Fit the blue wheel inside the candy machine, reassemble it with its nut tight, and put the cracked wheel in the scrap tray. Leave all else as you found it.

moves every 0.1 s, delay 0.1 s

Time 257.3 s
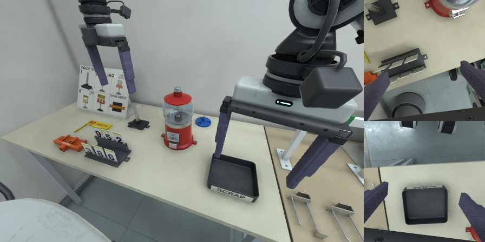C535 R535562294500600500414500551128e592507247 L445544359500600500586500449128e403493299 E531535

hold
R500497500 L500497500
R500490500e500491500 L500490500e500491500
R500482500e500482500 L500482500e500482500
R500477500e500478500 L500477500e501478500
R500477500e499478500 L500476500e501478500
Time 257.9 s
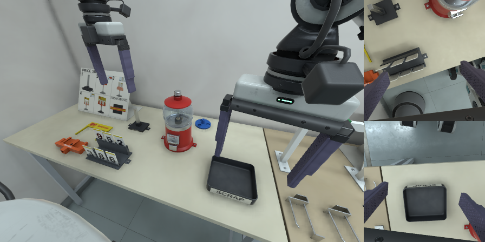C535 R535560294500600500414500551128e592506247 L445543359500600500586500449128e403493299 E531535

R500479500e500479500 L500479500e500479500
R500484500e501481500 L500485500e498481500
R500493500e501489500 L500493500e498489500
hold
hold
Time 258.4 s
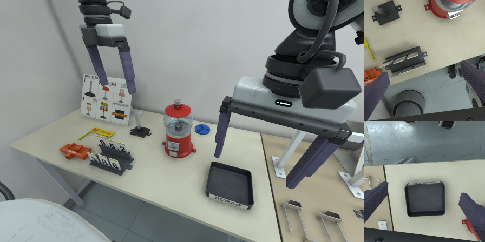C535 R535562294500600500414500551128e592507247 L445544359500600500586500449128e403493299 E531535

hold
hold
hold
B500500508
B501500524
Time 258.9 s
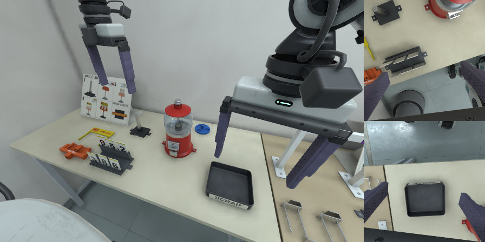C535 R535562294500600500414500551128e592507247 L445544359500600500586500449128e403493299 E531535

L498500500 B502500540
B503500553
R499500500 B503500560
R499500500 L499500500 B503500563
B503500560
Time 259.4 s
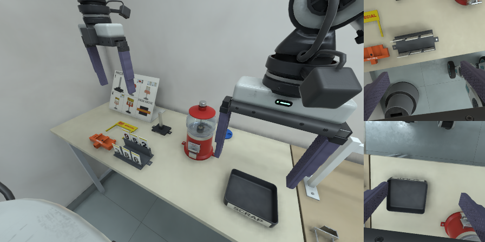C535 R535562294500600500414500551128e592507247 L445544359500600500586500449128e403493299 E531535

B502500551
B501500537
B501500521
L502499499 B502500509
R502500500 L503500500 B505500513
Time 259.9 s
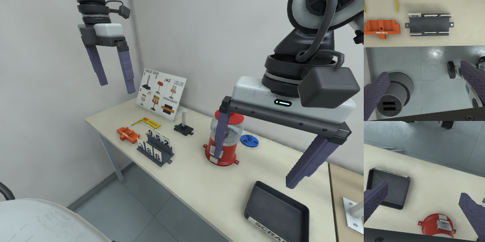C535 R535562294500600500414500551128e592507248 L445544359500600500586500449128e403493299 E531535

B510501528
R499500501 L498501501 B516501544
B520501556
B523501563
R500500500 B524501567
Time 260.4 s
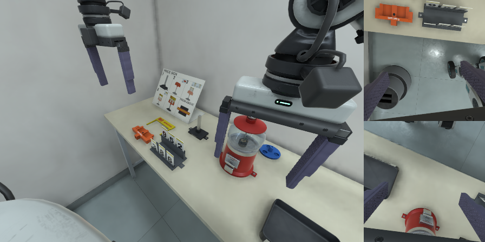C535 R535562294500600500414500551128e592507247 L445544359500600500586500449128e403493299 E531535

B524501567
L499500500 B522502562
B519502553
B515501541
L501499499 B510500527
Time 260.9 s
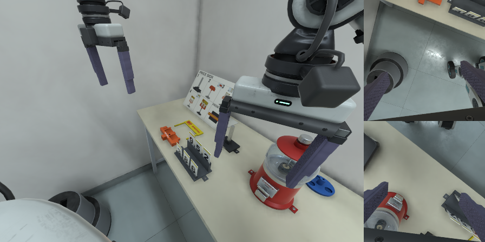C535 R535562294500600500414500551128e592507247 L445544359500600500586500449128e403493299 E531535

B504500512
R501500499 L502499500
hold
hold
hold
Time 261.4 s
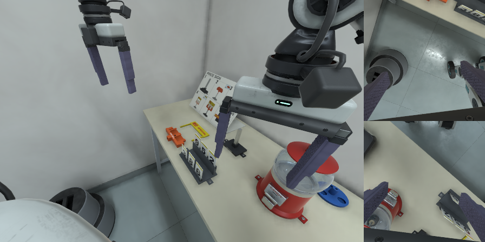C535 R535562294500600500414500551128e592507247 L445544359500600500586500449128e403493299 E531535

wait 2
E499500
E485504
E458512
E424522
E393530
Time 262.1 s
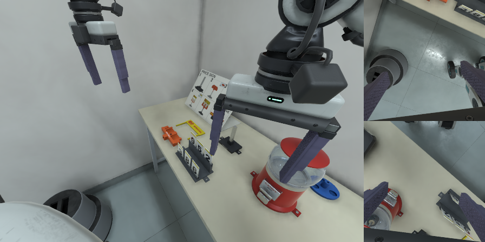C537 R528561298500600500409500542128e590506257 L432543353500600500591500458128e396492289 E525537

E374535
E369536
E380534
E404527
E439517
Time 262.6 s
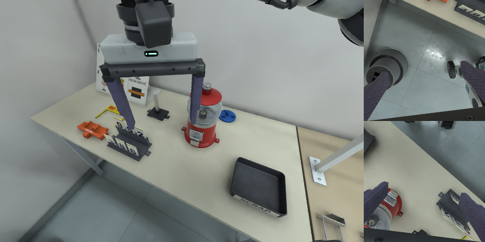C547 R479557303500600500403500477128e553502308 L369539288500600500597500523128e380488215 E487548

hold
hold
hold
hold
hold
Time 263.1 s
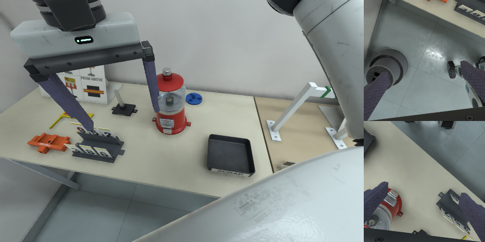C550 R468556299500600500407500462128e540501316 L362539267500600500593500537128e384487198 E478550

hold
R501496503500506500500
R502493507500515500500
R505493515500529500500
R507494521500542500460
R507495524500549500460
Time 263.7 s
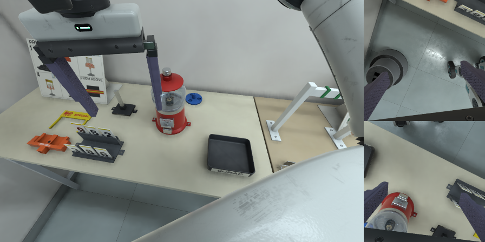C550 R470553306500600500400500505128e543499316 L362539267500600500593500538128e384487198 E478550

R507496523500551500460e511489496
R507497522500552500500e510488495
R506498521500553500460e508490495
R506499520500553500471
R506499520501553500500
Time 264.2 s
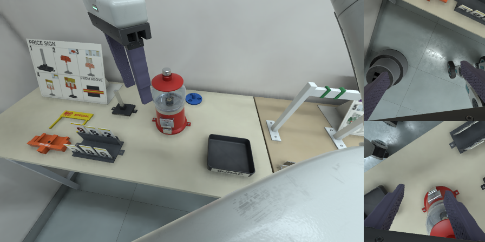C550 R473552318500600499452501587060e548494314 L362539267500600500593500538128e384487198 E478550

R506498519501553500500
R506499518500552500500
R505499518500552500500e503491494
R505500518501553500500e501490493
R505499518501553500500e500492494
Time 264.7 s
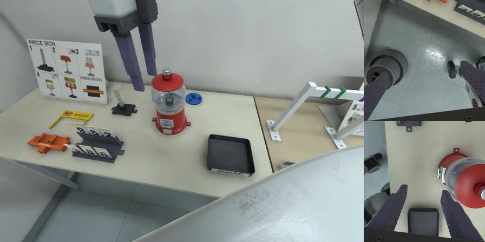C550 R477552328500600500550500587060e549489311 L362539267500600500593500538128e384487197 E478550

R506500518500553500500e500493495
R506500519500553500500
R505500519500552500500
R505500519501552500500
R506500519501553500500
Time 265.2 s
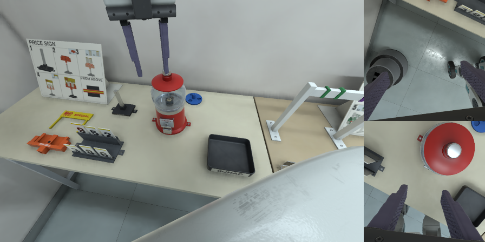C550 R480552339500600500600500502060e549487309 L362539267500600500593500538128e384487197 E478550

R506501519500553500500e494495495
R506501521500553500500e494500499
R507501522500553500500e496505503
R507502523500552500500e497510507
R507504524500550499500e496512508
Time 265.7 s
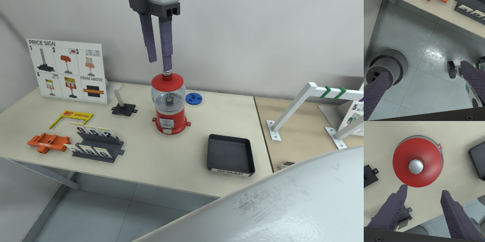C550 R483552351499600500554500416060e546488309 L362538267500600500593500538128e384487198 E478550

R508505523500546499500e496513509
R505507516501533500500
R503508509501519500500
R501505504500508500500
hold
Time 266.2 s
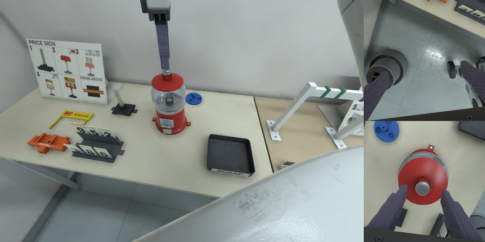C550 R486555358500600500503500400060e545492312 L362538267500600500593500538128e384487198 E478550

hold
hold
R500500500500504500484
R500500500500508500500
R500501501500514500500
R500502501500518500500
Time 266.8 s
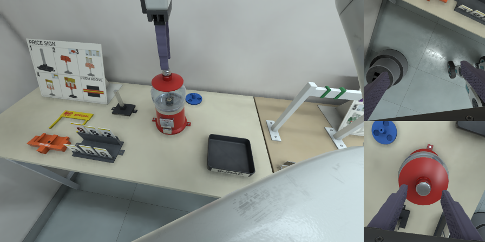C550 R486555358500600500494500400050e544492312 L362539267500600500593500538128e384487198 E478550

R500502500500516500500
R500504500500511500500
R500513500500506500500
R500521500
R500520500500499500500
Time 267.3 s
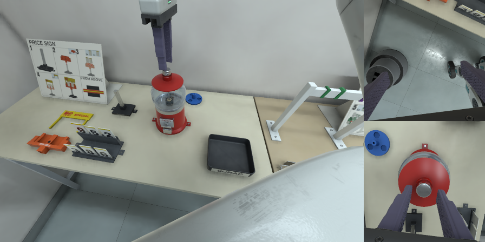C550 R486560359500600500472500404044e545493313 L362539267500600500593500538128e384487198 E478550

R500515500500498500460
R500508500500499500460
R500502500500501500460
hold
R500499500500501500464
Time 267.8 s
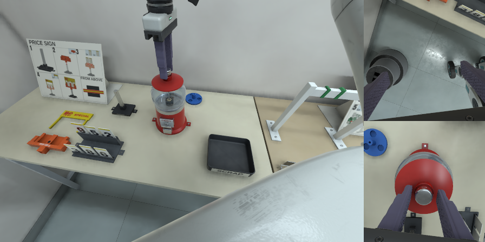C550 R486566359500600500472500404029e545494313 L362539267500600500593500538128e384487198 E478550

hold
R500499499500500500500
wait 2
R500499499500488500500
R500499499500473500500
R500499499500459500500
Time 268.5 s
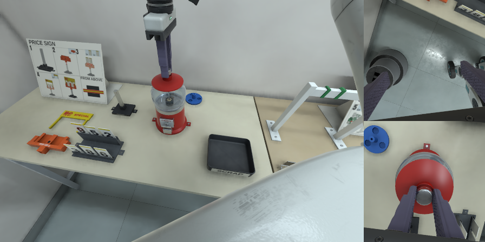C550 R486565359500600500491500400029e546495314 L362539267500600500593500538128e384487197 E478550

R500499499500448500500
R500499499500443500500
R500499499500442500500
R500499499500442500500e502505503
R500499499500443500500
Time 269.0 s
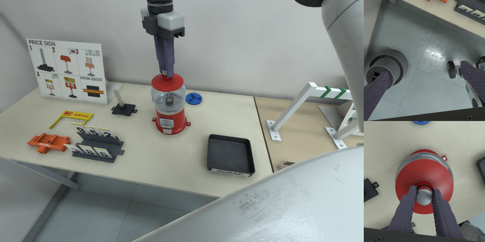C550 R486565359500600500583500444029e548499316 L362538267500600500593500538128e384487197 E478550

R500499499500443500500
R500499499500443500500
R500499499500443500500
R500499499500443500500
R500499499500442500500
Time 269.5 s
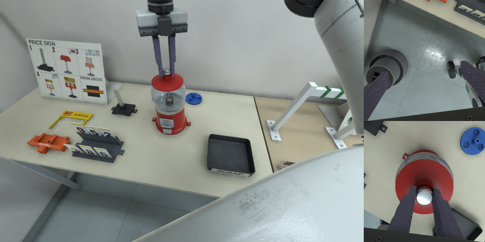C550 R486565359500600500587500549029e550503319 L362538267500600500593500537128e384487197 E478550

R500499499500442500500e500504502
R500499499500443499500
R500499499500443499500
R500499499500443500500
R500499499500443500500
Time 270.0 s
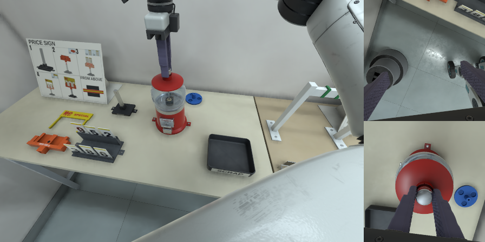C550 R486565359500600500495500600029e550506320 L362538267500600500593500537128e384487197 E478550

R500499499500443500500
R500499499500443500500e501502501
R500499499500442500500
R500499499500442500500
R500499499500443500500
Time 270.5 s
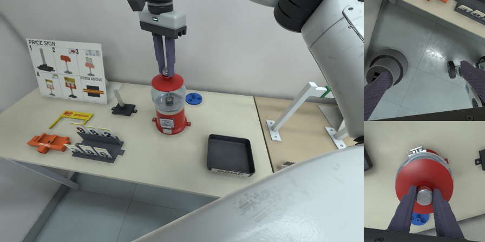C550 R486565359500600500408500540029e550509321 L362538267500600500593500538128e384487197 E478550

R500499499500443500500
R500499499500443500500
R500499499500445500500
R500499499500455500500
R500499499500468500512
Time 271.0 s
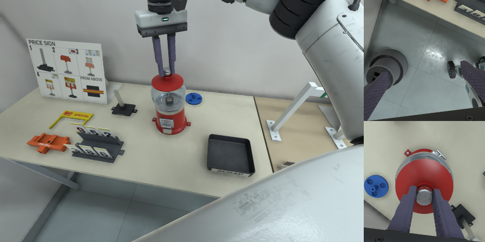C550 R486565359500600500418500443029e550512322 L362538267500600500593500538128e384487197 E478550

R500499499500483500500
R500499499500498500500e499496499
R500499499500513500500
R500499499500526500500
R500501501500541500500
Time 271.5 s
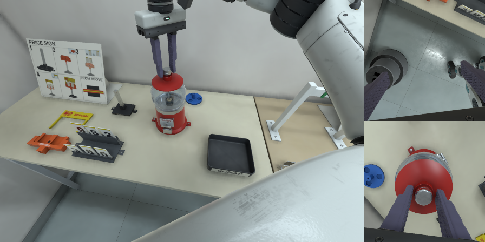C550 R486565359500600500415500448041e550511322 L362538267500600500593500538128e384487198 E478550

R500501501500552500500
R500500500500556500500
R500500499499557500500
R500500500499557500500e499492497
R500500501500557500500
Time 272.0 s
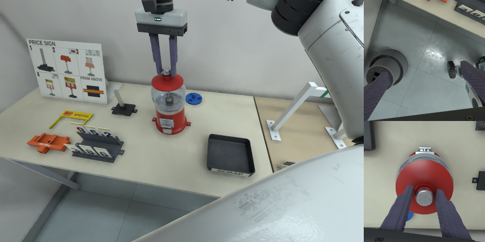C550 R486565359500600499413500549041e550509321 L362538267500600500593500537128e384487198 E478550

R500499500501557500500
R500500500500557500500
R500500501500557500500
R500500500500557500500
R500500500500557501500
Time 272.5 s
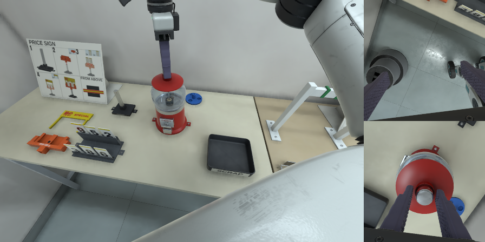C550 R486565359500600500504500600041e549506320 L362539267500600500593500538128e384487197 E478550

R500500500500557500500
R500500500500557500500e499491496
R500500500501557500500
R500500500500557500500
R500500500500557500500
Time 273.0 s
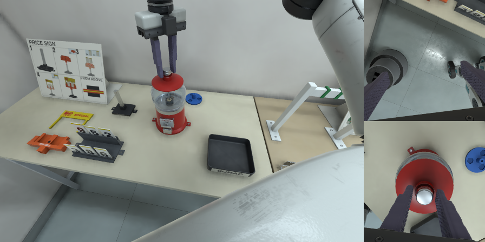C550 R486565359500600500591500541041e549503319 L362539267500600500593500538128e384487198 E478550

R500500500500557500500
R500499500500557500500
R500499500500557500500
R500500500500557500500e497490494
R500500499500557500500
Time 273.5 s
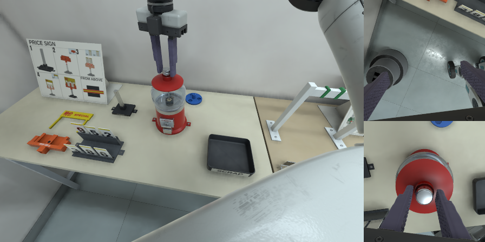C550 R486565359500600500578500437041e548499316 L362539267500600500593500538128e384487197 E478550

R500500500500557500500
R500500500500557500500
R500500500500555500481
R500500500500544500500
R500500500500531500500
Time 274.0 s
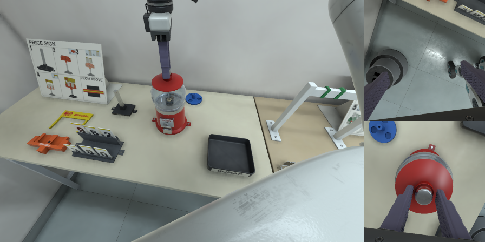C550 R486565359500600500487500401041e546495314 L362539267500600500593500538128e384487198 E478550

R500500500500517500500
hold
hold
hold
hold
R500500499499488500490
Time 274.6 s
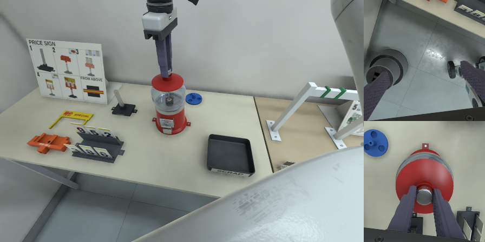C550 R486565359500600500472501404029e546494314 L362539267500600500593500537128e384487197 E478550

R500500499499474500500
R500500499500459500500
R500500499500448500500
R500500499500444500500e502505504
R500500499500443500500
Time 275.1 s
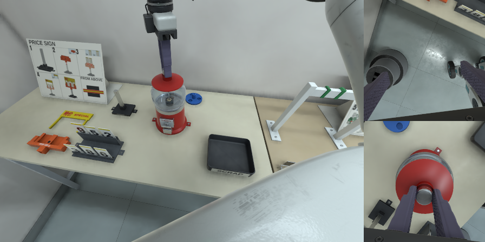C550 R486565359500600501550500414029e547497315 L362539267500600500593500537128e384487197 E478550

R500500499500442500500
R500500499500442500500
R500500499500443500500
R500500499500443500500
R500500499500443499500
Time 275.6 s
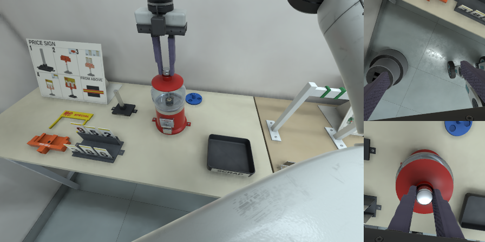C550 R486565359500600501600500507029e549502318 L362539267500600500593500538128e384487197 E478550

R500500499500443499500e499505502
R500500499500443500500
R500500499500442499500
R500500499500442499500
R500500499500443500500
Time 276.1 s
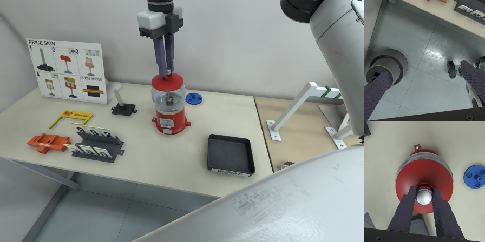C550 R486565359500600500538500592029e550505320 L362538267500600500593500537128e384487197 E478550

R500500499500443500500
R500500499500443500500e499503502
R500500499500443500500
R500500499500443500500
R500500499500442500500
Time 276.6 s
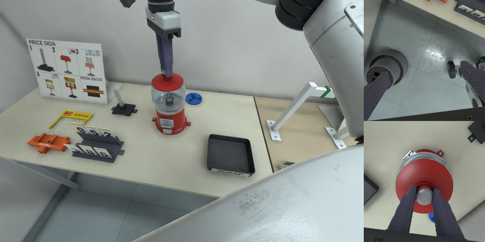C550 R486565359500600500435500576029e550508321 L362538267500600500593500538128e384487197 E478550

R500500499500442500500
R500500499500443500500
R500500499500443500500e500500500
R500500499500443500500
R500500499500445500500
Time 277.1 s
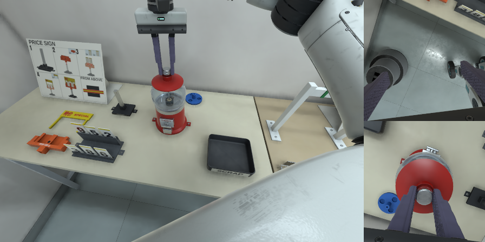C550 R486565359500600500403500476029e550510322 L362539267500600500593500538128e384487197 E478550

R500500499500455500500
R500500499500468500512
R500500499500484500500
R500500499500498500500
R500500499500513500500
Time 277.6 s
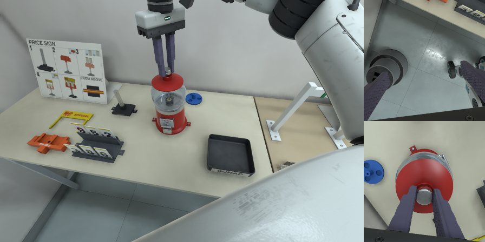C550 R486565359500600500426500432041e550512322 L362539267500600500593500538128e384487197 E478550

R500500500500526500500
R500500501500540500500
R500500500500552500500
R500500500500556500500
R500500500500557500500e499493498
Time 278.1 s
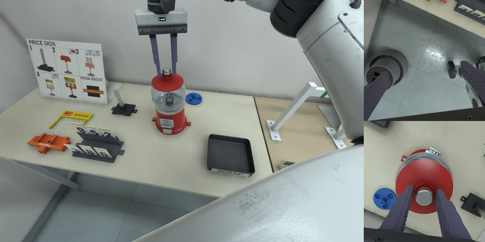C550 R486565359500600500400500506041e550510322 L362539267500600500593500538128e384487198 E478550

R500500500500557500500
R500499500500557500500
R500500500500557500500
R500500500500557500500
R500500500500557501500
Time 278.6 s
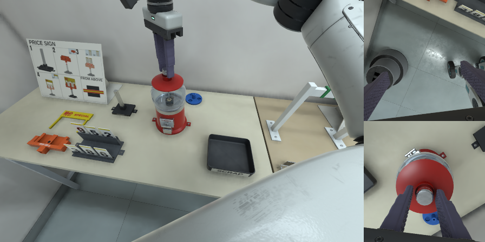C550 R486565359500600500461500592041e550508321 L362539267500600500593500537128e384487198 E478550

R500500500500557501500e501492497
R500500500500557500500
R500500500500557500500
R500500500500557500500
R500500500500557500500
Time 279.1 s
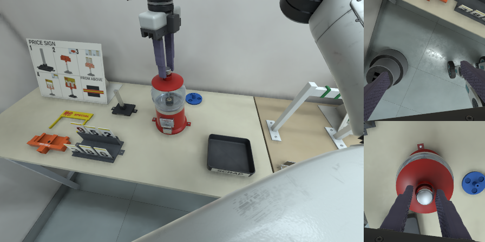C550 R486565359500600500565500576041e550504319 L362538267500600500593500537128e384487198 E478550

R500500500500557500500
R500499500500557500500
R500500500500557500500e497491496
R500500500500557500500
R500500500500557500500
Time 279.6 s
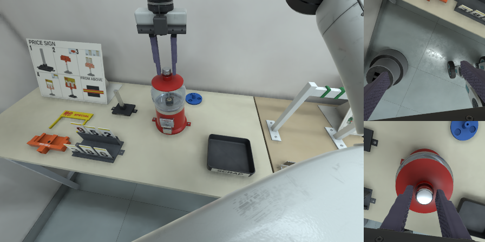C550 R486565359500600500597500477041e549500317 L362538267500600500593500537128e384487198 E478550

R500500500500557500500
R500500500500557500500
R500500500500557500500
R500500500500557500500e494491495
R500499500500555500481
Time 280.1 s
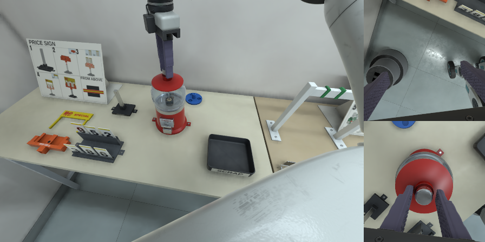C550 R486565359500600500523500403041e547496315 L362538267500600500593500538128e384487198 E478550

R500500500500545500500
R500500500500532500500
R500500500500517500500
hold
hold
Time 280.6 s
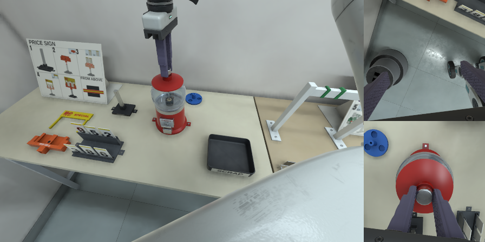C550 R486565359500600501472501404029e546494314 L362539267500600500593500537128e384487197 E478550

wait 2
R500500499499500500490
R500500499499498500500
R500500499499488500500
R500500499499475500500
R500500499499460500500
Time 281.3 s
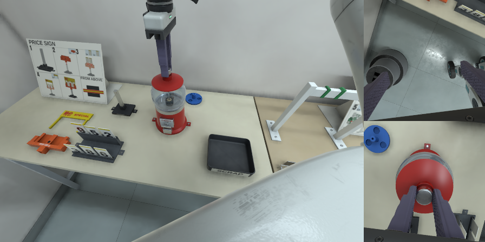C550 R486565359500600500491500400029e546495314 L362538267500600500593500538128e384487197 E478550

R500500499499448500500
R500500499499443500500
R500500499500443500500e502506504
R500500499500443500500
R500500499500443500500
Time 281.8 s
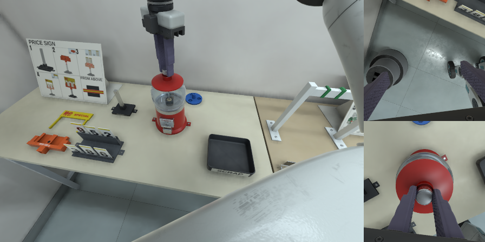C550 R486565359500600501583500444029e548499317 L362538267500600500593500538128e384487197 E478550

R500500499500443500500
R500500499500442499500
R500500499500442499500
R500500499500443500500e501504503
R500500499500443500500
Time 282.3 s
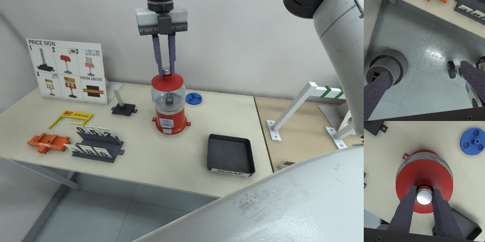C550 R486565359499600501587500549029e550503319 L362538267500600500593500537128e384487197 E478550

R500500499500443499500
R500500499500443499500
R500500499500442500500
R500500499500442500500
R500500499500443500500
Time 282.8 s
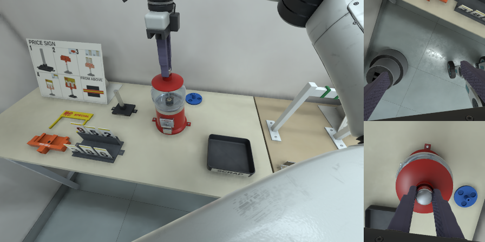C550 R486565359500600500495500600029e550507320 L362539267500600500593500538128e384487197 E478550

R500500499500443500500e499502501
R500500499500443500500
R500500499500443500500
R500500499500443500500
R500500499500443500500
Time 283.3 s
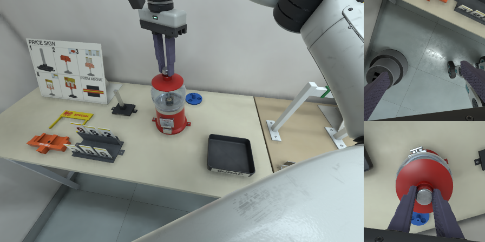C550 R486565359500600500409500541029e550509321 L362538267500600500593500537128e384487197 E478550

R500500499500442500500
R500500499500442500500
R500500499500445500500e501501500
R500500499500455500500
R500500499500468500512
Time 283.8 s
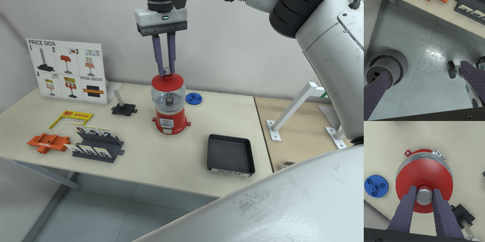C550 R486565359500600500418500443029e550511322 L362538267500600500593500537128e384487197 E478550

R500500499500484500500
R500500499500498500500
R500500499500513500500
R500500500500526500500
R500500501500540500500
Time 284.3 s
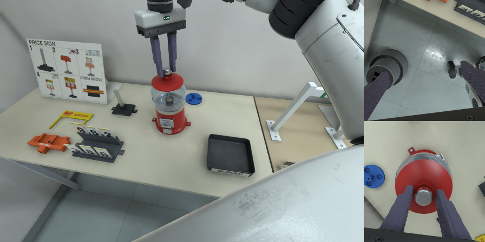C550 R486565359500600500415500448041e550511322 L362538267500600500593500537128e384487198 E478550

R500500501500552500500
R500500500500557500500
R500500500500557500500
R500500500500557500500e500493498
R500500500500557500500
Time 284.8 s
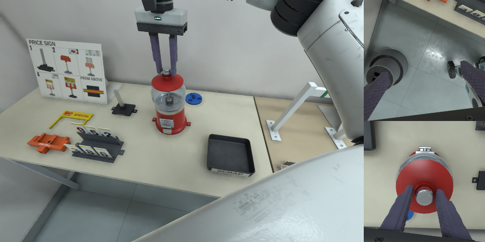C550 R486565359500600500413500549041e550509321 L362539267500600500593500537128e384487197 E478550

R499500500500557500500
R500500500500557500500
R500500500500557500500
R500500500500557501500e501492497
R500500500501557501500
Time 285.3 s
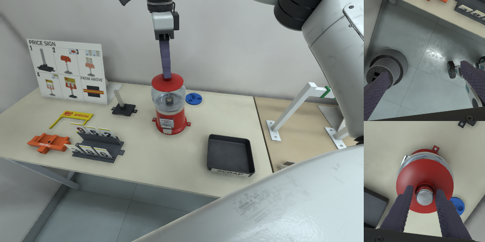C550 R486565359500600500504500600041e550506320 L362539267500600500593500538128e384488197 E478550

R500499500500557500500
R500500500500557500500
R500500500500557500500
R500500500500557500500
R500500500500557500500
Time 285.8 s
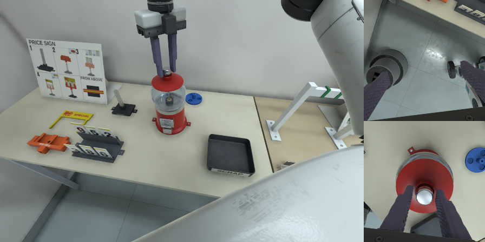C550 R486565359500600500591500541041e549503319 L362538267500600500593500537128e384487198 E478550

R500500500500557500500e498491496
R500500500500557500500
R500500500500557500500
R500500500500557500500
R500500500500557500500
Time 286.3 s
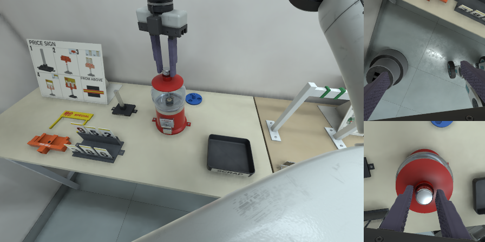C550 R486565359500600500578500437041e548499317 L362539267500600500593500538128e384488197 E478550

R500500500500557500500
R500500500500557500500e495491494
R500499500500555500481
R500499500500544500500
R500500500500531500500
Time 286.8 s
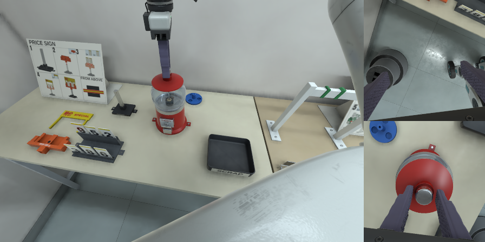C550 R486565359500600500487500401041e546495314 L362539267500600500593500538128e384488198 E478550

R500500500500517500500
hold
hold
hold
hold
R500500499499488500490
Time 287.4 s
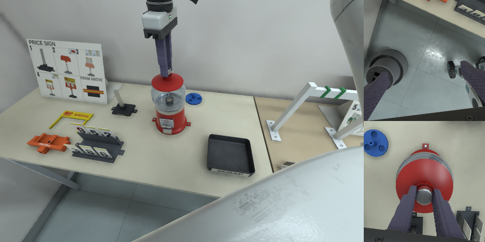C550 R486565359500600500472500404029e546495314 L362539267500600500593500537128e384487197 E478550

R500500499499474500500
R500500499500459500500
R500500499500448500500
R500500499499444500500
R500500499500443500500
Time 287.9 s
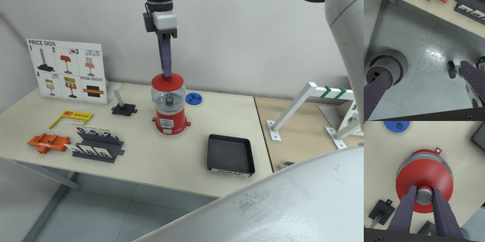C550 R486565359500600500551500414029e548498316 L362539267500600500593500537128e384487197 E478550

R500500499500443500500e502505503
R500500499499443500500
R500500499500443500500
R500500499500443500500
R500500499500442499500
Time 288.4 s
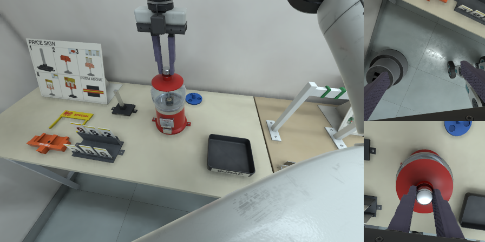C550 R486564359500600501600500506029e549502318 L362538267500600500593500537128e384487197 E478550

R500500499500442499500
R500500499500443500500e500504503
R500500499500443500500
R500500499500443499500
R500500499500443499500
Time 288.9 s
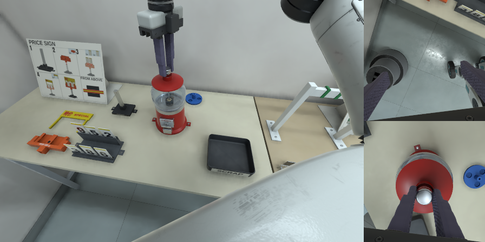C550 R486564359500600500539500592029e550505320 L362539267500600500593500538128e384487197 E478550

R500500499500442500500
R500500499500442500500
R500500499500443500500
R500500499500443500500e500502501
R500500499500443500500
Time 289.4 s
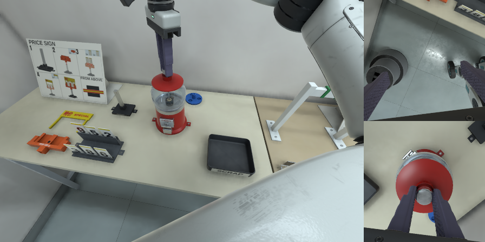C550 R486564359500600500435500576029e550508321 L362539267500600500593500538128e384487197 E478550

R500500499500443500500
R500500499500443500500
R500500499500443500500
R500500499500442500500
R500500499500444500500
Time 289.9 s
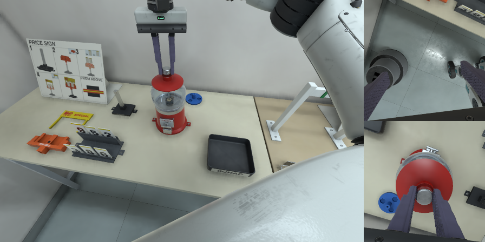C550 R486564359500600500403500475029e550511322 L362539267500600500593500538128e384487197 E478550

R500500499500455500500
R500500499500468500512
R500500499500484500500
R500500499500498500500
R500500499500512500500e499495499
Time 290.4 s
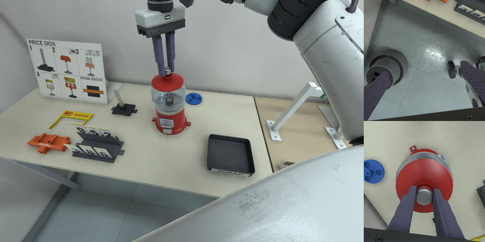C550 R486564359500600500427500432041e550512322 L362539267500600500593500538128e384487197 E478550

R500500500500525500500
R500500500500539500500
R500500501500549500500
R500500500500553500500
R500500500500554500500
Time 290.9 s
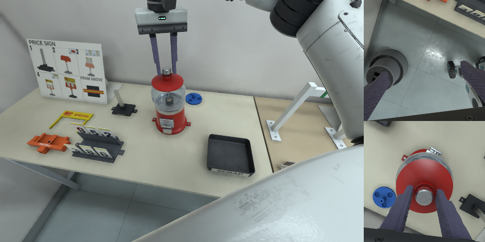C550 R486564359500600500400500502041e550510322 L362539267500600500593500538128e384487198 E478550

R500500500500554500500
R500500500500554500500e500495498
R500500500500554501500
R500500500500554501500
R500500500500554500500
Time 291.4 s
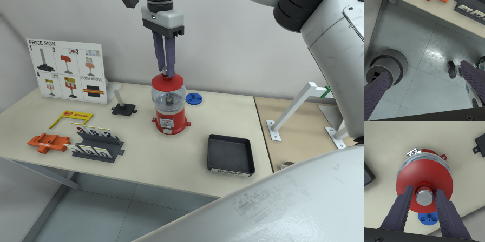C550 R486564359500600500452500588041e550508321 L362539267500600500593500537128e384487198 E478550

R500500500500553500500e499493497
R500500500500553500500
R500500500500554500500
R500500500500554500500
R500499500500554500500
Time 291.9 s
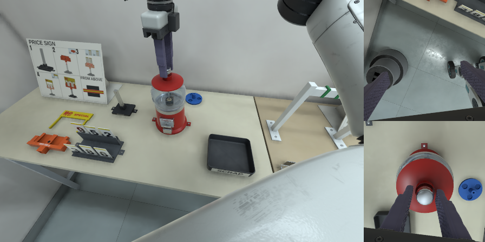C550 R486564359500600500551500586041e549505320 L362538267500600500593500537128e384487198 E478550

R500500500500554500500e500493497
R500500500500554500500
R500500500500553500500
R500500500501552500481
R500500500501542500500
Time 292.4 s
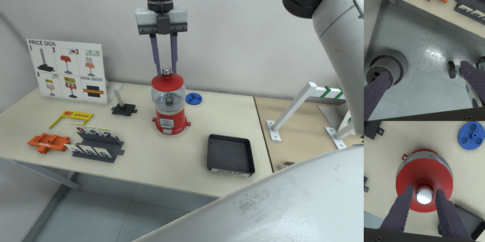C550 R486565359500600500600500500041e549502318 L362539267500600500593500538128e384487198 E478550

R500500500500530500500
R500500500500516500500
R500500500500505500500
hold
hold
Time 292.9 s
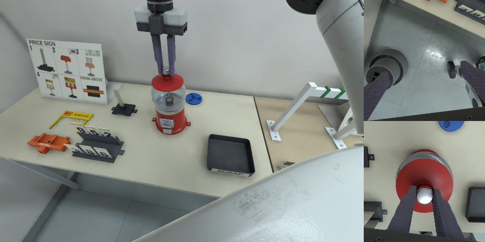C550 R486564359500600500596500472029e549501318 L362539267500600500593500538128e384487198 E478550

R500500500500500500490
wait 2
R500500500500488500500e499498499
R500500500500475500500
R500500500500462500500
R500500500500451500500
R500499500500446500500
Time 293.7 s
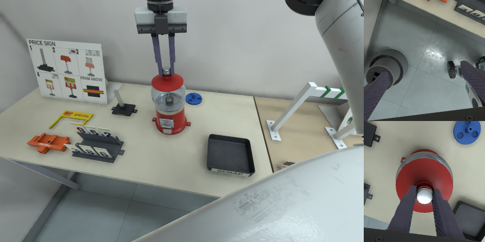C550 R486564359500600500596500527029e549502318 L362538267500600500593500537128e384487198 E478550

R500499500500446500500
R500499500500446500500
R499499500500446500500
R499499500500446500500
R499499500500446500500e499502501
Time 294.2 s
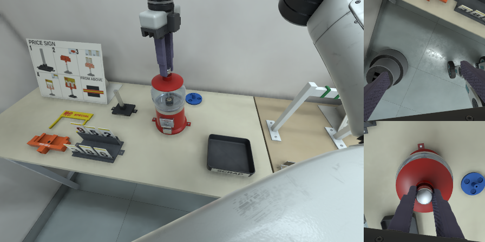C550 R486564359500600500525500597029e550506320 L362538267500600500593500538128e384487197 E478550

R499499499500446500500
R499499499500446500500
R499498499500445500500
R499498499500445500500
R499500499500446500500
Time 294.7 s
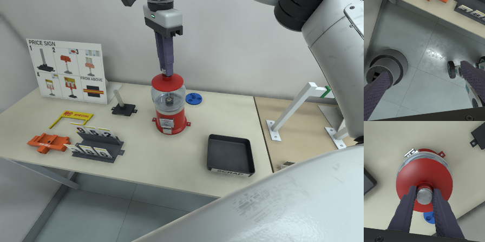C550 R486564359500600500428500569029e550509321 L362539267500600500593500538128e384487197 E478550

R499500499499446500500
R500500499499446500500
R500500499500446500500e499502501
R500500499500446500500
R500499499500448499500
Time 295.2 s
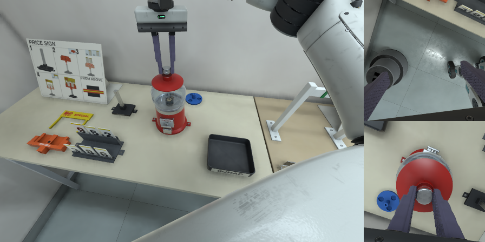C550 R486564359500600500404500473029e550511322 L362539267500600500593500538128e384487197 E478550

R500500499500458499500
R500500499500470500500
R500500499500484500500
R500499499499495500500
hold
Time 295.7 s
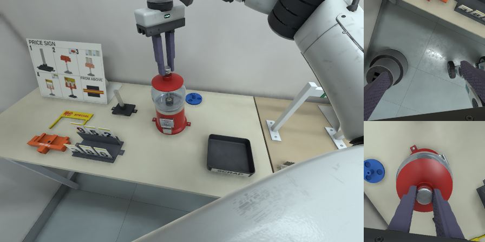C550 R486564359500600500428500431029e549512322 L362539267500600500593500538128e384487197 E478550

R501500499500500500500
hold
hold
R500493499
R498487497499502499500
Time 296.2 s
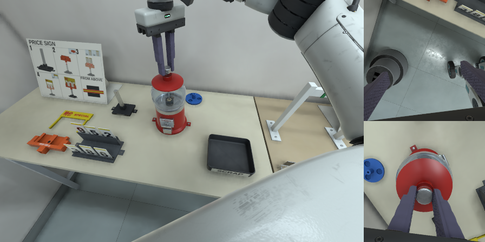C550 R486563359500600500428500431029e549511322 L362539267500600500593500537128e384487197 E478550

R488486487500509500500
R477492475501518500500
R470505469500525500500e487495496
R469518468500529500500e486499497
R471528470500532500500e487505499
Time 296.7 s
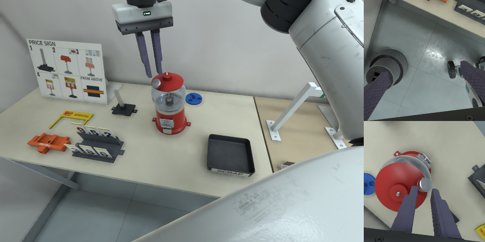C550 R473563346501600501408501461019e543509320 L362539267500600500593500538128e384487198 E478550

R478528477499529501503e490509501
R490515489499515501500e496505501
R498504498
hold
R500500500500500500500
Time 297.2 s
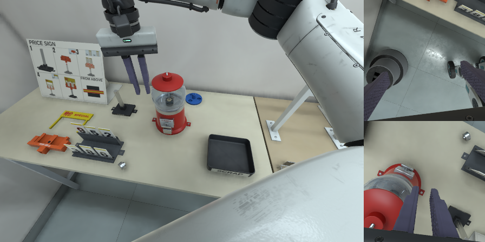C550 R468570340500600500401500486022e539511320 L362539267500600500593500538128e384488198 E478550

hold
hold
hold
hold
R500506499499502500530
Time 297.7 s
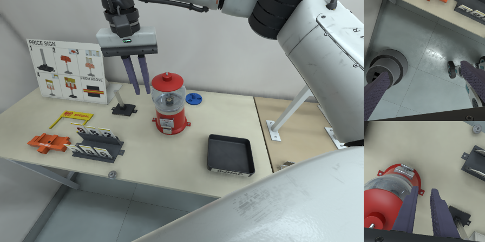C550 R468570340500600500401500486022e539511320 L362539267500600500593500538128e384488197 E478550

R498514496497505500500
R494523488494512500500
R490529480492517500534
R487529475490520500500
R485526473489522501500
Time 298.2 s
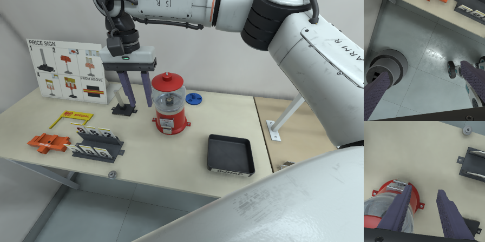C550 R464583331499599488401501512056e537518322 L362539267500600500593500538128e384488197 E478550

R485522474489523503500
R485520474490522504500
R485518475490522505500
R484517476490523506500
R484517477490523506500
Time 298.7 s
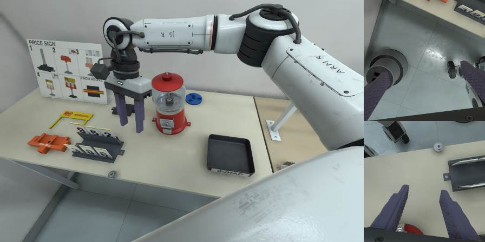C550 R455594317483594472415500553056e541527324 L362539267500600500593500537128e384488197 E478550

R484517478491522507500e515512504
R483517478492522508500e516509503
R483517478493522508500e518512503
R484517479493522509500e515513503
R483518480494523510500e512509502
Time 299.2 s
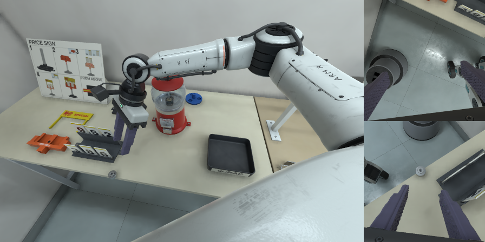C550 R445605305457585471445500584056e549535326 L362540267500600500593500537128e384488197 E478550

R483522480495523510500e507506501
R484522480496521510500e501508500 Le501502501
R486523482497519509500e498521499
R488525483497517509500e501540497
R490522488498514508500e505550494
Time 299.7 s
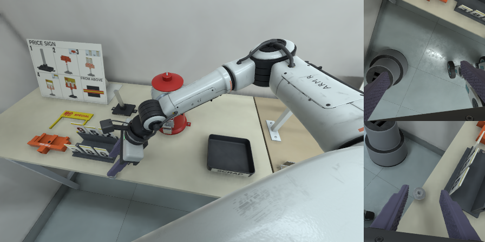C550 R437617294434574487481500598056e550545325 L362539267500600500593500537128e384488198 E478550

R494517496499509505500e506543492
R498512501500505502500
hold
hold
hold
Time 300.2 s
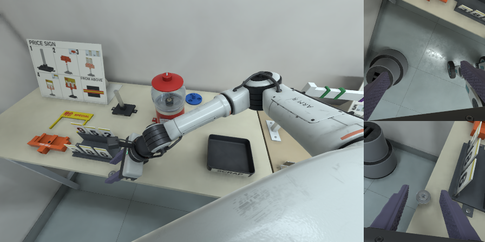C550 R436622293430571492490500599056e552557323 L362539267500600500593500538128e384488197 E478550

R497505500
R494510500
R496514500
R499515500
R500513500
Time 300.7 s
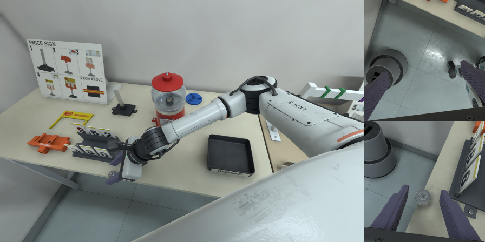C550 R434628293430571492490500599056e550560322 L362539267500600500593500538128e384488197 E478550

R500509500500499500460
R500505500500499500460
R500502500500501500460
R500500500
R500500500500501500460
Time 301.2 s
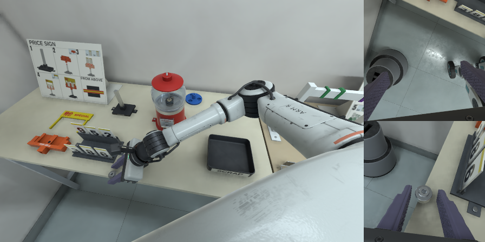C550 R434630293430571492490501599029e550562321 L362539267500600500593500538128e384488197 E478550

R500500500500500500471
hold
hold
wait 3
R500493500
R502485501500500499500e499488504
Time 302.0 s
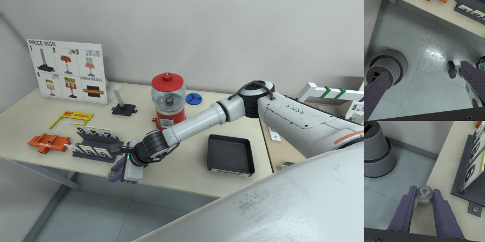C550 R434630293430571492490501599029e550562321 L362539267500600500593500538128e384488197 E478550

R513484505501499492500e498470509
R526488508502498485500e494457510
R535493510503497479500e492454508
R538498511503496475500
R538501510503496474500
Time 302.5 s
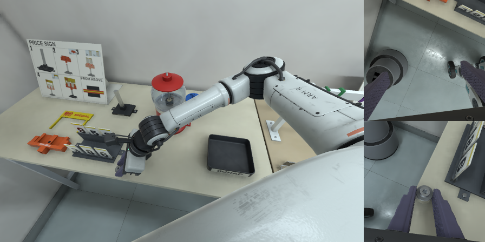C550 R446624297450586494487500599029e547542325 L362539267500600500593500537128e384488197 E478550

R537501511504496473500
R536501511505496473500
R535500510505496474500
R535500510505496474500
R535500511506496474500
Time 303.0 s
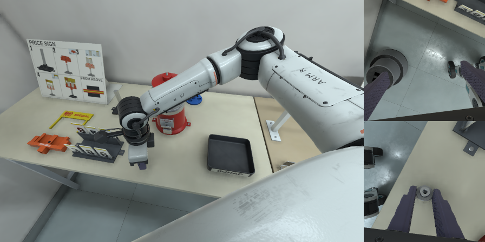C550 R466624303497600499479500598029e535531323 L362539267500600500593500538128e384488197 E478550

R535500511506496474500
R534499512506497475500
R536499513507497475500
R537499513508496475500
R538500513508496476500
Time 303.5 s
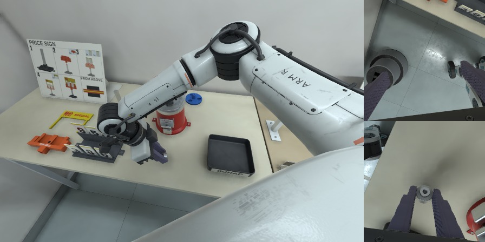C550 R486624310544589512473500596029e521531317 L362539267500600500593500538128e384488197 E478550

R537502513507497478500
R526507510505498485500
R514512505503498491500
R506512502
R501511501500500500521
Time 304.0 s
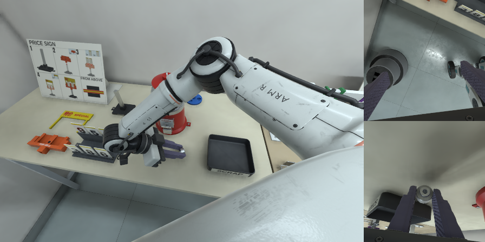C550 R500627315567571523468500595029e515537314 L362539267500600500593500537128e384488197 E478550

R500506500
R500502500500500500500
hold
hold
hold
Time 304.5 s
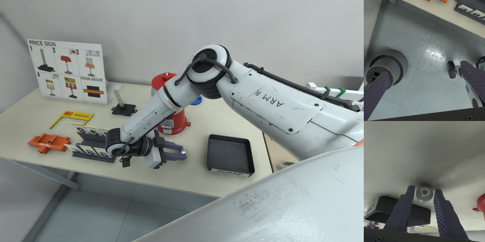C550 R500630315567571523468500595050e514538314 L362539267500600500593500538128e384488197 E478550

hold
hold
hold
hold
hold
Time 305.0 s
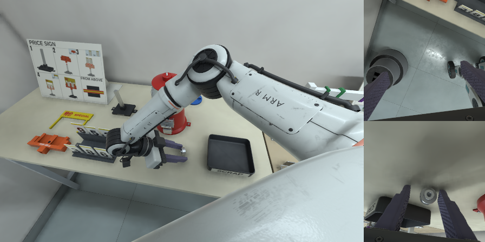C550 R500630315567571522468500595050e515538314 L362539267500600500593500538128e384488197 E478550

R501500500499500503506e505493503 Le500500501
R501501501498500508500
R501501502496500513500
R501501503493501518500
R502502504493501520500
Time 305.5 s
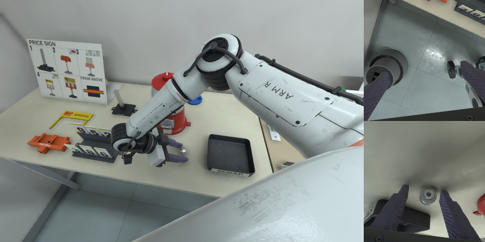C550 R501630316556581519468500595056e526532320 L362539267500600500593500537128e384488198 E478550

R502502503493500520500
R500502502493500520500
R500502502493501520500
R500502501493501520500
R499502500493501521500
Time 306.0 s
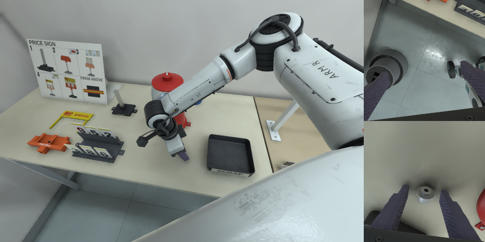C550 R501631317520598506469500595056e555528326 L362539267500600500593500537128e384488197 E478550

R498501500493501521500
R498500499493500520500
R498499499494500520500e550509489
R498499499493500520500
R499499499493501520500
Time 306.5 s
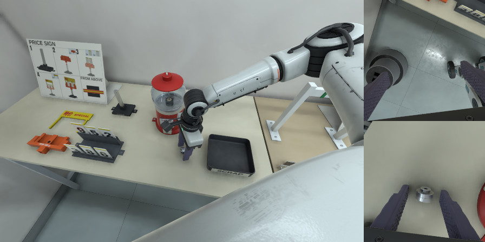C550 R500630317480598494470500595056e584533321 L362538267500600500593500537128e384487198 E478550

R499499500493501521500
R499499499493500521500e537513480
R499499500494500520500
R500500500494501520500
R500500500494500519500
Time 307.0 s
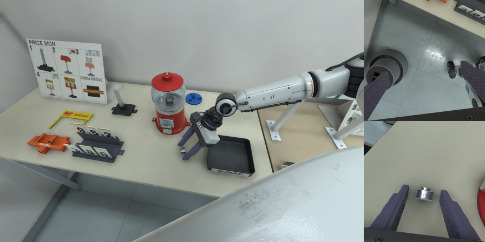C550 R499630316444581482470501596056e603542310 L362539267500600500593500538128e384488198 E478550

R500500500496499515500
R500500500498499510460
R500500500499500505460
R499500500499501502460
hold
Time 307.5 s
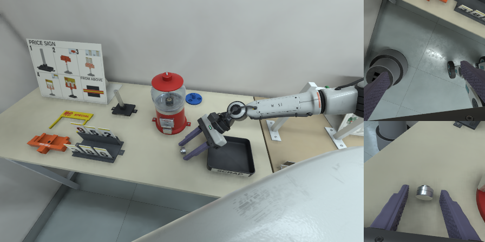C550 R500630317429567478471500596056e608548306 L362539267500600500593500538128e384487198 E478550

hold
R500500499500500499461
hold
hold
hold
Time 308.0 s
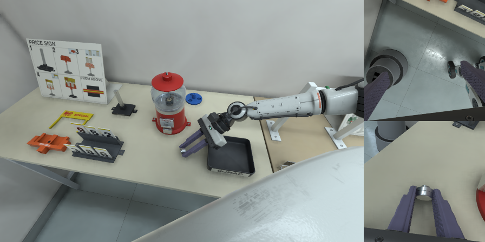C550 R499630316429567478471501596029e608548306 L362539267500600500593500537128e384487198 E478550

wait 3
R500495500
R500490500
R501491500501500496500
R501495499503499491500
R502497499505499484500
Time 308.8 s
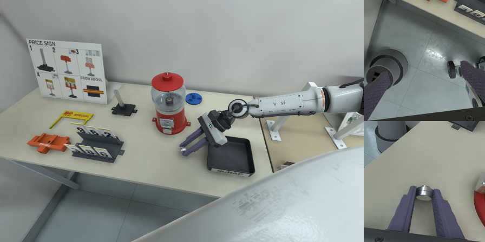C550 R500627316432570479471500596029e607544307 L362538267500600500593500537128e384487198 E478550

R503498498506499479500
R503499499507500477500e471475523
R504499499507500476500
R504499498507500476500
R504500498508500476500
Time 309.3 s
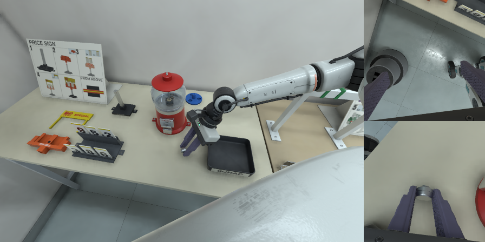C550 R502626316467594489470501595029e590532319 L362539267500600500593500538128e384487198 E478550

R504500498508500476500
R504500497507500476500e441483515
R504500497507499477500e439485510
R504500497508499477500
R504500497508500476500
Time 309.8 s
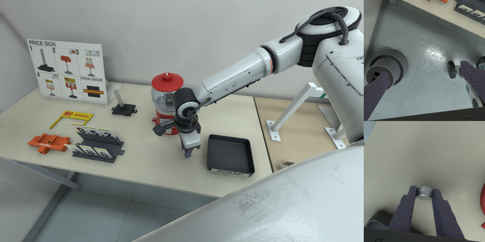C550 R504627314512599504469500595029e558525325 L362539267500600500593500538128e384488197 E478550

R504500497507500476500
R504500498507499477500
R504500497508499477500
R503501498508499478500
R502502499507499480500
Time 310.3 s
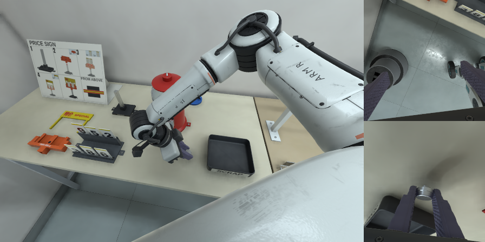C550 R506627313554582518469500595029e526530320 L362539267500600500593500538128e384488197 E478550

R502504499505499485500
R502505500503500491500
R501507501502500497500
R500509500501500500527
R500506500500500500500
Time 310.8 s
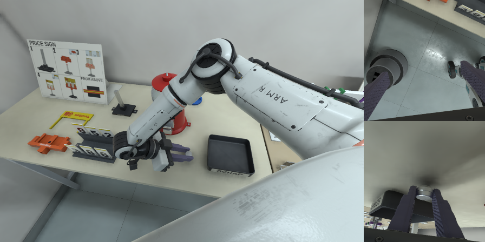C550 R507630313569568523468500595029e516537315 L362539267500600500593500537128e384488197 E478550

hold
hold
hold
hold
hold
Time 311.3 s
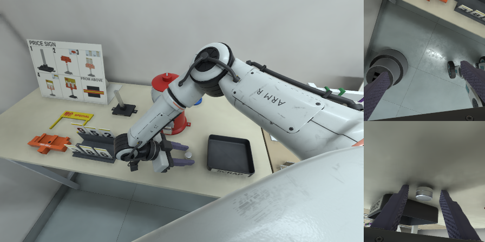C550 R507631313570568523468500595056e516538315 L362539267500600500593500538128e384488197 E478550

hold
R500492500
R500483500
R499470500499502503500
R499459500498505505506
R498452501498508508500
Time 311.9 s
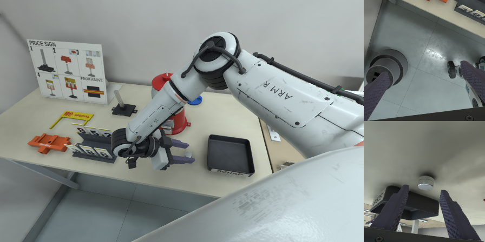C550 R507621313568571521470500595056e521528317 L362539267500600500593500537128e384488197 E478550

R497450503497511510500
R495450507497513511500e535465505
R493452510498514513500e535468502
R491453514498515514500e535474501
R490454518499515514500e533478499
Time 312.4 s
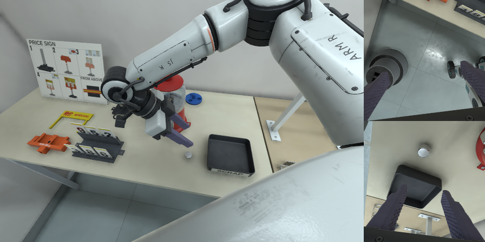C550 R504593316552585504493500600062e541509320 L362539267500600500593500537128e384487197 E478550

R488456523500516515500
R486459528501516515500
R485462533503515515500
R484466537504514514500
R483471541504514514500
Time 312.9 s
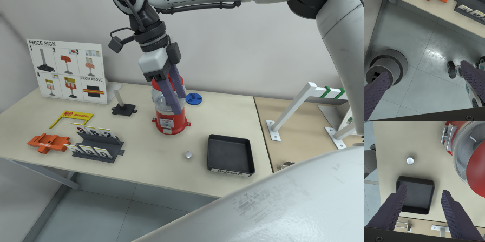C550 R496569332525597494523500597062e553502319 L362539267500600500593500537128e384488197 E478550

R482476545504514513500
R482485548505512511500
R482496547505510509500
R487512533504507507500
R493525516503503504500e501508504
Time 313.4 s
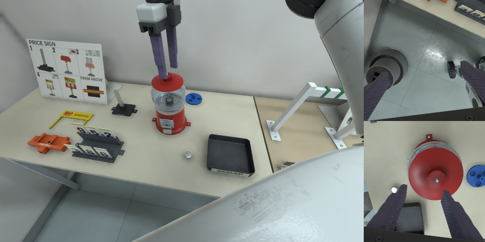C550 R487561356502600498545501589062e549505320 L362539267500600500593500538128e384488197 E478550

R498525506
R500517502501499500460
R500509500500500500460
R500503500500501500460
R500500500501501500460
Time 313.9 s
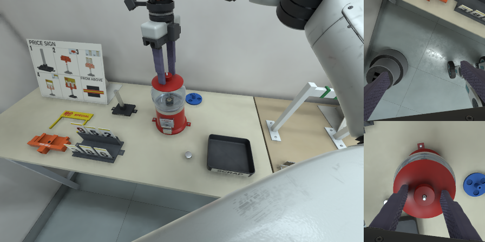C550 R486570359500600499546501589036e550507321 L362539267500600500593500537128e384488197 E478550

R500500500501500500490
R500500500500500500490
R500500500500500500490
hold
hold
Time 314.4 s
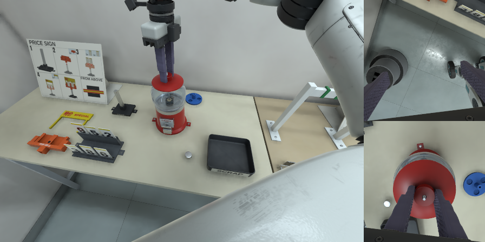C550 R486570359500600500546500589034e550507321 L362539267500600500593500538128e384488197 E478550

hold
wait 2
R500493500
R500485500
R499472499
R502464499
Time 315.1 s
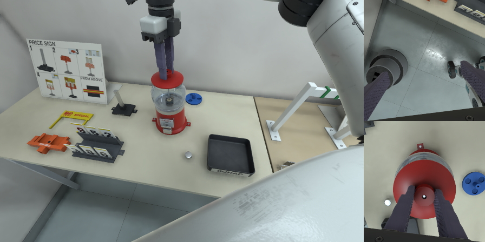C550 R486563359500600500546500589034e549504319 L362539267500600500593500538128e384488197 E478550

R513469500
R526481501
R539496501
R547509500
R549517500
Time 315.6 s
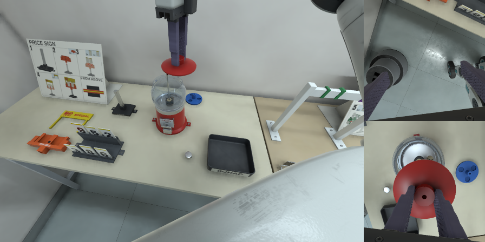C550 R502556359500600501546500589034e564502318 L362539267500600500593500537128e384488197 E478550

R548519501
R546522501
R545524501e538511492
R544526500
R543528500
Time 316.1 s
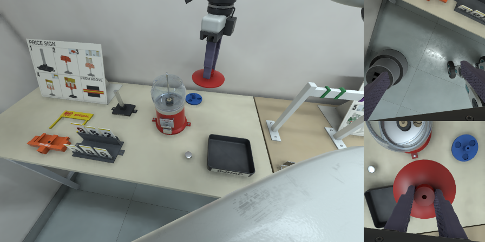C550 R528569359500600500546500589034e588509314 L362539267500600500593500538128e384488197 E478550

R541531501
R539533501
R537535500
R535537500
R532539500
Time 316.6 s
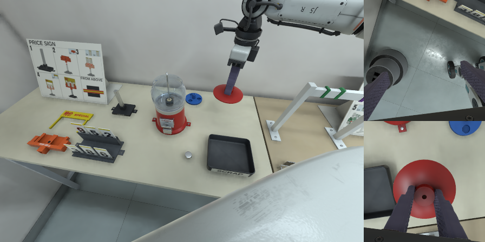C550 R549589360500600500546500589034e604520308 L362539267500600500593500538128e384488197 E478550

R528542500e515515491
R524544501e510513494
R520546501e507514496
R514546500e503513499
R509543500e499510502
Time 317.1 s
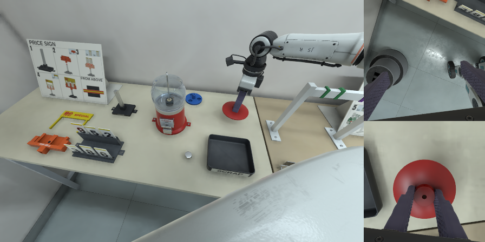C550 R562614360500600500546500589034e609528305 L362539267500600500593500538128e384488197 E478550

R505533500
R502522500
R500514500
R500510500500500500528
R500506500
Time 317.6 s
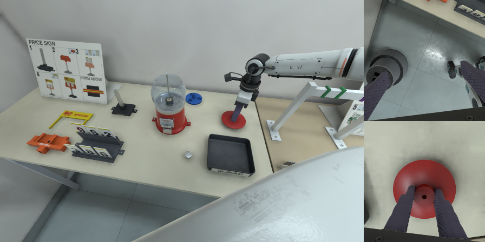C550 R563626360500600500546500589034e608531307 L362538267500600500593500537128e384487198 E478550

hold
hold
hold
hold
hold
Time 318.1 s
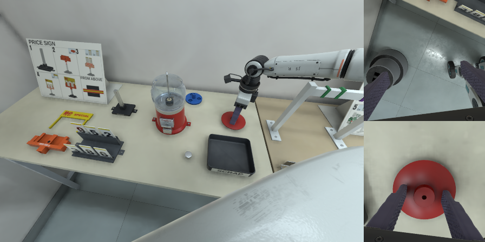C550 R563627360500600500546500589062e608531307 L362538267500600500593500537128e384487198 E478550

hold
R500492500
R498482500
R491470500
R482462499500500500540
R472459499500500500540
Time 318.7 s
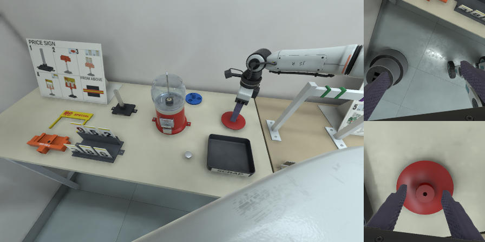C550 R560617360500600500546500589062e608528306 L362538267500600500593500538128e384487198 E478550

R466460500499500500540
R462461500499500500540
R460463499500500500538e476480514
R459465499
R458466499
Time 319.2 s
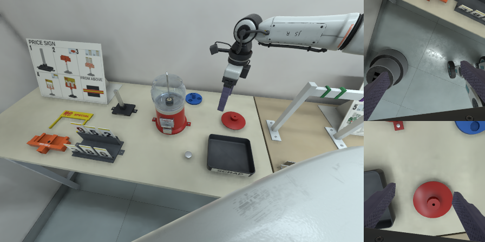C550 R540595360500600500546500589104e597519313 L362539267500600500593500537128e384487197 E478550

R457468500
R456469500
R455470499
R454471499
R453473500500500500500e457484506
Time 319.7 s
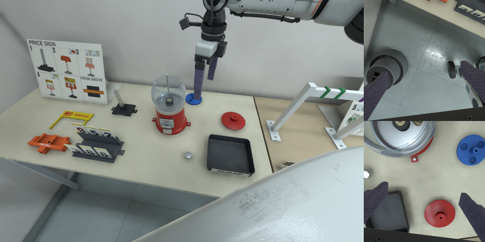C550 R515578359500600500546500589128e577511319 L362539267500600500593500538128e384488197 E478550

R452476500e454485503
R450482499
R452491499
R465508500
R480522500
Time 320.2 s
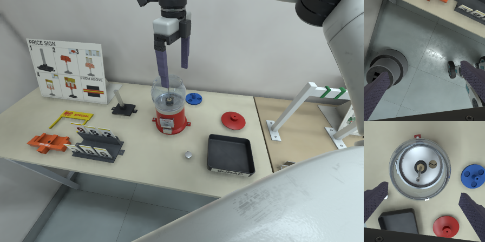C550 R489568359500600500546500589128e552507321 L362539267500600500593500538128e384487198 E478550

R492523501500501501500
R499517500500501501476
R501509500
R500502500501499500500
hold
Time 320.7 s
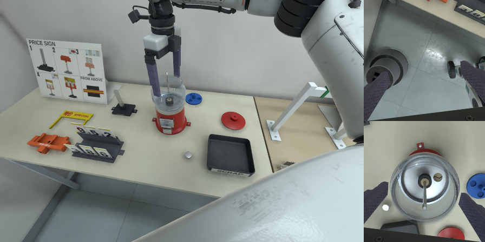C550 R486577359500600500547500588115e551510322 L362539267500600500593500537128e384487198 E478550

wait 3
R500500500500500500490
hold
hold
R500492500
R500483500
R500470500
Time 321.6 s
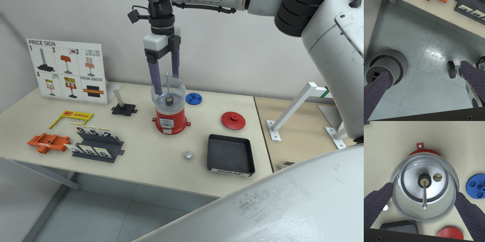C550 R486575359500600500546500589110e551509321 L362539267500600500593500538128e384487197 E478550

R500460500
R500456500
R500456500
R500454499
R500452497500501500500
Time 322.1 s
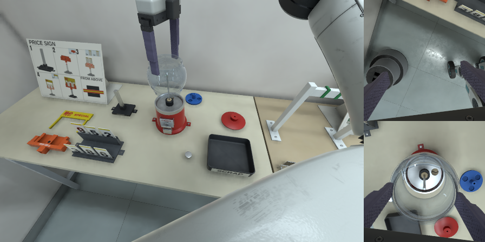C550 R486552359500600500546500589110e546500317 L362539267500600500593500538128e384487197 E478550

R498450492500502500500
R496452484500503500500
R493466471500503500500
R491483459500503499500e513483490
R492505456500504499500e522488496
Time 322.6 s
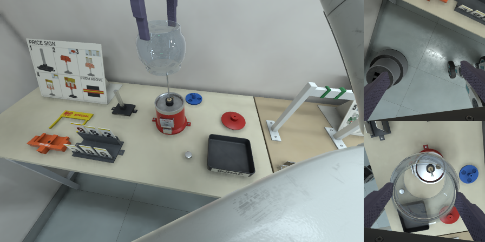C550 R483530349500600500550500586110e543490310 L362539267500600500593500537128e384487198 E478550

R492523457500504500500e524496502
R492535461499504501500e520503505
R493541465499504501500
R494546469499504500500
R494547473499504500500
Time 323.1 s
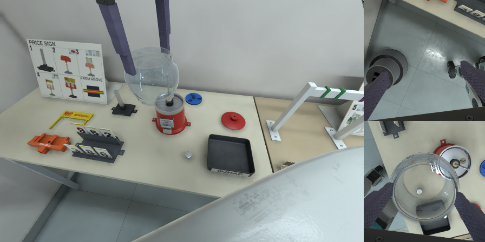C550 R479545327500600501557499582110e552491312 L362539267500600500593500538128e384488197 E478550

R495548477499504500500
R496550480499504500500
R497551482499504500500e496512507
R497550484499503500500
R497551487500503500500
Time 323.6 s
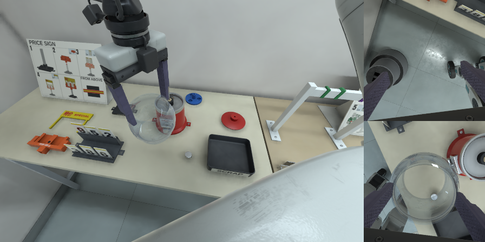C550 R477574315500600500563500578110e551498317 L362539267500600500593500537128e384488197 E478550

R498552490500503500500
R499551493500503500500
R499547496500503501500
R499536498
R500525499
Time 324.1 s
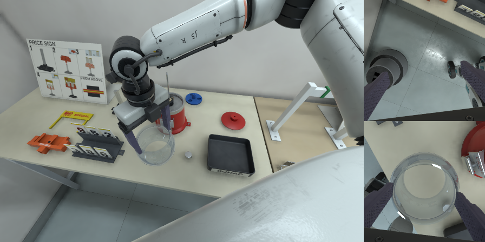C550 R476601311500600500567500574110e546509321 L362539267500600500593500537128e384488197 E478550

R500517500e495505501
R500511500500500500518
R500505500
hold
hold
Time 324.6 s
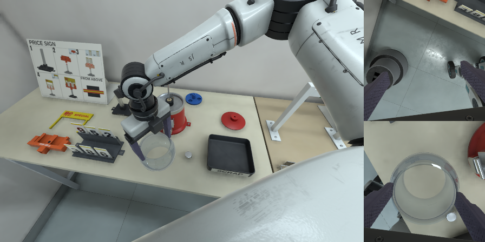C550 R476609311500600500567500574110e544511321 L362539267500600500593500538128e384488197 E478550

hold
hold
hold
hold
R500492500
R502484503
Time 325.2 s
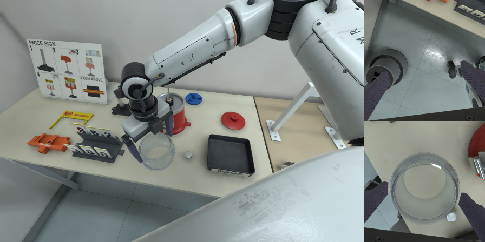C550 R476608311500600500567500574128e544510321 L362539267500600500593500538128e384488197 E478550

R507477515503498504500
R514472528507495508460
R519473537510493512460
R521476543511492514460
R521478546512492516500
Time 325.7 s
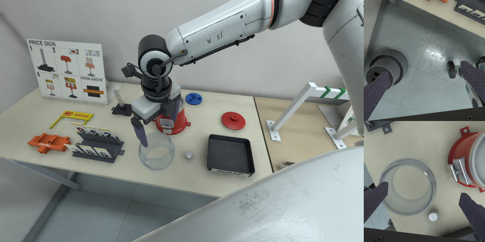C550 R482595324484598511561501579128e568506320 L362539267500600500593500537128e384488198 E478550

R520480548512492517460
R518483548511492516460e558517485
R515488547509492515500e544520486
R505502541507494511500
R494518532504497507500
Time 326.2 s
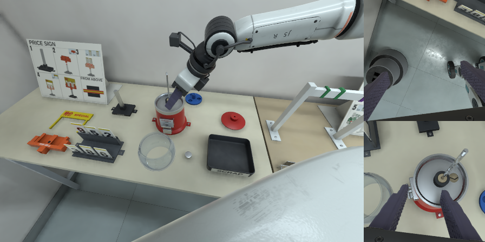C550 R492586351453585525548501588058e594516314 L362539267500600500593500537128e384488198 E478550

R486526521502499503500
R483527512501500501500
R486521506501501500500
R491514504500502500460
R496507502500501500460
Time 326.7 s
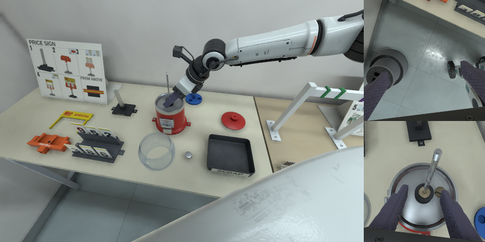C550 R485598359449582526546500589058e587521319 L362539267500600500593500538128e384487197 E478550

R498502500500499500460
R499500499500499500460
R500500500500500500490
R500500500500500500490
R500500500500500500490
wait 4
R500493500
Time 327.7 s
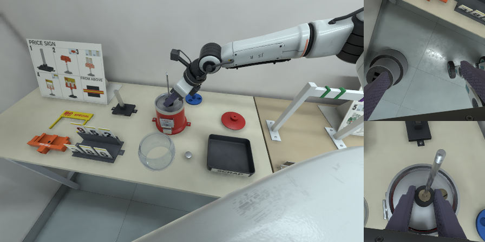C550 R484599360449582526546500589032e586522319 L362539267500600500593500538128e384487198 E478550

R500484500e503491497
R500472499e503488496
R500463499e504486495
R500458500e504484494
R500458501e503485494
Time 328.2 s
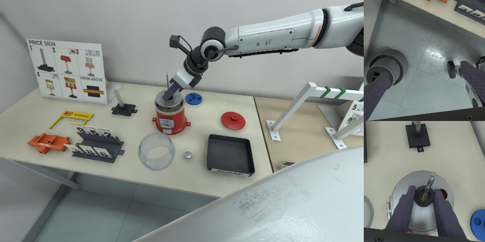C550 R484586359449582526546500589032e588515317 L362539267500600500593500537128e384488197 E478550

R500458500e503486494
R499457500e501486495
R500458500e499486495
R503461501e501488495
R518473505e513497492
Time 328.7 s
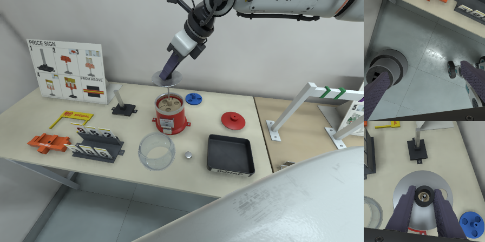C550 R485562360449582526546500589032e589507314 L362539267500600500593500538128e384487197 E478550

R535489509e525506489
R544505511e532515487
R545517511e532519486
R541528510e529521486
R537534509e524521487
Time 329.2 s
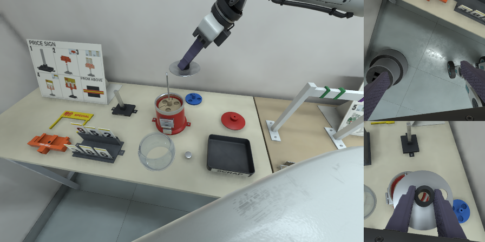C550 R505562365449582526546500589032e604516307 L362539267500600500593500537128e384488197 E478550

R532539508e520522489
R527542506e516518490
R523546505
R519548505
R515549504
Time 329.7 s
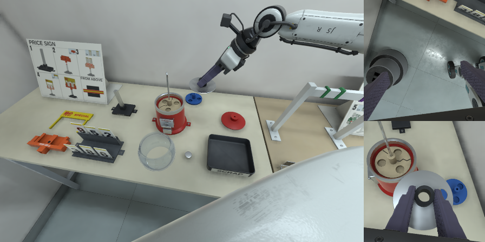C550 R520586368449582526546500589032e612526302 L362539267500600500593500537128e384488198 E478550

R512549503
R509550502
R507550501
R505548501e493508507
R503545501
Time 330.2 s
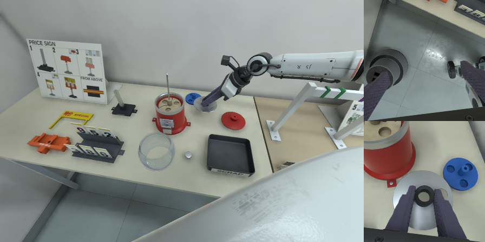C550 R526614369449582526546501589032e611533304 L362539267500600500593500538128e384488198 E478550

R501534500
R501523499
R501514500
R500510500500500500526
R499506500
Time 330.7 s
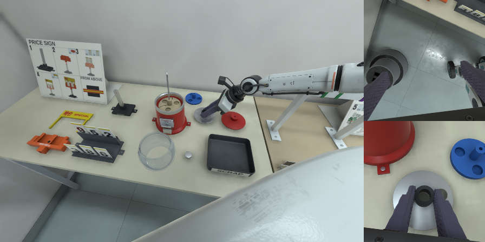C550 R527629370449582526546500589032e608536307 L362538267500600500593500537128e384487198 E478550

hold
hold
hold
hold
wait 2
R500493500
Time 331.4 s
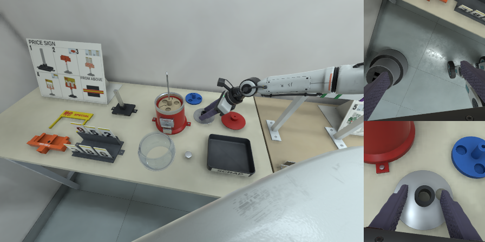C550 R526630370449582526546500589058e608536307 L362538267500600500593500537128e384487198 E478550

R500484500
R499470500
R496459498500500500490
R490453495
R484453492e502485497
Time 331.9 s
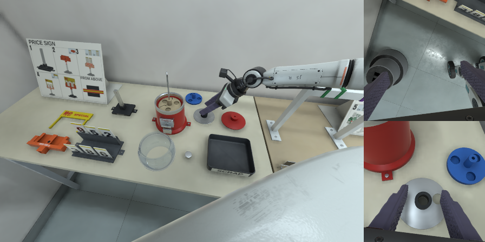C550 R525614369449582527546500589058e612532303 L362538267500600500593500538128e384487198 E478550

R476456490e498484501
R470461487e492485506
R466466484e488485509
R462470483e483484512
R458476483e478483515
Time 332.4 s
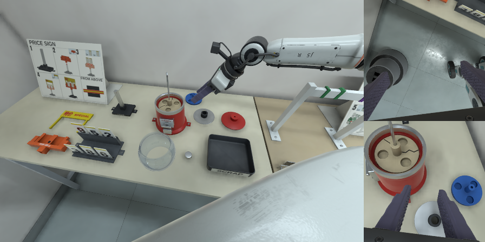C550 R510592362449582527546500589048e606523307 L362539267500600500593500538128e384488198 E478550

R456484484e473484517
R461500491e472490517
R468516500e473500517
R476524505e476505515
R483524507e481506511
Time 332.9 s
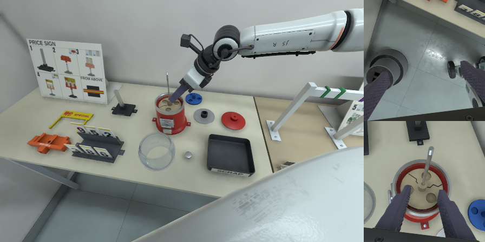C550 R489592357450582526546500589048e591520317 L362539267500600500593500537128e384487197 E478550

R489520506
R493513504501501501460
R496506503501501501460
R499501501500499500460
R500500500500499500460
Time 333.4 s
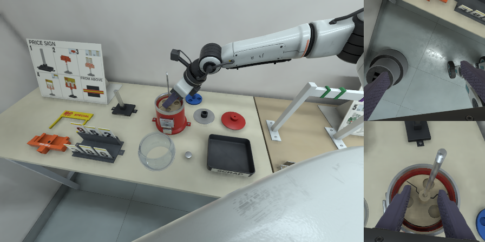C550 R484599360449582527547500588031e586522319 L362539267500600500593500537128e384487198 E478550

R500500500500500500479
R500500500500500500500
R500500500
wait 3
R500493500
R500484500
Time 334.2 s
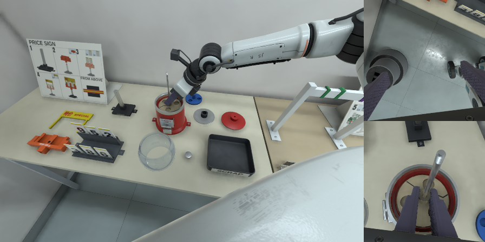C550 R484599360449582526546500589018e587521319 L362539267500600500593500538128e384487197 E478550

R500472500
R500463500
R500458500e504483494
R500458500e502482494
R500457500
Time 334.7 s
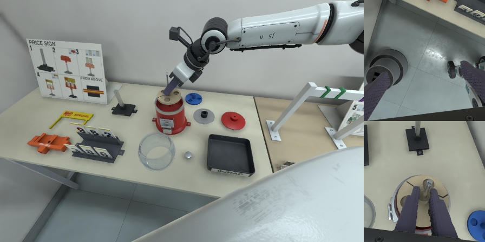C550 R484581360449582527546500589018e589514316 L362539267500600500593500537128e384488197 E478550

R500457500
R500458500
R501459499
R508466494500498500500
R518477487500495500500
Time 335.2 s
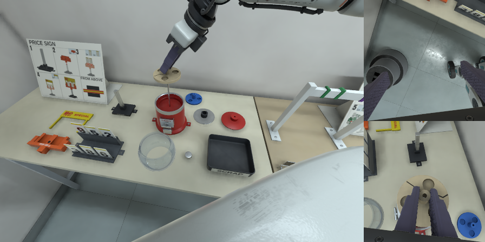C550 R485557359449582526546500589018e590508313 L362539267500600500593500538128e384487197 E478550

R528495479500492500500
R535512473500489500500e538516482
R537522471499487500500
R537525471499487500500
R536528471499486500500
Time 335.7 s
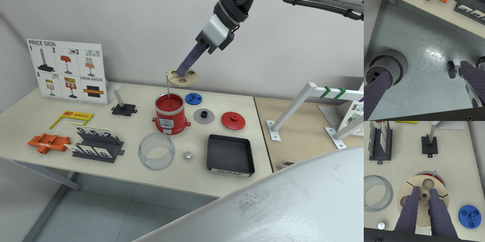C550 R502560346445582517528500596018e609518303 L362539267500600500593500537128e384488197 E478550

R535530472499485499500
R534531472499484499500
R534532473500484500500
R534533473500484500500
R533533474499484499500
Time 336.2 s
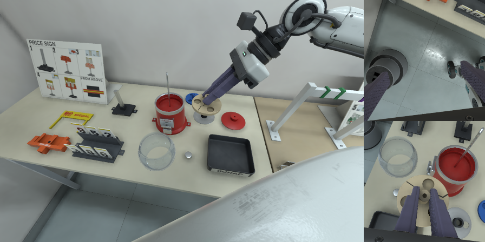C550 R522577331442581500500500600018e624532287 L362539267500600500593500538128e384488197 E478550

R532535475499485499500
R530536476500486499500
R529538477500486499500
R527540479500487499500
R523541483500489500500e503508487
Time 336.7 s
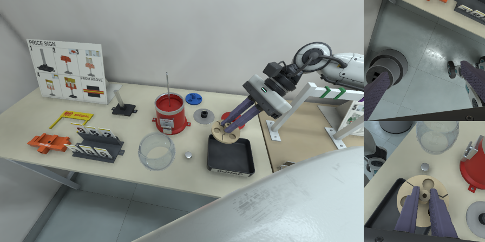C550 R539597317445582484472500596018e630538275 L362539267500600500593500538128e384488198 E478550

R518539487500491500500
R510529493500494499500
R504519497500497499500
R501509500
hold
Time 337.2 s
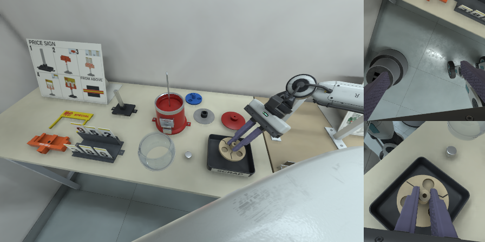C550 R545613312447582477460501592018e630539274 L362538267500600500593500537128e384487197 E478550

R500500500
hold
R500501500
R500507500
R500514500
R500520500
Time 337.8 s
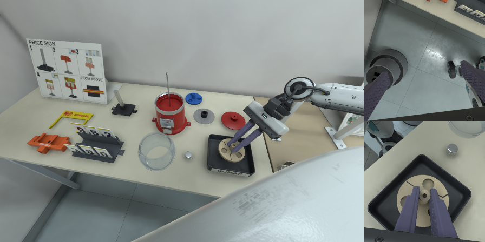C550 R545616312447582477460500592018e629539276 L362539267500600500593500537128e384487198 E478550

R500523500
R500519500
R500512500501500500530
R501506500
hold
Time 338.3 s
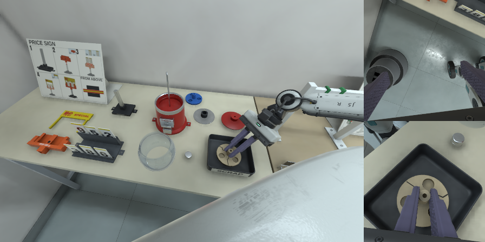C550 R545625312447582477460500592018e628538279 L362539267500600500593500537128e384487197 E478550

hold
hold
hold
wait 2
R500493500
R499486501
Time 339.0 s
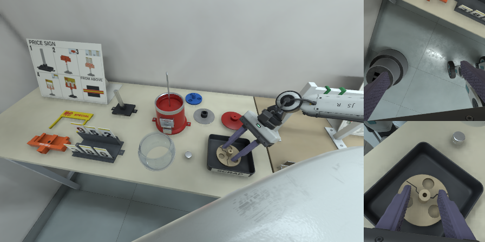C550 R545625312447582477460500592048e628538278 L362539267500600500593500538128e384487197 E478550

R498481504500501500500
R496479510499503500500
R490483525499507500500
R485489540500512500500
R482493547500515500500
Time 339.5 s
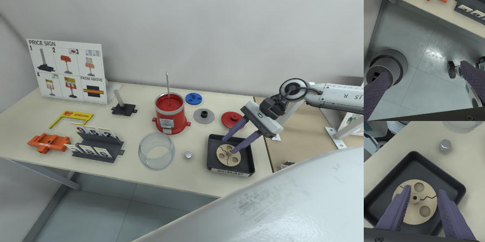C550 R542616321446582481468500595048e627537282 L362538267500600500593500538128e384487198 E478550

R482495549500517500500
R482496550501520500500
R482497551501521500500
R483498551501522500500
R483498552501523500500e482493522
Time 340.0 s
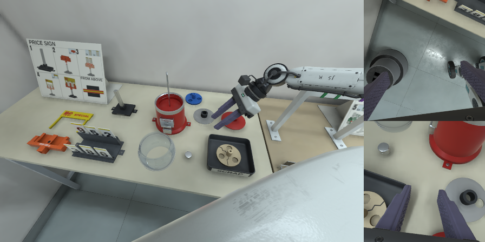C550 R532613348443582501503501600048e618535296 L362538267500600500593500538128e384487198 E478550

R483498551500523500500e479491524
R484498551501522500500e476492525
R485500551501522500500e473493525
R485500551501521500500
R485501551501520500500
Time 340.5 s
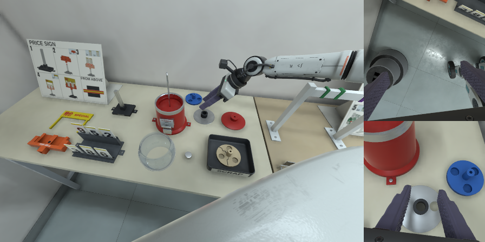C550 R522613377448582524544501590048e604530310 L362539267500600500593500538128e384488197 E478550

R485502550501519500500
R486503547501516499500
R488505542501513499500
R492508528501509500500
R497509514501505500500
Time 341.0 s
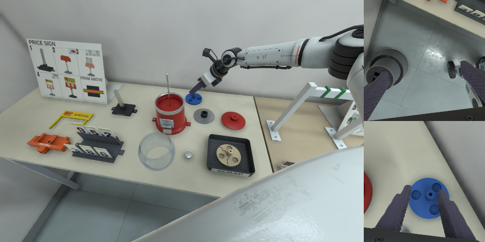C550 R514614401458582539569501573048e585532321 L362539267500600500593500538128e384487197 E478550

R500505506
hold
hold
hold
R503505500
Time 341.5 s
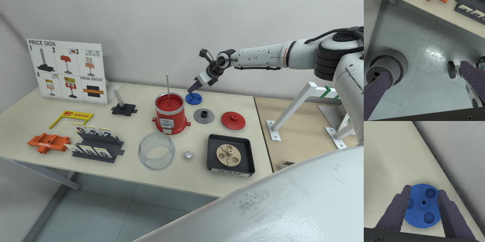C550 R514616404459582540571500571048e584532321 L362539267500600500593500537128e384487198 E478550

R505511499
R503518499
R501522500
R500519500
R500512500500499500460
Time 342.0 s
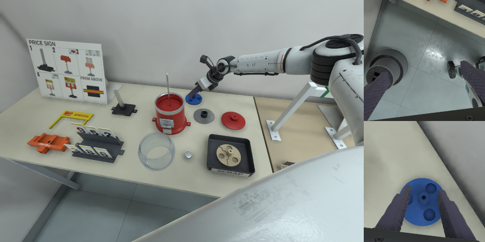C550 R515624403459582540571501571048e583537322 L362539267500600500593500538128e384487198 E478550

R500506500500499500460
R500503500500501500460
hold
R500499500500500500473
hold
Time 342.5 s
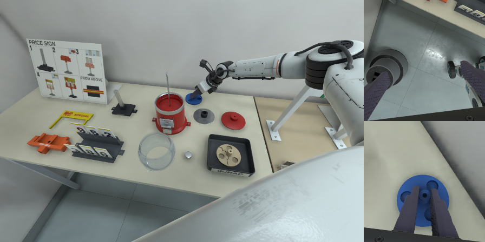C550 R515627403459582540571501571019e582538322 L362539267500600500593500538128e384487198 E478550

hold
R500500500
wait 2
R500492500
R500482499e503486500
R499468498500499499500
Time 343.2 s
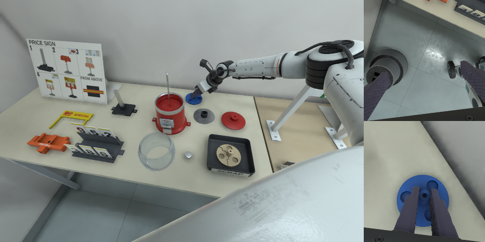C550 R515624404459582540571501571019e583536321 L362539267500600500593500537128e384487197 E478550

R496456496500497500500
R495450493500496500500
R493448489500495500500
R490448486499495500500
R487449483499495500500
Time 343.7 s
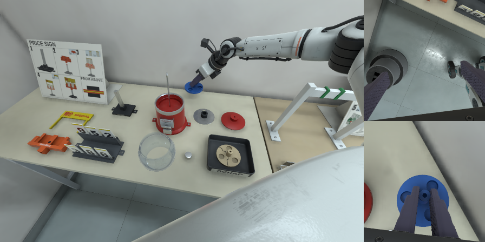C550 R512599400457582538566500575019e589524318 L362539267500600500593500538128e384488197 E478550

R485452479500494500500e505476492
R484453477500494500500e503478493
R482455474499494500500e502483494
R480457472499494500500e500482494
R477460470500494500500
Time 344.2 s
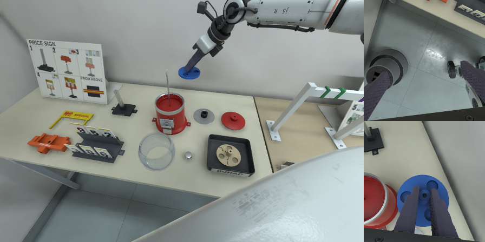C550 R504573387453582533557500582019e591512314 L362539267500600500593500537128e384488198 E478550

R476462468500494500500
R476466465500494500500
R474470463500495500500
R473482463499496500500
R475494465499496501500e493489498
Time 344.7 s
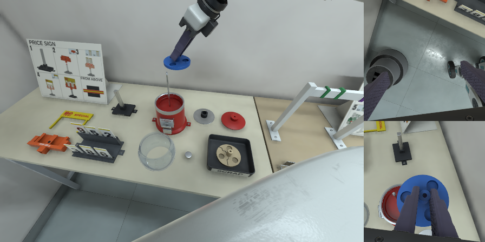C550 R490554368450582528549499587019e588503312 L362539267500600500593500538128e384488198 E478550

R484506478
R495512492
R500510499
R500504501500499500500
hold
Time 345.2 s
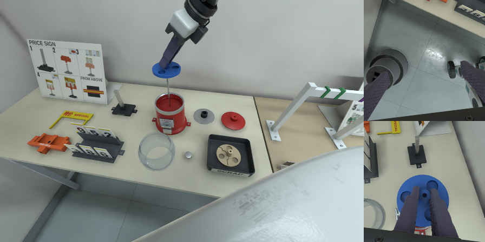C550 R484557360449582526546501589019e587502312 L362539267500600500593500537128e384488197 E478550

hold
hold
R500500500
R500501500500501500500
R500503500
R500504500
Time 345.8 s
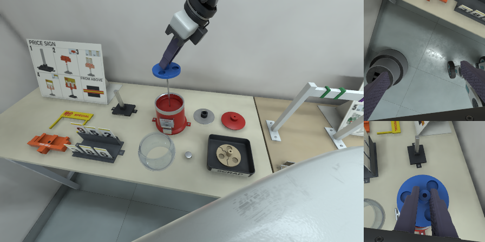C550 R484558360449582526547500588019e587502312 L362539267500600500593500538128e384488197 E478550

R500505500
R500505500
R500505500
R500504500
hold
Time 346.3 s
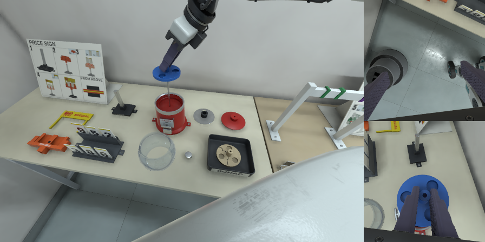C550 R484560360449582526547500589019e587503312 L362539267500600500593500538128e384488197 E478550

hold
hold
R500508500
R500517500
R500530500
R500539500
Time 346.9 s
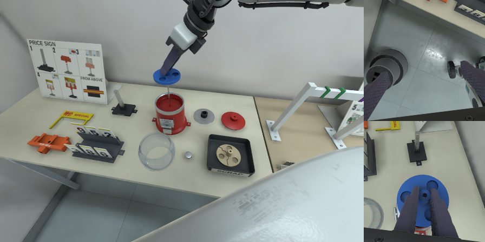C550 R484566360449582526547500588019e587506314 L362539267500600500593500538128e384488198 E478550

R500544501e498511506
R500544500e496511506
R500542500e496512506
R500539500
R500530500
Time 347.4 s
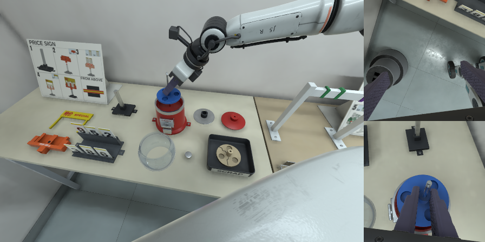C550 R484590360449582526547501589019e585513317 L362539267500600500593500538128e384488197 E478550

R500520500
R500513500e501512503
R500510500500500500529e502513503
R500506500
hold
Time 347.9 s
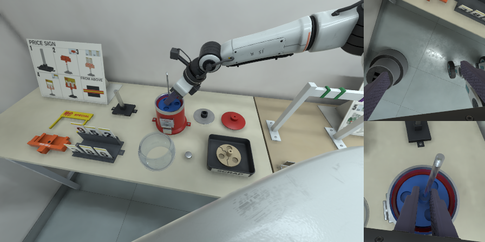C550 R484600360449582526546501589019e585518319 L362539267500600500593500537128e384488197 E478550

hold
hold
hold
hold
hold
R504495499
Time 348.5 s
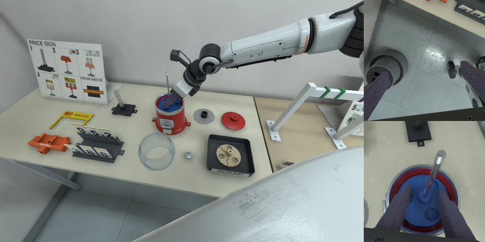C550 R484600360449582526547500589048e585518319 L362539267500600500593500538128e384488197 E478550

R508488497
R513479493
R518472491
R526475493
R532485498500500500510
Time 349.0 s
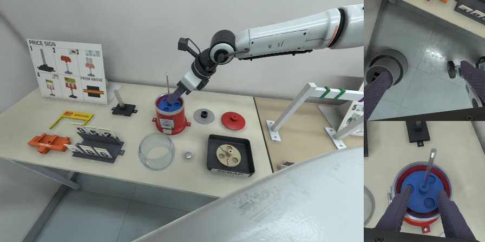C550 R493588357449582527547500588048e596516313 L362539267500600500593500537128e384488198 E478550

R537504506
R539520513
R538529516e519516488
R535532516
R532534516e511519493
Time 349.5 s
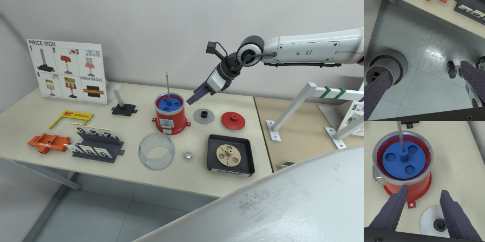C550 R513598363449582526546500589058e609524305 L362539267500600500593500538128e384488197 E478550

R531536516e508519495
R527537514e504515498
R521535511e501514501
R512527507e499510502
R505517503e497505503
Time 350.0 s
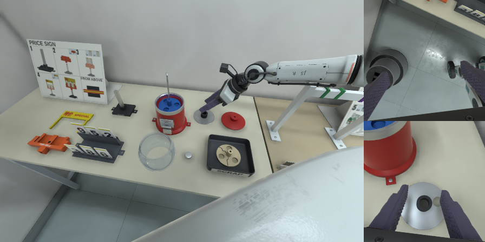C550 R526618370449582526547501589058e611533304 L362539267500600500593500537128e384488197 E478550

R501508500
hold
R500500500
hold
R500501500
R499505501500499500500
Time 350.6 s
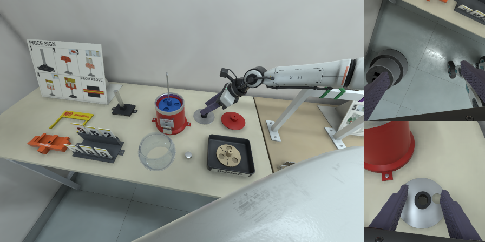C550 R527619370449582527547500588058e611533304 L362539267500600500593500538128e384488197 E478550

R498511501
R499517501
R500521500500500499500
R500518500500501499500
R500513500500501500460
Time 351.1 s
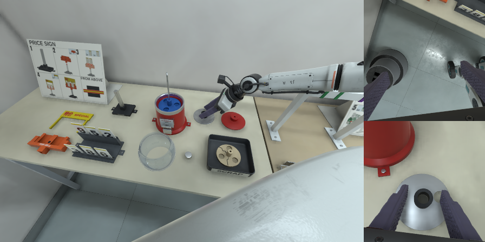C550 R526628370450582526546500589058e608536307 L362539267500600500593500537128e384488197 E478550

R500507500500500500460
R500501500500499500460
hold
R501500500500500500460
R500501500500500500467
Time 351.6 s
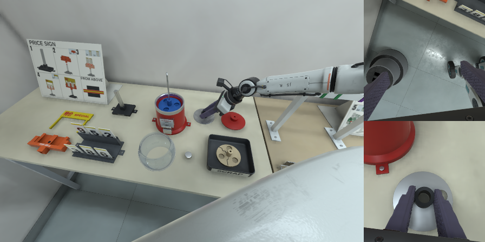C550 R526630370449582526546500589032e607537308 L362539267500600500593500538128e384488198 E478550

hold
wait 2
R500493500
R500483500
R499468500
R498456499
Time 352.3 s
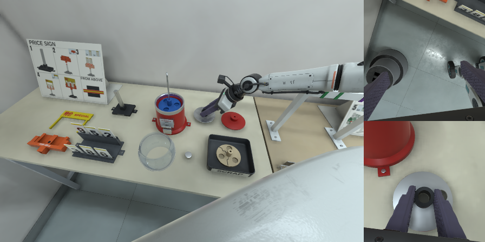C550 R526622370449582526546500589032e609534305 L362539267500600500593500538128e384488197 E478550

R497449499e507483492
R494447499
R491447498
R489448497
R486449497
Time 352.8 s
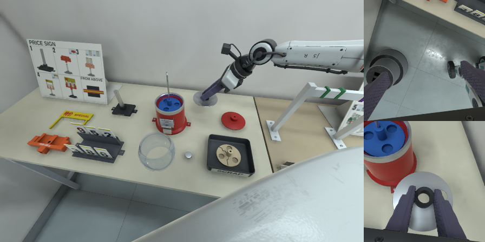C550 R522593369449582526546500589032e612527302 L362539267500600500593500538128e384488197 E478550

R482450496
R478451495e489480506
R474454494
R469458493
R463462492
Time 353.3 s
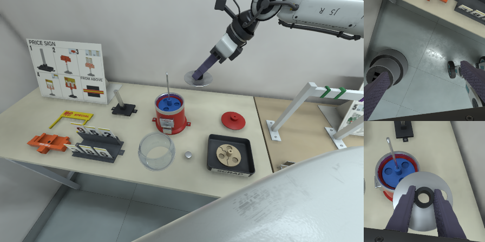C550 R509567366449582526546500589032e605516306 L362539267500600500593500538128e384487198 E478550

R458469491
R455478489e470478512
R456492489e470482511
R461506491
R477525495
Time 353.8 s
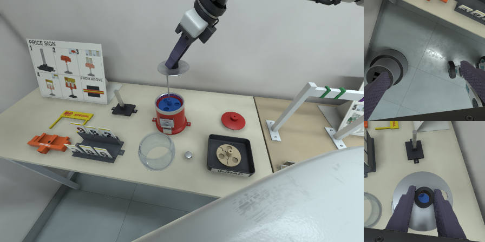C550 R486559360450583526546500589032e589506313 L362539267500600500593500538128e384487198 E478550

R493538499
R501543500
R502543500
R501542500e499512505
R500540499e497510505
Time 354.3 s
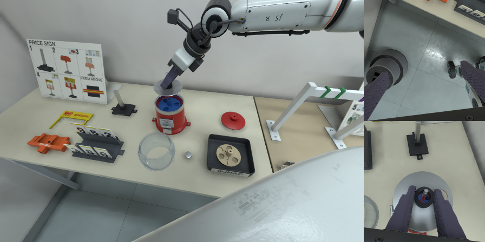C550 R484582360449582526546500589032e588514316 L362539267500600500593500537128e384488197 E478550

R500530499e497509504
R501519500e499506502
R500508500
R500502500
hold
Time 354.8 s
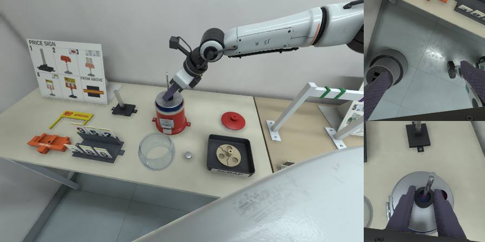C550 R484591360449582526546500589032e587516318 L362539267500600500593500538128e384488197 E478550

hold
R500501500
R500503500
R500505500
R500505500500501501500
R500505500
R500505500
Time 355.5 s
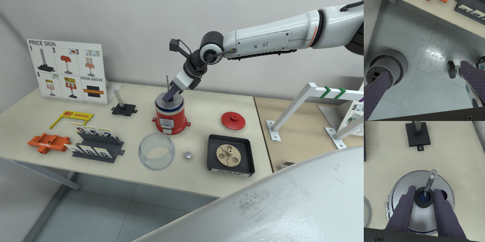C550 R484593360449582526546501589032e587518318 L362539267500600500593500537128e384488197 E478550

R500504500
R500504500
R500504500
R500505500
R500505500
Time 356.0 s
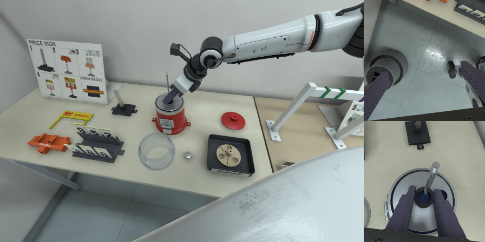C550 R484596360449582526546500589032e586519318 L362539267500600500593500537128e384488197 E478550

R500505499
R500504499
R500504500
R500505500
hold
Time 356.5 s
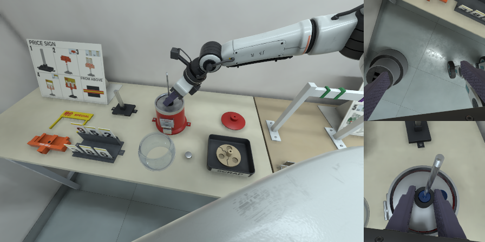C550 R484599360449582526546501589032e586520319 L362539267500600500593500538128e384488197 E478550

hold
R500501500500500500526
hold
hold
hold
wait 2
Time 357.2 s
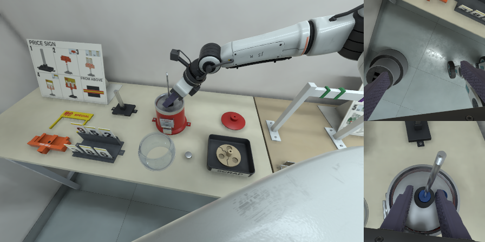C550 R484599360449582526546500589058e586520319 L362539267500600500593500537128e384488197 E478550

hold
hold
R503494498
R507488496
R513479494
R517472490500500499500
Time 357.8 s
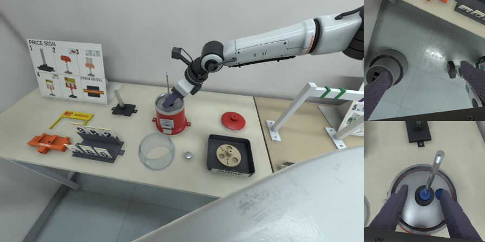C550 R486596359449582527547500589058e590518317 L362539267500600500593500538128e384488197 E478550

R515472482498501497500
R510477474496502494540e504481492
R498489465494505490540
R488501457492507486540
R483508454490508484540
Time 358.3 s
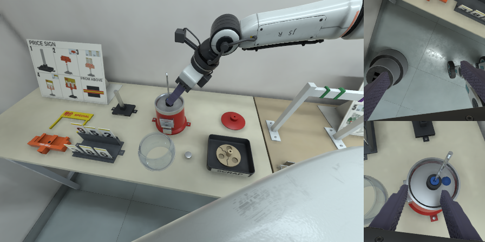C550 R490585344460589523551501586058e586508315 L362539267500600500593500538128e384488198 E478550

R482512454489508483540
R481513455488508484540e438484507
R481515456488508485531
R481516460490507487500
R483517465491505490500
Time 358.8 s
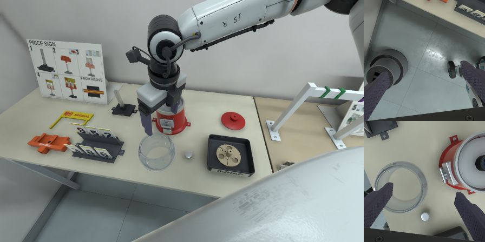C550 R480592319492599507564500577128e554501318 L362539267500600500593500538128e384488198 E478550

R489515477494503494500
R495512490497501498500
R499507497
R500502500500500500500
R500500500
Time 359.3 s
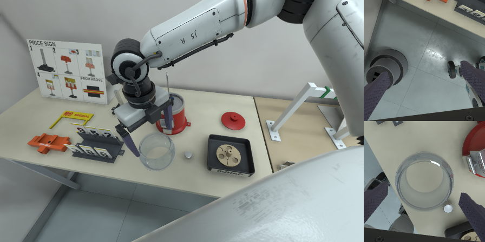C550 R476598311500600500567500574128e546504319 L362539267500600500593500537128e384488197 E478550

hold
R500501500
R500505501
R500511501
R499517501
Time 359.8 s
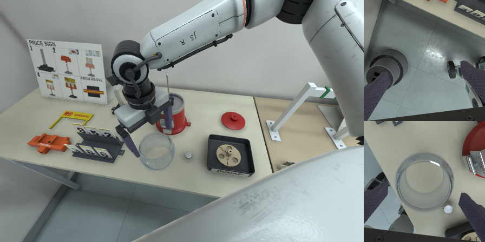C550 R476600311500600500567500574128e545505319 L362539267500600500593500538128e384488197 E478550

R499521500
R500518500500501500500
R500512500500502501477
R500505500500501501500
R500502500500499500500
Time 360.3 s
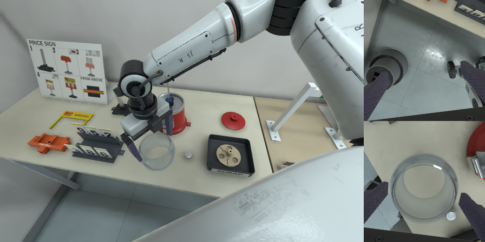C550 R476608311500600500569500573128e543509321 L362539267500600500593500538128e384488197 E478550

R500500500
hold
hold
hold
hold
R500492500500499500490
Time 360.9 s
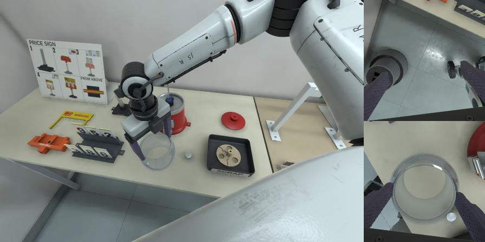C550 R476609311500600500568500573111e543510321 L362539267500600500593500538128e384488197 E478550

R500483500
R500469501500499500500
R500456502500499500500e509478492
R501449505500498500500
R502448507500497500500
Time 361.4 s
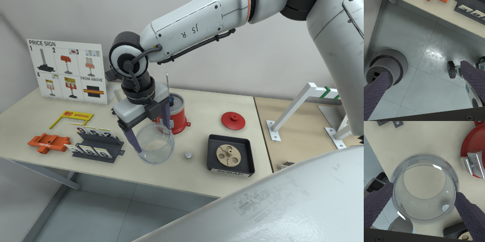C550 R476590312500600500566500575110e548501318 L362539267500600500593500538128e384488197 E478550

R502448510500497500500
R502449512500496500500
R503450514500496499500
R504450517500497499500
R504451521500497500500
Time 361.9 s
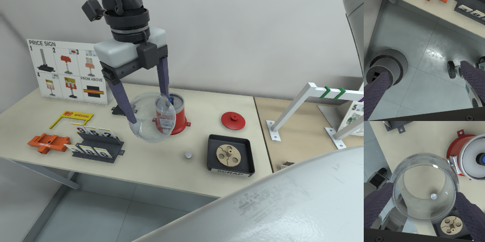C550 R477561319500600499560500580110e552493314 L362539267500600500593500538128e384488197 E478550

R505453523501496500500e499488491
R505455526501496500500e496489491
R506456529501496500500e491492493
R507460533500496500500e487495495
R507465538501496500500
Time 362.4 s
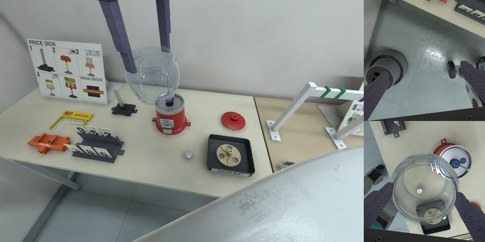C550 R481536335500600499554501584110e549488310 L362539267500600500593500537128e384487198 E478550

R509476543501497500500
R510491546501497500500
R508515541501497500500
R506536531501497500500
R504547519501498500500
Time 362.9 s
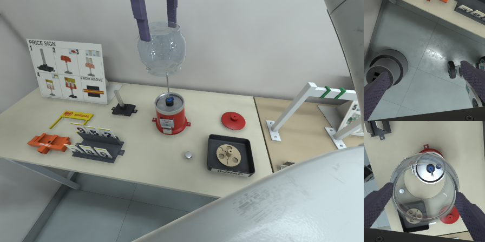C550 R485537356500600499548501588110e541494313 L362539267500600500593500537128e384488197 E478550

R502549509501498500500
R501547503
R500544501
R500542500e509513508
R500538500e507512506
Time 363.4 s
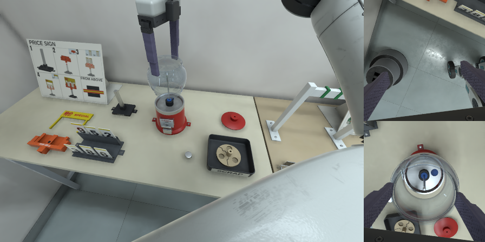C550 R486563359500600500546500589110e549504319 L362539267500600500593500537128e384488197 E478550

R500528499e504510505
R500518499e501507504
R500508500e501503502
hold
hold
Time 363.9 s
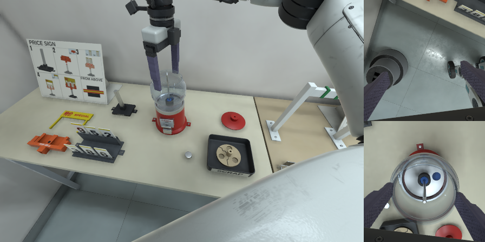C550 R486572359500600500546500589110e551507321 L362539267500600500593500537128e384488197 E478550

hold
R500505499
R501510498499499499500
R501512499
R500510500500500500500
R500506500
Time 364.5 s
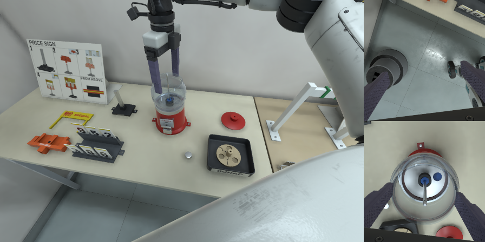C550 R486577359500600500546500589110e551509321 L362539267500600500593500538128e384488197 E478550

hold
hold
hold
R500501500500500500517
hold
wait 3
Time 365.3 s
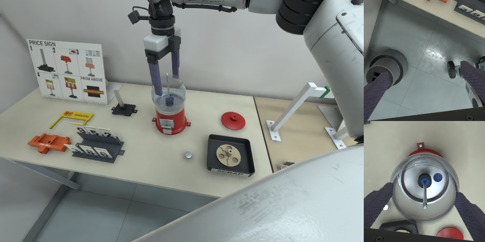C550 R486577359500600500546500589119e551509322 L362539267500600500593500538128e384488197 E478550

hold
hold
hold
R500492500
R502484500
R511478500
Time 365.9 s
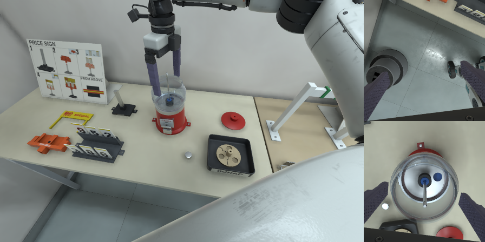C550 R486574359500600500546500589127e551508321 L362539267500600500593500538128e384488197 E478550

R524478500500500500460
R538492501500500500460
R547509501500500500460
R549521501
R548525501e542509495
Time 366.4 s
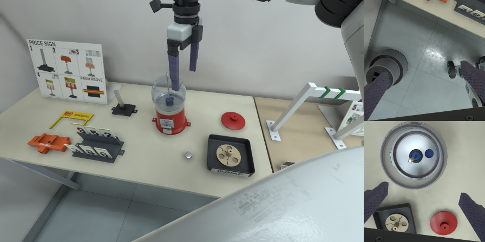C550 R507573359500600500546500589110e571508320 L362539267500600500593500537128e384488197 E478550

R547527500499500499460e539510493
R546528501500500499473e537513492
R545530501
R545531501
R544531501
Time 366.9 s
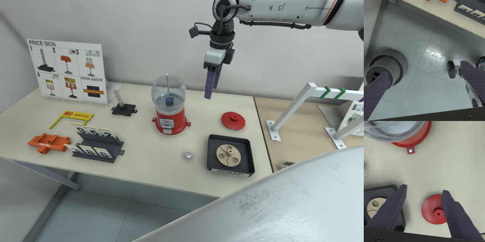C550 R533590359500600500546500589062e593515314 L362539267500600500593500538128e384488197 E478550

R543532500
R543533500
R542534501
R539533501
R534532501
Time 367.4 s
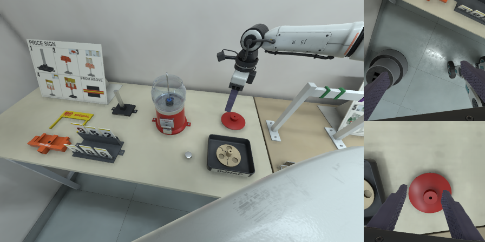C550 R556608360500600500546500589062e607525307 L362539267500600500593500538128e384488197 E478550

R523525501500500500500e508507494
R512517500e503501497
R504508500e501501499
R501502500
hold
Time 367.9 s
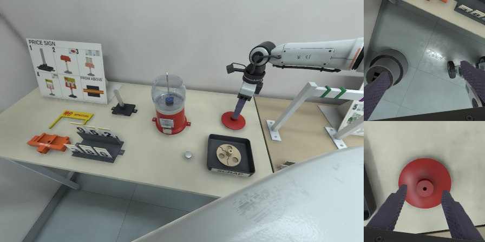C550 R563616360500600500546500589062e609527305 L362538267500600500593500537128e384487198 E478550

hold
R500505501
R500512501
R500518500
R500520500
R500518500
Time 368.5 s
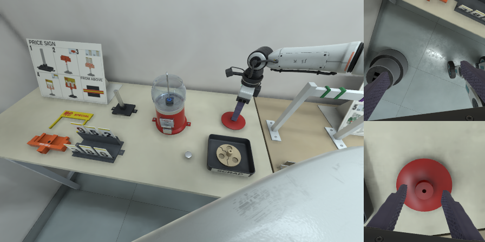C550 R563622360500600500546500589062e608529307 L362539267500600500593500537128e384487198 E478550

R500512500500499501460e501509500
R500506500500500501460
R500502500500501500460
hold
R500499500
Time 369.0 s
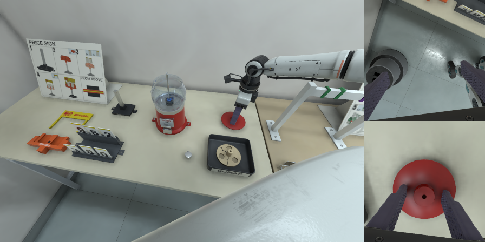C550 R563627360500600500546500589056e608532307 L362538267500600500593500538128e384487198 E478550

R500499500500500500460
R500500500500500500490
R500500500500500500490
R500500500500500500490
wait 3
R500493500
R500484500
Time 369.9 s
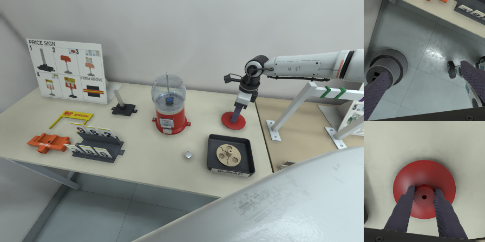C550 R563627360500600499546500589034e608531306 L362539267500600500593500538128e384487197 E478550

R498470500
R496458500
R492452500
R488451499
R483451500
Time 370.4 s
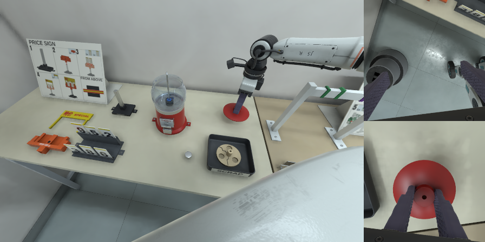C550 R561606360500600500546500589034e610526305 L362538267500600500593500538128e384487198 E478550

R479452500e489480506
R474455499
R470458500
R467461500
R463464499
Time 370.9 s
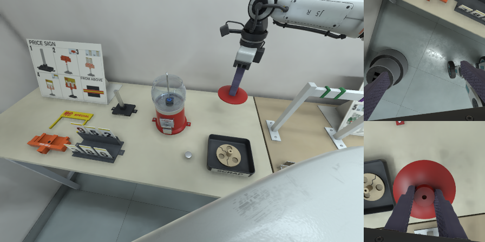C550 R547581360500600500546500589034e600516310 L362539267500600500593500538128e384487198 E478550

R460467499
R458469500
R456473500
R455476499e462482509
R453479499e460483507
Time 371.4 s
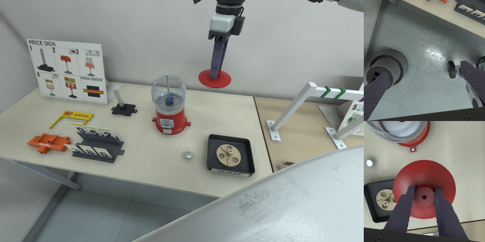C550 R524564359500600499546501589034e581506316 L362539267500600500593500538128e384487197 E478550

R452481500
R451484500
R451487499
R452492499
R456497499
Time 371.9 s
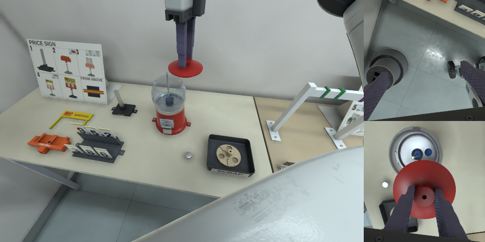C550 R496555359500600499546501589034e555502319 L362539267500600500593500538128e384488197 E478550

R472503500
R488508500
R497506501
hold
hold
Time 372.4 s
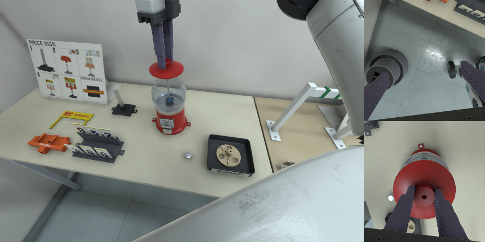C550 R486557359500600500546500589034e547503319 L362539267500600500593500537128e384488197 E478550

hold
R500505499
R500511499
R500516500
R500518500
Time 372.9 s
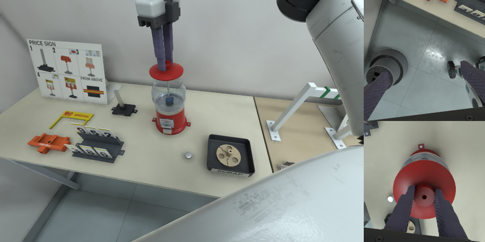C550 R486561359500600500546500589034e549505320 L362539267500600500593500537128e384488197 E478550

R500518500
R500516500
R501513500
R500509500
R500505500
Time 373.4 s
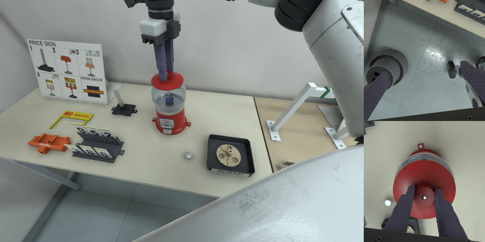C550 R486570359500600500546500589034e550508321 L362539267500600500593500538128e384488197 E478550

hold
hold
R500500500500500500528
hold
hold
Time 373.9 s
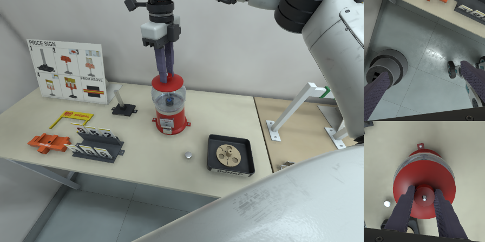C550 R486570359500600500546500589049e550509321 L362539267500600500593500538128e384488197 E478550

hold
hold
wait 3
R500493500
R501484498
R504475491500498500500e506485494
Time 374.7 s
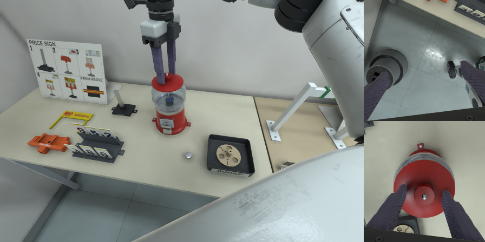C550 R486567358500600500546500589062e550507321 L362539267500600500593500538128e384488197 E478550

R508472481501496500490
R514484467500493500500
R519500457500490500500
R521514455499488500500
R520522456499488500500
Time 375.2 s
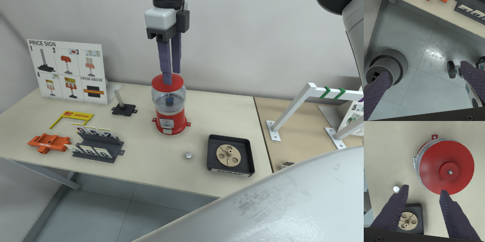C550 R494562340500600501532499595052e566502318 L362539267500600500593500537128e384488197 E478550

R517530459499487500500e527508498
R515535462498486500500e521510499
R514540467498486499500
R513544472499486500500
R510548476499486500500
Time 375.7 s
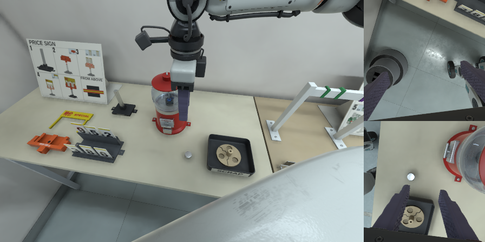C550 R502582320500600501506499600052e578508318 L362539267500600500593500537128e384487198 E478550

R508549480499486500500
R506550485499487500500
R505551489500488500500e497521507
R503550493500490500500e494521507
R502546496500492500500e493521506
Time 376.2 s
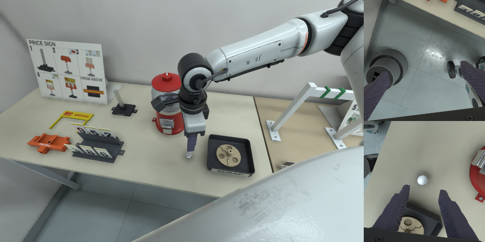C550 R506611313500600500482500598052e577522322 L362539267500600500593500537128e384488197 E478550

R501535498500495500500e495516504
R500521499500497501500e498511502
R500509500e499504500
hold
hold
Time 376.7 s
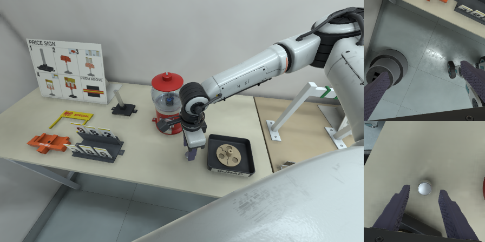C550 R506621312500600500476500597052e575525323 L362538267500600500593500537128e384487198 E478550

hold
R501505501
R500512501500500499500
R500518500
R500521500
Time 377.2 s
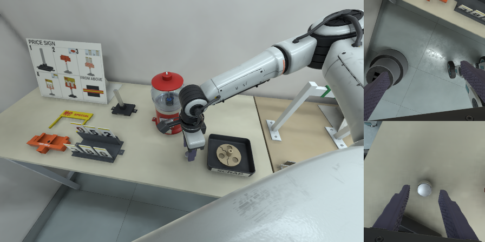C550 R506625312501600500477500597052e573528324 L362538267500600500593500537128e384487198 E478550

R500518500
R500512500500501501460
R500506500500501501460
R500501500500499500460
R500500500500499500460
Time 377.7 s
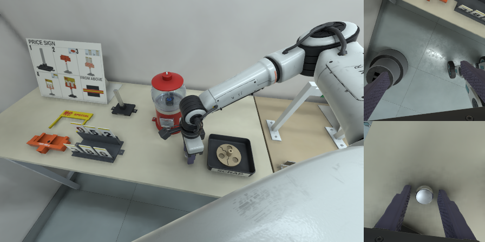C550 R506631312500600500477500597029e573531324 L362538267500600500593500537128e384487198 E478550

R499500500500500500471
R500500500
hold
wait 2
R500492500500499500500
R500482500500497500500
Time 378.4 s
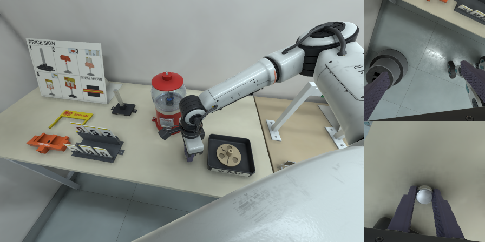C550 R506631312500600500476501597029e573531324 L362538267500600500593500538128e384487198 E478550

R499468501500489500500
R499456502500481500500
R498450505500474500500e506471494
R496448508500469499500e504474495
R494448512500466499500e502478495
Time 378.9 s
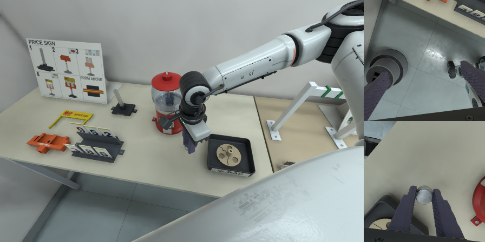C550 R505610314499600500445499584029e577519322 L362539267500600500593500537128e384487197 E478550

R494449515500464499500
R492450519500463500500
R491452522500461500500
R489455526500460499500
R487458529500460499500
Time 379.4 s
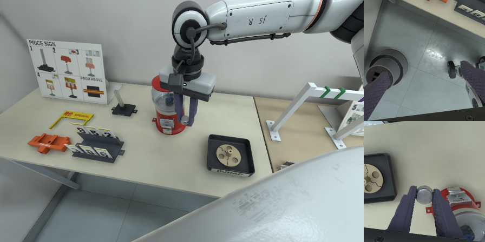C550 R501582324500600500404500527029e575511320 L362539267500600500593500538128e384488197 E478550

R485461533500461500500e480489500
R484464537501463500500
R483468540501465500500
R482474543501467500500
R482485544502471500500
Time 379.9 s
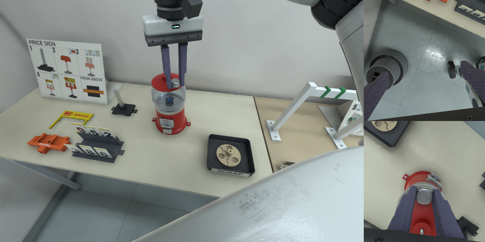C550 R492561344500600499410499457029e559507321 L362539267500600500593500537128e384487198 E478550

R483496541502476500500
R489506528502485500500
R495513512502493500500
R499510504501497500500
hold
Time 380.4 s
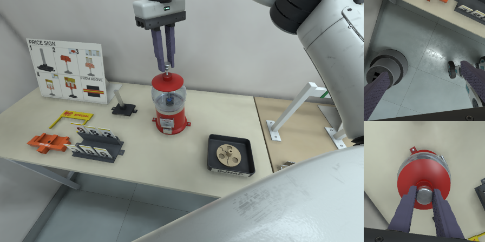C550 R486561359500600500427500431029e549510321 L362539267500600500593500537128e384487197 E478550

hold
hold
R500501500
R500502500
R500503501501500501500
R500503500
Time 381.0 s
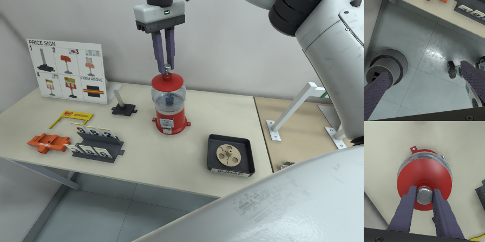C550 R486562359500600500428500431029e550510322 L362539267500600500593500538128e384487197 E478550

R500504500
R499504500
R499504500
R500505499
R501504499
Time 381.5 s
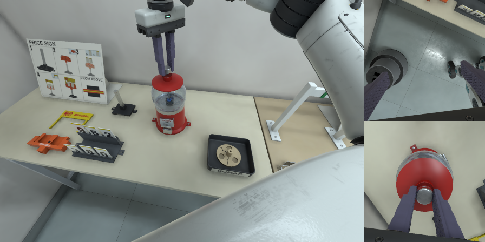C550 R486565359499600501428500431029e550511322 L362539267500600500593500538128e384487197 E478550

hold
hold
R501502499499500499500
hold
hold
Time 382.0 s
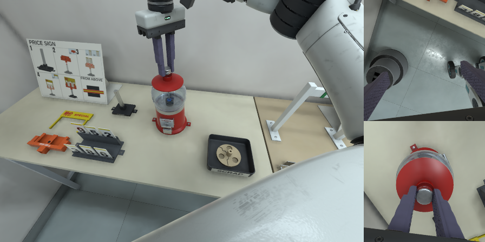C550 R486565359499600501428500431029e550511322 L362539267500600500593500537128e384487198 E478550

R501503499499512500500
R501504499499527500500
R501504499499541500500e500495499
R501504499499552500500
R501504499499557500500
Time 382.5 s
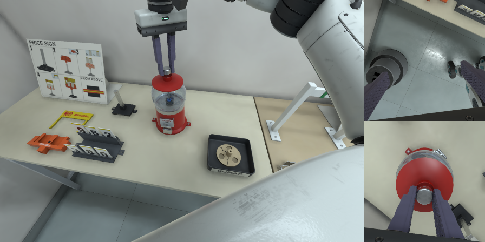C550 R486565359500600501404500472029e550510322 L362539267500600500593500537128e384488198 E478550

R500504499499558500500
R500504499499558500500
R500504499499558500500
R500504499499558500500
R499504499500558500500e499495498
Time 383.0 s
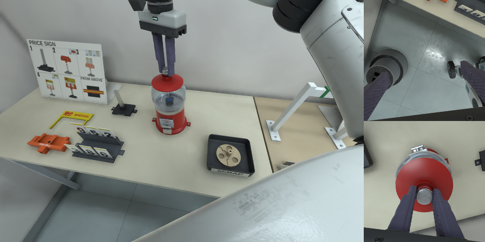C550 R486565359501600501432500574029e549508321 L362539267500600500593500538128e384488198 E478550

R499504499500558500500e500493497
R499504499500557500500e499495498
R499504499500557500500e500495498
R499504500500558501500e500495498
R499504500500558501500e500495498
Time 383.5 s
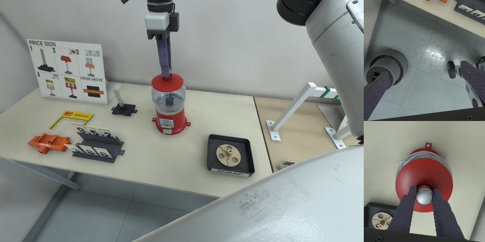C550 R486565359501600500535500594029e549504319 L362539267500600500593500537128e384488198 E478550

R499504500500558500500e499495498
R499504500500558500500e498495498
R499504501500558500500e498495497
R499504501500558500500e498494497
R499504501500558500500e499494497
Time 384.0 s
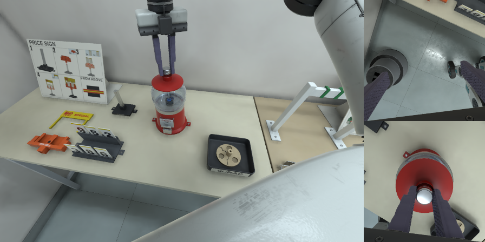C550 R486565359500600500599500510029e548501318 L362539267500600500593500538128e384487198 E478550

R500504501500558500500e498494497
R500504501500558500500e498493496
R500504501500558500500
R500504501500558500500
R501504501500558500500
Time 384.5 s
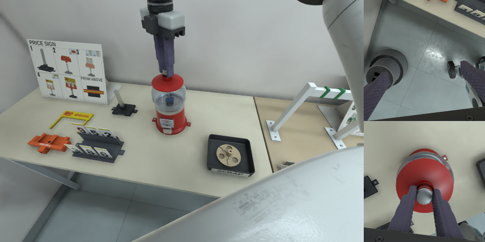C550 R485565359500600500554500416029e547497315 L362539267500600500593500538128e384488198 E478550

R501504501500556500500
R501504500500546500500
R501504500500533500512
R501504500500517500500
R501504500500502500500
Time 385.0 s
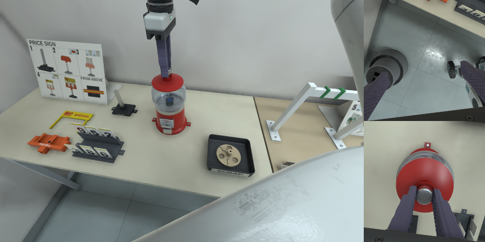C550 R485565359499600500474500403029e546494314 L362539267500600500593500537128e384488198 E478550

R501503500500488499500
R501503500500475499500
R500500500500460500500e502503502
R500499499500448500500
R500499500500444500500
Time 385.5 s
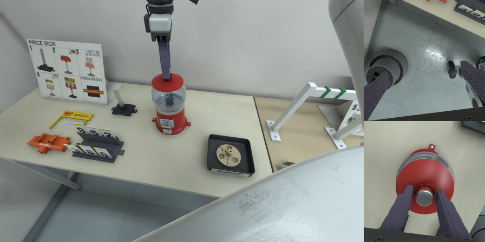C550 R486566359500600500521500402041e547496315 L362539267500600500593500538128e384488197 E478550

R500500501500443500500
R500500500500443500500
R500499500500443500500
R500499500500443500500
R500499500500443500500
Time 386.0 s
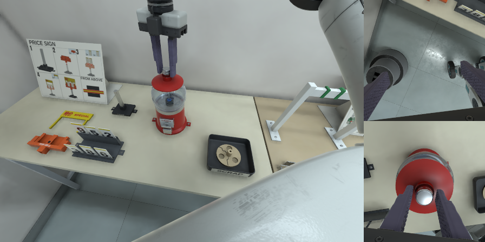C550 R486565359500600499597500475041e548501318 L362539267500600500593500537128e384488198 E478550

R500500500500443500500e502504502
R501500500500443500500
R500500500500443500500
R500500500500443500500
R500500500500443500500
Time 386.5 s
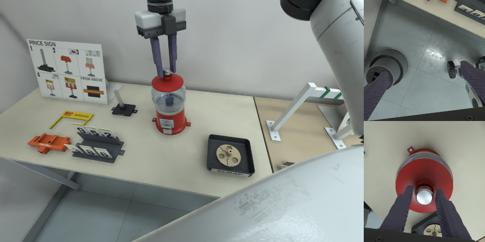C550 R486565359501600500566500575041e549504319 L362539267500600500593500538128e384488197 E478550

R500500500500443500500
R500500500500443500500e500503501
R500500500500443500500
R500500500500443500500
R500500500500443500500
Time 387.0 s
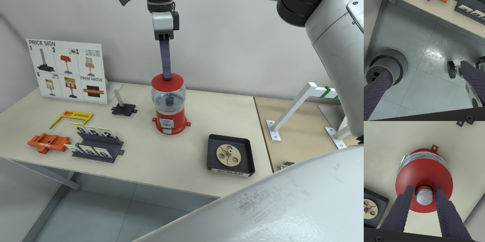C550 R486565359500600501463500593041e550507321 L362539267500600500593500538128e384487198 E478550

R500501500500443500500
R500500500500443499500
R500500500500443499500
R499500500500443500500e500502501
R500500500500443500500
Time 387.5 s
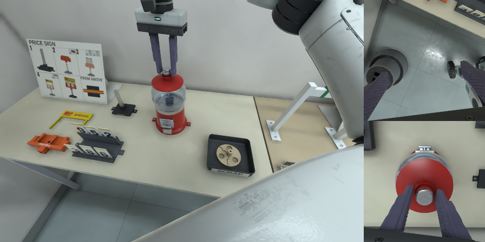C550 R486565359500600501400500508041e550510322 L362539267500600500593500537128e384487198 E478550

R500500500500445500481
R500501500500455499500
R500501500500468499500
R500500500500483500500
hold
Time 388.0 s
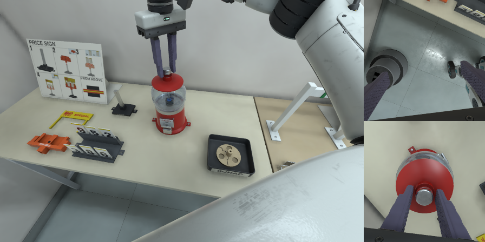C550 R486565359500600500426500432029e550512322 L362539267500600500593500538128e384488197 E478550

hold
hold
hold
R500499500500512500490
R500499500500527500500
R500499500500541500500
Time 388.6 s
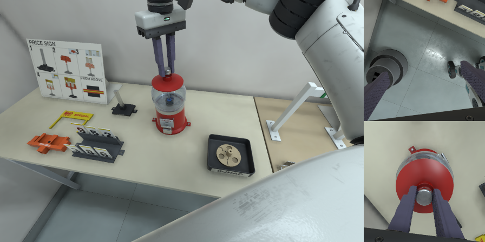C550 R486565359500600500415500447029e550511322 L362539267500600500593500538128e384488197 E478550

R500499500500552500500e499494498
R500499500500556500500
R500499500500557500500
R500499500500557500500
R500499500500557500500e500493497
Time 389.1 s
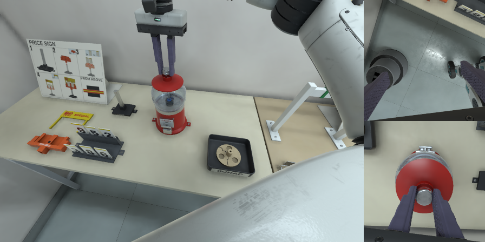C550 R486565359501600500412500548028e549509321 L362539267500600500593500538128e384488197 E478550

R500499500500558500500
R500499500500558500500
R500499500500557500500
R500499500500557500500
R500499500500557500500e499493497
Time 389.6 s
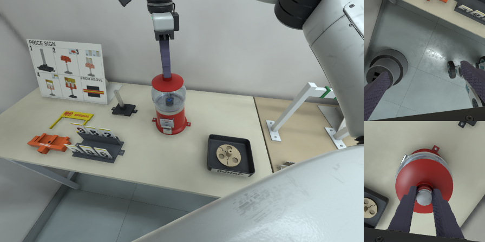C550 R486565359500600500504500600028e549507320 L362539267500600500593500538128e384488197 E478550

R500499500500557500500
R500499500500557500500
R500499500500557500500
R500499500500558500500
R500499500500558500500e498491496
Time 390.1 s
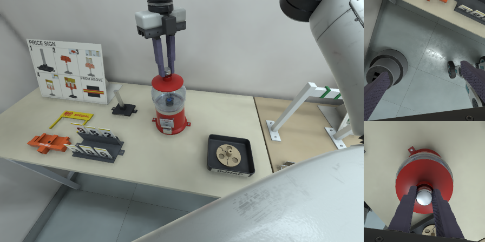C550 R486565359500600499591500541028e549503319 L362539267500600500593500538128e384488197 E478550

R500499500500557500500
R500499500500557500500
R500499500500557500500
R500499500500557500500
R500499500500557500500e496490494
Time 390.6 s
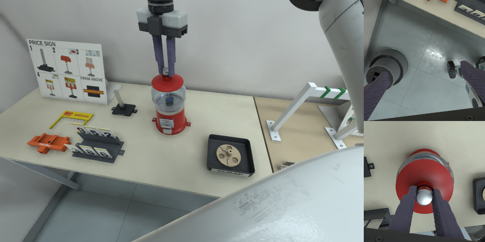C550 R486565359499600500578500437028e548499317 L362539267500600500593500538128e384488197 E478550

R500499500500557500500
R500499500500558500500
R500499500500556500500
R500499500500545500500
R500499500500532500512
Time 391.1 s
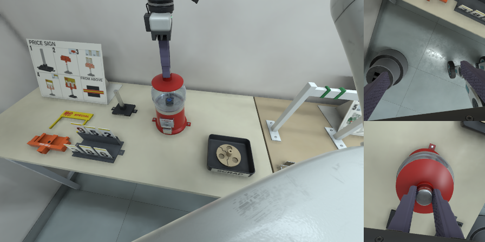C550 R486565359499600500486500401028e546495314 L362539267500600500593500537128e384487197 E478550

R500499500500516500500
R500499500500501500500
R500499500500487500500
R500501500500474500500
R500501500500460499500
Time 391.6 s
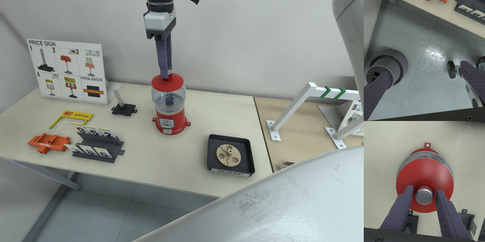C550 R486565359499600500493500400040e547495314 L362539267500600500593500537128e384488198 E478550

R500501499500448499500
R500500500500444500500
R500500500500443500500e502506504
R500500500500443500500
R500500500500443500500
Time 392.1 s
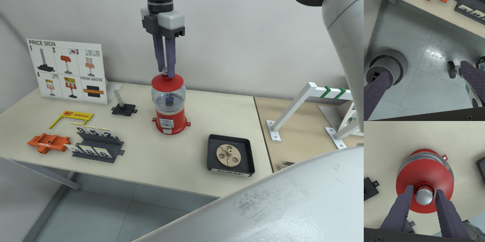C550 R486565359500600500583500445040e548499317 L362539267500600500593500537128e384488197 E478550

R500501500500443500500
R501500500500443500500
R501500500500443500500
R500500500500443500500e500504502
R499500500500443500500
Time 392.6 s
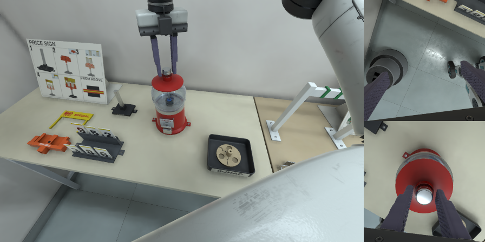C550 R486565359500600499587500550040e549503319 L362539267500600500593500538128e384488197 E478550

R499500500500443500500
R501500500500443500500
R501500500500443500500
R500500500500443500500
R500500500500443500500
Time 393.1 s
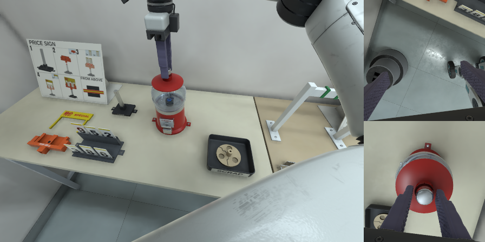C550 R486565359500600500495500600040e549507320 L362539267500600500593500538128e384488197 E478550

R500501501500443500500e500502501
R500500501500443500500
R499499500500443500500
R500500500500443500500
R500501500500443500500
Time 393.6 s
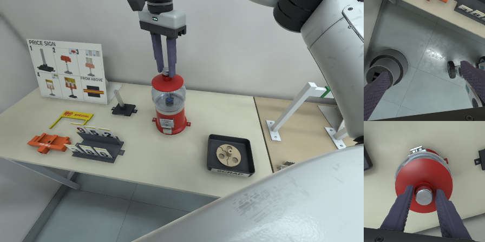C550 R486565359500600500408500540040e550509321 L362539267500600500593500538128e384488198 E478550

R500500500500443499500
R500500499500443499500
R500501499500445500481
R500500500500456500500
R500500500500469500500e501498499
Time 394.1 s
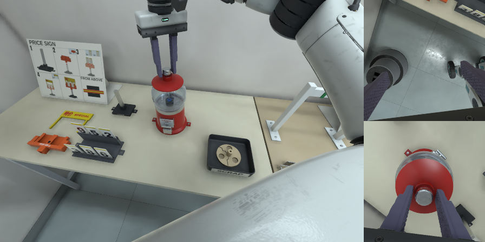C550 R486565359500600500418500443040e550512322 L362539267500600500593500537128e384488197 E478550

R499500500500483500500
hold
R500500500500499500500
hold
hold
R500500500500500500490
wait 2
R500500500500513500500
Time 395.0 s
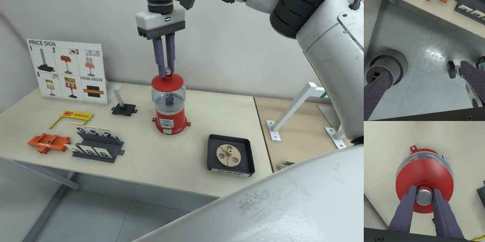C550 R486565359500600500428500431028e550511322 L362539267500600500593500537128e384488197 E478550

R500500500500527500500
R500500500500540500500
R500500500500551500500
R500500500500557500500
R500500500500558500500
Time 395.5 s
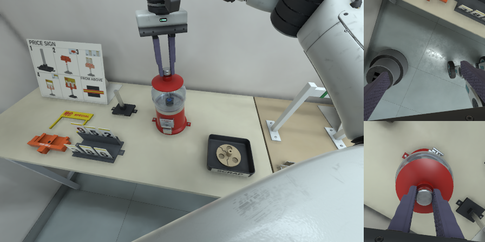C550 R486565359500600500400500494028e550510322 L362539267500600500593500538128e384488197 E478550

R500500500500557500500
R500500500500557500500e499493497
R500500500500557500500
R500500500500557500500
R500500500500557500500
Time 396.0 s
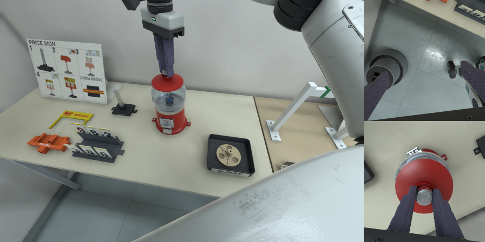C550 R486565359500600500450500587028e549507321 L362539267500600500593500538128e384487198 E478550

R500500500500558500500
R500500500500558500500
R500500500500557500500e499492497
R500500500500557500500
R500500500500557500500
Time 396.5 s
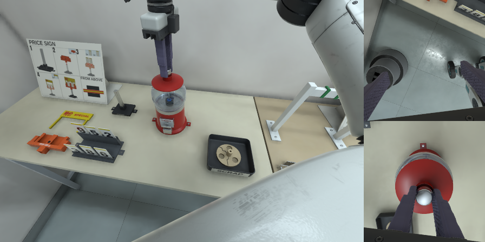C550 R486566359500600500556500583028e549504319 L362539267500600500593500537128e384488198 E478550

R500500500500557500500
R500500500500557500500
R500500500500557500500
R500500500500558500500e498490495
R500500500500558500500
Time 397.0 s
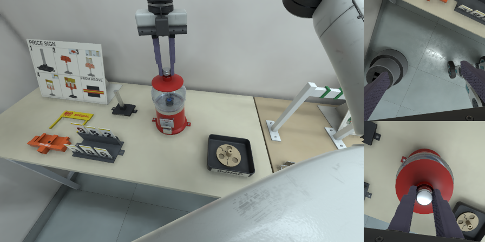C550 R486566359500600500599500488028e548501318 L362539267500600500593500538128e384488197 E478550

R500500500500557500500
R500500500500557500500
R500500500500557500500
R500500500500557500500
R500500500500555500500
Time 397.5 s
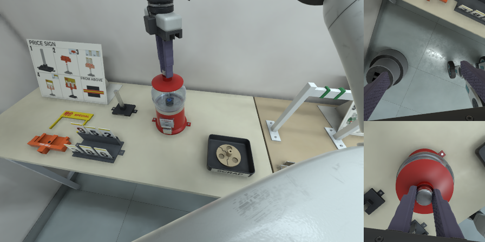C550 R486566359500600500533500406028e547497315 L362539267500600500593500538128e384488197 E478550

R500500500500545500500e495492494
R500499500500532500512
R500499500500516500500
R500499500500502500500
R500499500500487500500
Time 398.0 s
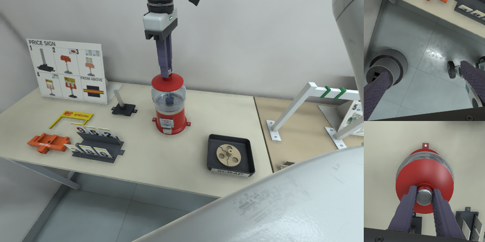C550 R486565359500600500473500404037e546494313 L362539267500600500593500537128e384487197 E478550

R500500500500474500500
R500501500500460500500
R500501500500448500500
R500500500500444500500
R500500500500443500500
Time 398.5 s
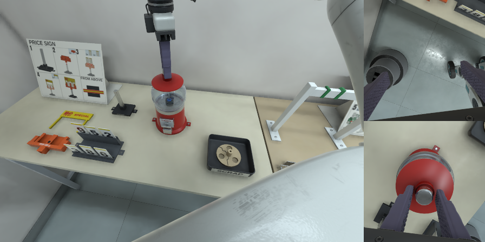C550 R486565359499600500542500409040e548498316 L362539267500600500593500537128e384487198 E478550

R500500500500443500500
R500500500500443500500
R500500500500443500500e501504502
R500501500500443500500
R500500500500443500500
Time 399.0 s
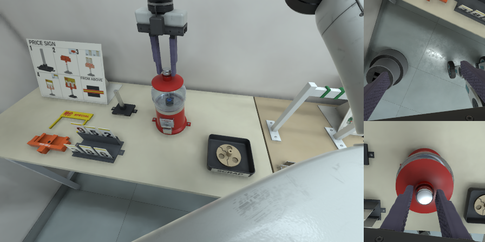C550 R486565359500600499600500497040e548502318 L362539267500600500593500537128e384487197 E478550

R500500500500443500500
R500500500500443500500
R500500500500443500500
R500500500500443500500
R500501500500443500500e501504502
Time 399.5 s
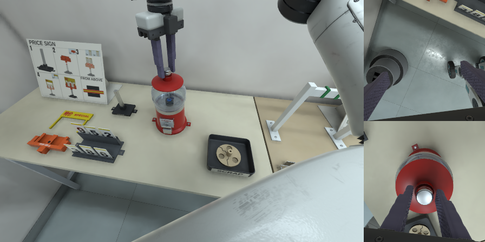C550 R486565359501600500548500588040e549506320 L362539267500600500593500538128e384488198 E478550

R500500500500443500500
R500500500500443500500
R500500500500443500500
R500500500499443500500
R500500500499443500500
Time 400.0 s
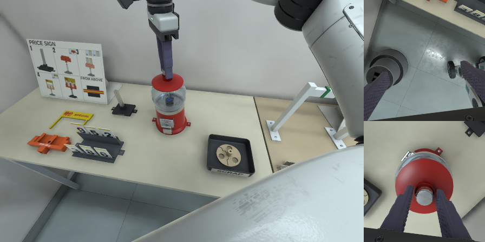C550 R486565359500600501443500582040e550509321 L362539267500600500593500537128e384488197 E478550

R500500500500443500500e501502501
R500500500501443500500
R500500500500443500500
R500500500500443500500
R500501500500445500482
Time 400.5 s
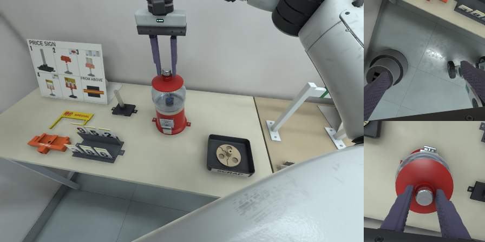C550 R486566359500600500401500486040e550511322 L362539267500600500593500538128e384488197 E478550

R500500500500456499500
R500500500500469499500
R499500500500483500500
hold
R500501500500499500500
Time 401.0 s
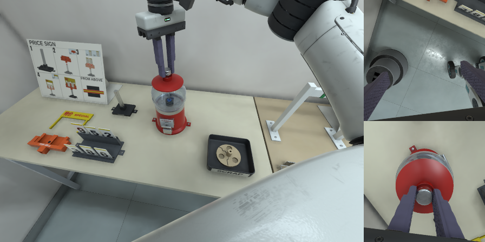C550 R486565359500600500427500431029e550513323 L362539267500600500593500538128e384488197 E478550

hold
R500501500500500500490
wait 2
R500501500500513500500
R500501500500527500500e500495498
R500501500500540500500
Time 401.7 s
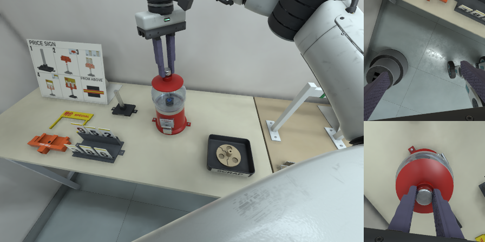C550 R486565359500600500415500447028e550511322 L362539267500600500593500538128e384488198 E478550

R500501500500552500500
R500501500500557500500
R500501500500557500500
R500501500500557500500
R500501500500557500500
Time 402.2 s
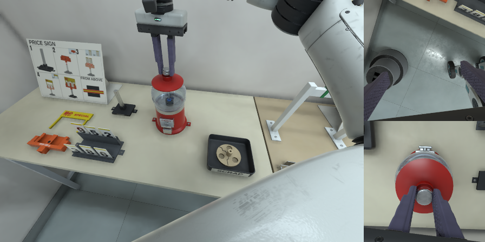C550 R486565359500600500412500548028e550509321 L362539267500600500593500537128e384487198 E478550

R500501500500557500500e499492497
R500501500500558500500
R500501500500558500500
R500501500500557500500
R500501500500557500500
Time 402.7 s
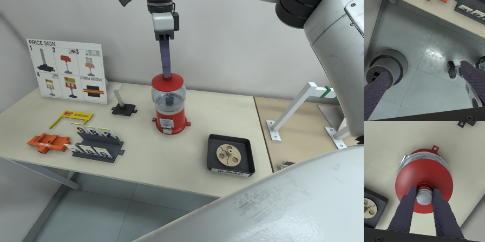C550 R486565359500600500504500600028e549506320 L362538267500600500593500537128e384487198 E478550

R500501500500557500500
R500501500500557500500
R500501500500557500500e499492497
R500501500500558500500
R500501500500558500500
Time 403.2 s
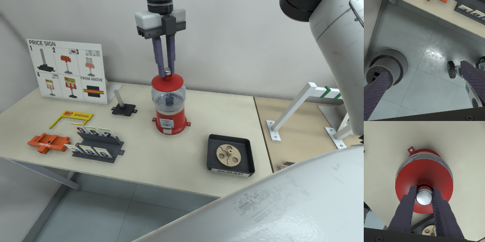C550 R486566359500600500591500541028e549503319 L362539267500600500593500537128e384488198 E478550

R500501500500557500500
R500501500500557500500
R500501500500557500500
R500501500500557500500e498491495
R500501500500557500500
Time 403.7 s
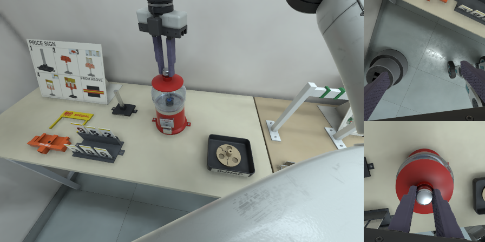C550 R486566359500600500578500437028e548499317 L362539267500600500593500538128e384488198 E478550

R500501500500557500500
R500501500500557500500
R500501500500555500500
R500501500500545500500
R500500500500532500512
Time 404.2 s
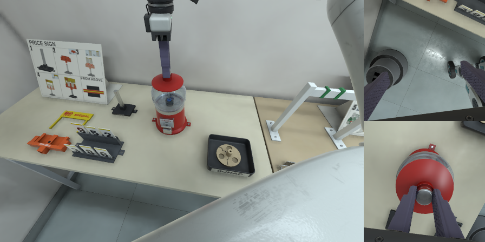C550 R486566359499600500487500401028e547496315 L362539267500600500593500538128e384488198 E478550

R500500500500516500500
R500500500500502500500
R500500500500487500500
R500500500500474500500e500501501
R500500500500460500500
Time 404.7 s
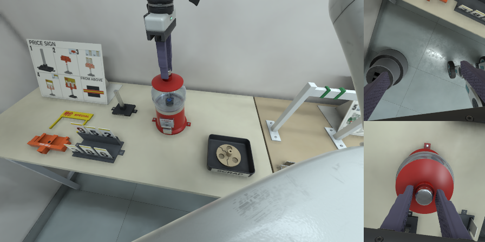C550 R486566359500600500493500400040e547496315 L362539267500600500593500537128e384488197 E478550

R499500500500449500500
R500500500500444500500
R500500500500443500500
R500500500500443500500
R500500500500443500500
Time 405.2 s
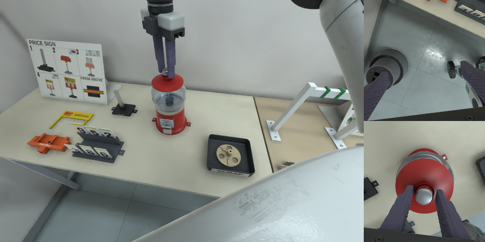C550 R486566359500600499583500444040e548500317 L362539267500600500593500537128e384488197 E478550

R500500501500443500500
R500500501500443501500e502504502
R500500500500443501500
R501500499500443500500
R500501500500443500500
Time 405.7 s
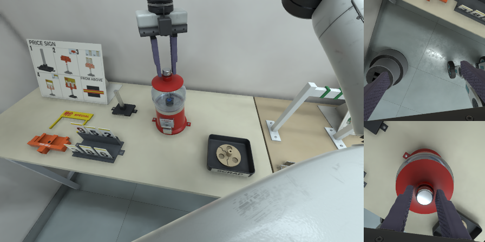C550 R486566359500600499587500549040e549504319 L362539267500600500593500538128e384488198 E478550

R500500501500443500500
R500500500500443500500
R500500500500443500500
R500500500500443500500
R500500500500443500500e501502501
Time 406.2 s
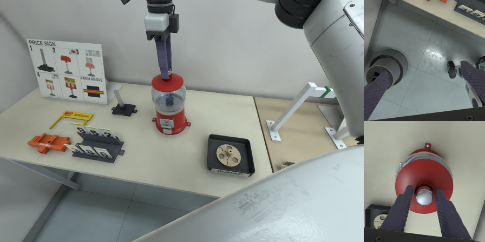C550 R486566359501600500495500600040e549507321 L362539267500600500593500538128e384488197 E478550

R500500500500443500500
R500500500500443500500
R500501500500443500500
R500501500500443500500
R500500500500443500500
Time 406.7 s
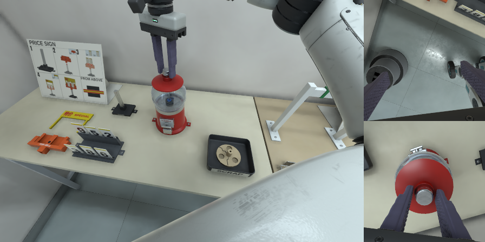C550 R486566359500600501409500540040e550510322 L362539267500600500593500537128e384488197 E478550

R500500500500443500500
R500500500500443500500
R500500500500445499460e498501500
R500500500500455499500
R499500499500468500500
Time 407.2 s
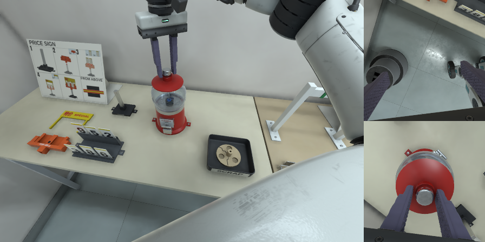C550 R486566359500600500418500443039e550512322 L362539267500600500593500538128e384488197 E478550

R500500500500483500500
hold
hold
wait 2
R500500500500512500500
R500500500500526500500
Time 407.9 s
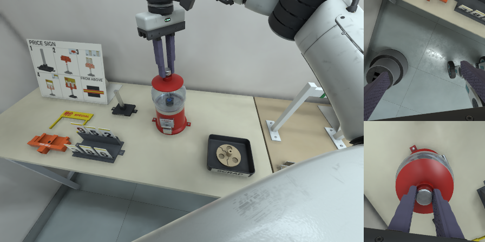C550 R486566359500600500426500433029e550512322 L362539267500600500593500538128e384488197 E478550

R500500500500539500500
R500500500500549500500
R500500500500553500500
R500500500500554500500e500492497
R500500500500555500500
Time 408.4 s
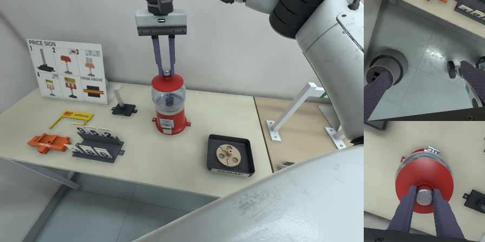C550 R486566359500600500401500512029e550510322 L362539267500600500593500537128e384488197 E478550

R500500500500555500500
R500500500500555500500
R500500500500555500500
R500500500500554500500
R500500500500554500500
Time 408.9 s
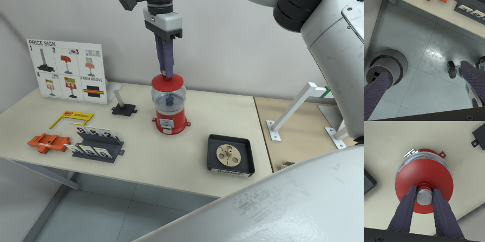C550 R486566359500600500462500593029e550508321 L362539267500600500593500538128e384488197 E478550

R500500500500555500500
R500500500500555500500e499492497
R500500500500555500500
R500500500500555500500
R500500500500556500500
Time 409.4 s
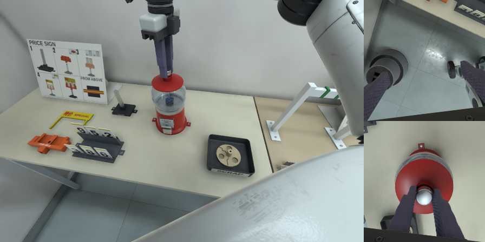C550 R486566359500600500561500579029e549505320 L362539267500600500593500538128e384488197 E478550

R500500500500555500500
R500500500500551500500
R500500500500548500500
R500500500500543500500e497492496
R500500500500536500500
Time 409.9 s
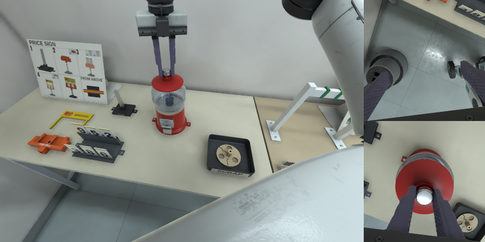C550 R486566359500600500600500495029e549502318 L362539267500600500593500538128e384488197 E478550

R500499500500530500500
R500499500500525500500
R500499500500519500500
R500500500500512500500
R500500500500506500500
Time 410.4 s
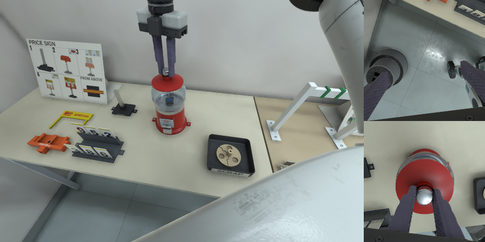C550 R486566359499600500587500451029e549500317 L362539267500600500593500537128e384487198 E478550

hold
hold
R500500500500512500500
R500500500500523500500
R500500500500521500500
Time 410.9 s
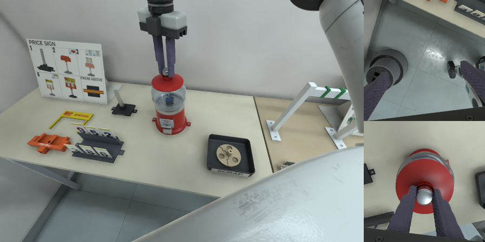C550 R486566359499600500579500438029e548499317 L362539267500600500593500537128e384487198 E478550

R500500500500514500500
R500500500500508500500
hold
hold
R500500500500501500531
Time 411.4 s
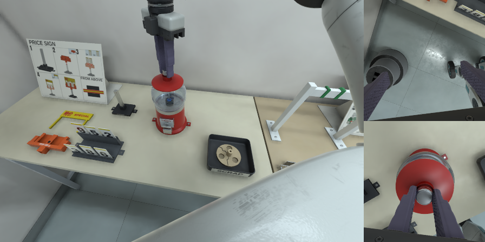C550 R486566359499600500567501426029e548499317 L362539267500600500593500538128e384487197 E478550

hold
hold
hold
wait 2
R500499500
R500493500
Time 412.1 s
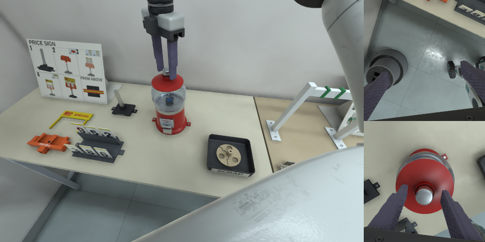C550 R486566359499600500566501425060e548499317 L362539267500600500593500538128e384487198 E478550

R501486499500499500540
R505479492500494500540
R510474484500487500540
R514476478500481500540
R517482475499477500536
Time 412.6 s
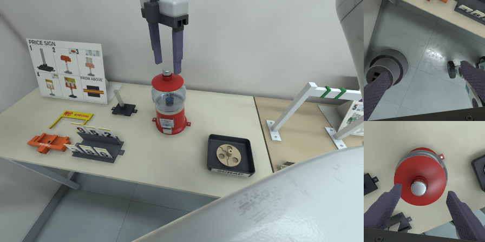C550 R489555354499600500576501435099e554493314 L362539267500600500593500537128e384487198 E478550

R517487474499476499500
R517489473500476499500
R518490472500477500500e526493493
R518491473499480500500e525495493
R514495479499487500500e518498495
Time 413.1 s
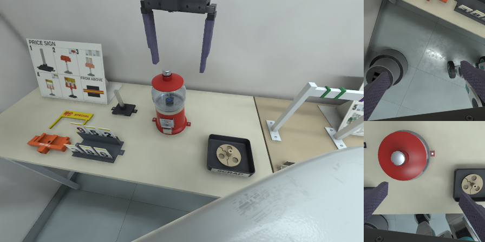C550 R499549339499600501597501475128e569490310 L362539267500600500593500537128e384488198 E478550

R509498486499493500500
R504499493
hold
hold
hold
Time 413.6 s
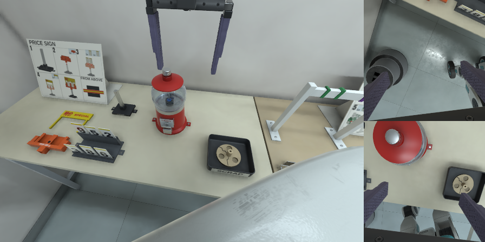C550 R502547334499600500599501485128e573490309 L362539267500600500593500538128e384487198 E478550

hold
hold
hold
hold
hold
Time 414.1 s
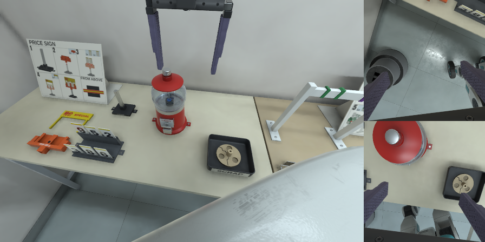C550 R502547334499600500599500485128e573490309 L362539267500600500593500538128e384487198 E478550

hold
hold
hold
hold
hold
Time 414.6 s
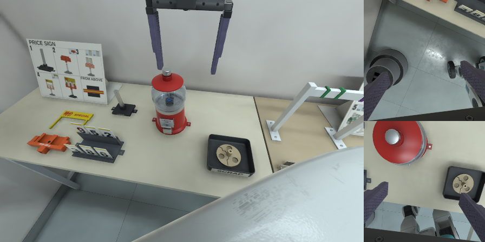C550 R502547334499600500599500485128e573490309 L362539267500600500593500537128e384487198 E478550

done
